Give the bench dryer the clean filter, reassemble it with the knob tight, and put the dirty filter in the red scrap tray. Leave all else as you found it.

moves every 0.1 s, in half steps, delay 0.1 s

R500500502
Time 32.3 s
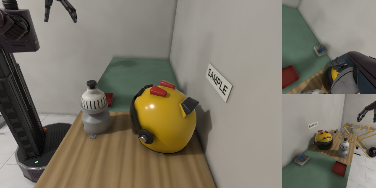C531 R423521416500600500594500534081t513490603i518589604m503590605r489590602l476588586e340497396

R500506502
R500520504e502520498
R500534504e502536500
R500542504e502546500
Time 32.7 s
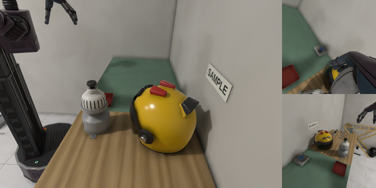C531 R423524416500600500594500534081t513490603i518589604m503590605r489590602l476588586e339498395

R500538502e502542502
R500526502e502530500
hold
R500500504
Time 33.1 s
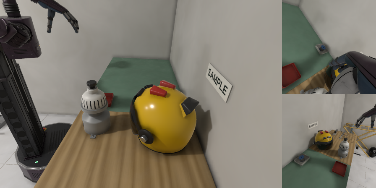C531 R423530415500600500594500534081t513490603i518589604m503590605r489590602l476588586e339506396

hold
hold
hold
B501499504
B503496516
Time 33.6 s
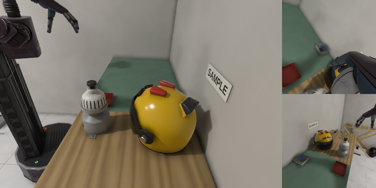C531 R423530416500600500594500534081t513490603i518589604m503590605r489590602l476588586e340506396

B507491533
B511487549
B514484560
B514483564
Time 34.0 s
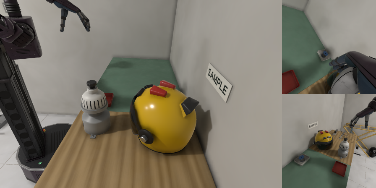C531 R435530425500600500590500544081t513490603i518589604m503590605r489590602l476588586e352506396

B514484562
B512486554
B509490540
B504494521
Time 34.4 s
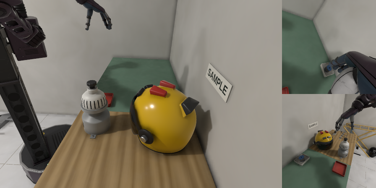C531 R452530442500600500582500557081t513490603i518589604m503590605r489590602l476588586e376506401

hold
hold
hold
R500500502
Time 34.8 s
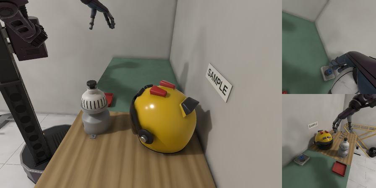C531 R454530446500600500580500560081t513490603i518589604m503590605r489590602l476588586e381506402

hold
hold
hold
hold
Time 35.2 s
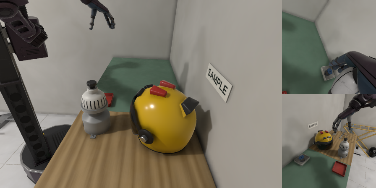C531 R455530446500600500580500560081t513490603i518589604m503590605r489590602l476588586e381506402

hold
Ri501500500r500491501l500498501
Rm501500500r500464495l502480506
Ri502500500m502500500r502446473l505455497
Rr502456456l506448473
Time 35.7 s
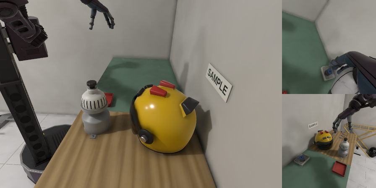C531 R455530446500600500580500560081t513490603i518589604m503590605r489577603l477583588e381506402

Rl504466460
hold
Rl500500488
Rt500501500i500499500m500499500r500501495l500501495
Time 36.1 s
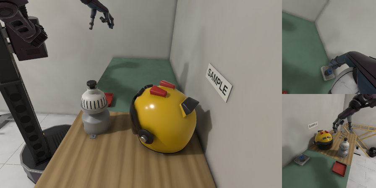C531 R455530446500600500580500560081t513489603i520589604m505590605r491533560l482532555e381506402

R499506490500506500500t500512501i500485501m500488500
R496516470500514500500
R496524446500526500500t500514501i500487500m500488500
R495532426500534500500t500507500i500496500m500490500
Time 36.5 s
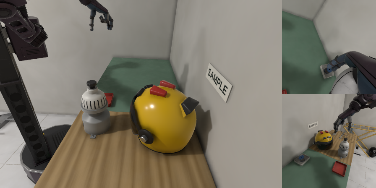C531 R455532443500600500583500556068t513498604i520577606m505581605r491534555l482533550e379507401

R494538416498538500500t500506500i500496500m500495500
R492540414498540500500t500504500m500495500e460514487
R494540414498540500500t500506500i500497500m500499500e464520484
R494540414500540500500t500513499i500494500m500495499r500500498l501500498e472532481
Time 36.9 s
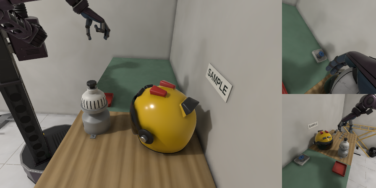C531 R453540426500600500594500533052t513507604i520571605m505572605r491534555l482533550e370509398

R496540416498540500500t500504500i500497500m500497500r500499500l501500500e476528485
R496540414498540500500t500497500i500501500m500499500r500500501l500500501
R496538416498540500500
R494538418498540500500m500502500
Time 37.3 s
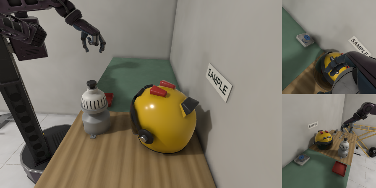C531 R453548408500600501600500505042t513513604i520568605m505569605r491533555l482533549e364514395

R496532430498534500500m500501500
R498524448498524500500
R499514472498514500500
hold
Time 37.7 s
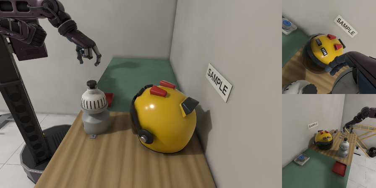C531 R452555393500600500598500481048t513509604i520570605m505570605r491534556l482533550e362514395

hold
R500498504500500500500
hold
R500504504500502500500
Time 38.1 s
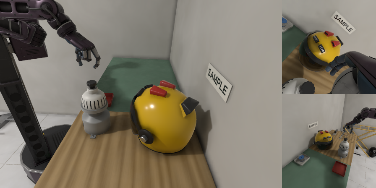C531 R451556391500600500598500479048t513509604i520570605m505570605r491534556l482533550e361514395

R501524506500508500500
R501548508500516500500
R501570510500520500500
R501576508500518500500
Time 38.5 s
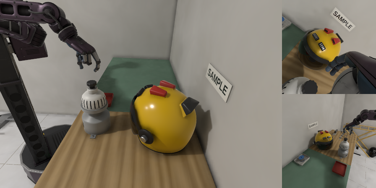C531 R451561391500600500596500473049t513509604i520570605m505570605r491534556l482533550e362514396

R501564506
R500544504
R500522504
hold
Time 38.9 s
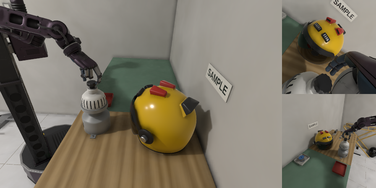C531 R452574392500600501594500465049t513509604i520570605m505570605r491534556l482533550e364515395

hold
Rt500508500i500493500m500493500
Rt500512500i500488500m500488500
Rt500512500i500488500m500488500
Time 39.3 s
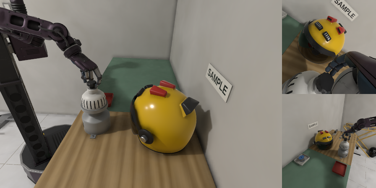C531 R452575392500600500594500465042t513512605i520567605m505567605r491534556l482533550e364515395

Rt500511500i500492500m500494500
Rt500506498i499497499m500497498r500500499l501500499
Rt502520494i499491497m500490496r500500497l501500498
R498500502t503532487i498484494m499484493
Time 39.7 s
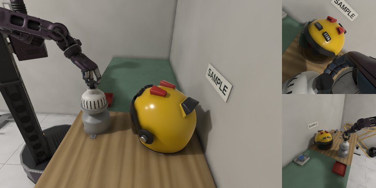C531 R452575392500600500594500465033t513517605i520562606m505563606r491534555l482533550e364515395

Ri498482495m499483494l501500498
Rt503533487i498481495m499481493r500500498l501500498
Rr500500498
Rr500500498l500500498
Rr500500498l500500498
hold
Rr500500498l500500498
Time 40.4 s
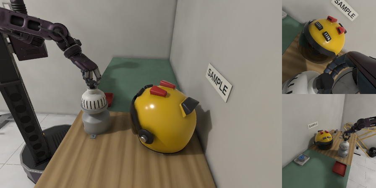C531 R452575392500600501594500465030t513519604i521561605m504562605r492534551l482533545e364515395

hold
R498498502500498500500
R500498502498484498500r500501498l500501499
R498498500498464498500
R498498500500438500500e487582471
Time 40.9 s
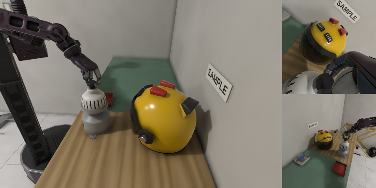C531 R452575392500600500596500473030t514519604i521560605m504562605r492534548l482534544e364516395

R498498500500416502500e498612466
R498500500500400500500
R500500500500392500500
R500498500500396500500e564534500
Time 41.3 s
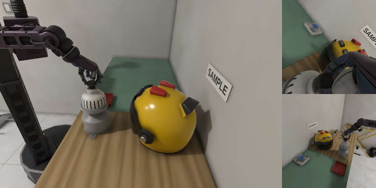C531 R452575392500600500595500532030t515519604i521561605m504562605r492534548l482534543e363534389

R500498500500404500500t500528490i497484496m501485495r500501500l500501500e574494509
R500498500500424498500t499513497i499493498m501493498e566476512
R500498500500446498500t500499500i500501500m500501500r500499500l500499500e552476512
R500498502498470500500t500497500i501503500m499503500r500499500l500499500e531478510
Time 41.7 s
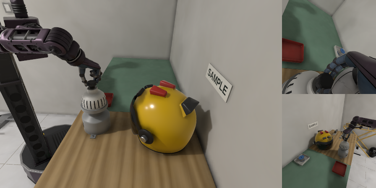C531 R452575391501600501558499581031t515518604i520562605m505562605r492535548l482535543e376536390

Rt500496500i500504500m499504500
R500500502t498492500i500506500m500507500r500500503l500500502
R500500502500500500500t498494500i499504500m501504500r500499503
Rt498497500i499501500m501500500r500499503l501499505
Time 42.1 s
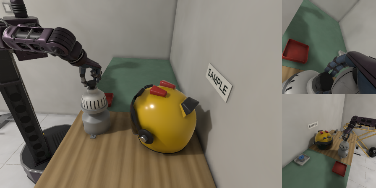C531 R452575391500600500551500586043t515512605i521567606m504568605r492534549l482534544e380533392

R500498504500502500500r500500504
R498500504500526500500t499501500i500498500m501498500l500500503
R498500504500558500500r500501503l500500501
R498500504500584500500r500500502l500500502
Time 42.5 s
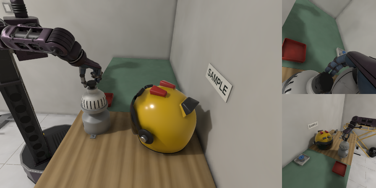C531 R452575391500600500561500579043t513511605i520567606m505567605r492534554l482533548e378533391

R498500504500596500500e441432511
R500500504500602500500
R500500504500604500500
R503500506500596498500
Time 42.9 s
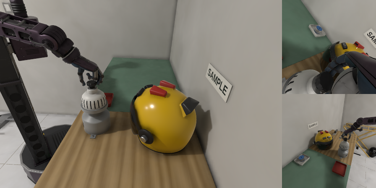C531 R452575391499600500597501522043t513511605i520566606m505567605r492533555l482533550e366519393

R503498506500590498500e562370595
R503498506500578498500e583392607
R503500506502558498500
R502500504502544498500e574454582
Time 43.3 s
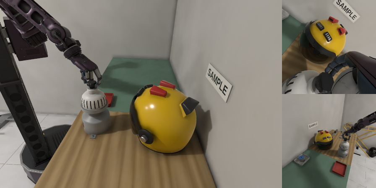C531 R452575392500600499593500464043t513511605i520566606m505567605r492533555l482533550e376493412

R498500502502538500500e546478549
R498500502500538500500e523492522
R498498500500540500500e513498509
R500498500500558500500e515504504
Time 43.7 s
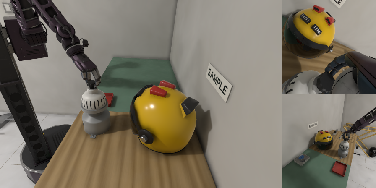C531 R452575392500600500580500440043t513511605i520566606m505567605r492533555l482533550e387486424

R500500502500582500500e515516488
R502500502498598498500e516532466
R500498502500602498500e530540466
R498500502500604500500
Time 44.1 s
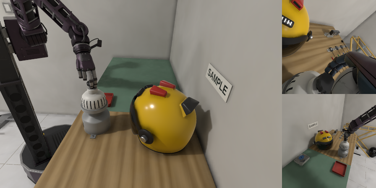C531 R452575392501600500533500406043t513511605i520566606m505567605r492533555l482533550e389489422

R498500502500604502500t500502500i500497500m500497500
R498500504500596502500t500505500i500495500m500495500
R498500504500588502500i500494500m500495500e563528525
R496500502500574500500t500505500i500494500m500498500e561520537
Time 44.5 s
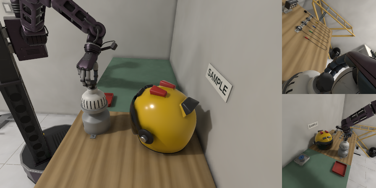C531 R452575392500600500470500405039t513513605i520564606m505565605r492533555l482533550e401495423

R498498502500554500500t500504500i499500500m500501500e551516540
R498496504500510500500t500502499i499497499m500498499
R498498502500458500500t501515497i498490498m500491498r500500499l500500499e485478512
R496498500500416500500t503526492i498483496m499484495r500500497l501500498e445470476
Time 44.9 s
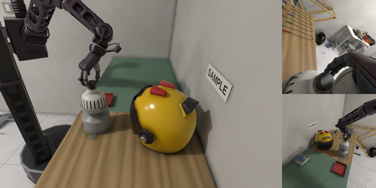C531 R452575392500600500441500419034t513517604i520563606m505564605r492533555l482533550e410498430

R496496500500394500500t503532488i498480494m499482493e411484432
R498498502500386500500t502531489i498482495m499485495l501500498e395500412
R498498502500384498500t501530490r500500498l500500498e393512416
R498496504500386498500t501528491i499484496m500487496r500500498l500500498e399520427
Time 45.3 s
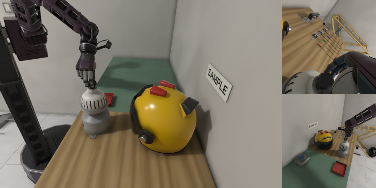C531 R452575392500600500511500401030t514518604i520561605m504560605r492533552l483533548e395494420

R498498504500386500500t500524493i499486497m501489497r500500498l500500498
R498498502500396500500t499520494i499488497m501491497r500500498l500500498
R498498502500408498500t499516496i499490498m501492498r500500498
R500498504500416500500t498513497i499491498m500494498l500501498
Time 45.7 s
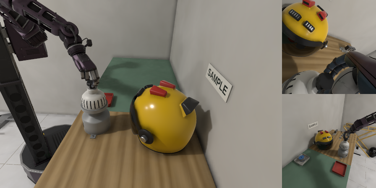C531 R452575392500600501577501437031t513518604i520561606m505561605r492533550l482533545e376498407

R500498502498420500500t499511497i499492498r499501498
R500498502498420500500t499511498
R498498500498416500500t500509499i499494499m500496499l500501499
R498498502500404500500t500514497i499492498m500494498r500501499
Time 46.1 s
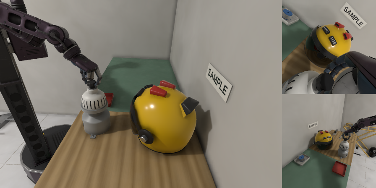C531 R452575392500600500599500489032t512516604i520560605m505561605r492534548l482534544e366509398

R500498502500396500500t500518496i499490498m500492498
R500498502500388500500t500520495i498488497m500490497r500501500
R500498504498390500500t500515497i499491498m500492498r500501500e574544499
R500498504498412498500t500505499i499497499m500498499r499500500e570500510
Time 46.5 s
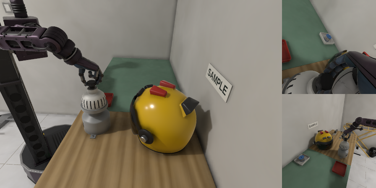C531 R452575392500600501581499559031t513517604i520561605m505561605r492535547l482535543e368533390

R500498504498442498500t500499500i500501500m500501500r500499500e552484512
R500498502498470500500t500497500i500504500m500504500
Rt499496500i500505500m500506500
hold
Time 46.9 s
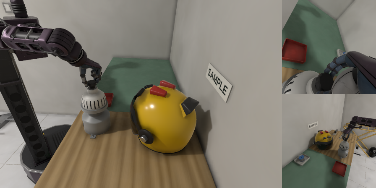C531 R452575392501600500554499584036t514514605i520563605m505563605r492534547l482535543e379533391

R498500502i500503500m500502500r500500501l500500501
R498500504500506500500l500500502
R498500502500538500500r500500504l500499502
R498500502500572500500l501498505
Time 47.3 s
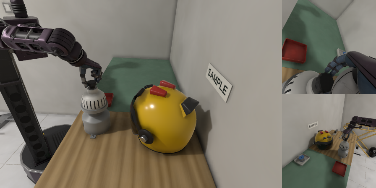C531 R452575392501600500557499582042t513512605i520567605m505567605r492534548l482535544e379533391

R496498502498598500500e434436508
R498498504500608500500r500500504l500500503
R500498504500608500500r500500504l500500502e482376548
R500500504500602498500
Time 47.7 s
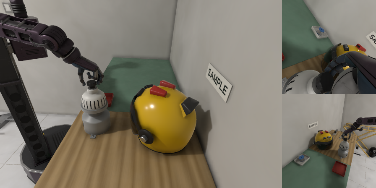C531 R452575391500600500597500526042t513512605i520567605m505567605r492534553l482533549e367520393

R500498504500584498500e546380579
R503498506500562498500i499500500
R502498502502548498500e556440566
R500500502502544500500
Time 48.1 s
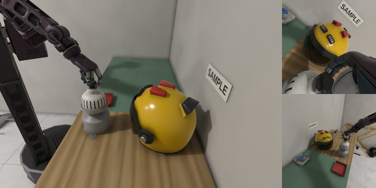C531 R452575392500600500596500472043t513512605i520567605m505567605r492534555l482533550e374495409

R500500502500544500500e565458575
R499500506500544500500e551474554
R499500506500548500500e527490527
R500498500500552498500e515500508
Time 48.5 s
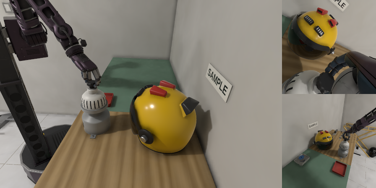C531 R452575392500600500583501444043t513512605i520567605m505567605r492534555l482533550e386486423

R500498498500552498500e510506497
R500500502500554500500e509512489
R500500502500572500500e514522478
R500500502500596500500e524540465
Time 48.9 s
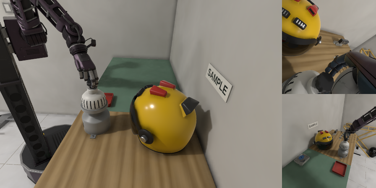C531 R452575392500600500560500420043t513512605i520567605m505567605r492534555l482533550e388487423

R500498502500610500500e543546471
R498498502500614500500t500504500i500496500m500496500
R498500504500608502500t500505500i500495500m500495500e578526527
R498500504500598502500t500505500i500495500m500495500e582520551
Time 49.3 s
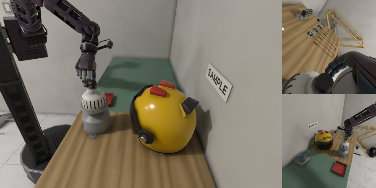C531 R452575391501600500481501402039t513513605i520565605m505565605r492534555l482533550e396494419

R498500504498580500500t500505500i500495500m500495500e573516554
R500498504498558500500t500503500i500498500m500498500e553518538
R498498502500508500500t502516496i499492498m500492497r500500499l500500499
R498498500502454500500t503528491i498485496m500485494r500500497l501500498
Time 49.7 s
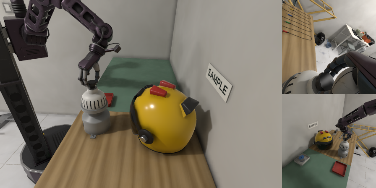C531 R452575392500600500436500423034t512516605i520563606m505562606r492534555l482533550e410498429

R496496500500414500500t504530489i498484496m499484494e445468480
R496496500500396500500i499484496l501500498e417482441
R498496502500388500500t502529490r500500498l500500498e395502414
R500498502500386498500t501526491i499485496m501487495r500500498l500500498
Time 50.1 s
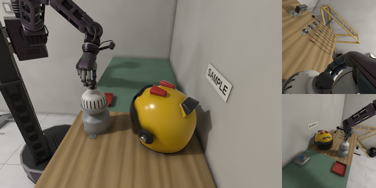C531 R452575392499600500492500400030t514518604i520562605m504561605r492534553l483533547e400493424

R500498502500386498500t500523493i499487497m501488496r500500498l500500498
R500498504500388500500t500520494i499489498m501490497r500500498l500500498
R500498504500396500500t500518495i499490498m500491497r500500498
R498498502500406500500t501516496i499491498m500492497r500500498l500501498
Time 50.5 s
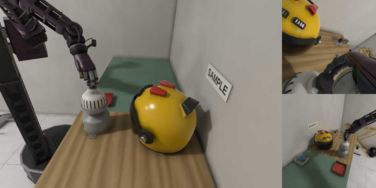C531 R452575392500600501567500425031t513517604i520561605m505561605r492534550l482533545e380495411

R498496502498414500500t501515497i499492498m500492498r500501498e442552448
R500496502498416500500
R500498502500418500500t501517496i498490498m500491497l500501499
R498498502500414500500t501519495r499501499
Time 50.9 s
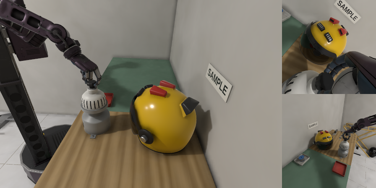C531 R452575391500600500596500470032t513517604i520561605m505561605r492534548l482534543e367505401

R498498504498402500500m499490497
R500498504498392500500t500521494i499488497l500501500
R500498504500388500500t500522494i499487497m500488496r500501499
R498498504500394498500t500514497i499492499m500492498r500501500e576540499
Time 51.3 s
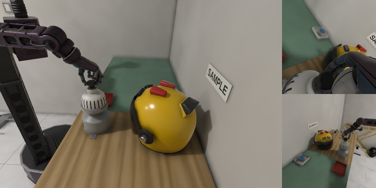C531 R452575391500600501589500546031t514518604i520562605m505561605r491535547l482535543e366530390

R498498504498420498500t500503500i499498500m500498500r500499500l500499500e565502508
R498498504498460500500t500498500i500502500m500502500r500499500
R498498504498520500500t500497500i500504500m500504500
R498498502498570500500t500496500i500505500m500505500
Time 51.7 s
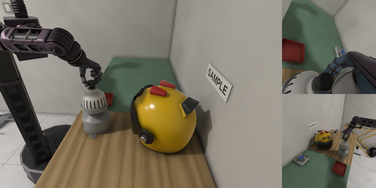C531 R452575392500600501561499580035t513515605i520563606m505562606r491535547l481534543e377534391

R496498502498600500500i500503500
R498498502500608500500r500500501l501500501e448408522
R500498504500600498500r500499503l501499504
R500500504500590498500r500499506
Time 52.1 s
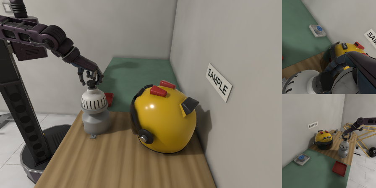C531 R452575391499600500597501523042t513512605i520566606m505566606r491535548l482534543e365523392

R500500504500584498500t499500500
R500498504500580500500m501500500e572378596
R501498506500576500500r500500502l500500501e591400610
R501500506502574498500r500500502l500500501e595430608
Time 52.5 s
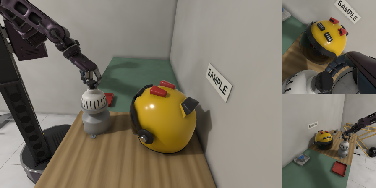C531 R452575392499600499594500465042t513512605i520566606m505567606r492534553l482533547e373496408

R500502504502574498500l500500501e571464574
R500500504502574498500r500500502l500500501e537494526
R500498500500582498500r500500501l500500501e519514490
R500500500500596500500l500500501e521534469
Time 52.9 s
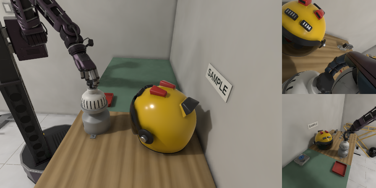C531 R452575392500600500563500423042t512512605i520566606m506567606r492534555l482533548e387486424

R500500500500610500500l501500501e534548462
R500500502500614500500
R498498504500612500500t500505500i500495500m500494500l501500501
R496500504500604502500e579524537
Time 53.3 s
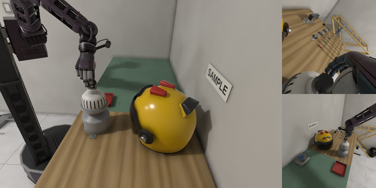C531 R452575391501600500501500400042t512512605i520566606m506567606r492534555l482533549e394494419

R496500504500590502500t500505500i500494500m500494500e579518551
R500498504500570500500t500501500i500498500m500498500e566516551
R500498502500536500500t502511498i499494499m499495498r500500499
R498498502500482500500t503524493i499488497m499488495r500500498l500500498
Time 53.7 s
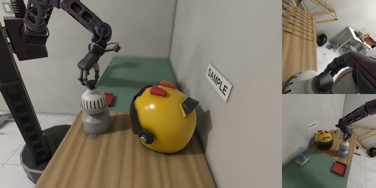C531 R452575392500600500438500422034t512515605i520562606m506562606r492534555l482533550e409497428

R498498502500432500500t504531489i498483495m499483493r500500497
R496496502500402500500t503528491i498485496m500485495e429472460
R496496500500390500500i498484496m500485495r500500498l500500498e402492423
R498498500500386498500t501525492i498485496m500486495r500500498e393510410
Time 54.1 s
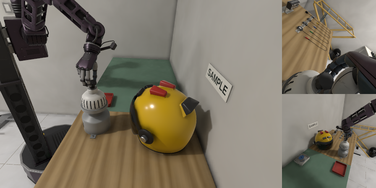C531 R452575392500600500482500402030t514518604i520561605m505561605r492533553l482533548e402493426

R498498502500384498500t500523493i499487497m500488496r500500498l501500498e396518422
R500498504500386500500t499520495i499489498m500490497r500500498l501501498
R500498504500390500500t499517496i499491498m500491498r500500498
R498498504500400500500t499515496m500492497r500500498l500500498
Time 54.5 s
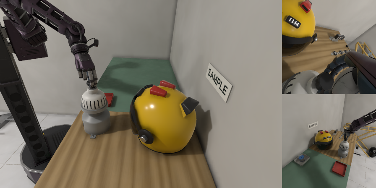C531 R452575392500600501560501420031t513518605i520561606m505561605r492533550l483534545e381496411

R498498502498410500500t499513497i499492498m500493498r500501498l500500498e441544457
R500498502498412498500m500492497e436586435
R498498502500414500500t499515496i499490498m500490497l500501499e443624424
R498498502500410500500t500519495i499489498m500489497r500501499
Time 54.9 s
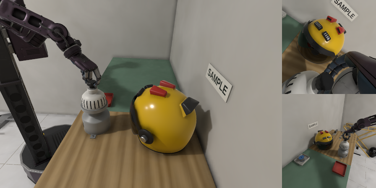C531 R452575392501600500596499473031t513517604i520561605m505561605r492534548l482534543e367506400

R498498502500402500500t500520494i499488497m500488496
R498498504498392500500t500522494i499487497
R500498504498388500500t500521494m500487496r499501499e559576487
R498498504498390500500t500516496i499490498m500490497e579532501
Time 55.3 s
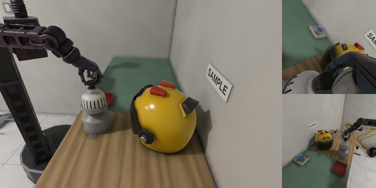C531 R452575391500600500591500542031t512518604i520561605m505561605r492535548l482535543e364531390

R498496504498414500500t500505499i499497499m500497499r500501500e572498510
R498498504500442500500t501499500i500501500m500501500r501499500e554486512
R498498504500470500500t501497500i500504500m500503500
Rt500496500i500505500m500505500
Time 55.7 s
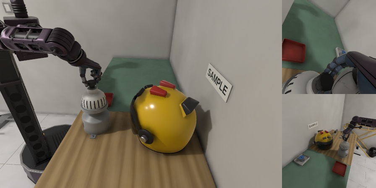C531 R452575392500600501556499583034t512516604i520562605m505562606r492535547l482535543e377533391

Rt500497500
Rr500500501l500500501
Rr500499503l500500502
Rr499499506l500499502
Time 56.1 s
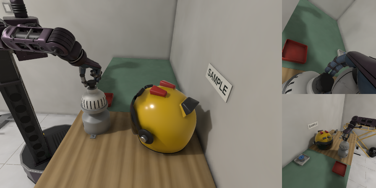C531 R452575392500600501554499584041t513513604i520567605m505567606r492534548l482535543e379533391

Rl500498505
R500498504l500499503
Rr500500502l500500503
Rr500500502l500500501
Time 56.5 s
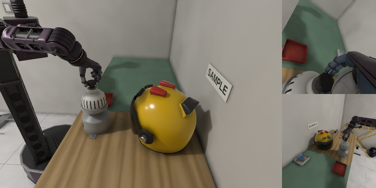C531 R452575392500600501554500584042t513512604i520567605m505567606r491533553l482533548e379533391

R498500504l500500501
Rl500500501
R500500504500520500500
R500500502498556500500
R498500502498586500500e434452502
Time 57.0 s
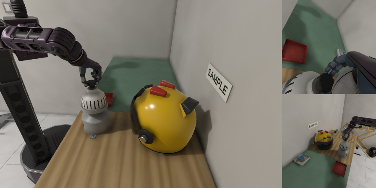C531 R452575392500600501558500581042t513512604i520567605m505567606r492533555l482533549e378533391

R496498502500606500500
R498498502500608498500
R500498504500602498500e497372557
R503498506500592498500e533366577
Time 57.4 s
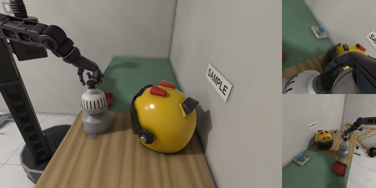C531 R451575391499600500597501526042t513512604i520567605m505567606r492533555l482533549e366518394

R503498506500576498500e552390579
R502498504502560498500
R500500502502550498500e568436579
R500500502500548500500e572448584
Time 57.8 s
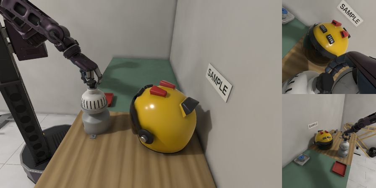C531 R452575392500600500596500471042t513512604i520567605m505567606r492533555l482533549e375494410

R499500506500550502500e558468564
R498500504500554500500e534486534
R500498500500558498500e517500510
R500498498500560498500e511508495
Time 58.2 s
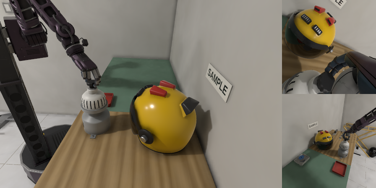C531 R452575392499600500580501439042t513512604i520567605m505567606r492533555l482533549e386486424

R500500502500568498500e512516484
R500500502500588500500e521532471
R500500502500606500500e534546464
R500500502500612500500
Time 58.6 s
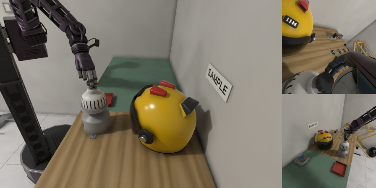C531 R452575392500600500548500412042t513512604i520567605m505567606r492533555l482533549e389489421

R498498502500610500500t500505500i500495500m500495500l501499501
R498500504500604502500e579524537
R499500506500590502500t500505500i500495500m500494500e579518551
R498500504500572500500t500499500m500498500e569516552
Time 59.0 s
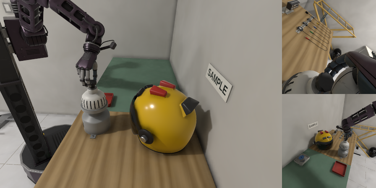C531 R452575392500600500464500407036t513515604i520563605m505563606r492533555l482533550e402496422

R498498502t501510498i499495499m500495498l500500499e539508538
R498498502500482500500t502523494i498488498m500488496r500500498l500500498e498490514
R498496502500432500500t504534487i498483495m499483493e460472487
R496496502500402500500t503532488r500500497l501500498e423474449
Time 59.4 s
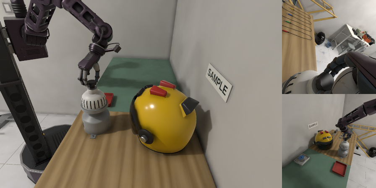C531 R452575392500600500441500419032t512518604i520562605m505562605r492533555l482533549e409497430

R496496500500390500500i498482495m500483494l501501498e397496413
R498496502500386498500t502529490i498483496m501484495r500500498e393510412
R498496502500386498500t501526491i498485496m501486495r500500498l500500498
R500498504500384500500t501523493i498488497m500488496r500500498l500500498
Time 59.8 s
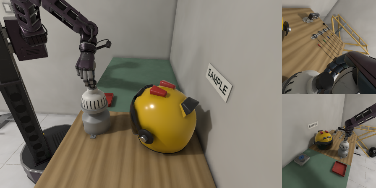C531 R452575392500600500511500401030t513518604i521561605m505561605r492533552l483533547e391494417

R500498504500390500500t500518495i498490498m499490497r500500498
R498498504500400500500t500513497i499493499m500492498r500500498l500500498
R498498502498408498500t500511498i499494499m500493498r500501498l500501498
R500498502498412498500i499492499e436584433
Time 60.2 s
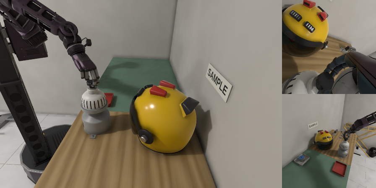C531 R452575392500600501578501438031t513518604i520562605m505562606r492533550l482533545e374497407

R500498502500412500500t500513497i499492498m500492497r500501499e440626418
R500498502500410502500t500516496i499491498m500491497r500501499l500501499
R500498504498402502500t500518496i499490498
R499498506498394500500t500521494i498488497m500489496r500501499
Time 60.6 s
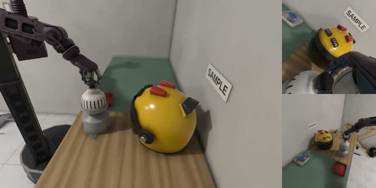C531 R452575391500600501599500488031t513517604i520562605m505561605r492534548l482534543e363518394

R498498504500386500500t500522493
R500498504500388498500t501517496i499491498m500491497e578542499
R500498504500414498500t501505499i500497499m500497499e570500510
R498498504498450498500t500499500i500501500m500501500
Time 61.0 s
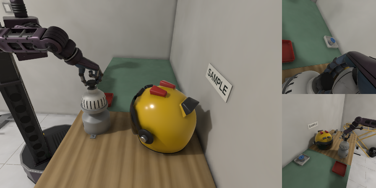C531 R452575392500600501575499567031t512518604i520561605m505561605r492535547l482535543e372535390

R498498504498508500500t500497500i500504500m500503500
R498498504498560502500t500496500i500505500m500505500
R496498502498596502500
R498498502498610500500r500499501
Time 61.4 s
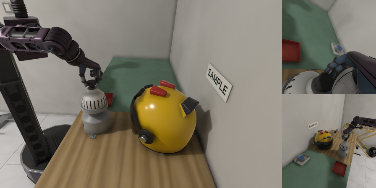C531 R452575392500600500573500568038t512514604i520564605m505564605r492535547l482535543e372532390

R500498504500604498500r500500503l500499501e470388536
R500500504500596498500r500499503l500498504
R500500502500588498500r500499506l500499503
R500498504500580498500l501499505e568378595
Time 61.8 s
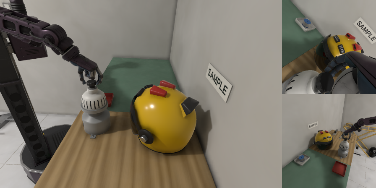C531 R452575391499600500600501501042t512512604i521567605m505567605r492535549l482534544e366510398

R500498504500576498500i499500500e585400607
R501500506502576500500r500500502l500499503e593428608
R501500506502578500500e578458583
R502500504500580498500l500500501e551486542
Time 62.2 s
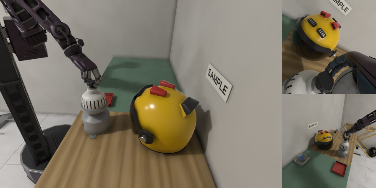C531 R451575392500600500586500448042t512512604i520567605m505567605r492533554l482533549e382488419

R502498500500588498500e530510502
R500500500500600498500e525532475
R498500502500612500500e533550458
R498500502500614500500e553550474
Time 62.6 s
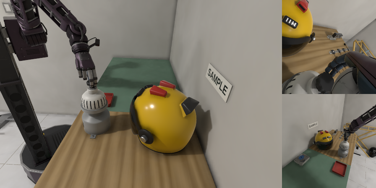C531 R452575392500600500539500408042t512512604i520567605m505567605r492533555l482533550e390489422

R498500502500612500500t501505500i500495500m501495500e571536508
R498500504500602502500e579522539
R499498506500588500500i500495500m500495500e577516553
R500498504500568500500t500499500i500495500m500495500e562516549
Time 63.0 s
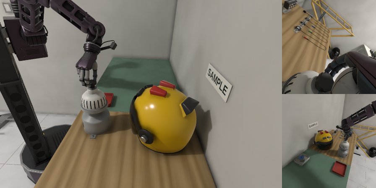C531 R452575392500600500461500408036t512515604i520563605m505563605r492533555l482533550e402496423

R500498502500530500500t501510498i500495499m500494498e536508534
R498498502500474500500t502524494i499489498m500489496r500500498l500500498
R496498502500428500500t504535487i498483495m499483493l501500498e454472485
R496498502502400500500t503533488m499484494r500500497e419478443
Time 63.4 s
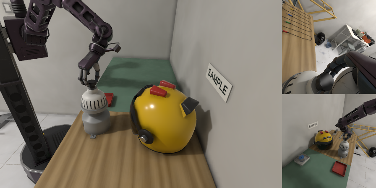C531 R452575392500600500437500422032t513517604i520562605m505562605r492533555l482533550e409496431

R496498500502388500500i498482495m499482494l501500498e395498410
R498498502500382498500t501529489i498483495m500484494r500500498e391508412
R498498502500384498500t501527491i498485496m500486495r500500498l500500498
R498498504500384500500t500523493i499488497m500489496r500500498l500500498
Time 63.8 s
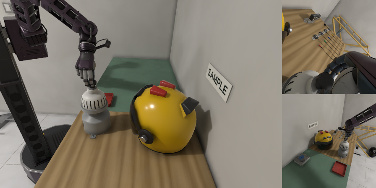C531 R452575392500600501514500401030t514518604i520561605m504560605r492533552l483533547e390494417

R498498504500390500500t499520495i499490498m500490497r500500498
R498498504500400500500t499517496i499491499m501491498r499500498l500501498
R498498504498408498500t499514497m501492498
R500498502498412498500t499513497i499491498r500501499e435592429
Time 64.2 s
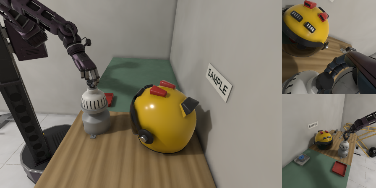C531 R452575392500600501579501439031t513518604i520562605m505562605r492533549l482533545e374497407

R500500502500412500500r500501499l500501499e440632416
R498500502502408500500i499492498
R498500504500400500500t500515496i499491498m500491497r500501499
R500500504498392500500t500518496i499489498m500489497
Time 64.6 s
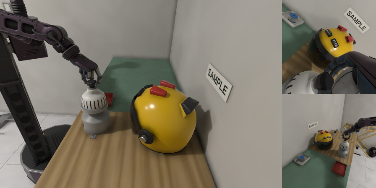C531 R452575391500600501600500497031t513518604i520562605m505562606r492534548l482534543e363519393

R500498504498386500500t500519495m500488496r500501499e563576487
R498498504498392500500t501515497i499492499m500491498e575528503
R498498504498418500500t500504499i499498499m500498499e570496510
R498498504500446500500t500499500i500502500m500502500r500499500e550486512
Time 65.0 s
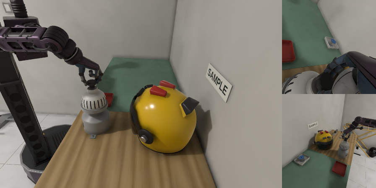C531 R452575392500600501573500568031t512518604i521561605m506562606r492535547l482535543e372535390

R498498504500474500500t500497500i500504500m500504500
Rt500496500i500505500m500505500
Ri500503500
R500500502498500500500r500500501l500500501
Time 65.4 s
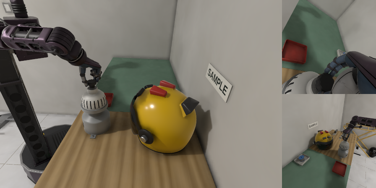C531 R452574392500600501555499584038t512514604i520565605m506565606r492534547l482535543e379533391

R500502502498508500500r500500503l500500502
R500502502498540500500t501499500r500500506l500499503
R500500502500574500500l500498505
R498498502500598500500r500499503l500499504e434438508
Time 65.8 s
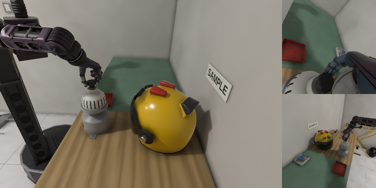C531 R452575392500600500563500577042t512512604i520566605m506567606r492534550l482534545e376532391

R498498502500608500500r500500502
R500498504500606498500m500499500r500500502e482376548
R502500504500598498500l501500502e518366570
R502500504500588498500e548378583
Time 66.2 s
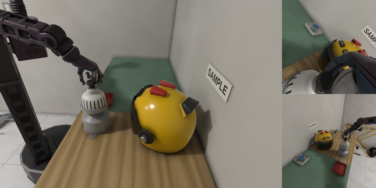C531 R452575391499600500599501516042t512512604i520566605m506567606r492534554l482533549e366513396

R502498504500576498500e567398591
R500498504500568498500e587412605
R499500506502562500500e584438597
R499500506502558500500e555472560
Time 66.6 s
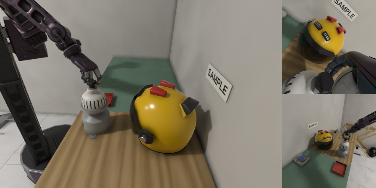C531 R452575391500600499592500460042t513512604i520566605m505566606r492534555l483533550e379490415

R500500502500554500500e529492527
R500498498500550498500e522500514
R500500500500550498500e517504504
R500500504500564500500e515514488
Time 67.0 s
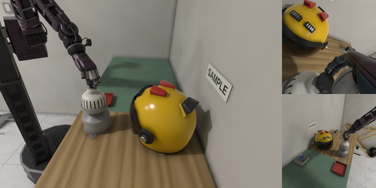C531 R452575392500600500571500429042t513512604i520566605m505566606r492534555l483533550e387486425

R500498504500588500500e521530471
R500498502500606500500e532548460
R500500502500614500500e554550476
R498500502500608500500t500505500i500495500m500494500
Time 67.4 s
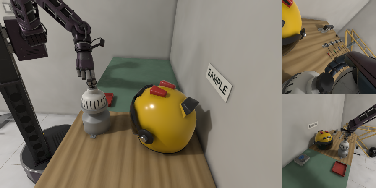C531 R452575392500600500529500404042t513512604i520566605m505566606r492534555l483533550e391491420

R496500504500600502500e576524533
R496500504500584502500t500505500i500495500m500494500e574516550
R500500504500568500500t501500500m500499500e564516551
R500498502500526500500t502512498i499494499m499493498r500500499l500500499
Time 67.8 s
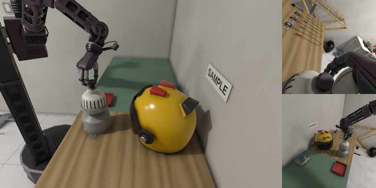C531 R452575392500600501456501410035t512515604i521563605m506562606r492534555l483533550e406497425

R498498502500470500500t503525493i498487497m499486495r500500498l500500498
R496498502500424500500t504534487i497482495m499481492e452470482
R496498502500398500500t502532488i498484495m500483493r500500497l500500498e419480445
R498498500500388500500t501531489i498483495m500482493l500500498e397500415
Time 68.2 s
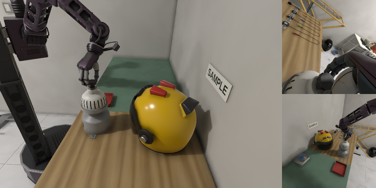C531 R452575392500600500459500409031t514518604i520561605m505561605r492534554l482533549e405494428

R498498502500386498500t499528490i498484496m500483494r500500498e393512416
R498498502500384498500t499526492i498486497m500485495r500500498l501500498
R498498502500386500500t498522493i499489497m500488496r499500498
R498498504500390500500t497519495i499490498m501490497r499500498l500500498
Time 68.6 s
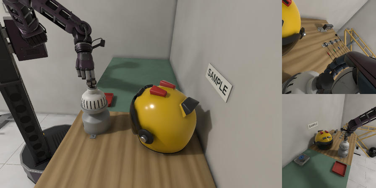C531 R452575392500600501537500407030t515517604i520561605m504560605r492534551l482533547e385495413

R498498502500402500500t497516496i499491498m501491497r500500498l500500498
R498498502498410498500t497514497i499492499r500501498e440552451
R498498500498414498500t498513497l500501498e437598429
R498498500500412500500t499514497e447630424
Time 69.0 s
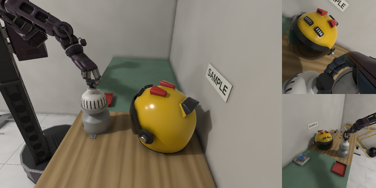C531 R452575392500600500589500455032t513517604i520561605m505561606r492534549l482533544e370501404

R498498500500408500500t499516496i499492498r500501499
R500500502500400500500t499517496i499491498m499490497l500501499
R500500502498394500500t499518496m499489497r500501499
R500498502498388500500t499519495i498490497m500488496e567572488
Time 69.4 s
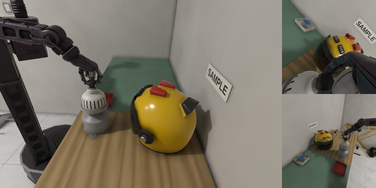C531 R452575392500600500598500518032t513517604i521561605m505561606r492535547l482534543e363527391

R500498502500394500500t499513498i499493499m500492498e581526503
R500498502500420500500t500503500i500498500m500498500e570498510
R500498502498462500500t500498500i500502500m500502500
R498498502498520502500t499497500i500504500m500504500
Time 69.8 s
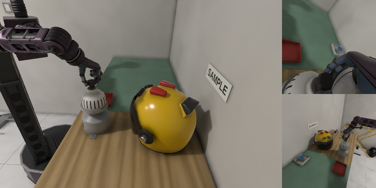C531 R452575392501600501563499578032t513516605i521561606m505561606r492535547l482535542e376535390

R498500502500568502500t499496500i500505500m500505500
R496500502500598500500m500504500
R496498502500606500500r500500501l500499501e446410520
R498498504500602500500r500499505l500498504
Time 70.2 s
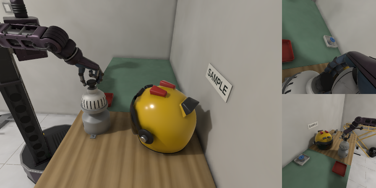C531 R452575391500600500586500550041t513512605i521566606m505566606r492535547l482535542e368529391

R502498504500594500500i499500500r500499504l500499503
R502498504500586498500l501499505e543370577
R502498504500580498500r500499504e563384589
R500498504500576498500l501500503e580404599
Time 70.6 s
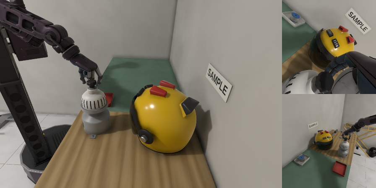C531 R452574391500600500599500484042t513512605i520567606m505567606r492534551l482533546e368503402

R501500506502576500500r500500504e595424610
R501500506502580500500r500500502l500500502e585452591
R500502504500584500500e554486544
R500500500500596498500e530516496
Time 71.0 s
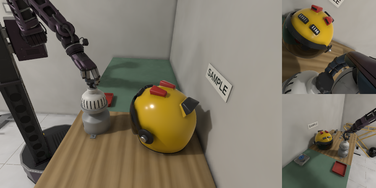C531 R452575392499600500576501435043t513512605i520566606m505567606r492534555l482533549e385486423

R500500498500606498500e528536466
R500498500500614498500e540550461
R498498502500614500500t500504500i500496500m500496500
R498500504500606502500t500505500i500495500m500494500
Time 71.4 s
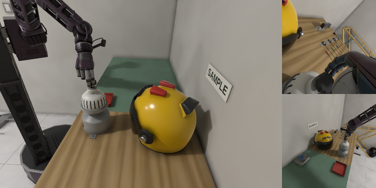C531 R452574391501600500513500401043t513512605i520566606m505567606r492534555l482533550e392492419

R499500506500598502500t500505500i500494500e577524537
R498500504500580502500t500505500i500495500m500495500e570516550
R498498502500560500500t500503499i500497499m500497499e558512548
R498498502500508500500t502517496i499491498m500491497r500500498l500500498
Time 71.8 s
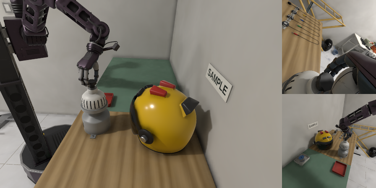C531 R452575392500600500446500416034t512515605i520562606m505562606r492534555l482533550e406497426

R498498502500454500500t504528491i498485496m500485494
R496498502500414500500t504529490i498484496m500485494r500500497l501500498e440472469
R496498500500396500500t503528491i498484496m499484495l501500498e409488432
R498496500500386498500t501526492m499486495r500500498e395502416
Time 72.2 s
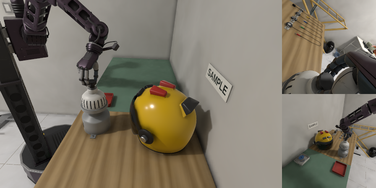C531 R452575392500600500465500406031t514518604i520561605m505561605r492534553l482533549e404494427

R498496502500386498500t500524493i498486497m500487496r500500498l500500498e396514422
R498498504500386500500t500521494i499488497m501490496r500500498l500500498
R498498504500388500500t499518496i499490498m500492498r500500498
R498498504500396500500t499515496i499491498m500492497r500500498l500500498
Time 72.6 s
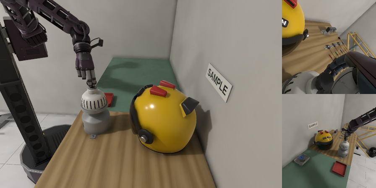C531 R452575392500600500544500410031t514517604i520561606m505560605r492533551l483533546e383495412

R498498502500406500500t499513497i499492498m500492497r499500498
R498498502500412500500t500512498m500493498l500501498e441564444
R500498502500414498500t500513497i499491498m500491497r500501499e439612425
R498498502500414500500t500518496i499489498m500489497r500501499
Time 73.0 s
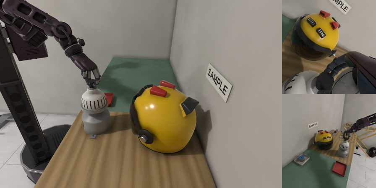C531 R452575392500600500592500460032t513517604i520561605m505561605r492533549l482533544e368503402

R498498502500408500500t501520495i499488498r500501499l500501499
R500498502500398500500t500520494i498487497m500488496r500501499
R500498502500390500500t500520495
R500498502498388500500t500518495i498488497m500489496r500501499e572560494
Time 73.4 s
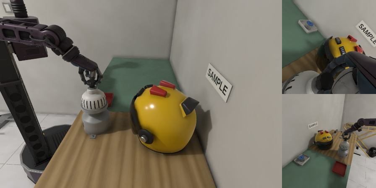C531 R452574391500600500597500524031t513518604i521561606m505561606r492534548l482535543e364528391

R498498504498400500500t500509498i499494499m500494498e575512507
R498498504500428500500t500501500i501500500m500500501r500499500e564486513
R498498502500458500500t500498500i501503500m500503500r500499501
R498498502t500497500i500505500m500505500e521492506
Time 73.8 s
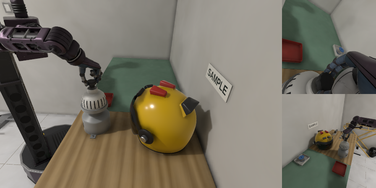C531 R452574392500600501561499579032t513516604i520561606m505561606r492535547l482535543e377534391

Rt500495500i500506500m500505499r500500502l500500501
R498498502498500500500i499504500r500500505l500498504
Rt500498500i500501500l500499503
R500500502500520500500r500500503
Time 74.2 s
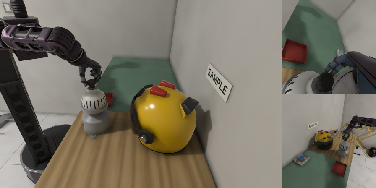C531 R452574392500600501554499584041t513513604i521567606m505566605r492534548l482535543e379533391

R502502502500556500500i500499500r500500502l501499502
R500500502498588500500m500499500l501499503
R498498504498606500500r500500502e437422515
R498498504500608498500
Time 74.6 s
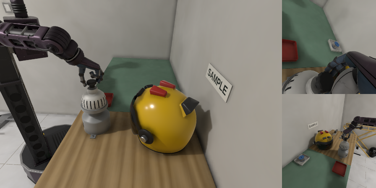C531 R452575391499600500580500561043t513511604i520567606m505567605r492534553l482533547e371528391

R500498504500602498500r500500502l500500501
R502498504500594498500l500500501e531372573
R503498506500580498500e554388582
R501498506502568498500
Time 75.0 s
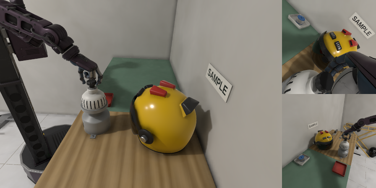C531 R452574391499600499600501492042t513511604i520567606m505566605r492534555l482533549e368504402

R500498504502562500500e584424599
R500500504502560500500e577450586
R500502504500558500500e548478549
R500500502500558498500e527494521
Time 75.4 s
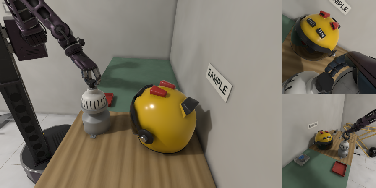C531 R452574392500600500586500449042t513511604i520567606m505566605r492534555l482533550e383487421

R500498498500558498500e514504502
R498498500500562498500e513514488
R500498502500582500500e519528474
R500500502500602500500e532544462
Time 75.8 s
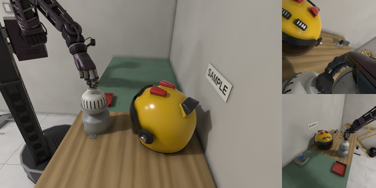C531 R452574392500600500557500418042t513511604i520567606m505566605r492534555l482533550e387487423

R500500502500614500500e554548478
R498500502500614502500t500505500i500495500m500495500e574534511
R496500504500608502500e583524537
R499500506500592502500t500505500i500494500m500495500e579518551
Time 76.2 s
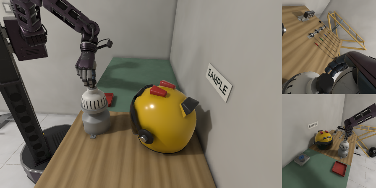C531 R452574391501600500494500400042t513512604i520567606m505566605r492534555l482533550e397495420

R498498504500574500500t500504500i500496500m500496500e566518551
R500498502500548500500t500501500i499498500m500499500e547514541
R498498502500494500500t501514497i498491498m500492497r500500499l500500499
R498498502500444500500t503526492i498486496m500486495r500500497l500500498
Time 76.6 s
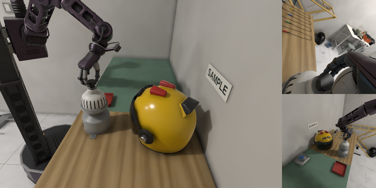C531 R452574392500600500435500424034t512516605i521562606m505563606r492534555l482533550e410498430

R496498502500410500500t503529490i498484495m500485494l501500498e433474460
R496498502500396500500t502527491m500485495l501500498e404490419
R498498502500392498500t500525492i498485496m500486495r499500498l501500498e397506409
R498498502500390498500t500523493i499486497m499487496r499500498l500500498
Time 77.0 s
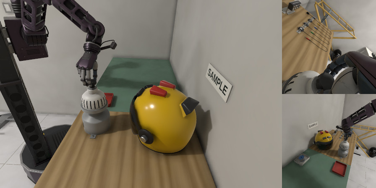C531 R452575392499600500483500401031t514518604i520561605m505561605r492534553l483533548e399493423

R498498502500392500500t499521494i499488497m500490497r500500498l500500498
R498498504500394500500t499518496i499490498m500491498r500500498l500500498
R498498502500394500500t498516496i499491498m500492498r500500498
R498498502500398498500t499513497i499492498m500493498r500500498l500501499
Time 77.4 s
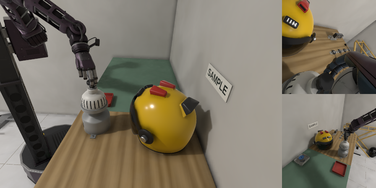C531 R452574392500600501557501418031t514517604i520560605m505561605r492534550l482533545e380495411

R498496500498406498500t499512498i499493499r500501498l500501499e430570436
R498496500498412498500e434612421
R498498500500414500500t499514497i499492499m500492498l500501499
R498498502500414500500i499492498r500501499
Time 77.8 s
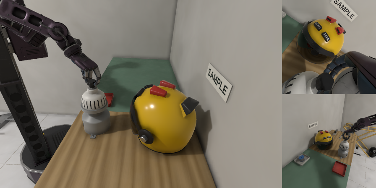C531 R452574392500600500596500472032t513516605i521561606m505561605r492534548l482534544e365508399

R500496502500416500500t498513497m500493498
R500496502500422500500l500501499
R500496502500426500500
R500496502500428500500e548542494
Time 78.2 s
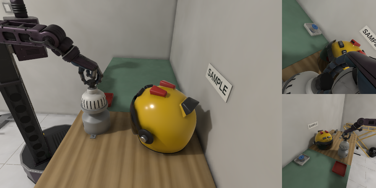C531 R452574392501600500595499530032t514517605i521561606m505561606r492535547l482534543e364529390

R500496502498432500500t498515496m500492497r499501499e553516502
R500496504498436502500e559498507
R500498504500446502500t500517496i498492498m499491497e554490510
R500498502500458500500t502518496i498491498m499490497e540484511
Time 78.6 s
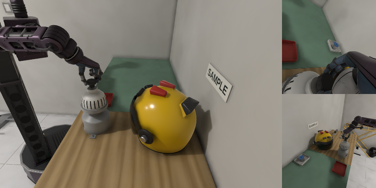C531 R452574391501600500574499567032t512517604i521560605m506562605r491536547l482535542e374534390

R500498502500476500500t502520495
Rt502518496
Rt501514497i499493499m500492498
hold
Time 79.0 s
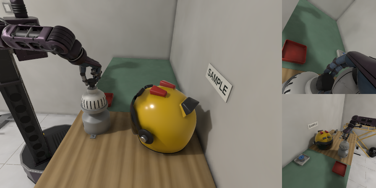C531 R452573392500600501554499584031t512517604i520560605m505561605r491536547l482535542e379532392

hold
R500500502498500500500t501509499i500496499m500495499
R500502502t500502500i500499500m500499500e504494502
Rt500498500i500502500m500502500e504494502
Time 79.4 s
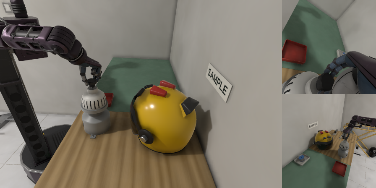C531 R452574392500600500554500584032t512516604i520560605m505561605r491536547l482535542e379532392

Rt500497500i500504500m500504500
Rt500494500i500507500m500506500r500499501l500500501
Ri499506500l501498502
Rt500497500r500498505l500499503
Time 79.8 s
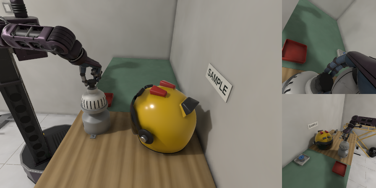C531 R452574391500600500554500584039t512513604i520565606m505565606r491536547l482535542e379531392

Rr500499504l501498505
hold
Rr500500502l500500503
Rl500500502
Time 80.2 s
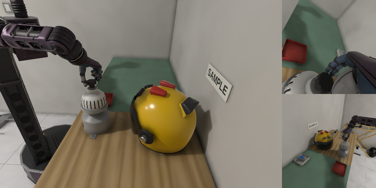C531 R452574391500600500554500584046t512510604i520568606m505568606r491534551l482533546e379531392

R498500504t500501500r500500502
R498502504t500505500i500495500m500494500r500500503l501500502
hold
Rt500505500m500494500
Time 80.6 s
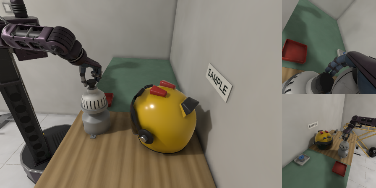C531 R452574392500600500554500584041t512512605i519566606m505565606r491534554l482533550e379531392

Rt500504500i500495500m500496500
Rt500504500
Rt500501500i500499500m500498499
Rt501513497i500494498m500493497r500500499l500500499
Rt502525493i499488497m500487495r500500497l500500498
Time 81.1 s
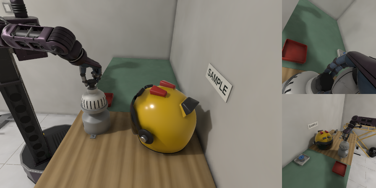C531 R452574392500600500554500584034t512515605i520562606m505562606r491534555l482533550e379531392

Rt502527492i499487497m500486496
Rl501500498
Rt502523493m500487496r500500498l501500498
R498496504t502521495i499490498m500489497r500500498
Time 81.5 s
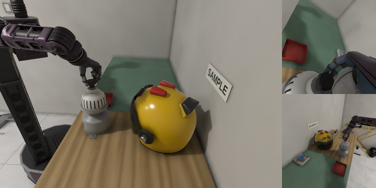C531 R452574392500600500554500584031t513517604i520561605m505560605r491534553l482533548e379531392

Rt501517496i499491498m500490497r500500498l500500498
Rt501514497i499493499m500492498r500500498l500500498
Rt501511498i499495499m500493498r500500498
Rt501509498i499496499m500494498r500501498l500501498
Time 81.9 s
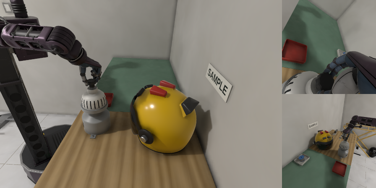C531 R452574392500600500554500584031t512517604i520561605m505561606r492534550l482533546e379531392

Rt501508498m500495498r500501498
hold
Rt501513498i499494499m500493498r500501499l500501499
Rt502519496i499491498m500490497
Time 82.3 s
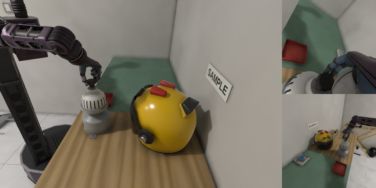C531 R452574392500600500554500584032t513516604i520561605m505561605r492535548l482534544e379531392

R500498502t502522495i499490498m499489497r500501499
R500488502
R498468502t502520495
R489458495500504500500t502518496i499491498m500490497e495478505
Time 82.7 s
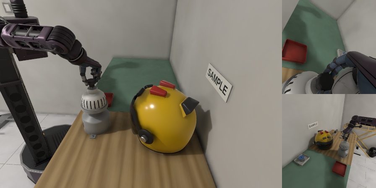C531 R452573392500600500554500584031t513517604i520561605m505560605r492536547l482535543e379531392

R476464485500508500500t501517496i499492498m501491497e482476502
R460482470500512500500t501515497i499492499e466486498
R445504458500516500500t501514497i499493499m500492498e449496494
R436522449500520500500
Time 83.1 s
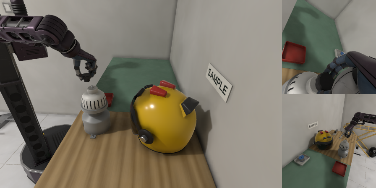C531 R448567388500600500558500581031t513517604i520561605m505560605r492536547l482535543e375527392

R431536442500522500500t500513497i499494499m500493498
R437550441500524500500t500512498
R451568443500526500500m500494498
R472584453498528502500
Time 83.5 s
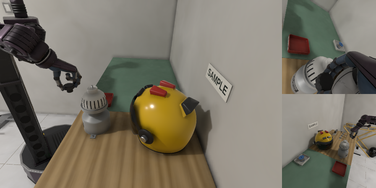C531 R434574376501600500570499571032t513516604i520561605m505560606r492536547l482535543e362530390

R491594461498526502500i499495499e497540494
R504598469498524500500e511544493
R511600473498524500500e517550494
R513600472498524500500e522558495
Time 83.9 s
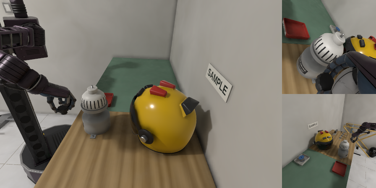C531 R431593367500600500582500557032t513516605i520561605m505560605r492536547l482535543e360538389

R511600473498524500500
R511600477498522500500
R508594481498518500500
R505580489498512500500
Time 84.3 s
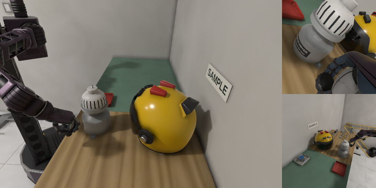C531 R433614360500600500591500542032t513516605i520561605m505560605r492536547l482535543e364551388

R504560498
R502534502e519522504
R500514502e510508503
R498502502500500500500e506502501
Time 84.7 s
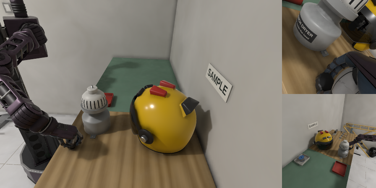C531 R434628359500600500593500537032t513516605i520561605m505560605r492536547l482535543e368560390

Rt500514497i499494499
hold
Rm500493498
R500498502i499493499
Rm500492498
hold
R500500504
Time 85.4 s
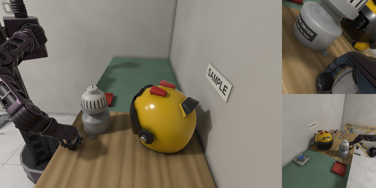C531 R434628358500600500593500537032t513516604i520561605m505560605r492536547l482535543e369560390

R500498504
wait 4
Rt500507499i500497499m500496499
R498500504t500499500i500499500m500499500
Rt500498500i500502500m500502500
Rt500496500i500505500m500505500
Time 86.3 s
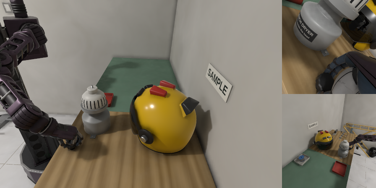C531 R434628359500600500593500537034t512515604i520561605m505561606r492536547l482535543e368560390

Rt500493500i500510500m500510500r500500501l500500501
Ri500508500r500497503l501498502
Rt500496500i500504500r500498505l500499502
Rt500499500m500501500r500499503l501499504
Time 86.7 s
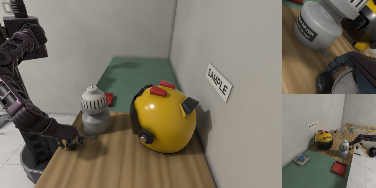C531 R434628359500600500593500537049t512508604i520570606m505570606r492534549l482534545e368560390

Rr500500502
R498498502r500500502l500500503
R498484502
R500462504r500500502
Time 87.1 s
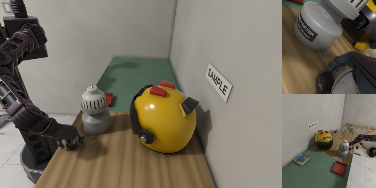C531 R434628358500600500593500537049t512508604i520570605m505570606r492534552l482533548e368560390

R505438507500502500500r500500502l500500501
R513416511500506500500
R526404517500512500500t500499500i500502500m500502500r500500502l501499501
R537404524500516500500
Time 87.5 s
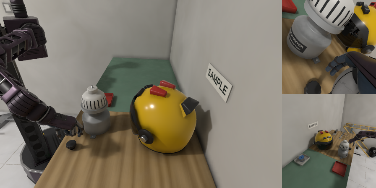C531 R436614359500600500594500534049t512508604i520570605m505570606r492534555l482533549e365552388

R541406527500518500500e508428503
R544406529500518500500e511426509
R540408536500520498500e511426511
R537412544500522498500
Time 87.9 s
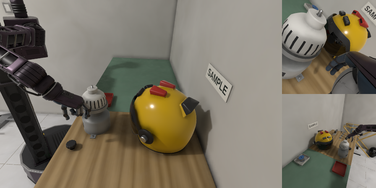C531 R444594365499600500598501522052t512507604i520572605m505572606r492533556l482533550e366536389

R533418557500522500500
R526424569500522500500
R519434580502520500500
R512444587502520498500
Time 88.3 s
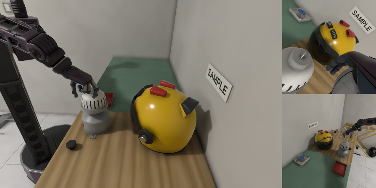C531 R451578376499600499600501506052t512507604i520572605m505572606r492533556l482533550e367519394

R507458580500518498500
R503474562500512500500e511438539
R500486538502506500500
hold
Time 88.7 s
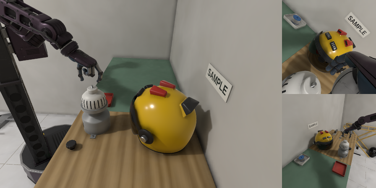C531 R452570391500600499600500496052t512507604i520572605m505572606r492533556l482533550e368502403

hold
hold
hold
R500514504
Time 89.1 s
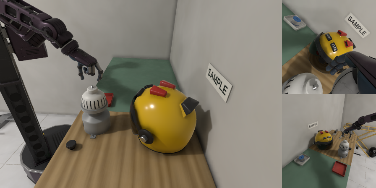C531 R452570391500600500600500495052t512507604i520572605m505572606r492533556l482533550e368501404

R500530504
R500544504
R500548504
R500542504
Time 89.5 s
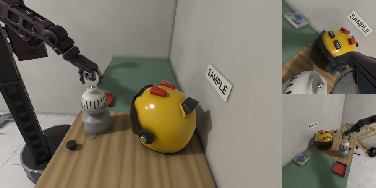C531 R452577392500600500600500495052t512507604i520572605m505572606r492533556l482533550e369502403

R500530504
hold
R500504502
hold
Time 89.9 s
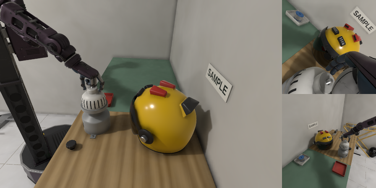C531 R452582392500600500600500495052t512507604i520572605m505572606r492533556l482533550e372504402

Rt500510500i500489500m500489500
Rt501509500i500496500m500496499r500500499
Rt500504500i500497500m500496500r500501500
Rt500501500i500498500m500498500
Rt501515497i499490498m500491498r500500499l500500499
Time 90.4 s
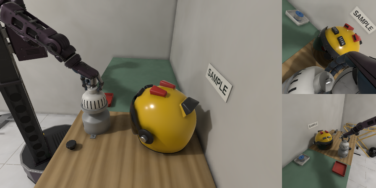C531 R452582392500600500600500495040t513514605i520567606m505566605r492534555l482533550e372504402

Rt502528492i499484496m500485495r500500497l500500498
Rt503534488i499482496m500483494
Rt503531490i499484497m500485495l501500498
Rt503530490m499484495r500500498l501500498
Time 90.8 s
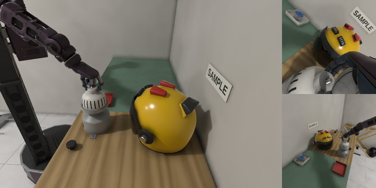C531 R452582392500600500600500495034t512516604i520563605m505563605r492534553l482533548e372504402

Rt503524493i498486497m499487497r500500498
Rt502516496i498491498m500491498r500500498l500500498
Rt501510498i499493499m500494499r500500498l500500498
Rt500508499i499495499m500496499r500500498
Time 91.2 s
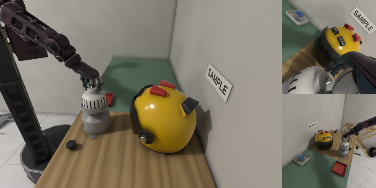C531 R452582392500600500600500495034t513516604i520563605m505563605r492534551l483533546e372504402

Rt500507499i499496499r500500498l500501498
Rm500497499r499501498l500501499
R498486504t501512498i500495499m500495499
R498460504t501515497i500493499m500494498l500501499
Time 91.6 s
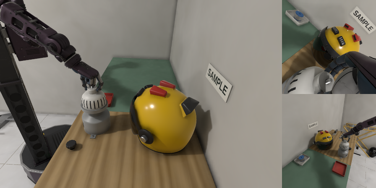C531 R452582392500600500600500495036t513514604i520563605m505563605r492534549l482533544e372504402

R500432504t501517497i499492499m500493498r500501499
R500412504l500501499
R500406504r500501499
R500404502i499491499m500492498r500501499e473502497
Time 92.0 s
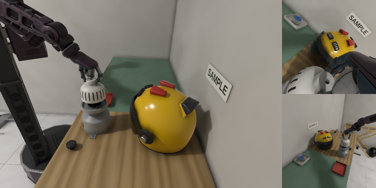C531 R452570392500600500600500495035t513515604i520563605m505563605r492535548l482535543e368501403

R504416496500502500500t501518496i499490498m500491498e482520484
R508432481500506500500t501519496e495530478
R516454462500510500500i499490498e516530480
R523478443500514500500t501518496
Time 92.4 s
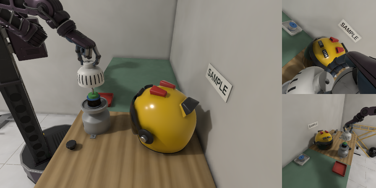C531 R452554391500600500600500494035t513515604i520563605m505563605r492536547l482535543e364503402

R530504430500518500500t501517496i499491498
R533528424498522500500m500492498
R530552430498524500500t501516497i499492499
R524574445498524500500m500493498
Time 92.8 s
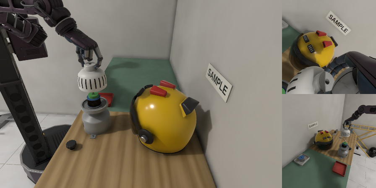C531 R458552376500600501598500481035t513515604i520563605m505562605r492536547l482535543e371509399

R519592455498524500500
R517602460498526500500e542532495
R517606460498526498500e546534497
R515606460498524498500t500515497e550542496
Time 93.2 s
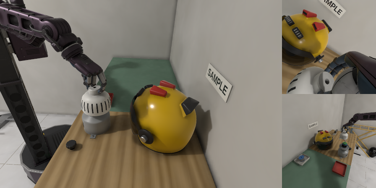C531 R463570365499600501593501464035t513515604i520563606m505563605r492536547l482535543e379516397

R515608460498524500500
R515608460498526500500t500514497
R516606462498524500500
R512606466498520500500
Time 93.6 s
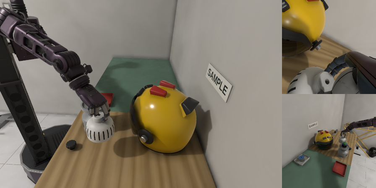C531 R466592356500600501586501448035t512515604i520563606m505563605r492536547l482535543e390526396

R510590479498514498500
R505568493498508498500t501516497
R500540502
R498516504
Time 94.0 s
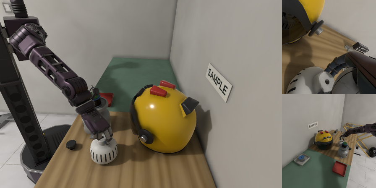C531 R468611350500600500580500439035t512515604i520563606m505562605r492536547l482535543e398539398

hold
hold
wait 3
R499500506
R497500506
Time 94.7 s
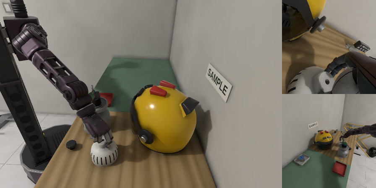C531 R468613350500600500579500439035t512515604i520563606m505562605r492536547l482535543e399540398

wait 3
Rt501508499i500496499m500497499
Rt500501500i500499500m500499500
Rt500498500i500502500m500502500
Rt500496500i500504500m500504500
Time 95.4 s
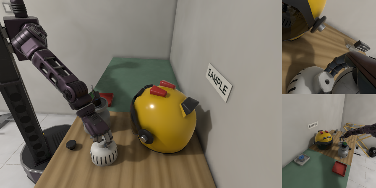C531 R468613350500600500579500439037t512514604i520563605m505563605r492536547l482535543e399540398

Rt500492500i500510500m500510500r500500501l500500501
Ri500508500r500497503l501498502
Rt500496500m500505500r500498505l500498504
Ri500501500r500499503l500499503
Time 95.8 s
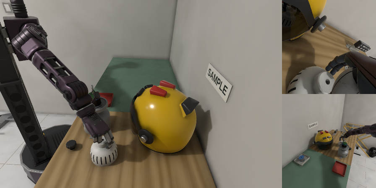C531 R468614350500600500579500439053t512506604i520572606m505572605r492534549l482534544e399540398

Rr500500502l500500502
Rr500500502l500501503
R498484504
R498460504r500500502l500500501
R495440513500496500500r500500502l500500501
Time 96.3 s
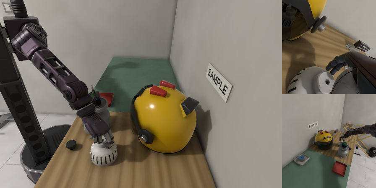C531 R468613350500600500579500439054t512506604i520572606m505572605r492534553l482534548e399539398

R489432527500490500500
R483430546500482500500t500493500i500507500m500507500r500500502
R475432565500474500500l501499501
R471436578500468500500e444434501
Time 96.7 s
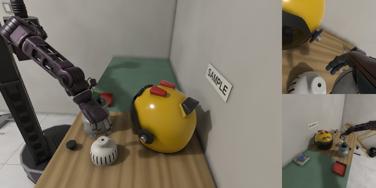C531 R466600355500600500583500445056t512505604i520574606m505574605r492534555l481534549e392528397

R468436586500466500500e440438503
R466434589502466500500e436450503
R466432589502464500500e434462502
R468434586502464502500
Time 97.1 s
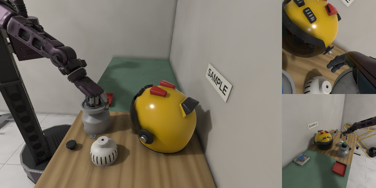C531 R461588369500600499593499462067t512499604i520579606m505579605r492534556l482533550e380514398

R468436584502464502500
R472446574502470500500
R478458557502478500500
R488474536502486500500
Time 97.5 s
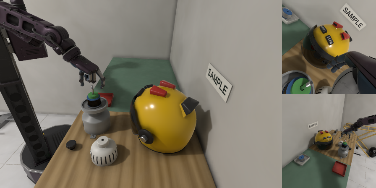C531 R454573387500600499599500489067t512499604i520579606m505579605r492534556l482533550e367509399

R496490517
hold
R500500502500500502500
hold
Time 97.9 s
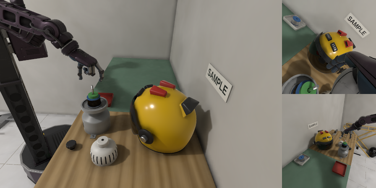C531 R452570392501600500600499495067t512499604i520579606m505579605r492534556l482533550e364508399

hold
R500520504
R500540504
R502556504
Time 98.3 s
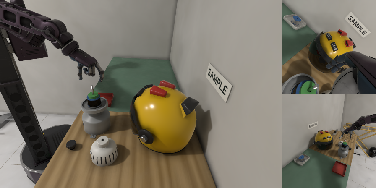C531 R452572392500600500600500495067t512499604i520579606m505579605r492534556l482533550e365509398

R500562504
R500566504
R500564504e530512496
R500552502e528508499
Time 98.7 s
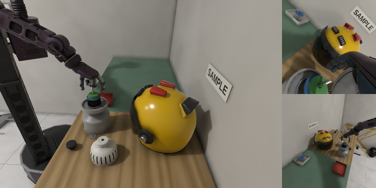C531 R452584392500600500600500495067t512499604i520579606m505579605r492534556l482533550e369512397

R500540502
R500520502
hold
hold
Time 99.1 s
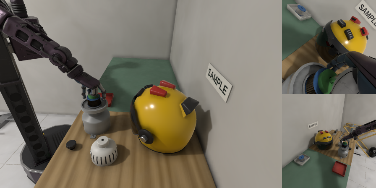C531 R452593392500600500600500495067t512499604i520579606m505579605r492534556l482533550e373513397

Rt500506500i500495500m500494500
Rt501504501i500499500m500498500
Rt501515500i499494500m500493499r500500498l500500499
Rt500504500i500497500m500495500r499500500l500501500
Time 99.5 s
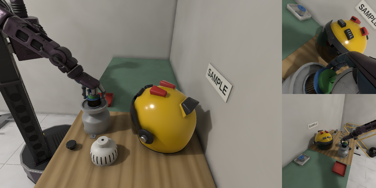C531 R452593392500600500600500495060t513503605i520577606m505576605r492534556l482533550e373513397

Rm500495500r500500501l500500501
R500500504t500496500i500497500m500496501r500500501l500500501
Ri500496500m500501500
Rt500498500m500501500
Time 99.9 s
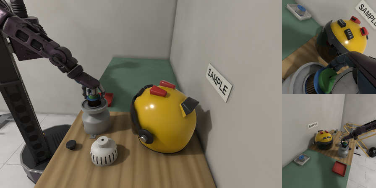C531 R452593392500600500600500495054t513505605i520572606m505571606r492534556l482533550e373513397

Rt500503500i500500499m500498500
Rt501518499i500494500m500490499r500500498l500500498
Rt502531495i499487499m500484497
Rt502535492i499483498m500482495r500500497l501500498
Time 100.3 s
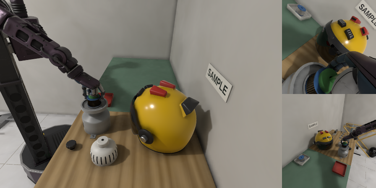C531 R452593392500600500600500495050t513507605i520570605m505570606r492534555l482533550e373513397

Rt502531493i499485498m500484495l501500498
Rt501528494i498484498m500483496r500500498
Rt501523496i498488499m500486497r500500498l501500498
Rt500517498i499491499m500489498r500500498l500500498
Rt500513499i499494500m500492499r500500498
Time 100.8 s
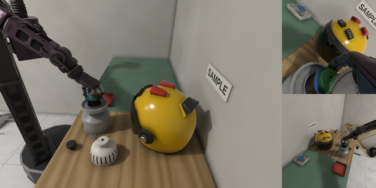C531 R452593392500600500600500495048t513508605i520569606m505569605r492533552l483533547e373513397

Rt500509499i499496499m500493499r500500498l500500498
Rt500507499i499497499m500494499r500500498
Rt501510500i500495500m500493499r500501498l500501498
Rt501513500i500495500m500493499
R500498502t501514499
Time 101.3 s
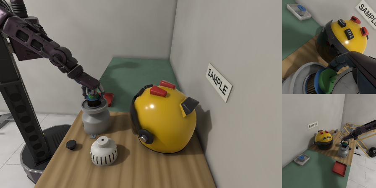C531 R452593392500600500600500495050t512506604i520569605m505569605r492533549l482533544e373513397

Rt501516498i499494499m500492498r500501499l500501499
Rt501518498i499493499m500490498
Rt501517498
Rt501515499i499494500m500491498r499501499
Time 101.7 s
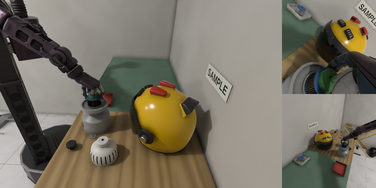C531 R452593391500600500600500495049t513507604i520569605m505569605r492535548l482535543e373513397

R500498504t501513499m500492499
R500484504t500512500i499495500m500493499
R500462504t500511500r500501500
R500436504
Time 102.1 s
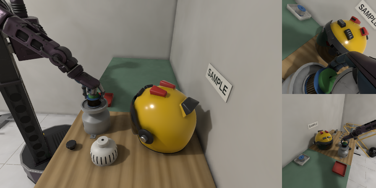C531 R452592392500600500600500495049t513507604i520569605m505569606r491535547l482535543e373512397

R500418502t500515498i499494499m500492498
R500410502t500518498i499493499m500490498
R500408502t501519498i499492499
R501414506t501517498i499493499m500491498
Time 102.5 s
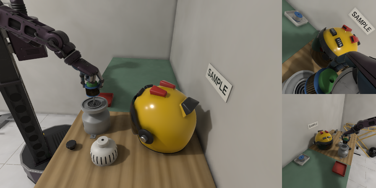C531 R452577391500600500600500495049t513507605i520569605m505568605r491536547l482535543e367510398

R505430509t500516499i499494500
R514450518t500514499m500492498e509482511
R526476531t500513499i500495500m500493499e526482513
R535504542e538486512
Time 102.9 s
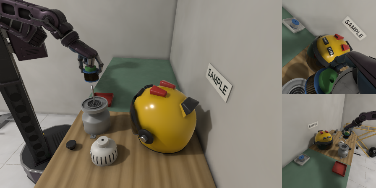C531 R453562393500600500600500495049t513507605i520569605m505568605r491536547l482535543e365506400

R538530546e543492509
R538552546t500512499e554496510
R540570550e566498514
R545582553e579498523
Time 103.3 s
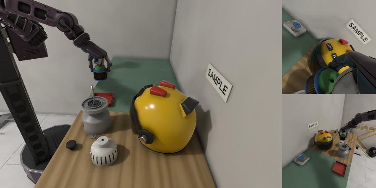C531 R461567401500600500600500495049t513507604i520569605m505569606r491536547l482535543e374503402

R547584555
R547586555
R545586555500500498500e607504556
R543588555e592534531
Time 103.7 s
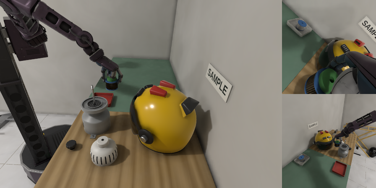C531 R471584412499600500600501495049t513507604i520569605m505569606r491536547l482535543e392503409

R543588557
R547586555
R546584551
R542582547
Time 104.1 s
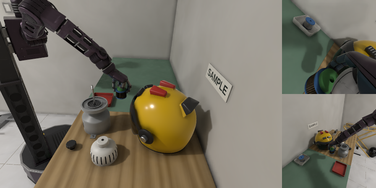C531 R480603423499600500600501495049t513507604i520569605m505569606r491536547l482535543e407516410

R535580540
R521570526
R510556513
R502534504
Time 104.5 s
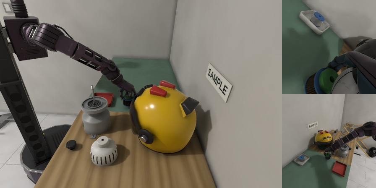C531 R487620431500600500600500495049t513507604i520569605m505569606r491536547l482535543e413538407

R498514502
hold
hold
Rt501511500i499496500
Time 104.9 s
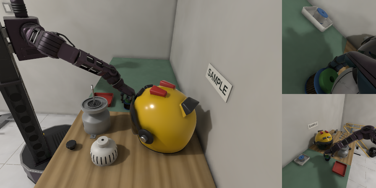C531 R487624431500600500600500495049t513507604i520569605m505569606r491536547l482535543e413543407

hold
hold
R498500500t501514499i499495499
Rt501517498i499493499m500491498
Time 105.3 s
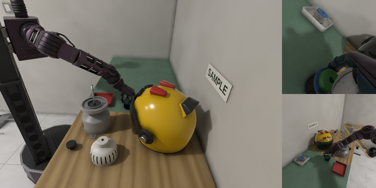C531 R487624431500600500600500495049t513506605i520569605m505569606r491536547l482535543e413543407

Rt501518498
R498498500t501517499
Rt500515499
Rt500511500i499496500m500494499
Rt500504500i500499500m500498500
Rt500499500i500501500m500501500
Rt500497500i500503500m500503500
Rt500495500i500505500m500505500
Rt500492500i500510500m500511500r500498502l500500502
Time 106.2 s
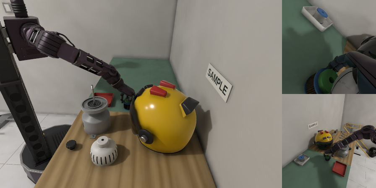C531 R487624431500600500600500495053t513505605i520570605m505570606r491536547l482535543e413543407

Rt500495500i500508500m500508500r500498503l500499503
Rt500498500i500504500r500498505l501498505
Rl500499503
Rt500501500l500500503
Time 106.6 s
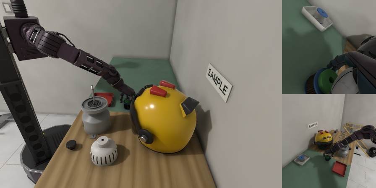C531 R487624431500600500600500495068t513498605i520579605m505579606r492534550l482534546e413543407

R498496502r500500502l500500501
R498474502l500500501
R500448502r500500502l500500501
R505432505500502500500r500500502
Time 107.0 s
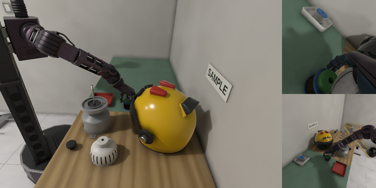C531 R487622431500600500600500495067t513499605i520579605m505579606r492534553l482533548e413541407

R516430512500506500500l501500501
R537444524500512500500e509518505
R556462534500518500500
R554476528500518500500
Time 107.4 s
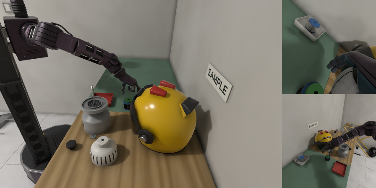C531 R491609434501600500600499490067t513499605i520579605m505579606r492534555l482533549e413536408

R540484517500516500500
R522490516500510500500
hold
hold
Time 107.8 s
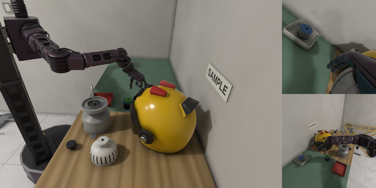C531 R500605438500600500598500480067t513499605i520579605m505579606r492534555l482533549e416561412

hold
B500499501
B503493511
B509481527
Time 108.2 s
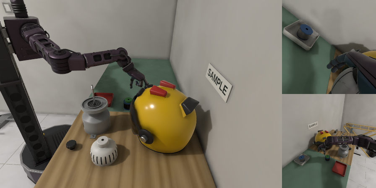C531 R500605438500600500598500480067t513499605i520579605m505579606r492534555l482533549e417561412

B515468545
B519458558
R508506501 B521456562
B520459558
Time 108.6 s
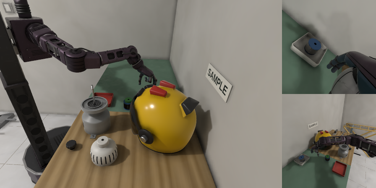C531 R516605453500600500600500491067t513499605i520579605m505579606r492534555l482533549e436562417

B515468546
B509480529
hold
hold
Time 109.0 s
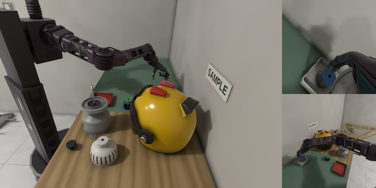C531 R534606473499600500600501505067t513499605i520579605m505579606r492534555l482533549e459561427

hold
hold
hold
hold
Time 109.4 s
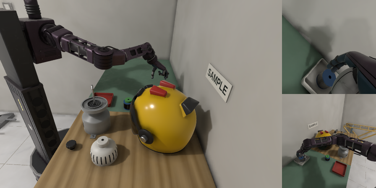C531 R533605473500600500600500505067t513499605i520579605m505579606r492534555l482533549e458561427

hold
hold
R517502490500508500500
R540508479500518500500
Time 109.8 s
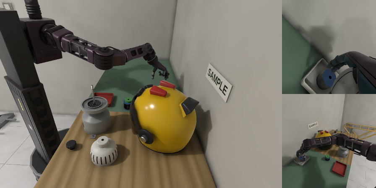C531 R533605473500600500600500505067t513499605i520579605m505579606r492534555l482533549e459561427

R561512471500526500500
R571514468500530498500
R559510471500526498500
R542508481500520498500
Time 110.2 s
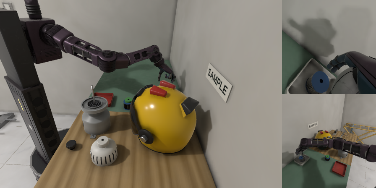C531 R545608467500600501599500489067t513499605i520579605m505579606r492534555l482533549e462568437

R521502489
R506500497498504498500
R498498498
hold
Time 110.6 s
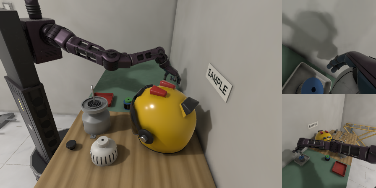C531 R551609465500600500598500480067t513499605i520579605m505579606r492534555l482533549e464569444

hold
hold
R496498500
hold
R496498500
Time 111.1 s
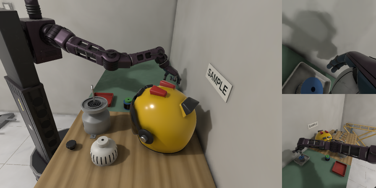C531 R550609465500600500598500480067t513499605i520579605m505579606r492534555l482533549e464569444

hold
hold
R496516500
R496536500
R496552500
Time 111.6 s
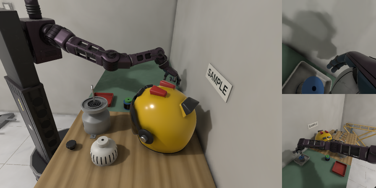C531 R550611465500600500598500480067t513499605i520579605m505579606r492534555l482533549e464570444

R496554500
R496548500
R496534500
R498518498500500500500
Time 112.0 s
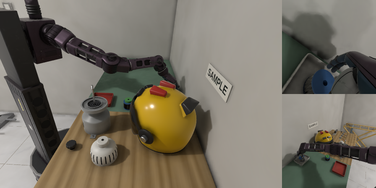C531 R550622465500600500598500480067t513499605i520579605m505579606r492534555l482533549e463574445

hold
hold
Rt500505500i500494500m500495500
Rt500503500i500499500m500499499
Rt500514500i500493500m500493499r500500499l500500499
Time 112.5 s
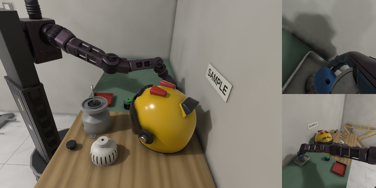C531 R550623464500600500598500480065t513500605i520578605m505579606r492534555l482533549e463575446

Rt499504500r500500501l500499501
Rt499503500i500496500r500500501
Ri500499500
Rt501515499i500494500m500494500r500500498l500500499
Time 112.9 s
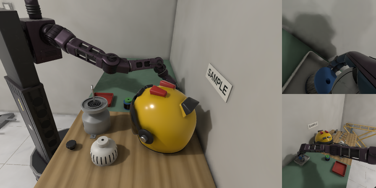C531 R550623464500600500598500480053t513507605i520572605m505572605r492534556l482533550e463575446

Rt502529494i499487499m500487498l501500498
Rt503536491i499482498m500483497
Rt503531492i498483498m500484496r500500497l501500498
Rt502527493m500484497l501500498
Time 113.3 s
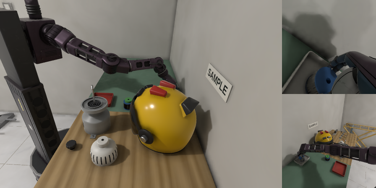C531 R550623464500600500598500480048t513511605i520571605m505571605r492533554l483532548e463575446

Rt501521496i499487499m500488498
Rt500515498i499490499m500491499r500500498l500500498
Rt500511499i499493500m500493499r500500498l500500498
Rt500508499i499495499m501495499r500500498
R496494500t500506500i500496500m501496500r500501498l500501499
R496476500t500507500
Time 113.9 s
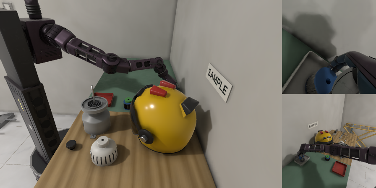C531 R550623464500600500598500480049t513509605i520571605m505571605r492533550l483533545e463575446

R496454500t501511499i499494500m500494499
R490436503500498500500t501517498i499492500m500492499r500501499l500501499
R481430506500494500500t502522497i499490499m500490498
R463436510500488500500t501521497
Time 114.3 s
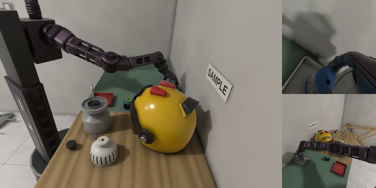C531 R549614465500600500598500481049t513509605i520570605m505570605r492535549l482534544e463572443

R447446514502482500500t501519497r499501499l500501499
R432452518502476500500t501517498i499492500m500492499e479444420
R426454519500474500500t501515498
R436462520500476502500t501514499i499493500m500493499r500501499
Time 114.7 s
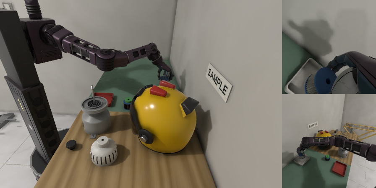C531 R538603468501600500600499494049t513509605i521570605m505570605r491535548l482535543e460564430

R454474518500482502500t501513499
R475486511
Rt501514498
R496498500t501517498i498492499m500492498
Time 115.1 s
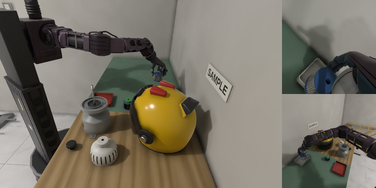C531 R530598470501600500600499504049t513509605i521570606m505570605r491536547l482535543e458545422

R498500500
R498498500500500502500t501516498i499492499 B500501499
Rt501515498m500493499 B497508489
B492520473
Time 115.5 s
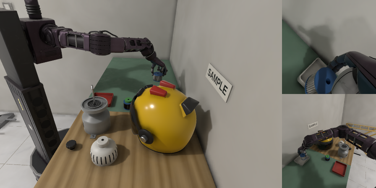C531 R530598470499600500600501504049t513509605i520570605m505570605r491536547l482535543e457544423

Rt501514499i499493500 B487534455
Rt501513499i499494500m500494499 B484543443
B483546439
Rt500513499 B484543443
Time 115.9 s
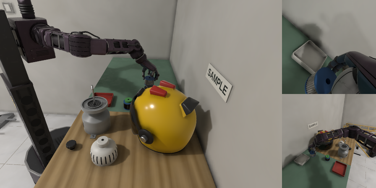C531 R512598451500600500600500491049t514509605i520571605m505570605r491536547l482535543e438544415

Rt500514499 B487534455
R506506499500500500500 B492520473
R506506501i499493500m500493499
R506504501
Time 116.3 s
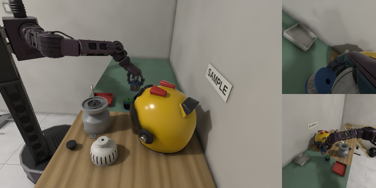C531 R495598437500600500598500479049t514509605i520571605m505570605r491536547l482535543e415545409

Rt500517498i499492499m500492499
Rt500518497i499491499
Rm500491498
Rt501517498m500492499
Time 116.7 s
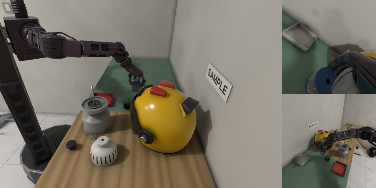C531 R497598437500600500598500480049t513509605i520570605m505570605r491536547l482535543e415544409

Rt501515499i499493500
Rt501513499m500494499
Rt500512499i499494500
hold
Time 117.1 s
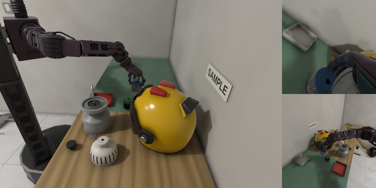C531 R497598437500600500598500480049t513509605i520570606m505570605r491536547l482535543e415544409

R496496500t500513499
R485484490500498500500
R469468473500496500500t500514499
R450446453500496500500m501493499
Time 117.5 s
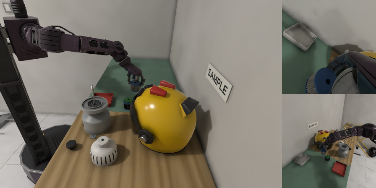C531 R496598436500600500598500480049t513509605i520570606m505570605r491536547l482535543e414539409

R439434441500494500500i500493500
R432430434500494500500t501516498i499492499m500492498
R430430432500494500500t501518497i499491499m500491498
R430432434498494502500
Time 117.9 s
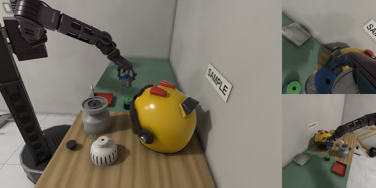C531 R483584423501600501599499484049t513509605i520570605m505570605r491536547l482535543e402516407

R432432434498494502500t501518498
R430438434498492502500t501516499i499493500m500493499
R428444432500492502500t500514499i499494500
R425452430500492502500t500512499m500494499
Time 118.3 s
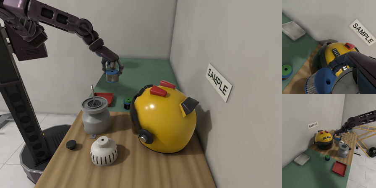C531 R468570409501600500599499489049t513509605i520570605m505570605r491536547l482535543e383507403

R428460432500492500500
R439472441498494500500t501517498i499492499m500492498
R452488453498496502500
R470510471t501518497
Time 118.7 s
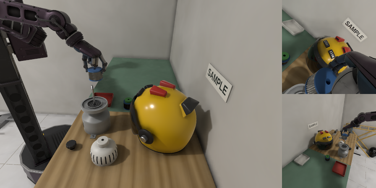C531 R454563395501600500600499493049t513509605i520570605m505570605r491536547l482535543e366510397

R486528487t501517498
R496524498
R498510502t500515499i499493500m501493499
Rt500513499
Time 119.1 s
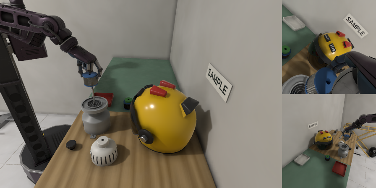C531 R451567392500600500600500494049t513509605i520570605m505570605r491536547l482535543e362513396

Ri500494500m501494499
Rt500515498m500493499
Rt501517498i499492500m500492499
R503500506t501518498
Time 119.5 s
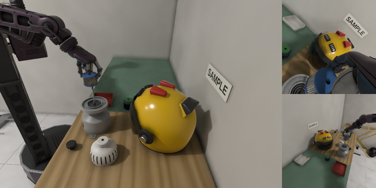C531 R451567391500600500600500494049t513509605i520570605m505570605r491536547l482535543e362513396

R505500505t501516498i499492499
Rt501515498
hold
Rt501514499i499493500m500493499
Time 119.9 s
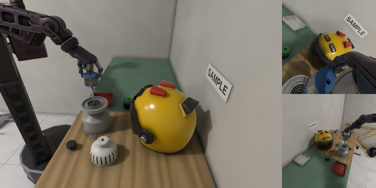C531 R452567392500600500600500494049t513509605i520570605m505570605r491536547l482535543e363513396

Rt501513499i499494500
R500500504m500494499
hold
R502504504t501516498i499493499m500493498
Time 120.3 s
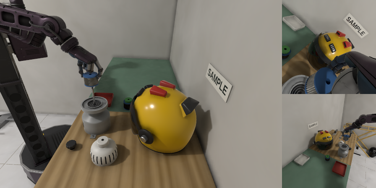C531 R452568392500600500600500494049t513508605i520570605m505570605r491536547l482535543e363513396

R502508504
R500510504
R498510504t500515499i499493500m500493499
R498508502t500514499
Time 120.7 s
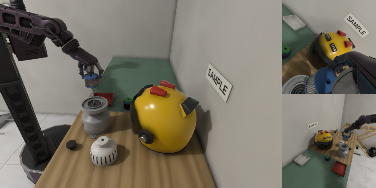C531 R452569392500600500600500494049t513509605i520570605m505570604r491536547l482535543e363514396

Rt500513499i499494500
hold
Rt501516498i499492500m500492499
Rt501518498
R500512504m500491499
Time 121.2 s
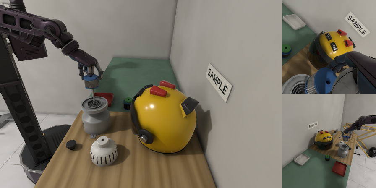C531 R452570392500600500600500494049t513509605i520570605m505570605r491536547l482535543e363514396

R500534504t501517498i499492499
R502558504e518510496
R502572504t501515498m500492498
R500574504
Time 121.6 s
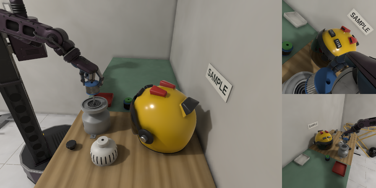C531 R452579392500600500600500494049t513509605i520570605m505570605r491536547l482535543e365515395

R498566504t500514499i499493500m500493499
R498550502
R500534504
R500518504t500516498
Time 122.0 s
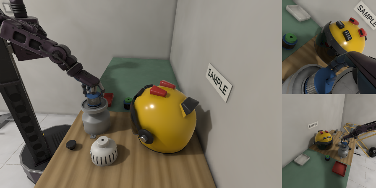C531 R452591392500600500600500494049t513509605i520570605m505570605r491536547l482535543e369518394

Rt501518497i499491499m501491498
Rt501519497
hold
R500500502t501516498i499493499m500492498
Rt500508500i500496500m500496500
Rt500499500i500501500m500501500
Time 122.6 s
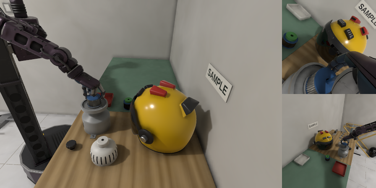C531 R452593392500600500600500494049t513509605i520570605m505570605r491536547l482535543e370518394

Rt500498500i500502500m500502500
Rt500496500i500504500m500504500
Rt500491500i500509500m500509500r500499502l500499502
Rt500492500i500507500m500507500r500498503l500498503
Rt500495500m500504500r500497504l500498505
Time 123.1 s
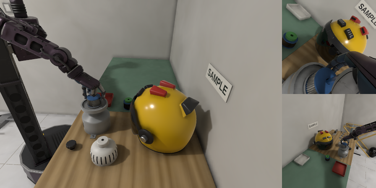C531 R452593392500600500600500494059t513504605i520575605m505575605r492536547l482535543e370518394

Rt500499500r500499505
hold
Rr500501503l501500501
R500484504r500500502l501500501
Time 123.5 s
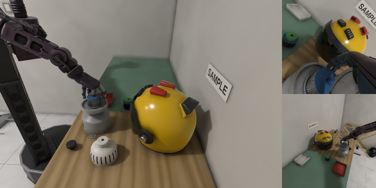C531 R452593392500600500600500494068t513499605i520579605m505579605r492534553l482533548e370518394

R500462504l501500501
R500438504r500500501l500500501
R498422502l500500501
R500418504
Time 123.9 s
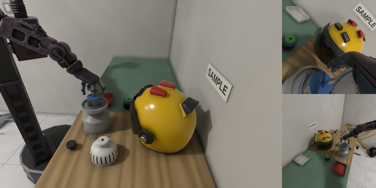C531 R452586392500600500600500494067t513499605i520579605m505579605r492534555l482533549e367517395

R503426506i500498500m500498500
R512456517t500504500i500495500m500495500
R526486529i500494500m500495500
R537518544i500495500m500495500
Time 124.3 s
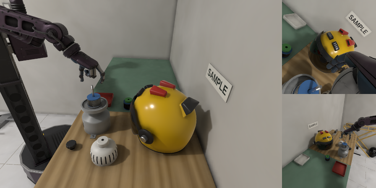C531 R453572393500600500600500494065t513500605i520577605m505577605r492534555l482533550e365513396

R547542555t499503499
R551556560t499503499
R556560564500498498500t500501500i500498500
R556562566t500506500i499496500m500496500r500500499l500500499
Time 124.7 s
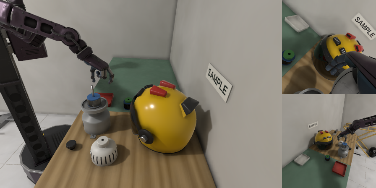C531 R462579403500600500600500494055t513505604i520573605m505572605r492534555l482533550e376512398

R556562568t500501500i499500500m500500501r500500501l501500500
R556562568t500501500i500501500m500501500
R556562568m500502500r500500501l500500501
R556562566
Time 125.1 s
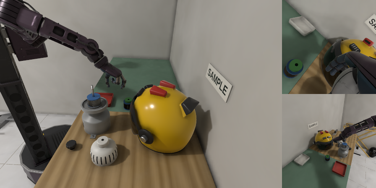C531 R474592416500600500600500495051t513507604i520571605m505572605r492534556l482533550e393518401

R554558562
R545550553
R533534538
R519520524
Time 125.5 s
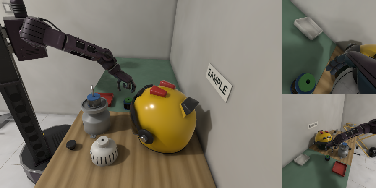C531 R485604428500600500600500495053t513507604i520572605m505572605r492534556l482533550e406532403

hold
hold
hold
hold
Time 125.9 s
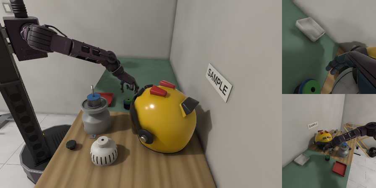C531 R488607431500600500600500495053t513507604i520572605m505572605r492534556l482533550e408537404

hold
R496498500
hold
hold
hold
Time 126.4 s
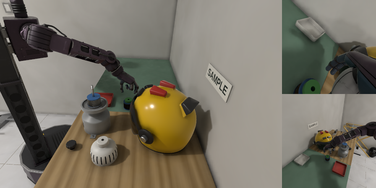C531 R487607431500600500600500495053t513507604i520572605m505572605r492534556l482533550e408536404

R498516502
R498534502
R498548502
R498552502
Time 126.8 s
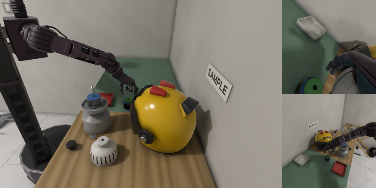C531 R487610431500600500600500495053t513507604i520572605m505572605r492534556l482533550e409538404

R498544502
R498532502
R498516502
R498506502
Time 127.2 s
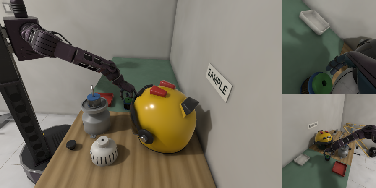C531 R487619431500600500600500495053t513507604i520572605m505572605r492534556l482533550e411542405

hold
Rt500505500i500495500m500494500
R498498500m500490500
Rt500505500i500495500m500495500
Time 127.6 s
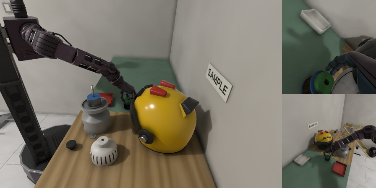C531 R487620431500600500600500495048t513509604i520570605m505569605r492534556l482533550e411543405

Rt500505500i500495500m500495500
Rt500504500i500495500
Rt500504500
Rt500506499m500497499r500500499
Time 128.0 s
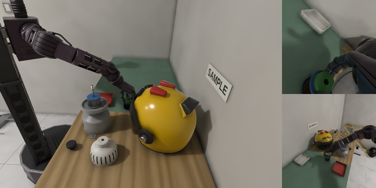C531 R487620431500600500600500495038t513513604i520564605m505564605r492534556l482533550e411543405

Rt501519496i499492498m500491497r500500497l501500498
Rt503530491i498486497m500486495
Rt502526493i498487497m500487496
Rt502524494r500500498l501500498
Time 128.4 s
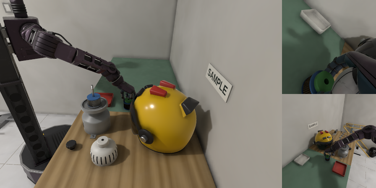C531 R487620431500600500600500495034t513516604i520563605m505563605r492534553l482533549e411543405

Rt502520495i499489498m499489497r500500498
Rt501512498i500493499m500493499r500500498l500500498
Rt500509499i500495500m500495500r500500498l500500498
Rt500507499i500496499m500496499r500500498l500500498
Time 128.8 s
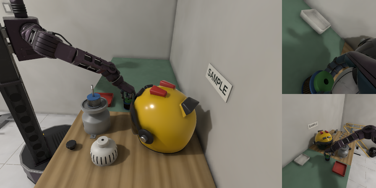C531 R487620431500600500600500495035t513515604i520563605m505562605r492534551l483533547e411543405

R498496502t500506499i499497499m500497499r500500498
R498476500t500505499r500501499l500501499
R494454497t500507499i499497500
R484438486t500510499i500496500m500495499
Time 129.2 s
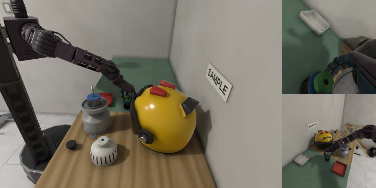C531 R487617431501600500600499495037t513514604i520563605m505562605r492534549l482533545e410542405

R473430473t500513499i500494500m500494499r499501499l500501499
R461426458t500513498
R452426449t500512498r500501498
R447426446t501510498l500501499
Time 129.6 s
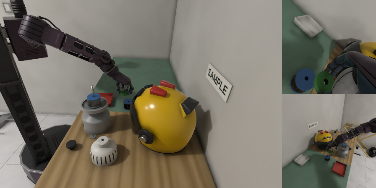C531 R482605425501600500600499495036t513515605i520563606m505563606r491535549l482534544e404529403

R445428444i499495499m500495498
R447428444t501509499
R447428446t500508499i499496499m500496499
R447426444t500509499
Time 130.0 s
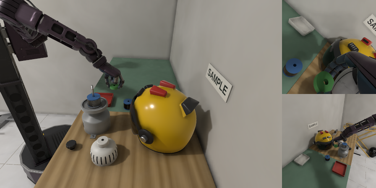C531 R470588412501600500600499495036t513514604i520563605m505562605r492536547l482535543e390513402

R447428444500500502500t500511498i499495499m500495499
R450432448t501512498
R454436451
R459450457
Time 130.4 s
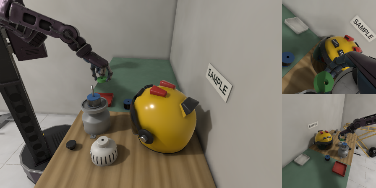C531 R459573400501600500600499495036t513514604i520563605m505562605r492536547l482535543e374509399

R466468464t500508499i500496500m500496499
R475494473
R482514480
R491528491l500499501
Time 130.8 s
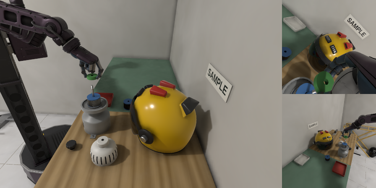C531 R453569392500600500600500495036t513514604i520563606m505563605r492536547l482535543e364511397

R496532498
R500522504t500507499r500500501
hold
hold
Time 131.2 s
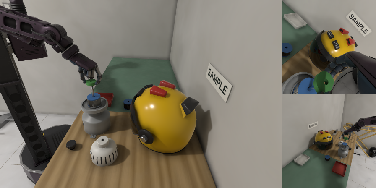C531 R452574391500600500600500495036t513514604i520563606m505562605r492536548l481534544e364513396

Ri499497499m500497499
hold
hold
R500500504t501509499i500496499m500496499
R502500504t501510499i500495500m500495499
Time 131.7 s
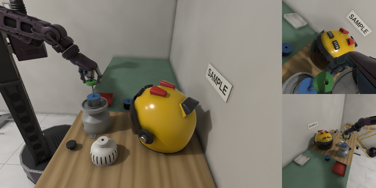C531 R452574391500600500600500495036t513514604i520563605m505563605r492536548l481534544e364513396

Rt501511499r500500499l501500499
hold
Rt500510499l500501499
Rt500508499i499495499
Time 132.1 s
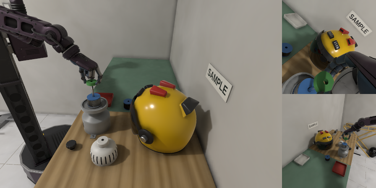C531 R452574391500600500600500495036t513515605i520563606m505563605r492536548l482534543e364513396

R498500504t500506499i499496499m500496499
R498502504t500505499i499497499m500497499r500500501l501499501
R498506502r500500502l501499502
R500510502t500507499
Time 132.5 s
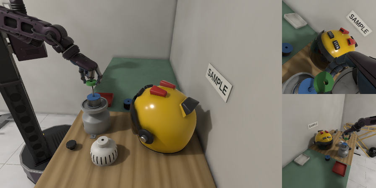C531 R452574392500600500600500495036t513514605i520563605m505562605r492536548l482535543e364513396

R500510504t500510498i500496499m500496499
R500510504t500512498i500494499m500495499r499500499l500500499
R500506504
Rr500501498
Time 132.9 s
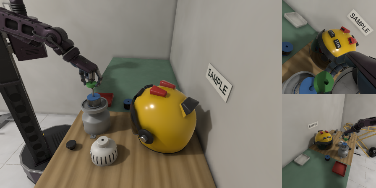C531 R452576391500600500600500495036t513514604i520563605m505563605r492536549l482534545e364514396

Rl500501499
Rt501510499
R500502502
R500518502i499495500
R500536502
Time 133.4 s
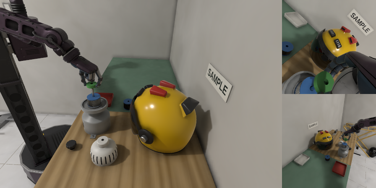C531 R452577391500600500600500495036t512514604i520563605m505562605r492536547l482535543e365514396

R500546502t501510499
R500548504t501508499i499496499m500496499
R500538504
R500526502t500507499m500497499r500499501l500499501
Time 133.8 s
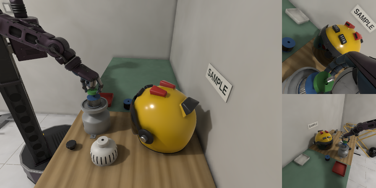C531 R452585391500600500600500495036t513514605i520563606m505562605r492536547l482535543e367516395

R500512502
Rt500508499
R498500504t500509499m500496500
Rt500510498m500496499
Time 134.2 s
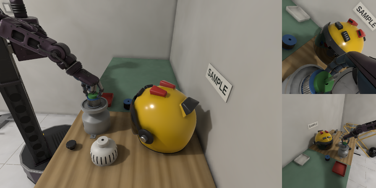C531 R452589391500600500600500495036t513514605i520563605m505562605r492535548l482534544e368517395

Rt500508499r500500499
Rt500503500i500498500m500499500r500500499
Rt500499500i500501500m500501500r500500501
Rt500497500i500503500m500503500r500500501
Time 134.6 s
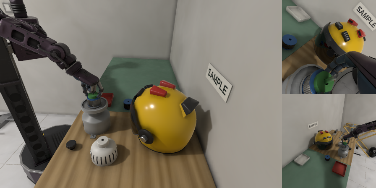C531 R452589391500600500600500495037t513513605i520563605m505563605r492535548l482534544e368517395

Rt500495500i500505500m500505500
Rt500492500i500508500m500510500r500499502l500500501
Rt500495500i500507500m500510500r500499504l500500503
Ri500504500m500509500l500499502
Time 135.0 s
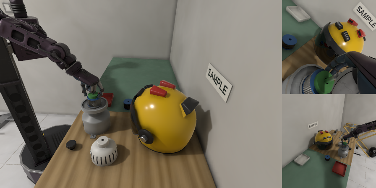C531 R452589391500600500600500495046t512509605i520568605m505567605r492535549l482534544e368517395

Rm500503500r500500503l500500502
Rm500499500r500499503l501499503
R500496504m500497500l501499503
R500474502l501499503
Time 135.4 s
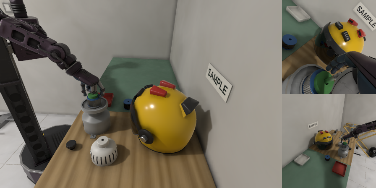C531 R452589391500600500600500495054t512506605i520572605m505574605r492534554l482533548e368517395

R500450502
R500430504
R500424502
R505438491500506500500
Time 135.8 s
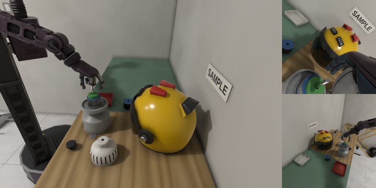C531 R452578391500600500600500495054t512506605i520572605m505572605r492533555l482533550e365515395

R511464475500512500500
R519500457500520500500
R524532445500524500500
R530552432500530500500
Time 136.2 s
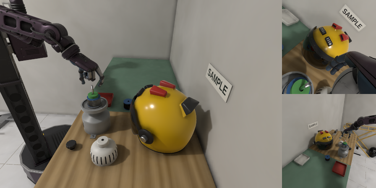C531 R455573384500600500599500485054t512506605i520572605m505572605r492533555l482533550e366514396

R533560422498534500500
R534566415498536500500e570530500
R534566415498536500500e573540502
R535564417498536498500
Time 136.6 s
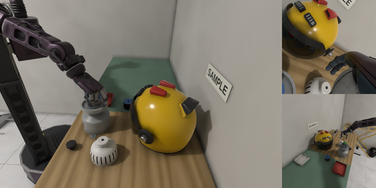C531 R461586368500600501592501462054t512506605i520572605m505572605r492533555l482533550e377519395

R533562422498536498500
R527550436498530500500
R519534455498520500500
R509516477498512498500
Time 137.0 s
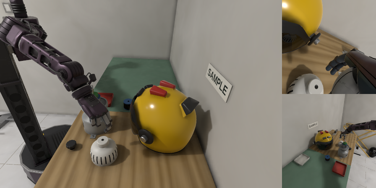C531 R467598353500600501581501442054t512506605i520572605m505572605r492533555l482533550e391530396

R501506494
R498500502498500500500
hold
hold
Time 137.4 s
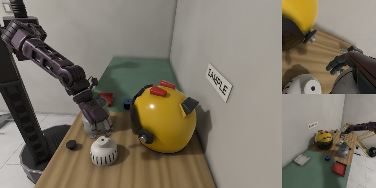C531 R468599350500600500580500440054t512506605i520572605m505572605r492533555l482533550e394534396

R500516504
R500534504
R500548504
R498554504
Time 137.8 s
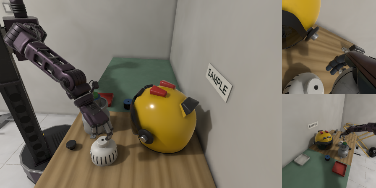C531 R468604350500600500580500440054t512506605i520572605m505572605r492533555l482533550e395536396

R498546504
R501532506
R498516504
R498506504
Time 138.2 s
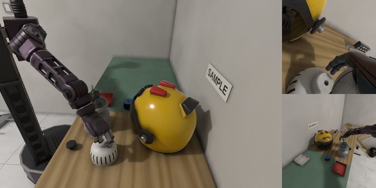C531 R469613350500600500580500440054t512506605i520572605m505572605r492533555l482533550e398541397

hold
Rt500506500i500494500m500494500
Rt500503500i500498500m500498500
Rt501515499i499493500m500493499r500501499l500500499
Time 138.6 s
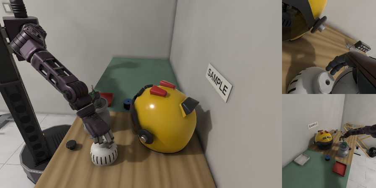C531 R468614350500600500580500440048t513508605i520570605m505570605r492533555l482533550e398541397

Rt500504500i500495500m500495500r500500501l500501500
Rt500504500l500501500
Rt500502500i500498500m500499500
Rt501518496i499493499m500494498r499501498l500500499
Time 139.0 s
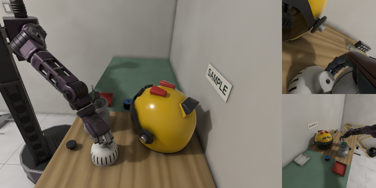C531 R468614350500600500580500440038t513514605i520565605m505565605r492533556l482534550e398541397

Rt503530490i499487497m500488496r500500497l500500498
Rt503534487i499483496m500485495
Rt503530489i499484496r500500498l500500498
Rt502527491m500485496r500500498l501500498
Rt501518496i498488498m500489498r500500498
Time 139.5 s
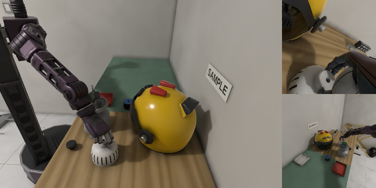C531 R468614350500600500580500440034t513518604i520565605m505565605r492533553l482534548e398541397

Rt501515497i498490499m499492499r500500498l500500498
Rt501513497i499492499m499493499r500500498l500500498
Rt501512498i499493499m500494499r500500498
Rt501510498i500494499m500496499r500500498l500500498
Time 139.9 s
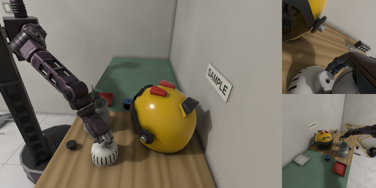C531 R468613350500600500580500440035t513517604i520565605m505564605r492533550l482534546e398541397

Rt501511498r500501498
Rt501513498m500495499
R497496506t501514497i499493499m500494498l500501499
Rt501515497r499501499
Ri499492499
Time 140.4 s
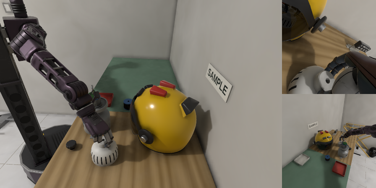C531 R468613351500600500580500440035t513516604i520565605m505564605r492534548l482534543e398541397

hold
Rt501515497m500493499r500501499
R498484504
R499458506
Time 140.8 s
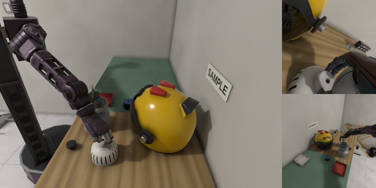C531 R468613351500600500580500440035t513516604i520565605m505564605r491535547l482535543e398541397

R493428513500496500500
R489404523500488500500t501516497m500493498r500501500
R486390532500480500500t502517496i499491499m500492498
R486388538500476500500t502519495i499490498
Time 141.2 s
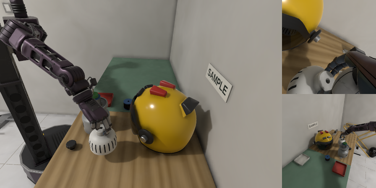C531 R467598353500600500583500444035t513517604i520565605m505564605r492536547l482535543e392533396

R485388540500476500500m500491497
R485390540500476500500
R485388542500476500500t501518496e464462504
R485390540502476500500m500492498e472468505
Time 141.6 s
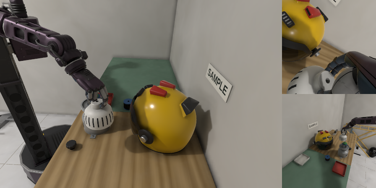C531 R464578360500600499590500457035t514517604i520564605m505564605r492536547l482535543e382522395

R483396546502474500500e473468507
R478406555502474500500
R472428570500474500500
R466452587500474500500t501518496i499491499m500493498
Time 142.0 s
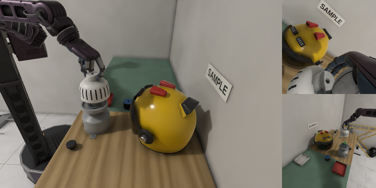C531 R460554370500600499597500476035t514516605i520564605m505564605r492536547l482535543e375514396

R464476591502478500500
R468494584502482500500
R476516567502486502500t500517496
R483538546502490502500
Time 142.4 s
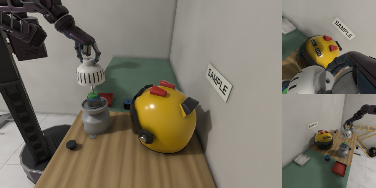C531 R453550388501600499600499491035t514517604i520565606m505564605r492536547l482535543e364510398

R493558527502494500500
R497572512e501516492
R499572506
R498562504
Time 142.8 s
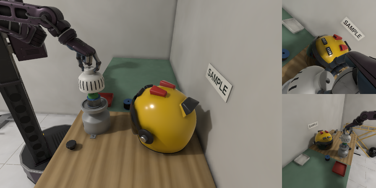C531 R451563392500600500600500494035t513517604i520564606m505564605r492536547l482535543e361512397

R500540504
hold
hold
hold
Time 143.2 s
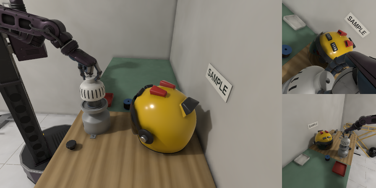C531 R451570392500600500600500494035t513517604i520564606m505564605r492536547l482535543e362513396

hold
hold
R502500502
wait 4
R498500502
R498504502t502516496
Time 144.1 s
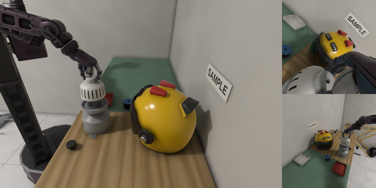C531 R452570392500600500600500494035t513517604i520564606m505564605r492536547l482535543e362514396

R500508502
R500510504
R500510504t501518496i498490498
R500506504
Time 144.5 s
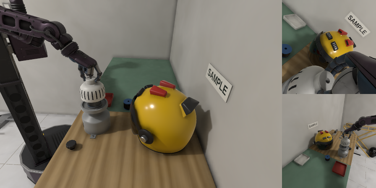C531 R451572392500600500600500494035t514517604i520565606m505564605r492536547l482535543e363514396

R500502504
Rt501519495m501491497
hold
R500500502t501520495i499489498
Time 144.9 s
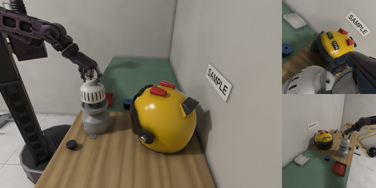C531 R451573392500600500600500494035t514517604i519564605m505564605r492536547l482535543e363514395

R500512502m500491498
R500528504
R500536504
R500534504
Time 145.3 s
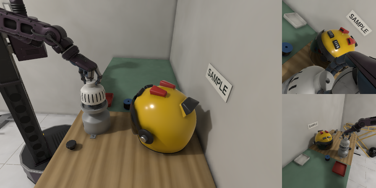C531 R451576392500600500600500494035t514517604i519564605m506564605r492536547l482535543e363515395

R500528502
R498520502
Rt501519496i499490499m500492498
R500502504
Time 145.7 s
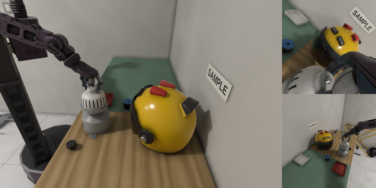C531 R452582391500600500600500494035t514517604i519564605m506564605r492536547l482535543e365516394

R500500504
Rt500517496i499490498
Rt500516496i499491498m500493498
Rt500515496i499492498
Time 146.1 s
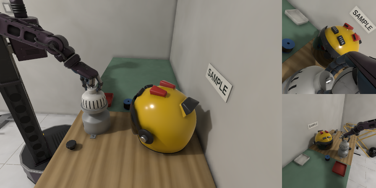C531 R451582392500600500600500494035t513517605i519565606m506564605r492536547l482535543e365516394

Rt500515497
Rt501517496i499491499m500492498
R500500504t501521495i499489499m500491498
Ri499489498
hold
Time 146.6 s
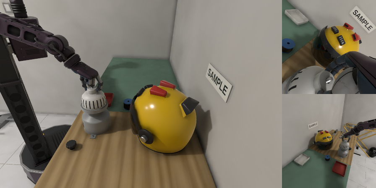C531 R451582392500600500600500494035t513517604i519564606m506564605r492536547l482535543e365516394

Rt501519495i499490498
Rt501511498i499494499m500495499
Rt500501500i500499500m500499500
Rt500498500i500502500m500502500
Rt500496500i500504500m500504500
Rt500491500i500509500m500509500r500500501l500500501
Rt500491500i500507500r500499504l500499503
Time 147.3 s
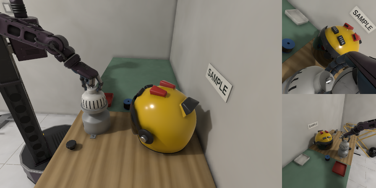C531 R451582392500600500600500494039t513514605i520566605m506565605r492536547l482535543e365516394

Rt500494500i500504500m500504500r500497504
Rt500498500r500499504l501499504
Ri500499500r500501503l500500503
Rr500500503
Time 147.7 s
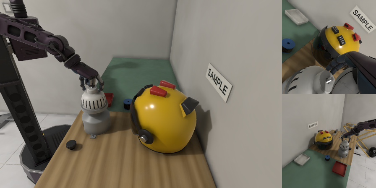C531 R452582392500600500600500494054t513506605i520573605m506573605r492534551l482534546e365516394

R500488502
R500464502r500500501l500500501
R500446498r500500501
R501442490500496500500r500500501
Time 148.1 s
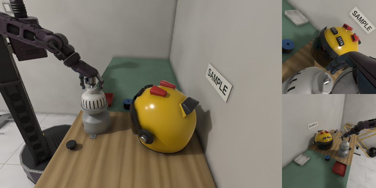C531 R452579392500600500600500494054t513506605i520572605m506573605r492534554l481534548e364516395

R503458473500492500500t500502500i500499500m500499500r500499501l501499501
R506490451500488500500t500510500i500495500m500495500r500499500l501499500
R504522433500486500500t500504500i500499500m500498500r500500501l501499501
R501548419500480500500t501512499i500494500m500493499r500500499l500500499
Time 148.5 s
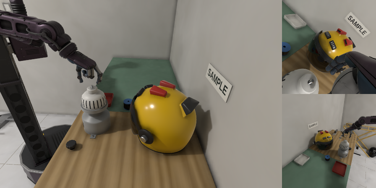C531 R452571386500600500600500499050t513509605i520571605m506571605r492534555l482533549e363520393

R487564423498478500500t500497500i500501500m500501500r500500501l500500501
R471580439498476500500m500501500
R458588455498476500500
R451594463498478500500
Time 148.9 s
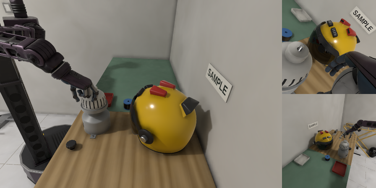C531 R449584370500600501599499514044t513512605i520569606m506569605r492534555l482533550e365536389

R448596466498478500500
R448594468498478500500t500499500
R455582473498480502500
R466564482498486502500
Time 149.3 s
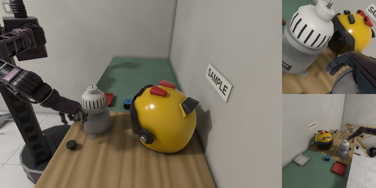C531 R439604362501600500595499530048t513509605i520570605m506570605r492534556l482533550e362551388

R479538490498490500500
R490516497
hold
hold
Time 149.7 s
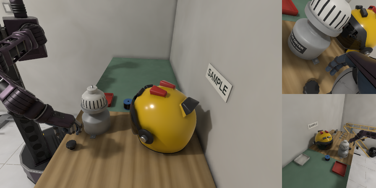C531 R434614359501600500593499538048t513509605i520570605m506570605r492534556l482533550e363557389

hold
hold
hold
R500496502
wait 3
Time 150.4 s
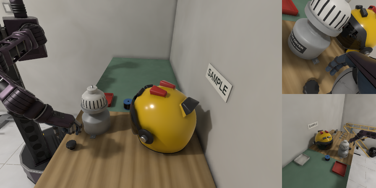C531 R434614358500600500593500537048t513509605i520570605m506570605r492534556l482533550e363557389

R500516504e512504499
R500534504
R500550504
R498554504
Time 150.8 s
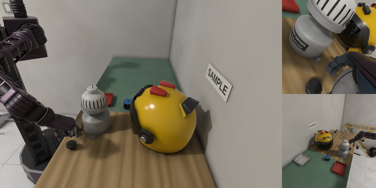C531 R434618359500600500593500537048t513509605i520570605m506570605r492534556l482533550e364558389

R498546504
R498534502
R500518504
hold
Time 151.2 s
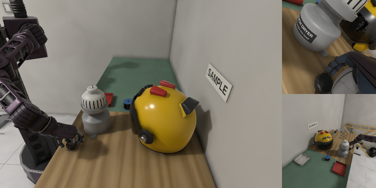C531 R434627358500600500593500537048t513509605i520570605m506570605r492534556l482533550e366564390

hold
Rt500505500i500494500m500495500
Rt500510500i500490500
Rt500504500i500495500m500495500
Rt500504500i500495500m500495500
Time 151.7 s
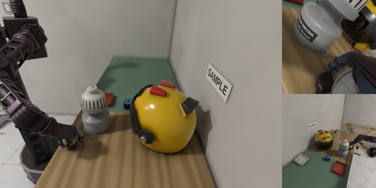C531 R434628359500600500593500537040t513513605i520565606m506566605r492534556l482533550e366565390

Rt500499500i500499500m500495500
Rt500507498i500495499m500498499r500500499
Rt502521495i499490498m499493498r500500498l500500498
Rt503532490i499484496m499488496r500500497
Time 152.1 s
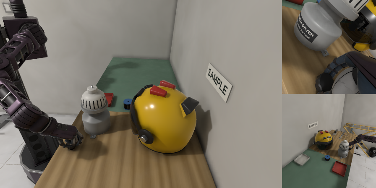C531 R434628359500600500593500537034t513515605i520562606m506562605r492534556l482533550e366565390

Rt503528491i498485496l501500498
Rt502525492i498484496r500500498l501501498
Rt502521494i498487497m500489497r500500498
Rt501517496i499488498m500492498r500500498l500500498
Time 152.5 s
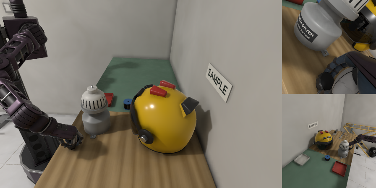C531 R434628359500600500593500537030t513518604i520561605m505562605r492534553l483533548e366565390

Rt501514497i499490498m500494499r500500498l500500498
Rt501511498i499492499m500496499r500500498
Rt501508499i499494499m501497500r500500498l500500498
R498494502t501505499i499495499m501498499l500501498
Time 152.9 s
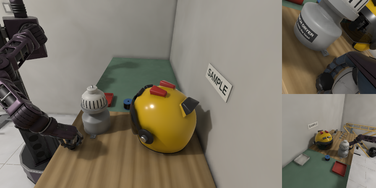C531 R434628359500600500593500537032t512517604i520561606m505562605r492534550l482533545e366565390

R498472504r499501499l500501499
R499446506500498502500i500496499m500498499l500501500
R496418517500490502500t501509499i500495499m500497500
R493402527500484500500t501514497i499493498m500495499r500501500
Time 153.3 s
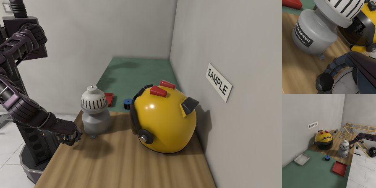C531 R434620359500600500592500539033t512516604i520561605m506561605r491534549l482534544e364561390

R490392533500478500500t501517496i499491498m500494498r500501499l500500499
R490392537500476500500t501516497e483442496
R490392537502474500500t501514497
R493392539502474500500r500501499e494432503
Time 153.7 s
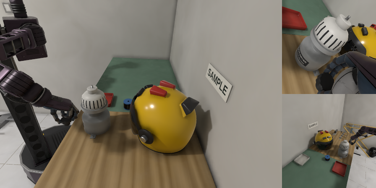C531 R432598365500600499585501552031t512517604i521561605m506561605r491535548l482535543e359550388

R499394542502474500500e503426506
R508398549500472500500e515422508
R531412559500470500500i498492499m500495499l500501499e535444508
R552426564500472500500e554452510
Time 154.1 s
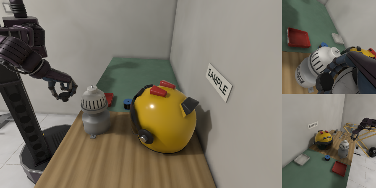C531 R432577374500600499573500568031t512517604i521561605m506561605r492536547l482535543e359535389

R568446566502474500500t502513498e570460512
R574464564502476500500
R567480555502480500500t502512498i499492498m500495499
R551496542500484500500t501511498i499493498m500496499
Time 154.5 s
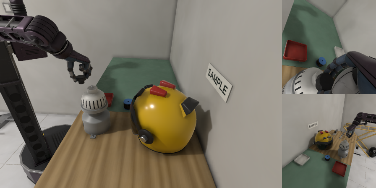C531 R446567387500600500559500580032t513517605i520561606m506561605r491536547l481535542e372526392

R529516527t501510498m500497499
R514530514500496500500t501509498i499494499
R503522508t501510498
R500508504t501512498i499493499m500496499
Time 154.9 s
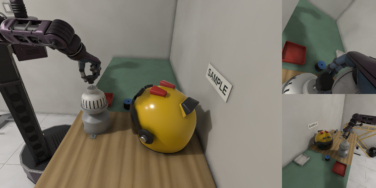C531 R452570392499600500555500584032t513516604i520561605m506561605r491536547l481535542e379528392

Rt501514497i499491498m500495498
hold
hold
R500502502m500495499
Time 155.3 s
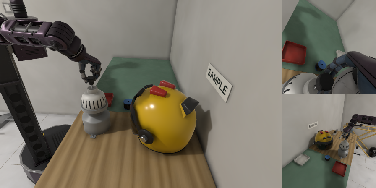C531 R452571392500600500555500584032t513517604i520561605m506561604r491536547l481535542e379529392

R500504502t501515497
R500508502
R500510504
R500510504
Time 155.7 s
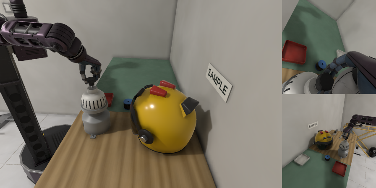C531 R452572391500600500555500584032t513517604i520561605m506561605r491536547l481535542e379529392

R500510504
R500510502
R498508502
R498504502t501513498
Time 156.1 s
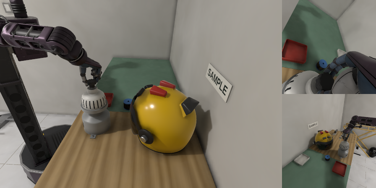C531 R452574392500600500555500584032t513517604i520561605m506561605r491536547l481535542e379530392

R500498502
hold
hold
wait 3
R498500502500534500500t501512498i499492499m500496499
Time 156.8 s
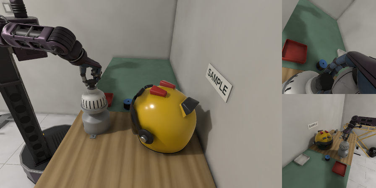C531 R452574392500600500555500584032t513517605i520561605m506561605r491536547l481535542e379530392

R498500502498570500500t501511498i499493499
R498500502498594498500
R498500502500604498500t501510498e449410526
R498500502500608498500t502509498
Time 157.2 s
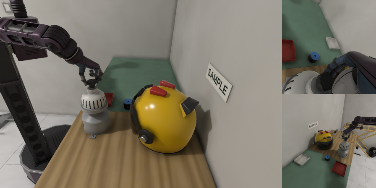C531 R452574392499600499583501555032t512517605i520561606m506562605r491536547l481535542e370524392

R498500502500604500500i499493499
R500500502500588500500e542386580
R500500502500564498500t501510498i499492498
R498500502500550498500t501511498e557436572
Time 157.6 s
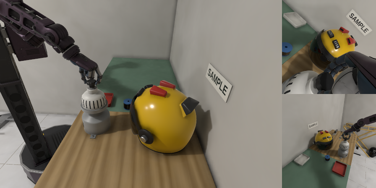C531 R452574392499600500599501487032t513517604i520561606m506562605r491536547l481535542e371499405

R498498502500548500500t502512498
R498500504500546502500t502513498i499492499m499495499e558462566
R498500504500544502500t502514497i499491498e532484534
R498500502500542500500e513496511
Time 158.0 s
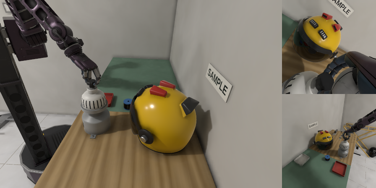C531 R452574392500600500589500454032t512517604i520561605m506562605r491536547l481535542e383487421

R498500502500542498500t503512497e513500507
R498500502500542498500t502512498e513502505
R500498502500540500500t502511498e510506499
R500500502500552500500t502513498e511512489
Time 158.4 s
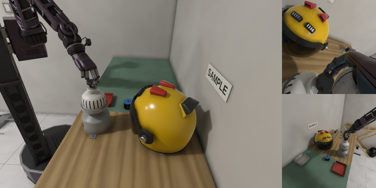C531 R452574392500600500572500430032t513517604i521561605m505562605r492536547l481535542e386486423

R498500502500578500500e519526474
R500500502500602500500e530544460
R500500502500610500500e549548474
R498500502500612500500t503512498i498493499e569536508
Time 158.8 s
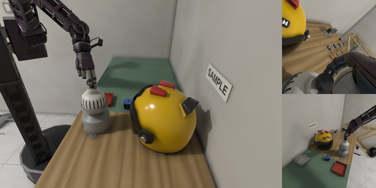C531 R452574392500600500527500404032t512517605i521561605m505561605r491536547l481535542e390491419

R498500504500614500500t503511498m500496499e585524540
R498500504500602500500t502507499i499496499m500498499e587518558
R498500504500576500500t499501500i500499500m500499500e571516554
R500498504500532500500t499498500i501501500m500502500e541506538
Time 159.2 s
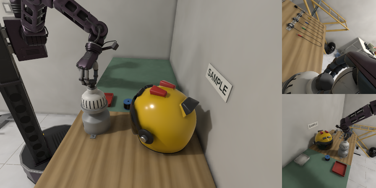C531 R452574392500600500451500413032t513516605i520561605m505561605r491536547l481535542e405497425

R500498502500474500500t499496500i501503500m500504500
R498498502500426500500t500495500i500504500m500504500e458470489
R494498501500400500500e421478447
R496498500500390500500m500501500r500500501l500500501e397500413
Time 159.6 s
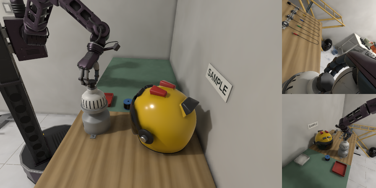C531 R452574392500600500459500409039t512513605i521564605m505565605r491536547l481535542e406494429

R498500500500388500500t501500500r500500503l501498503e392518406
R500500502500388500500r500499504l500499503e400524421
R500500504500388500500r500497504l501498505
R498500504500392498500r500498504l500499503
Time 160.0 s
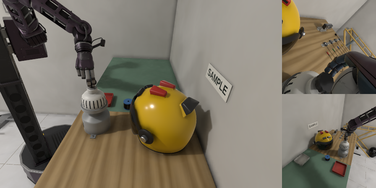C531 R452574392499600500537501407042t512511605i520566606m505566605r492536550l482534545e384495412

R498498502500400498500r500499504
R500498500500408500500l500500501e442550452
R502498500498412500500l501500501e439598431
R500500502498410500500r500500501l501500501e449630425
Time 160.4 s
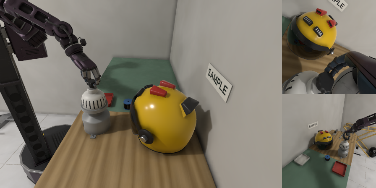C531 R452574392500600500589500454042t513512605i520566606m505566605r492534554l482533548e369502403

R500500502500406500500l500500501
R500500504500400500500l500500501
R503500506498396500500t500505500i499494500m500495500l500500501
R503498506498400500500
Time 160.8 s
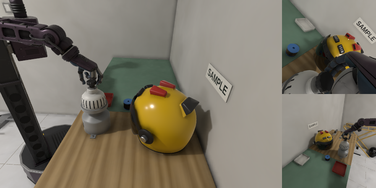C531 R452574391500600501598500519042t513512605i520566606m505566605r492534555l482533549e363527391

R500498504500410500500t500505500i500494500m500495500e564538500
R498498504500426500500t500505500i500499500m500496500
R498498502498456500500t500510498i500495499m500497499r500500499
R498500502498512500500t501523494i499488497m500491497r500500498l500500498
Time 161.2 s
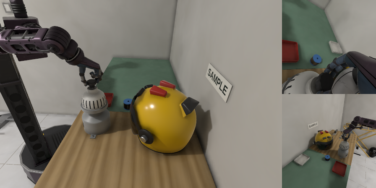C531 R452574392500600501568499574034t513515605i520562606m505562605r492534555l482533550e375537390

R498500502498564500500t502532488i498483495m500486494r500500497l501500498
R498500502498596500500t502529490i498485496m500487495
R498500502500606500500t503528491i498484496m500486495r500500498l501501498e443420513
R500498502500604498500t503525492m500487496r500500498
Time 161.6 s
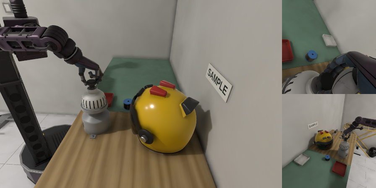C531 R452575392500600500583500556030t512518604i520561605m505561605r492534553l482533548e368533390

R500498502500598498500t503522494i498487497m500489497r500500498l500500498
R498498502500592500500t503519495i498488497m499490497r500500498l500500498
R498498504500588500500t503516496i498490498m499492498r500500498
R498500504498588500500t502514497i498491498r500500498l500500498e560414565
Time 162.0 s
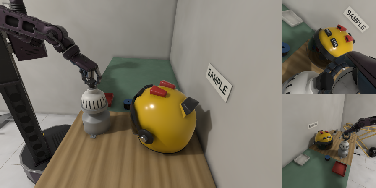C531 R452574392500600501598500480031t512518604i521561605m505561605r492534551l482534546e365509398

R498500504498596500500t502513497m500493498r500501498e555464538
R498498502500606500500m500492498l500501498
R500498502500612500500t502515497i498489498r500501499
R500500502498614500500t502517496m500491497r500501499
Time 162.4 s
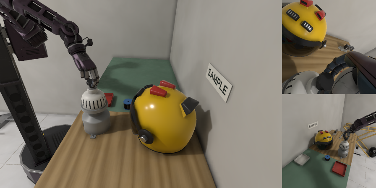C531 R452575392500600501563501422031t513517604i520561606m505561605r492534548l482534544e377497408

R498500504498614500500t502519495i498488497m500491497e591504538
R498498502498612500500i499489497e595500553
R498498502500614500500r499501499e604498576
R498498504500606500500t501514497i499493498m500494498e601506585
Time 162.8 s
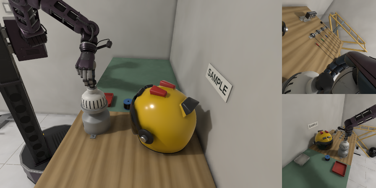C531 R452575392500600500487500401031t513516604i520560605m505560605r492535548l482535543e395496417

R498498504500580500500t500505500i499498500m500499500r501500500e576516566
R500498504500550500500t500499500i499502500m500502500r501499501
R498498504500524498500t501497500i500503500m500503500
Rt501495500i500506500m500505500
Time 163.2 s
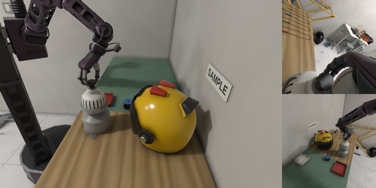C531 R452575392500600500433500425033t512516605i520562606m505562605r492535547l482535543e411498430

Rm500504500r499500503l500498502
Rt500498500r499499503l500499504
Ri499500500m500501500
Ri500499500r500499504l500500502
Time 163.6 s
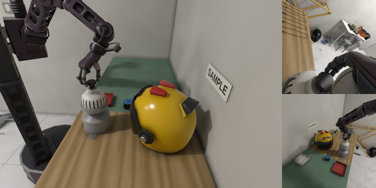C531 R452574392500600500431500428043t513512605i520567606m505567605r492534550l482533545e411498430

R498500498r500500504l500500503
R496502498
Rr500500502
hold
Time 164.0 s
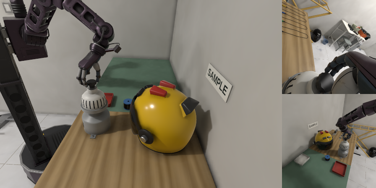C531 R452575392500600500431500428042t513512605i520567606m505567605r492534554l482533548e411499430

Rr500500501l501500501
hold
R500498502500478500500e495490507
R500496502500442500500l500499501
R498494502500412500500e443466478
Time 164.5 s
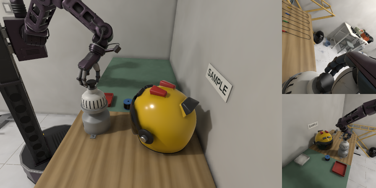C531 R452575391500600500439500421042t513512605i520567606m505567605r492534556l482533550e411498430

R496496502500396500500e414480434
R496498500500388500500e394504404
R500500500500386500500
R500500502500388500500
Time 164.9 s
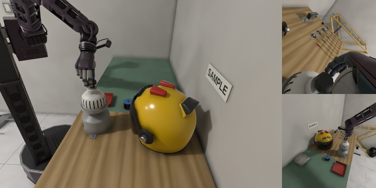C531 R452575392500600501510501400042t513512605i520567606m505567605r492534556l482532550e394493420

R500498504500388498500
R498498504500394498500
R498498502500404500500
R500498500498410500500e439560443
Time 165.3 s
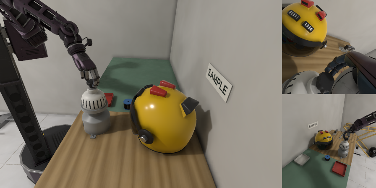C531 R452575392500600501577501436042t513512605i520567606m505567605r492534556l482532550e376496409

R502498500498414498500e434606421
R500500502500412500500e447632422
R500500502500408502500
R500500504498398500500
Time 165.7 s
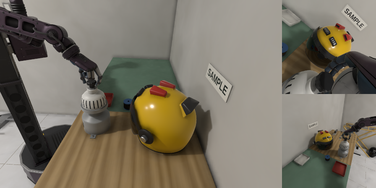C531 R452574391500600501600500493042t513512605i520566606m505567605r492534556l482532550e364514395

R503498506498394500500t500505500i500495500m500495500
R503498506500398500500
R500498504500410498500i500494500m500495500e564542498
R500500502500428498500t499504500i500495500m500495500
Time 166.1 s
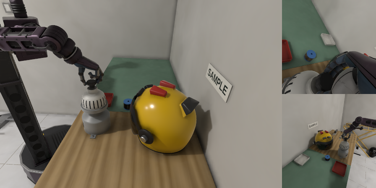C531 R452574392500600501580500560035t513515605i520563606m505563605r492534556l482532550e369535389

R498498502498462500500t500510498i499494499m500496499r500500499l500500499
R498500502498518502500t501523494i498488497m500490497r500500498l501500498
R496500502498568502500t502533488i498484495m500486494r500500497
R496500502498598500500t502530490i498485496m500488495l501500498
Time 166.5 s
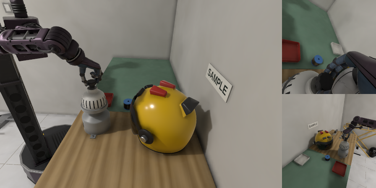C531 R452575391500600501573500568031t513517604i520561606m505561605r492534554l482532549e374537390

R498498502498606500500i498484496m500486495r500500498l501500498e443416515
R498498502500602498500t504526492i498485496m499486496r500500498l501500498
R500498502500598498500t504523494i498486497m499488497r500500498l500500498
R498498502500592498500t503520494i498488497m499489497r500500498l500500498
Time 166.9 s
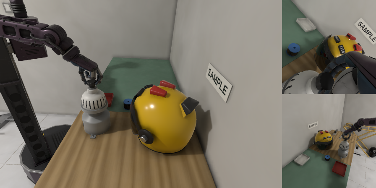C531 R452575391500600500600500502030t512518604i521561605m505561605r492534552l483532547e363522392

R498498504498588500500t502518496i498489498m500491498r500500498l500500498
R498500504500586500500t501514497i498491498m500493498r500500498e560422561
R500500504500598500500t501513497r500500498l500501499e557464538
R498498502500608500500t502513497r500501498l500501499
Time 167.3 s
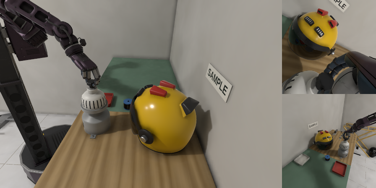C531 R452575392500600501582501442031t512517605i520561606m505561605r492533549l482533545e372498406

R498498502498614500500t502514497
R500500502498614500500t502517496i499489498m500492498l500501499
R500500502498614500500t501520495m500491497r500501499e591506538
R498498502500614500500t502520495e594508547
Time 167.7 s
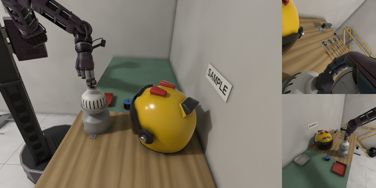C531 R452575392500600500515500401031t513517605i520561606m505561605r492534548l482534543e386496412

R498498502500612500500t502519495l500501499e599506569
R498500502498604500500t501513498i499493499m500495499e596510577
R500498502498576500500t500503500i500499500m500499500l500500501e574514562
R500498502500538498500t500499500i500502500m500502500l500499501
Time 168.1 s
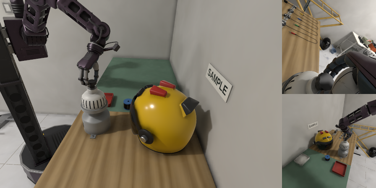C531 R452575392499600500442499418032t513517605i521561606m505561605r492535547l482535543e406497425

R498498500502480498500t501496500i500504500m500503500
R496500500500430500500t501495500i500506500m500505500r500499501
R496498502500400500500t501495500i499505500m500505500r500500503l500500502e426474456
R496498502500390500500t500498500i499502500m500503500r500499503l500499503e402490423
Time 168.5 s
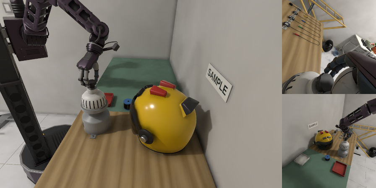C531 R452575391500600500461500408040t513512605i521566606m505565605r492534548l482534544e406495429

R498500502500386500500r500499505e395510412
R500500500500386500500t500501500m500499500l501499504
R500498502500386500500r500500503
R498498504500390500500r499500503l501500503
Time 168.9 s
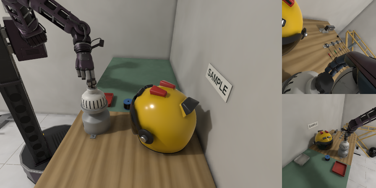C531 R452575391500600500541501409043t513511605i520567606m505567605r492533553l482533548e386495414

R498498504500400500500r500500502
R500500500500408498500l500500501
R502498498500414498500e438584433
R500500500498414500500e440626420
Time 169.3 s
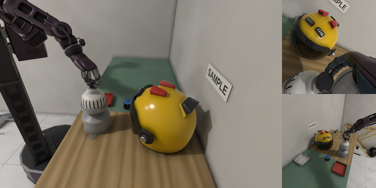C531 R452575391500600500590500457042t513512605i520567606m505566605r492533555l482533550e371500405

R500500504498410500500
R500500504498402500500
R501498506500396500500t500505500i500495500m500495500
R503498506500396500500
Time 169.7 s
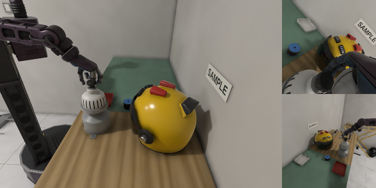C531 R452575391500600500598500521042t513512605i520567606m505566605r492533555l482533550e363525392

R502498504498402500500t500505500i500494500m500495500
R500498504498420500500t500505500i500498500m501500500e561522505
R498500504498444500500t500505499i500495499m500497499
R496500502498496500500t501519495i499489497m500491497r499501498l500500498
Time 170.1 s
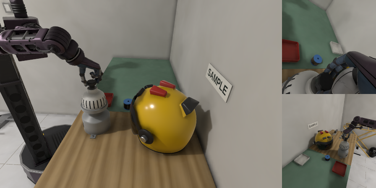C531 R452574391500600501567499574034t513516605i520563606m505563606r492533555l482533550e374537390

R498500502498550500500t502529490i498483495m499485494r500500497
R496498502498588500500t502530490l501500498
R498498502500606500500t503529490i498484496m500486495r500500498l501501498
R498498502500606500500t503527491m500486496r500500498
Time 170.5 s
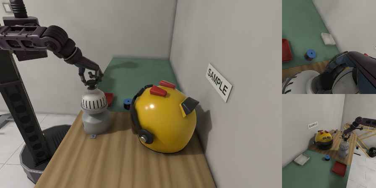C531 R452575392500600499585501553030t512518604i520561605m504561605r492534553l482533548e369534390

R498498502500598498500t503525492i498485496m500487496r500500498l500500498
R498498502500590498500t503522494i498487497m500489497r500500498l500500498e517372556
R498498502500588498500t503519495i498488497m500490497r500500498
R498500502500586500500t502516496i499490498m500492498r500500498l500500498e554408562
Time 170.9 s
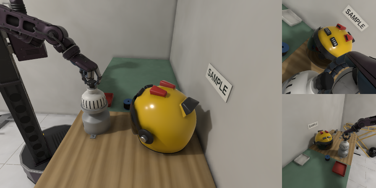C531 R452575392500600500598500478031t513518604i520561605m505561605r492534550l482533545e364512397

R498500504500592500500t501515497r500501498e551458536
R498498502500604500500t502514497l500501498
R498498502498612500500
R500498502498616500500t502516496r499501499
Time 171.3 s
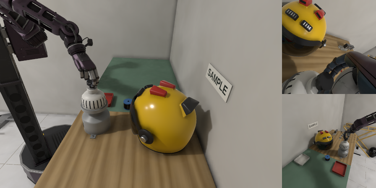C531 R452575392500600501562501421031t513517605i521561605m505561605r492534548l482534543e375498407

R500498502498614500500t501517496l500501500
R498498502498614500500e591506542
R496500502498612500500e598498565
R496500502498612500500t502516496i498492498m500493498r500501499e605500584
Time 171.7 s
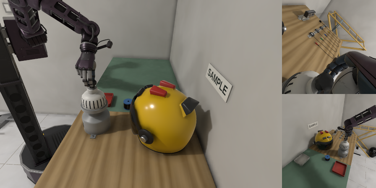C531 R452575392500600500485500401031t513517605i521561605m505561605r491535547l482535543e393497414

R498498502500592500500t501507499i499496499m500497499e588508576
R498498502500564500500t499500500i500501500m500501500r500499500e563514555
R498498500500534498500t500497500i500502500m500502500r500499500
Rt500495500i500504500m500504500
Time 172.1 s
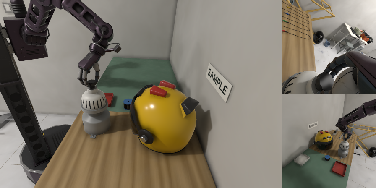C531 R452575392499600500433500426034t513515605i521562605m505562605r491535547l482535543e410498429

R498498502500502500500t500495500i500505500m500505500r500500502l500500501
Rt500497500r500499503l501498503
Rt500499500i500502500m500502500r500501504l500499503
R498500500500498500500t500501500r500499505l500499504
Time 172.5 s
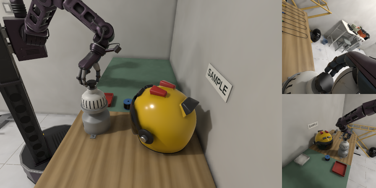C531 R452575392500600500431500428043t512511605i521567605m505567605r492534550l482534545e412499430

R498500500500474500500l500499503e491488505
R500498500500440500500l501499503
R498496502500410500500r500500502e441466475
R496498502500394500500e409480430
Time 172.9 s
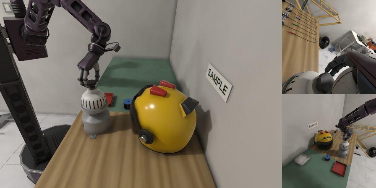C531 R452575392499600500453500412042t512512605i520567605m505567605r492534554l482533549e409496431

R496500500502388500500l500500501e392504404
R500500500502388498500r500500501
R500500502500388498500
R500498504498388498500
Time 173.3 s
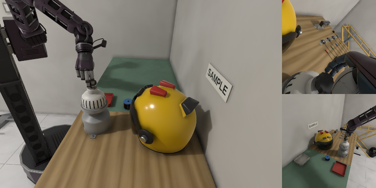C531 R452575391500600501531501405042t512512605i520567605m505567605r492534555l482533550e389494416

R498498502498396500500
R500498500500404500500
R500498500500410500500e436562439
R500498500500414498500e432608419
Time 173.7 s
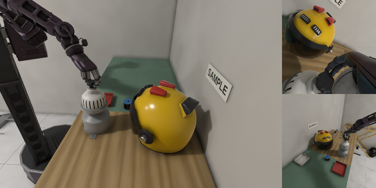C531 R452575391500600500587500450042t512512605i520567605m505567605r492534556l482533550e373497407

R500500502500414500500e447634422
R500500502498408500500
R502500504498400500500
R503498506498396500500t500505500i499495500m500495500
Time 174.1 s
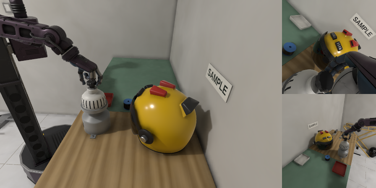C531 R452575391500600500599500511042t512512605i520567605m505567605r492534556l482533550e363521393

R503498506500400500500
R500498504500412500500t500505500i500495500m500495500e563536501
R498498504498428500500t500505500i500495500m500495500
R498498504498466500500t500506499i500497499m500498499
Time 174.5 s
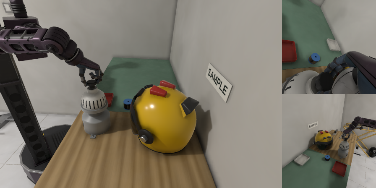C531 R452575391500600501572499570034t513516605i520563606m505562605r492534556l482533550e372537390

R498500502498524500500t501519495i499490498m500491497r500500498l500500498
R496500502498572500500t503531489i498485496m500487495l501500498
R496500502498598500500t504531489m500486495r500500497
R498498502500606500500i498483496m500485495l501500498
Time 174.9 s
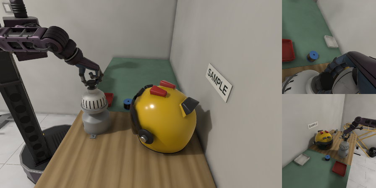C531 R452575391500600500585500552030t511519604i520562605m505561605r492534554l482533548e370535390

R498498504500600498500t505528491i498484496r500500498
R500498504500594498500t504525492i498485497m499487496r500500498l500500498e506370552
R500498504500590498500t504522493i498487497m499489496r500500498l500500498
R500498504500586500500t503519495i498489498m500491497r500500498e562378581
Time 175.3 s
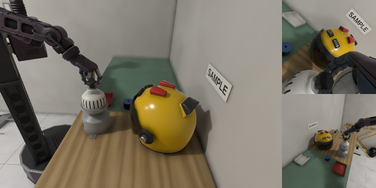C531 R452575391500600500599500485030t512518604i520562605m505561605r492534551l482533546e364514396

R501500506500586500500t502516496i499491498m500493498r500500498l500501498e557428560
R500500504500598500500t502514496r500500498e552472532
R500498502500610498500t503514497m500493498r500501498
R500498502498612498500t503515497l500501499
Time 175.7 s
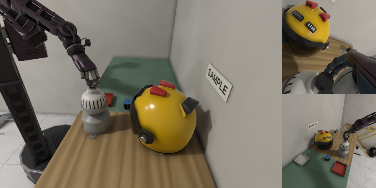C531 R452575391500600500569501427031t512517604i520562605m505561605r492534549l482534544e375497408

R502498504498614500500t503521495i498489498m500491498
R500498504500614500500t503524493m500491497r500501499l500501499e591506538
R500498502500614500500t504523494e592508548
R498500502500614500500t505522494e598508567
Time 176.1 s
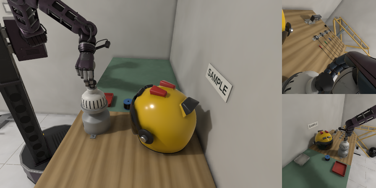C531 R452575392500600500495500400031t511517604i520561605m505560605r492535548l482535543e392496415

R500500502500604500500t503515497i499493498m500494498e595512575
R500498502500578498500t500504500i500499500m500499500e574514562
R500498502502538498500t499499500i500502500m500502500
R500498500502482498500t500496500i500504500m500503500
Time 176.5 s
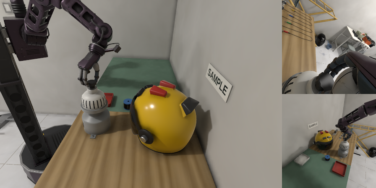C531 R452575392499600499436499423033t511516605i520562605m505561605r492535547l482535543e409498429

R498498500502432500500t501495500i500505500m500505500r500499501l500499501
R496498500500402500500t502496500m500505500r500500503l500499503e426472456
R496498502500390500500t502498500i500502500m500503500r500499503e402490421
R498500502500386500500t501500500r500499506l501499505e395510410
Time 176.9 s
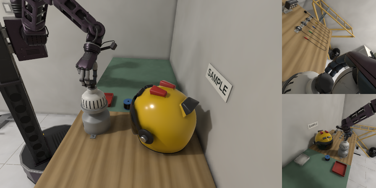C531 R452575392500600500480500402042t512511605i520567605m505566605r492535549l482534545e402493426

R500500502500386500500
R500498502500388498500l500499503
R500498504500392498500
R498498502500402500500r500500501l500500501
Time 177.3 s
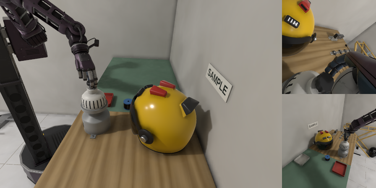C531 R452575392500600500558500419042t512512605i520567605m505567605r492533554l482533549e382495412

R500500500500408500500
R500498500498414500500e436582433
R500498500498414500500e438624419
R500500502500410500500
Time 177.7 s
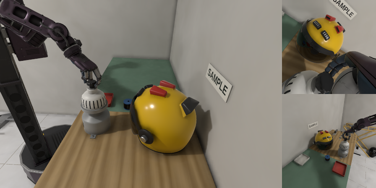C531 R452575391500600500593500463042t512512605i520567605m505567605r492533555l482533550e368504401

R500500504500404500500
R503500506498396500500t500505500i500495500m500495500
R503498506498398500500
R500498504500404500500t500505500i500495500m500495500
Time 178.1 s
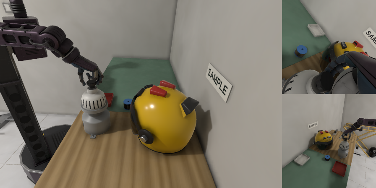C531 R452575391500600500592500538038t512514605i520565605m505564605r492533555l482533550e364529390

R498498502500422500500t500505500m500495500e561528503
R498498504498442500500t500505499i500497499m500497499
R498500504498494500500t501518496i499490498m500491497r500501498l500500499
R498500502498550500500t503530490i498484496m500486495r500500497l500500498
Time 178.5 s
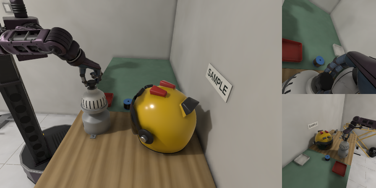C531 R452575392500600500564500577033t513516605i520562605m505562605r492533555l482533550e376538390

R496498500498588500500t503533488i498484496m500486495l501500498
R496498502498606500500t504532488i498483495m500484494r500500498l501500498
R498498502500604498500t505529490i498483496m500485495r500500498l501500498e461398525
R498498502500596498500t504526491i498484496m499486495r500500498
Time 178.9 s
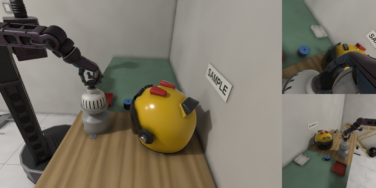C531 R452575391499600500597501525030t511519604i521562605m506561605r492534552l483533547e365530390

R498498502500590498500t504523493i498487497m499488496r500500498l500500498
R500498504500588498500t503518495i498489498m499490497r500500498l500500498
R500500504500584500500t503514497i498491499m500492498r499500498e556414562
R498500504500592500500t502513497m500493498l500501498e548462535
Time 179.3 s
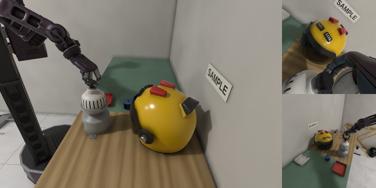C531 R452575391500600500593500463031t512518604i521562605m505561605r492533550l483533545e368503402

R500500502500604500500r500501498
R500500502500612500500i499491498r500501499
R500498504498614500500t502516496i499491498r500501499l500501499
R500498504498614498500t502518496i499490498m500492498r500501499
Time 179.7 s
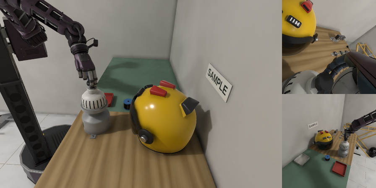C531 R452575391500600500544501410031t513517604i520561605m505560605r492534548l482534543e380497409

R500498502500612498500t503520495e590506544
R498498502500614500500r500501500e601500569
R498500502500612500500t503518496i498492498m500493498e607502586
R500500502500592500500t501508499i499496499m500497499e587510574
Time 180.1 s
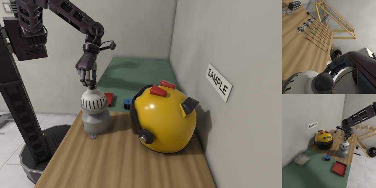C531 R452575392499600500465500406031t512517605i521561605m505560605r492535547l482535543e399497419

R500498502500564498500t499500500i500501500m500501500e560518547
R500498500500534498500t500497500i500502500m500503500
Rt500495500i500504500m500504500r500499500
R500498502500502500500t502495500i500505500m500505500r500500501l500499502
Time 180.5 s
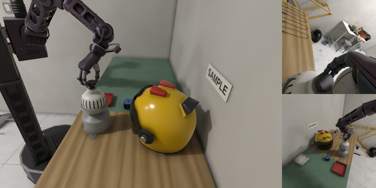C531 R452575392500600500431500428036t511514605i520563605m505562605r492535547l482535543e411499430

Rt501497500r500498503l500498505
R498500502t501500500i500502500r500499505l500499503
R498500500500474500500
R498498500500438500500l500500501
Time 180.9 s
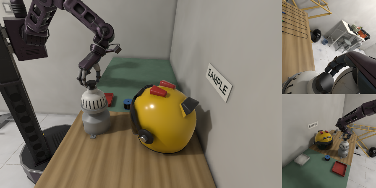C531 R452575392500600500432500427043t512511605i520567605m505567605r492534551l482533546e412499430

R496496502500410500500r500500502e439464475
R494496503500394500500e412480434
R498498502502388500500r500500502l500500501e392504406
R500500500502386500500r500500502l501500503
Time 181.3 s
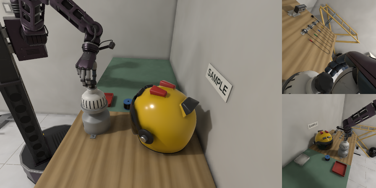C531 R452575392500600500491500400042t512512605i520567605m505567605r492534554l482533547e400493424

R500500500500384500500
R500498504498386498500
R498498504500396498500
R498500502500406500500
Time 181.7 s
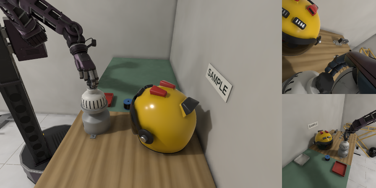C531 R452575392500600500567500426042t512512605i520567605m505567605r492534555l482533550e380495411

R500498498498412500500e441558444
R502498500498414500500e434608421
R500500502500414500500
R500500504500408500500
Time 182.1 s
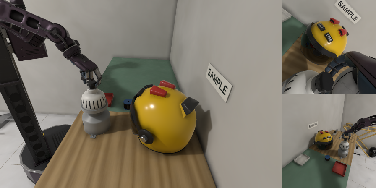C531 R452575391500600500598500479042t512512605i520567605m505567605r492534555l482533550e366507399

R500500504500398500500
R503498506498392500500t500505500i500495500m500495500
R502498504498398500500
R500498504500410500500t500505500i500495500m500495500
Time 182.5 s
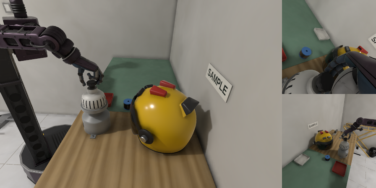C531 R452575391500600500588500548038t512514605i520565605m505565605r492534555l482533550e366532390

R500498504500428500500t500505500i500499500m500499500e563518507
R498500504498462500500t500504499i499498499m500498499
R498500502498518500500t501518496i499491498m500492497r500500498l500500498e488484499
R498500502498568500500t502529490i498485496m500486495
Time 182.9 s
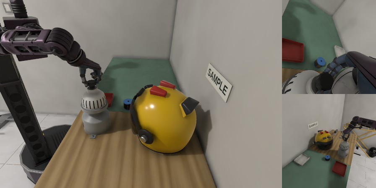C531 R452575391500600500562500578033t513516605i520563605m505562605r492534555l482533550e377537390

R498498502498598500500t503534487i498483496m499484494r500500497
R498498502500608500500i498482495m499483494l500500498e444414517
R500498502500608498500t504531488r500500498
R500498502498602498500t503528490i498484496m500485495r500500498l501500498
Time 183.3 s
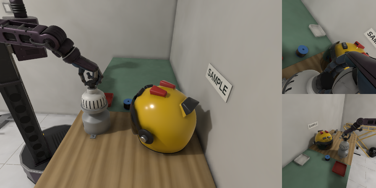C531 R452575391499600500598501521030t512519604i521562605m505562605r492534552l482533548e365526391

R500498502498592498500t502525492i498486497m500487496r500500498l501501498
R500498502500586498500t502522494i498488498m500489497r500500498e584358611
R500498502500582498500t501517496i498490499m500491498r500500498l500500498
R500500504500580500500t501515496i498492498m500492498r500500498l500500498e590432598
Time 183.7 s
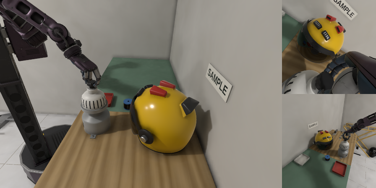C531 R452575392500600500591500458031t513518604i521562605m505561605r492534550l483534545e373497408

R500500502500582500500t501512497i499493498m500494498e551482540
R498500500500588498500t502511498i499494499r499501499e525516491
R498500500500600500500t503515497i499493499m500493498l500501499e527538469
R500498502500610500500t503523494i498490498m500490497e543548471
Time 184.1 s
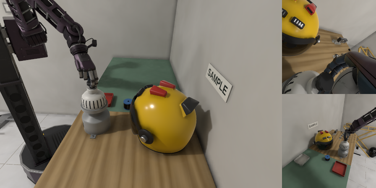C531 R452575392500600500550500413032t512517604i520561605m505561605r492534548l482534544e385489419

R498498502500614500500t503525493i498489498m500489497r500501499
R498498502500614500500i499488498l500501499e584522532
R498500502498616502500t503524493r500501499e598512563
R498500502498602500500t501514497i499494498m500494498e593514572
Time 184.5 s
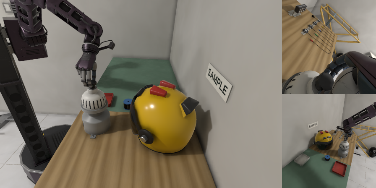C531 R452575392500600500482500402031t512517604i520561605m505560605r492535547l482535543e397496419

R500500502500574500500t500501500i499500500m500499500r500500501l500499501e569518554
R498498502500526498500t500498500i499502500m500502500r500499501
R498498500500468500500t501496500i499504500m500504500
R496498500500422500500t501495500i500505500m500504500e450470482
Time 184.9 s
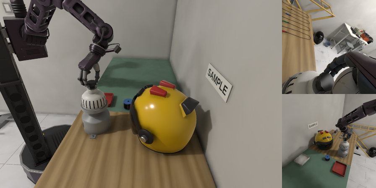C531 R452575392500600500435500424034t511516605i520562606m506562605r492535548l482535543e411498430

R496498500502396500500i500503500e419478445
R496498502502388500500t500498500i500502500r500500501l501500501e402492423
R498500502500386500500r500499502l501498502e395510416
R500500502500386498500r500500505l500499504
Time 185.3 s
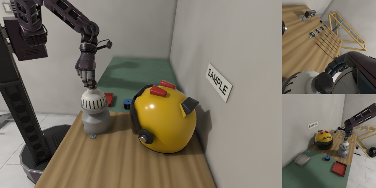C531 R452575392500600501506501400042t512511605i520566606m506566605r492534549l482534544e396493421

R500500502500384498500t501501500r500500503l500499504
R498498502500392500500m500501500r500500502
R498498502498402500500r500500502l501499502
R500498502498412500500r500500503l500500501e446544454
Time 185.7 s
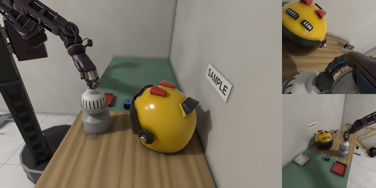C531 R451575392500600501575501434042t513512605i520567606m506566605r492534552l482533548e376497409

R502498500498416498500r500500502l500500501e440586433
R502500502500416500500r500500502l500500501e445626422
R500502502500412502500
R500500504500404502500
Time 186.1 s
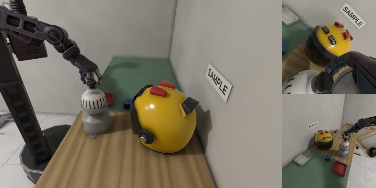C531 R452575391500600500599500489042t513512605i520567606m506567605r492534555l482533550e364513396

R501498506500396500500t500505500i500495500m500495500
R501498506500396498500
R502498504498404498500t500505500i500495500m500495500e568550496
R500498502498422500500t500504500i500500499m500500499
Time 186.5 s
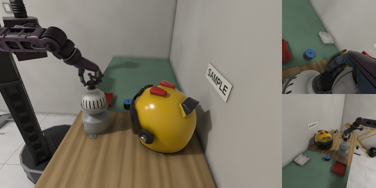C531 R452575391500600501582499557035t513516605i520563606m506563606r492534556l482532550e368535389

R498498504498442500500t500505499i500497499m500497499e553504508
R498498504498494500500t501518495i499490498m499491497r500500498l500501499
R498500502498550500500t502530490i499483497m499484495l501500498
R496500502500590500500t503534487i498482496m499483494r500500497
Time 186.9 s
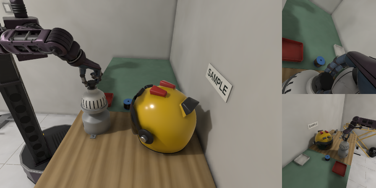C531 R452575391500600500563500577033t513517604i520562605m505562605r492534555l482533550e376537390

R498498502500606500500i498482495l501500498e437424511
R498498502500606500500t504531489r500500498l501500498
R500498502498600498500t503528490i498484496m500486495r500500498
R500498500498592498500t503524492i498487497m500488496r500500498l500500498
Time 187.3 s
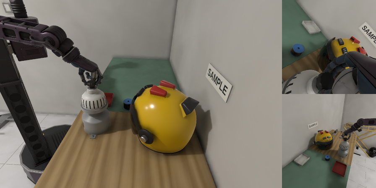C531 R452575392499600500599501511030t512518604i520561605m505561605r492534552l483533547e364523392

R498498500500586498500t502521494i498489497m500490497r500500498l500500498
R498498502500582500500t501517496i498490498m500491498r500500498e592370614
R498500504500580500500t501516496i498491498m500492498r500500498l500501498e600402615
R500500504500580500500t500515496m500493498e570456568
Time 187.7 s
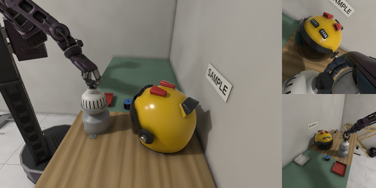C531 R452575392500600500588501452031t513518604i520562605m505562605r492533550l483533545e374495410

R498500502500582500500r499501498e536502512
R498500500500592500500t503518495i499490498m500491497l500501499e525530477
R498498500498604500500t503522494i499488498m500489497e542536479
R498498500498612500500t503525492i499487497m500488496r500501499
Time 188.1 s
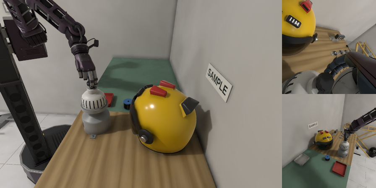C531 R452575392500600501543501410031t512517604i520561605m505561605r491534548l482534543e385491416

R498498500498614500500l500501500
R498498502500614500500t503524493i498489497m500490497r500501500e588522542
R496500500500614500500t502520495i498491498m500491498r500501500e596518563
R498498502500590500500t501509498i499496499m500496499e582516565
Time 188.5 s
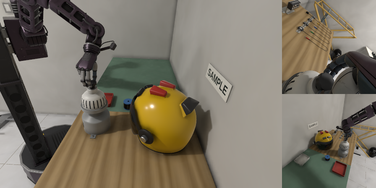C531 R452576392500600500464500407031t512517604i520561605m506561605r492535547l482535543e399496420

R498498502500560500500t500499500i500501500m500501500r500499500l500499500e557518542
R498498502500532500500t500497500i500503500m500503500r500499500
Rt500495500i500504500m500504500
Rt501496500i500505500m500505500r500500502l501499502
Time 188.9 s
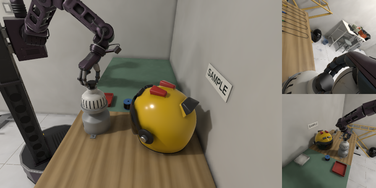C531 R452575392500600500431500428036t512515604i520563605m506563605r492534547l482534543e411499429

Ri500503500m499503500r500499503l501499505
R498500500500498500500t501499500r500501504
R498500500500470500500r500500505l500499502
R498498500500434500500l500500501
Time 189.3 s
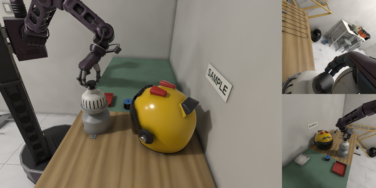C531 R452576392500600500432500426043t513512604i520567605m505567605r492534551l482533547e411499429

R498496500500406500500r500499503l500500501e441464479
R496496500500392500500r500500502e412480438
R498498502500386500500l500500501e398498417
R500502502502384498500l500500501e393516414
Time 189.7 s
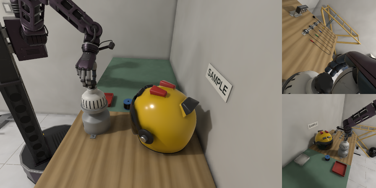C531 R452575392499600500484500401043t513512604i520567605m505567605r492534555l482533548e399493424

R500500502500386498500l500500501
R500498502500386498500
R498498502498394500500
R498498502498406500500
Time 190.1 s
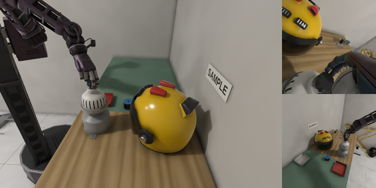C531 R452575392500600501569500428043t513512604i520567605m505567605r492534555l482533549e379496410

R500498500500414500500e441564443
R502498500500416500500e437608423
R500500500500414500500
R500500502498410500500
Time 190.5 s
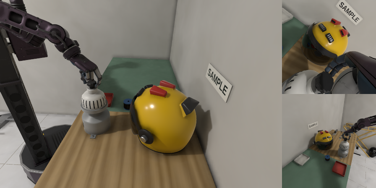C531 R452575391500600501598500481043t513512604i520567605m505567605r492534555l482533549e366509398

R501500506498402500500
R503500508498398500500
R502498504500400500500
R500498502500408500500t500508500i499492500m500492500e571530502
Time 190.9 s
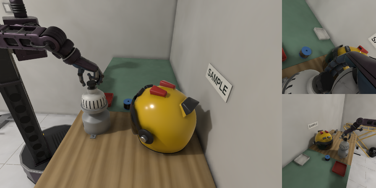C531 R452576391500600500588500548043t513512604i520567605m505567605r492534555l482533549e366532390

R500498504500424500500t500512500i499488500m500488500e566496510
R498498504498446500500t500504500i500496500m500496500e550482512
R498500504498472500500t500508498i500497499m500498498r500500499
R496500502t502523493i499492497m500493496r500500497l501500498
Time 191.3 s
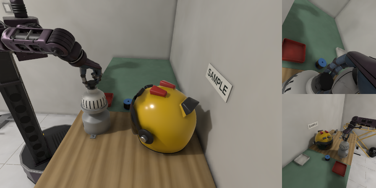C531 R452575391500600500556500583033t513516605i520562606m505562606r492534555l482533549e378534391

R496498502500498500500t503534487i498485495m500487494
R498498502t503531488m500486495
Rt503532488i498481495m500483494r500500498l500500498
Rr500500498
Rm500483494r500500498l500500498
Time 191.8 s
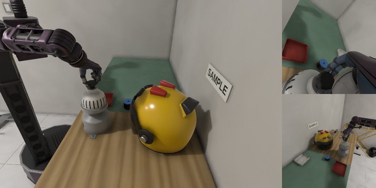C531 R452576391500600501554500584030t513519604i520562605m505561605r492534552l482533547e379534391

Rt503533487r500500498l500501498
hold
Rr500500498l500501498
R498498504
R498496504
Rr500501499l500501499
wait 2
R498496504500526500500
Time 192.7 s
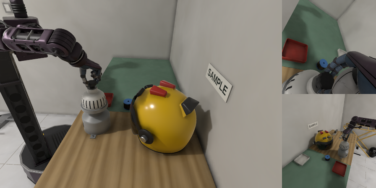C531 R452575391500600500554500584030t513519604i520562605m505561605r492535548l482535543e379534391

R498498504498552500500t504533487r499501499
R498498504498578500500e440458501
R498498504500594500500
R498498504500604498500
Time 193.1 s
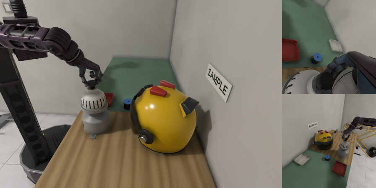C531 R452575391499600500573501569030t512519604i520561605m505561605r492535547l482535543e371529391

R498498504500604498500e488372552
R498496504500596498500
R498496504498588500500e564364597
R500498504498574500500e580394601
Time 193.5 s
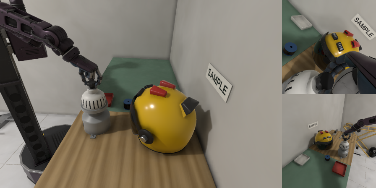C531 R452575392500600500600500495030t512519604i520562605m505561605r491536547l482535543e368505401

R500498504500560498500e584424599
R498498504500548498500e572452584
R498498504500544500500e546476551
R498498504500550500500e525492521
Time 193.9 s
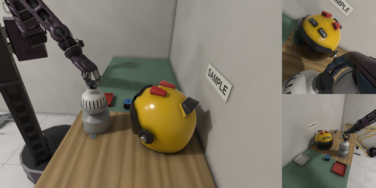C531 R452576392500600500588500452030t512519604i520561605m505561605r491536547l482535543e384488421

R498498502500560500500t507533486r500501500e512504501
R498498502500566498500e506514485
R498498504500568498500e507522473
R500498504500568500500e510530469
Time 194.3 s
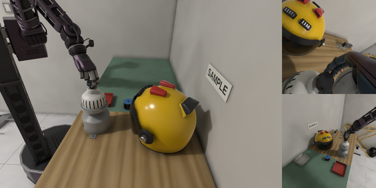C531 R452576392500600500562500422030t512519604i520561605m505561605r491536547l482535543e387487423

R500498504500568500500e518536466
R500496504500568500500e527534477
R500496504500568500500
R498496504500568500500t509533487
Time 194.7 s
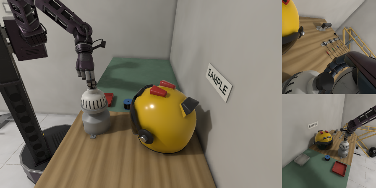C531 R452576392500600500519500402030t511519604i521561605m505562605r491536547l482535543e390493417

R498496504500568500500e553512524
R498496502500568500500e556514528
R496496502500566500500t512533486m498482493e556514534
R496496504500556500500e548514531
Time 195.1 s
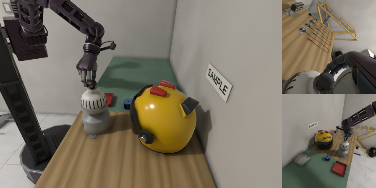C531 R452576392500600500471500404029t507519604i521561605m506562605r491536547l482535543e400496422

R496496504500540500500t516533486e535512524
R496498502500496500500e500504496
Rt518533486i495482495
hold
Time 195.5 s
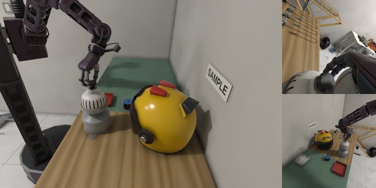C531 R452576392500600499450499413029t506520603i522560605m504562605r491536547l482535543e406497426

hold
Rt517534485i496481494
R496498502500504500500
R496498502500516500500e516504512
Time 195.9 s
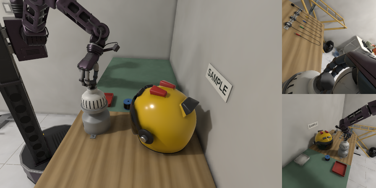C531 R452576392500600500455500411029t508520604i521561605m504562605r491536547l482535543e405497425

R498498502500532500500e529508521
R498498502500542500500t518534485m500483494e537514526
R498498502500544500500e537518522
R500496502500532500500
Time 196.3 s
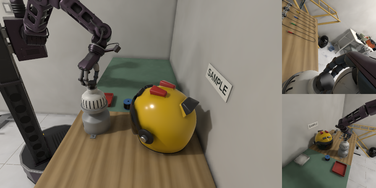C531 R452576392500600500444500417029t508520604i522561605m504561605r491536547l482535543e409498429

hold
Ri495480494m501485495
hold
Rt516529489i495483495m501488496
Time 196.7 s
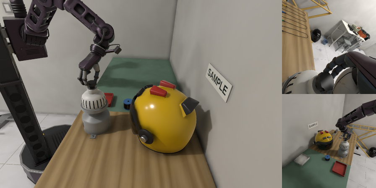C531 R452576392500600500431500428028t507520603i522561605m504560605r491536547l482535543e412499430

Rt508512498i498493499m500494499
Rt500499500i500501500m499500500
Rt501497500i501503500m499502500
Rt501496500i500505500m499504500
Rt504487500i499511499m500511499r500498502l500498502
Rt505489501i499508500m501512499r500499502l500499502
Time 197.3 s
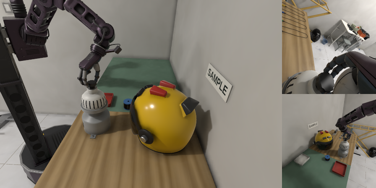C531 R452575392500600500430500428034t506517603i522564605m503564606r491536547l482535543e412499430

Rt505493501i499503500m502506500r500498505l501498505
Rt504499500i499499500m502499500r500500504l500500503
Rr500499503l500500502
Rt501501500r500500502l500500501
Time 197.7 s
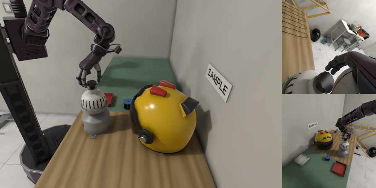C531 R452575392500600500430500429052t511507604i521571605m505572605r492534552l482533547e412499430

Rl500500501
R498498500r500500502l500500501
R498480500l500500501
R498456502e497482523
R510444503500494498500r500500501l501500501e499482528
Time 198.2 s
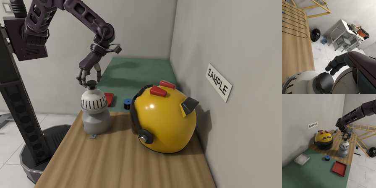C531 R452575392500600500430500429050t512508604i520570605m505570605r492534554l481534548e412499430

R524448501500486500500t500497500i500504500m500503500e504492518
R540468497500476500500t500492500i500509500m500509500e510508503
R552490496500468500500
R555510502500464500500l500499501
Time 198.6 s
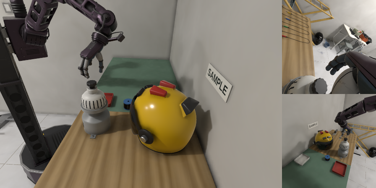C531 R457564392500600500437500423056t512505604i520574605m506574605r492534555l482534549e412496434

R548518514500462500500
R538530528500460498500
R529540537500460498500
R523544544500460498500
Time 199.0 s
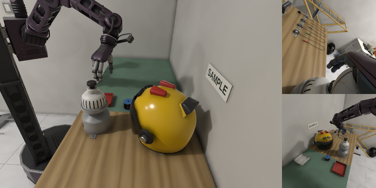C531 R467568394500600500460500408066t512500604i520579605m506579605r492534555l482533550e415499434

R521546546500460500500
R521548546500462500500e507510495
R521548544500462500500
R521548544500462498500
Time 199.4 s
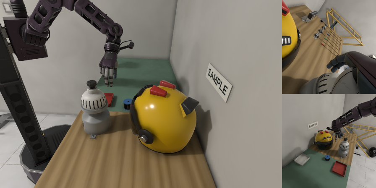C531 R472578402500600500487499401066t512500604i520579605m506579605r492534555l482533550e416500436

R521548544500460500500e509520491
R521546546502460500500e511524487
R523548546502460500500e513522494
R521548546500462498500
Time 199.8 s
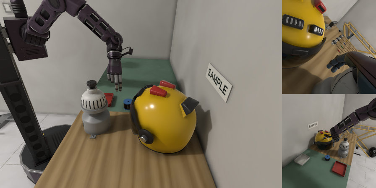C531 R477588411499600500516500401066t512500604i520579605m506579605r492534555l482533550e418503435

R521548546500462498500
R521546544500462500500
R521546544500460500500
R521546544502462500500
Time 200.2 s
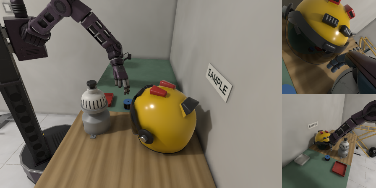C531 R482597420500600500539500408066t512500604i520579605m506579605r492534555l482533550e423508437

R519544542502464500500
R516536532500470498500
R511526525500478498500
R506514515500488500500
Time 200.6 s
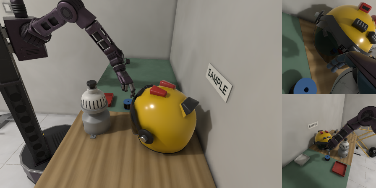C531 R487608429500600500564500423066t512500604i520579605m506579605r492534555l482533550e427513439

hold
hold
hold
hold
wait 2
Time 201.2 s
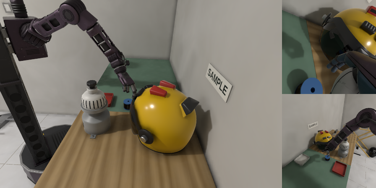C531 R488610431500600500568500427066t512500604i520579605m506579605r492534555l482533550e428515439

R498498500
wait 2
R494516501e507510505
R492536503e513524507
R495552505e517536504
R496556502e518544500
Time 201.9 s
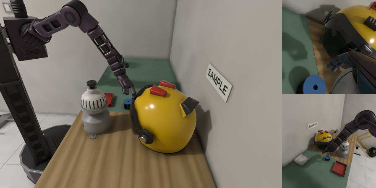C531 R487615431500600500568500427067t512500604i520579605m506579605r492534555l482533550e429517440

R496548500e514538500
R498536500e510530501
R498518502e504516498
Re502508498
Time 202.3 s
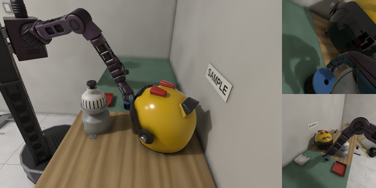C531 R487624431500600499568500427067t512500604i520579605m506579605r492534555l482533550e432524441

hold
Rt501506500i500494500m500494500
Rm500489500
Ri500494500m500495500
Rt500505500i500494500m500495500
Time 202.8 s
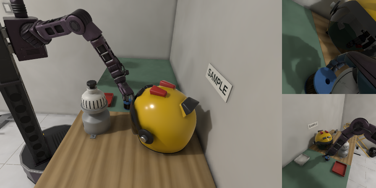C531 R487624431500600500568500427058t513504604i520575605m506574605r492534555l482533550e432525440

Rt500507500i499496500m500497500
Rt501521498i499490500m500490499r500500498l500501498
Rt502533493i499485498m499484496l501500498
Rt502531494r500500497l501500498
Rt502527495m500485497l501501498
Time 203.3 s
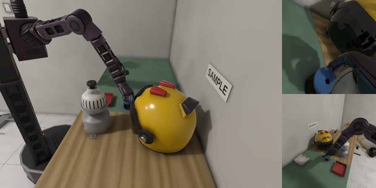C531 R487624431500600500568500427049t513509604i520570605m505570605r492534554l482533549e432525440

Rt502522496i499489499m500488498r500500498l501500498
Rt501517498i499492500m500491499r500500498l500500498
Rt501513499i499494500m500494499r500500498l500500498
Rt501509499i499495500m500495499r500500498
R498496500t501506500i499497500m500496500r500500498l500501498
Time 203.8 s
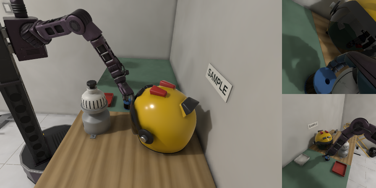C531 R487624431500600500568500427049t512508605i520570605m505570605r492534551l482533545e432525440

R496478500r500501499l500501499
R490460503t500510500i499495500m500495499r500501499e487468495
R473454509t500515499i499493500m500493499e481456496
R455460515500498500500t501519498i499491499m500491498r500501499l500501499e479454494
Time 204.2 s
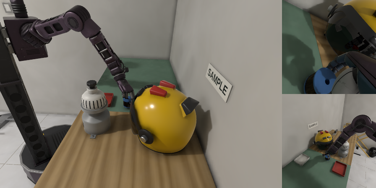C531 R486619431500600500568500427050t513507605i520570605m505570606r492535549l482534544e431522440

R436472522t501520497i500490499m500490498e477458489
R421484527r500501498e476466487
R409488531t501519497i499491499m500491498
R403488534t501517498i499492499m500492498e471482463
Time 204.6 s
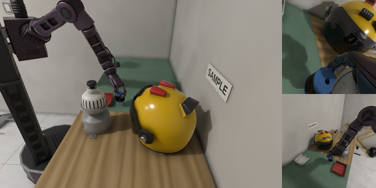C531 R472614436500600500569500427049t513508605i520570605m505569605r492536548l482535543e426513438

R405488533t501514499i499493500m500493499
R409490533t500512499i499494500m500494499e480496464
R429492527t500511499i499495500e484504466
R452494518
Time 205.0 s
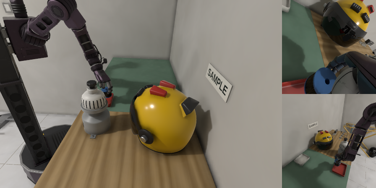C531 R453612442500600500569500427049t513508604i520570606m505570605r492536547l482535543e421510431

R475498509t501513499i500493500
R491500505500500500500t501514499m501493499
hold
Ri499493499
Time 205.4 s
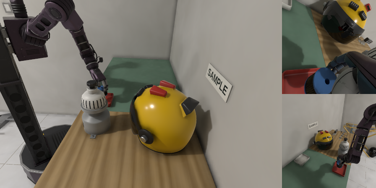C531 R449611444501600500569500427049t512508604i520570606m505570605r492536547l482535543e420510428

R498498500
hold
R498508502
R498524502e505538473
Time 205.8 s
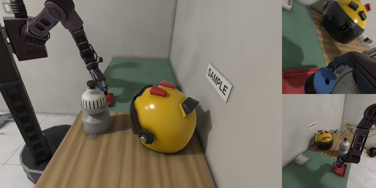C531 R449611444500600500569500428049t512508604i520570605m506570605r492536547l482535543e419510428

R500536500e506556463
R500544500t501513499i499495500m500494499e511558471
R498542500
R498534502t501512499
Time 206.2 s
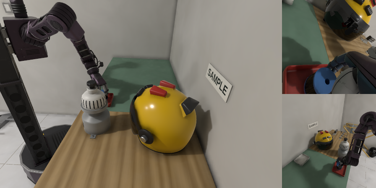C531 R449619444500600500569500427049t513508604i520570605m506570605r492536547l482535543e421520423

R498524502t501513499i499494500
hold
hold
Rt501514499m500493499
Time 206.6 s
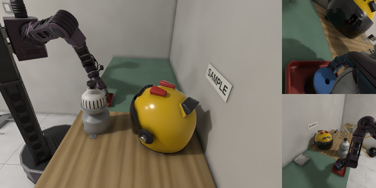C531 R449623444500600500569500427049t513508604i520570606m506570605r492536547l482535543e423526422

Ri499493500
Rt501515499
Ri499493499
R500502502
Rm499492498
hold
Rm500493499
hold
Rt501511499i500495500m500495499
Rt500504500i500498500m500498500
Rt500499500i500501500m500501500
Rt500497500i500503500m500503500
Rt500495500i500505500m500505500
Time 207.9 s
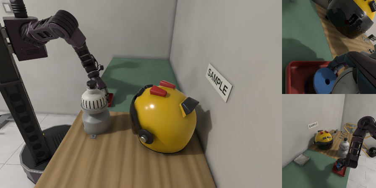C531 R449623444500600500569500427051t512506604i520570605m505570605r492536547l482535543e423526422

Rt500492500i500509500m500509500r500500503l500499503
Rt500494500i500507500m500507500r500499503
Rt500497500i500504500r500498506l500499503
Rr500499503
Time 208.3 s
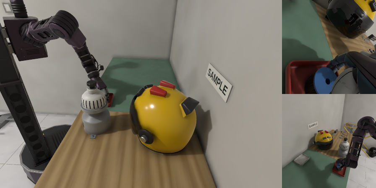C531 R449624444500600500569500427066t512499605i520579605m505578605r492535549l482534545e423527422

Rr500500503l501498503
R498494502r500500502
R500474502
R498450502r500500502l500500501e485442512
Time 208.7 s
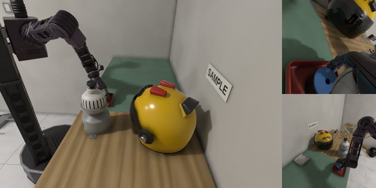C531 R449623444500600500569500427068t512499605i520579605m505579605r492534553l482533548e423526422

R498420502e472412519
R498402500500500500500r500500501l500500501e456396523
R498396500e444398517
R498400500l500500501e435422498
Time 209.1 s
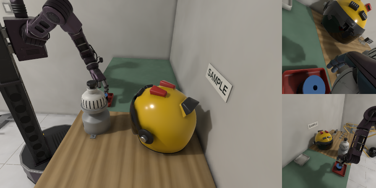C531 R449609444501600500569500428068t512499605i520579605m505579605r492534555l482532549e417510425

R498420502e442450489
R500446500e460474487
R500472502e479490490
R500490502
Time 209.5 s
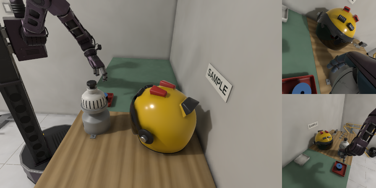C531 R449592444500600500569500428068t512499605i520579605m505579605r492534555l482532550e406498424

hold
hold
hold
hold
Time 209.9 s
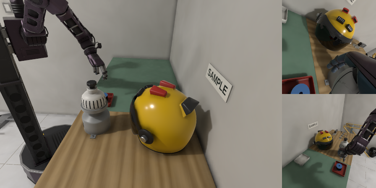C531 R449591444500600500569500428068t512499605i520579605m505579605r492534555l482532550e405498423

hold
hold
hold
hold
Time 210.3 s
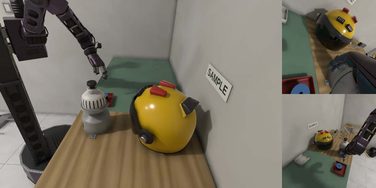C531 R449591444500600500569500428068t512499605i520579605m505579605r492534555l482532550e405498424

done
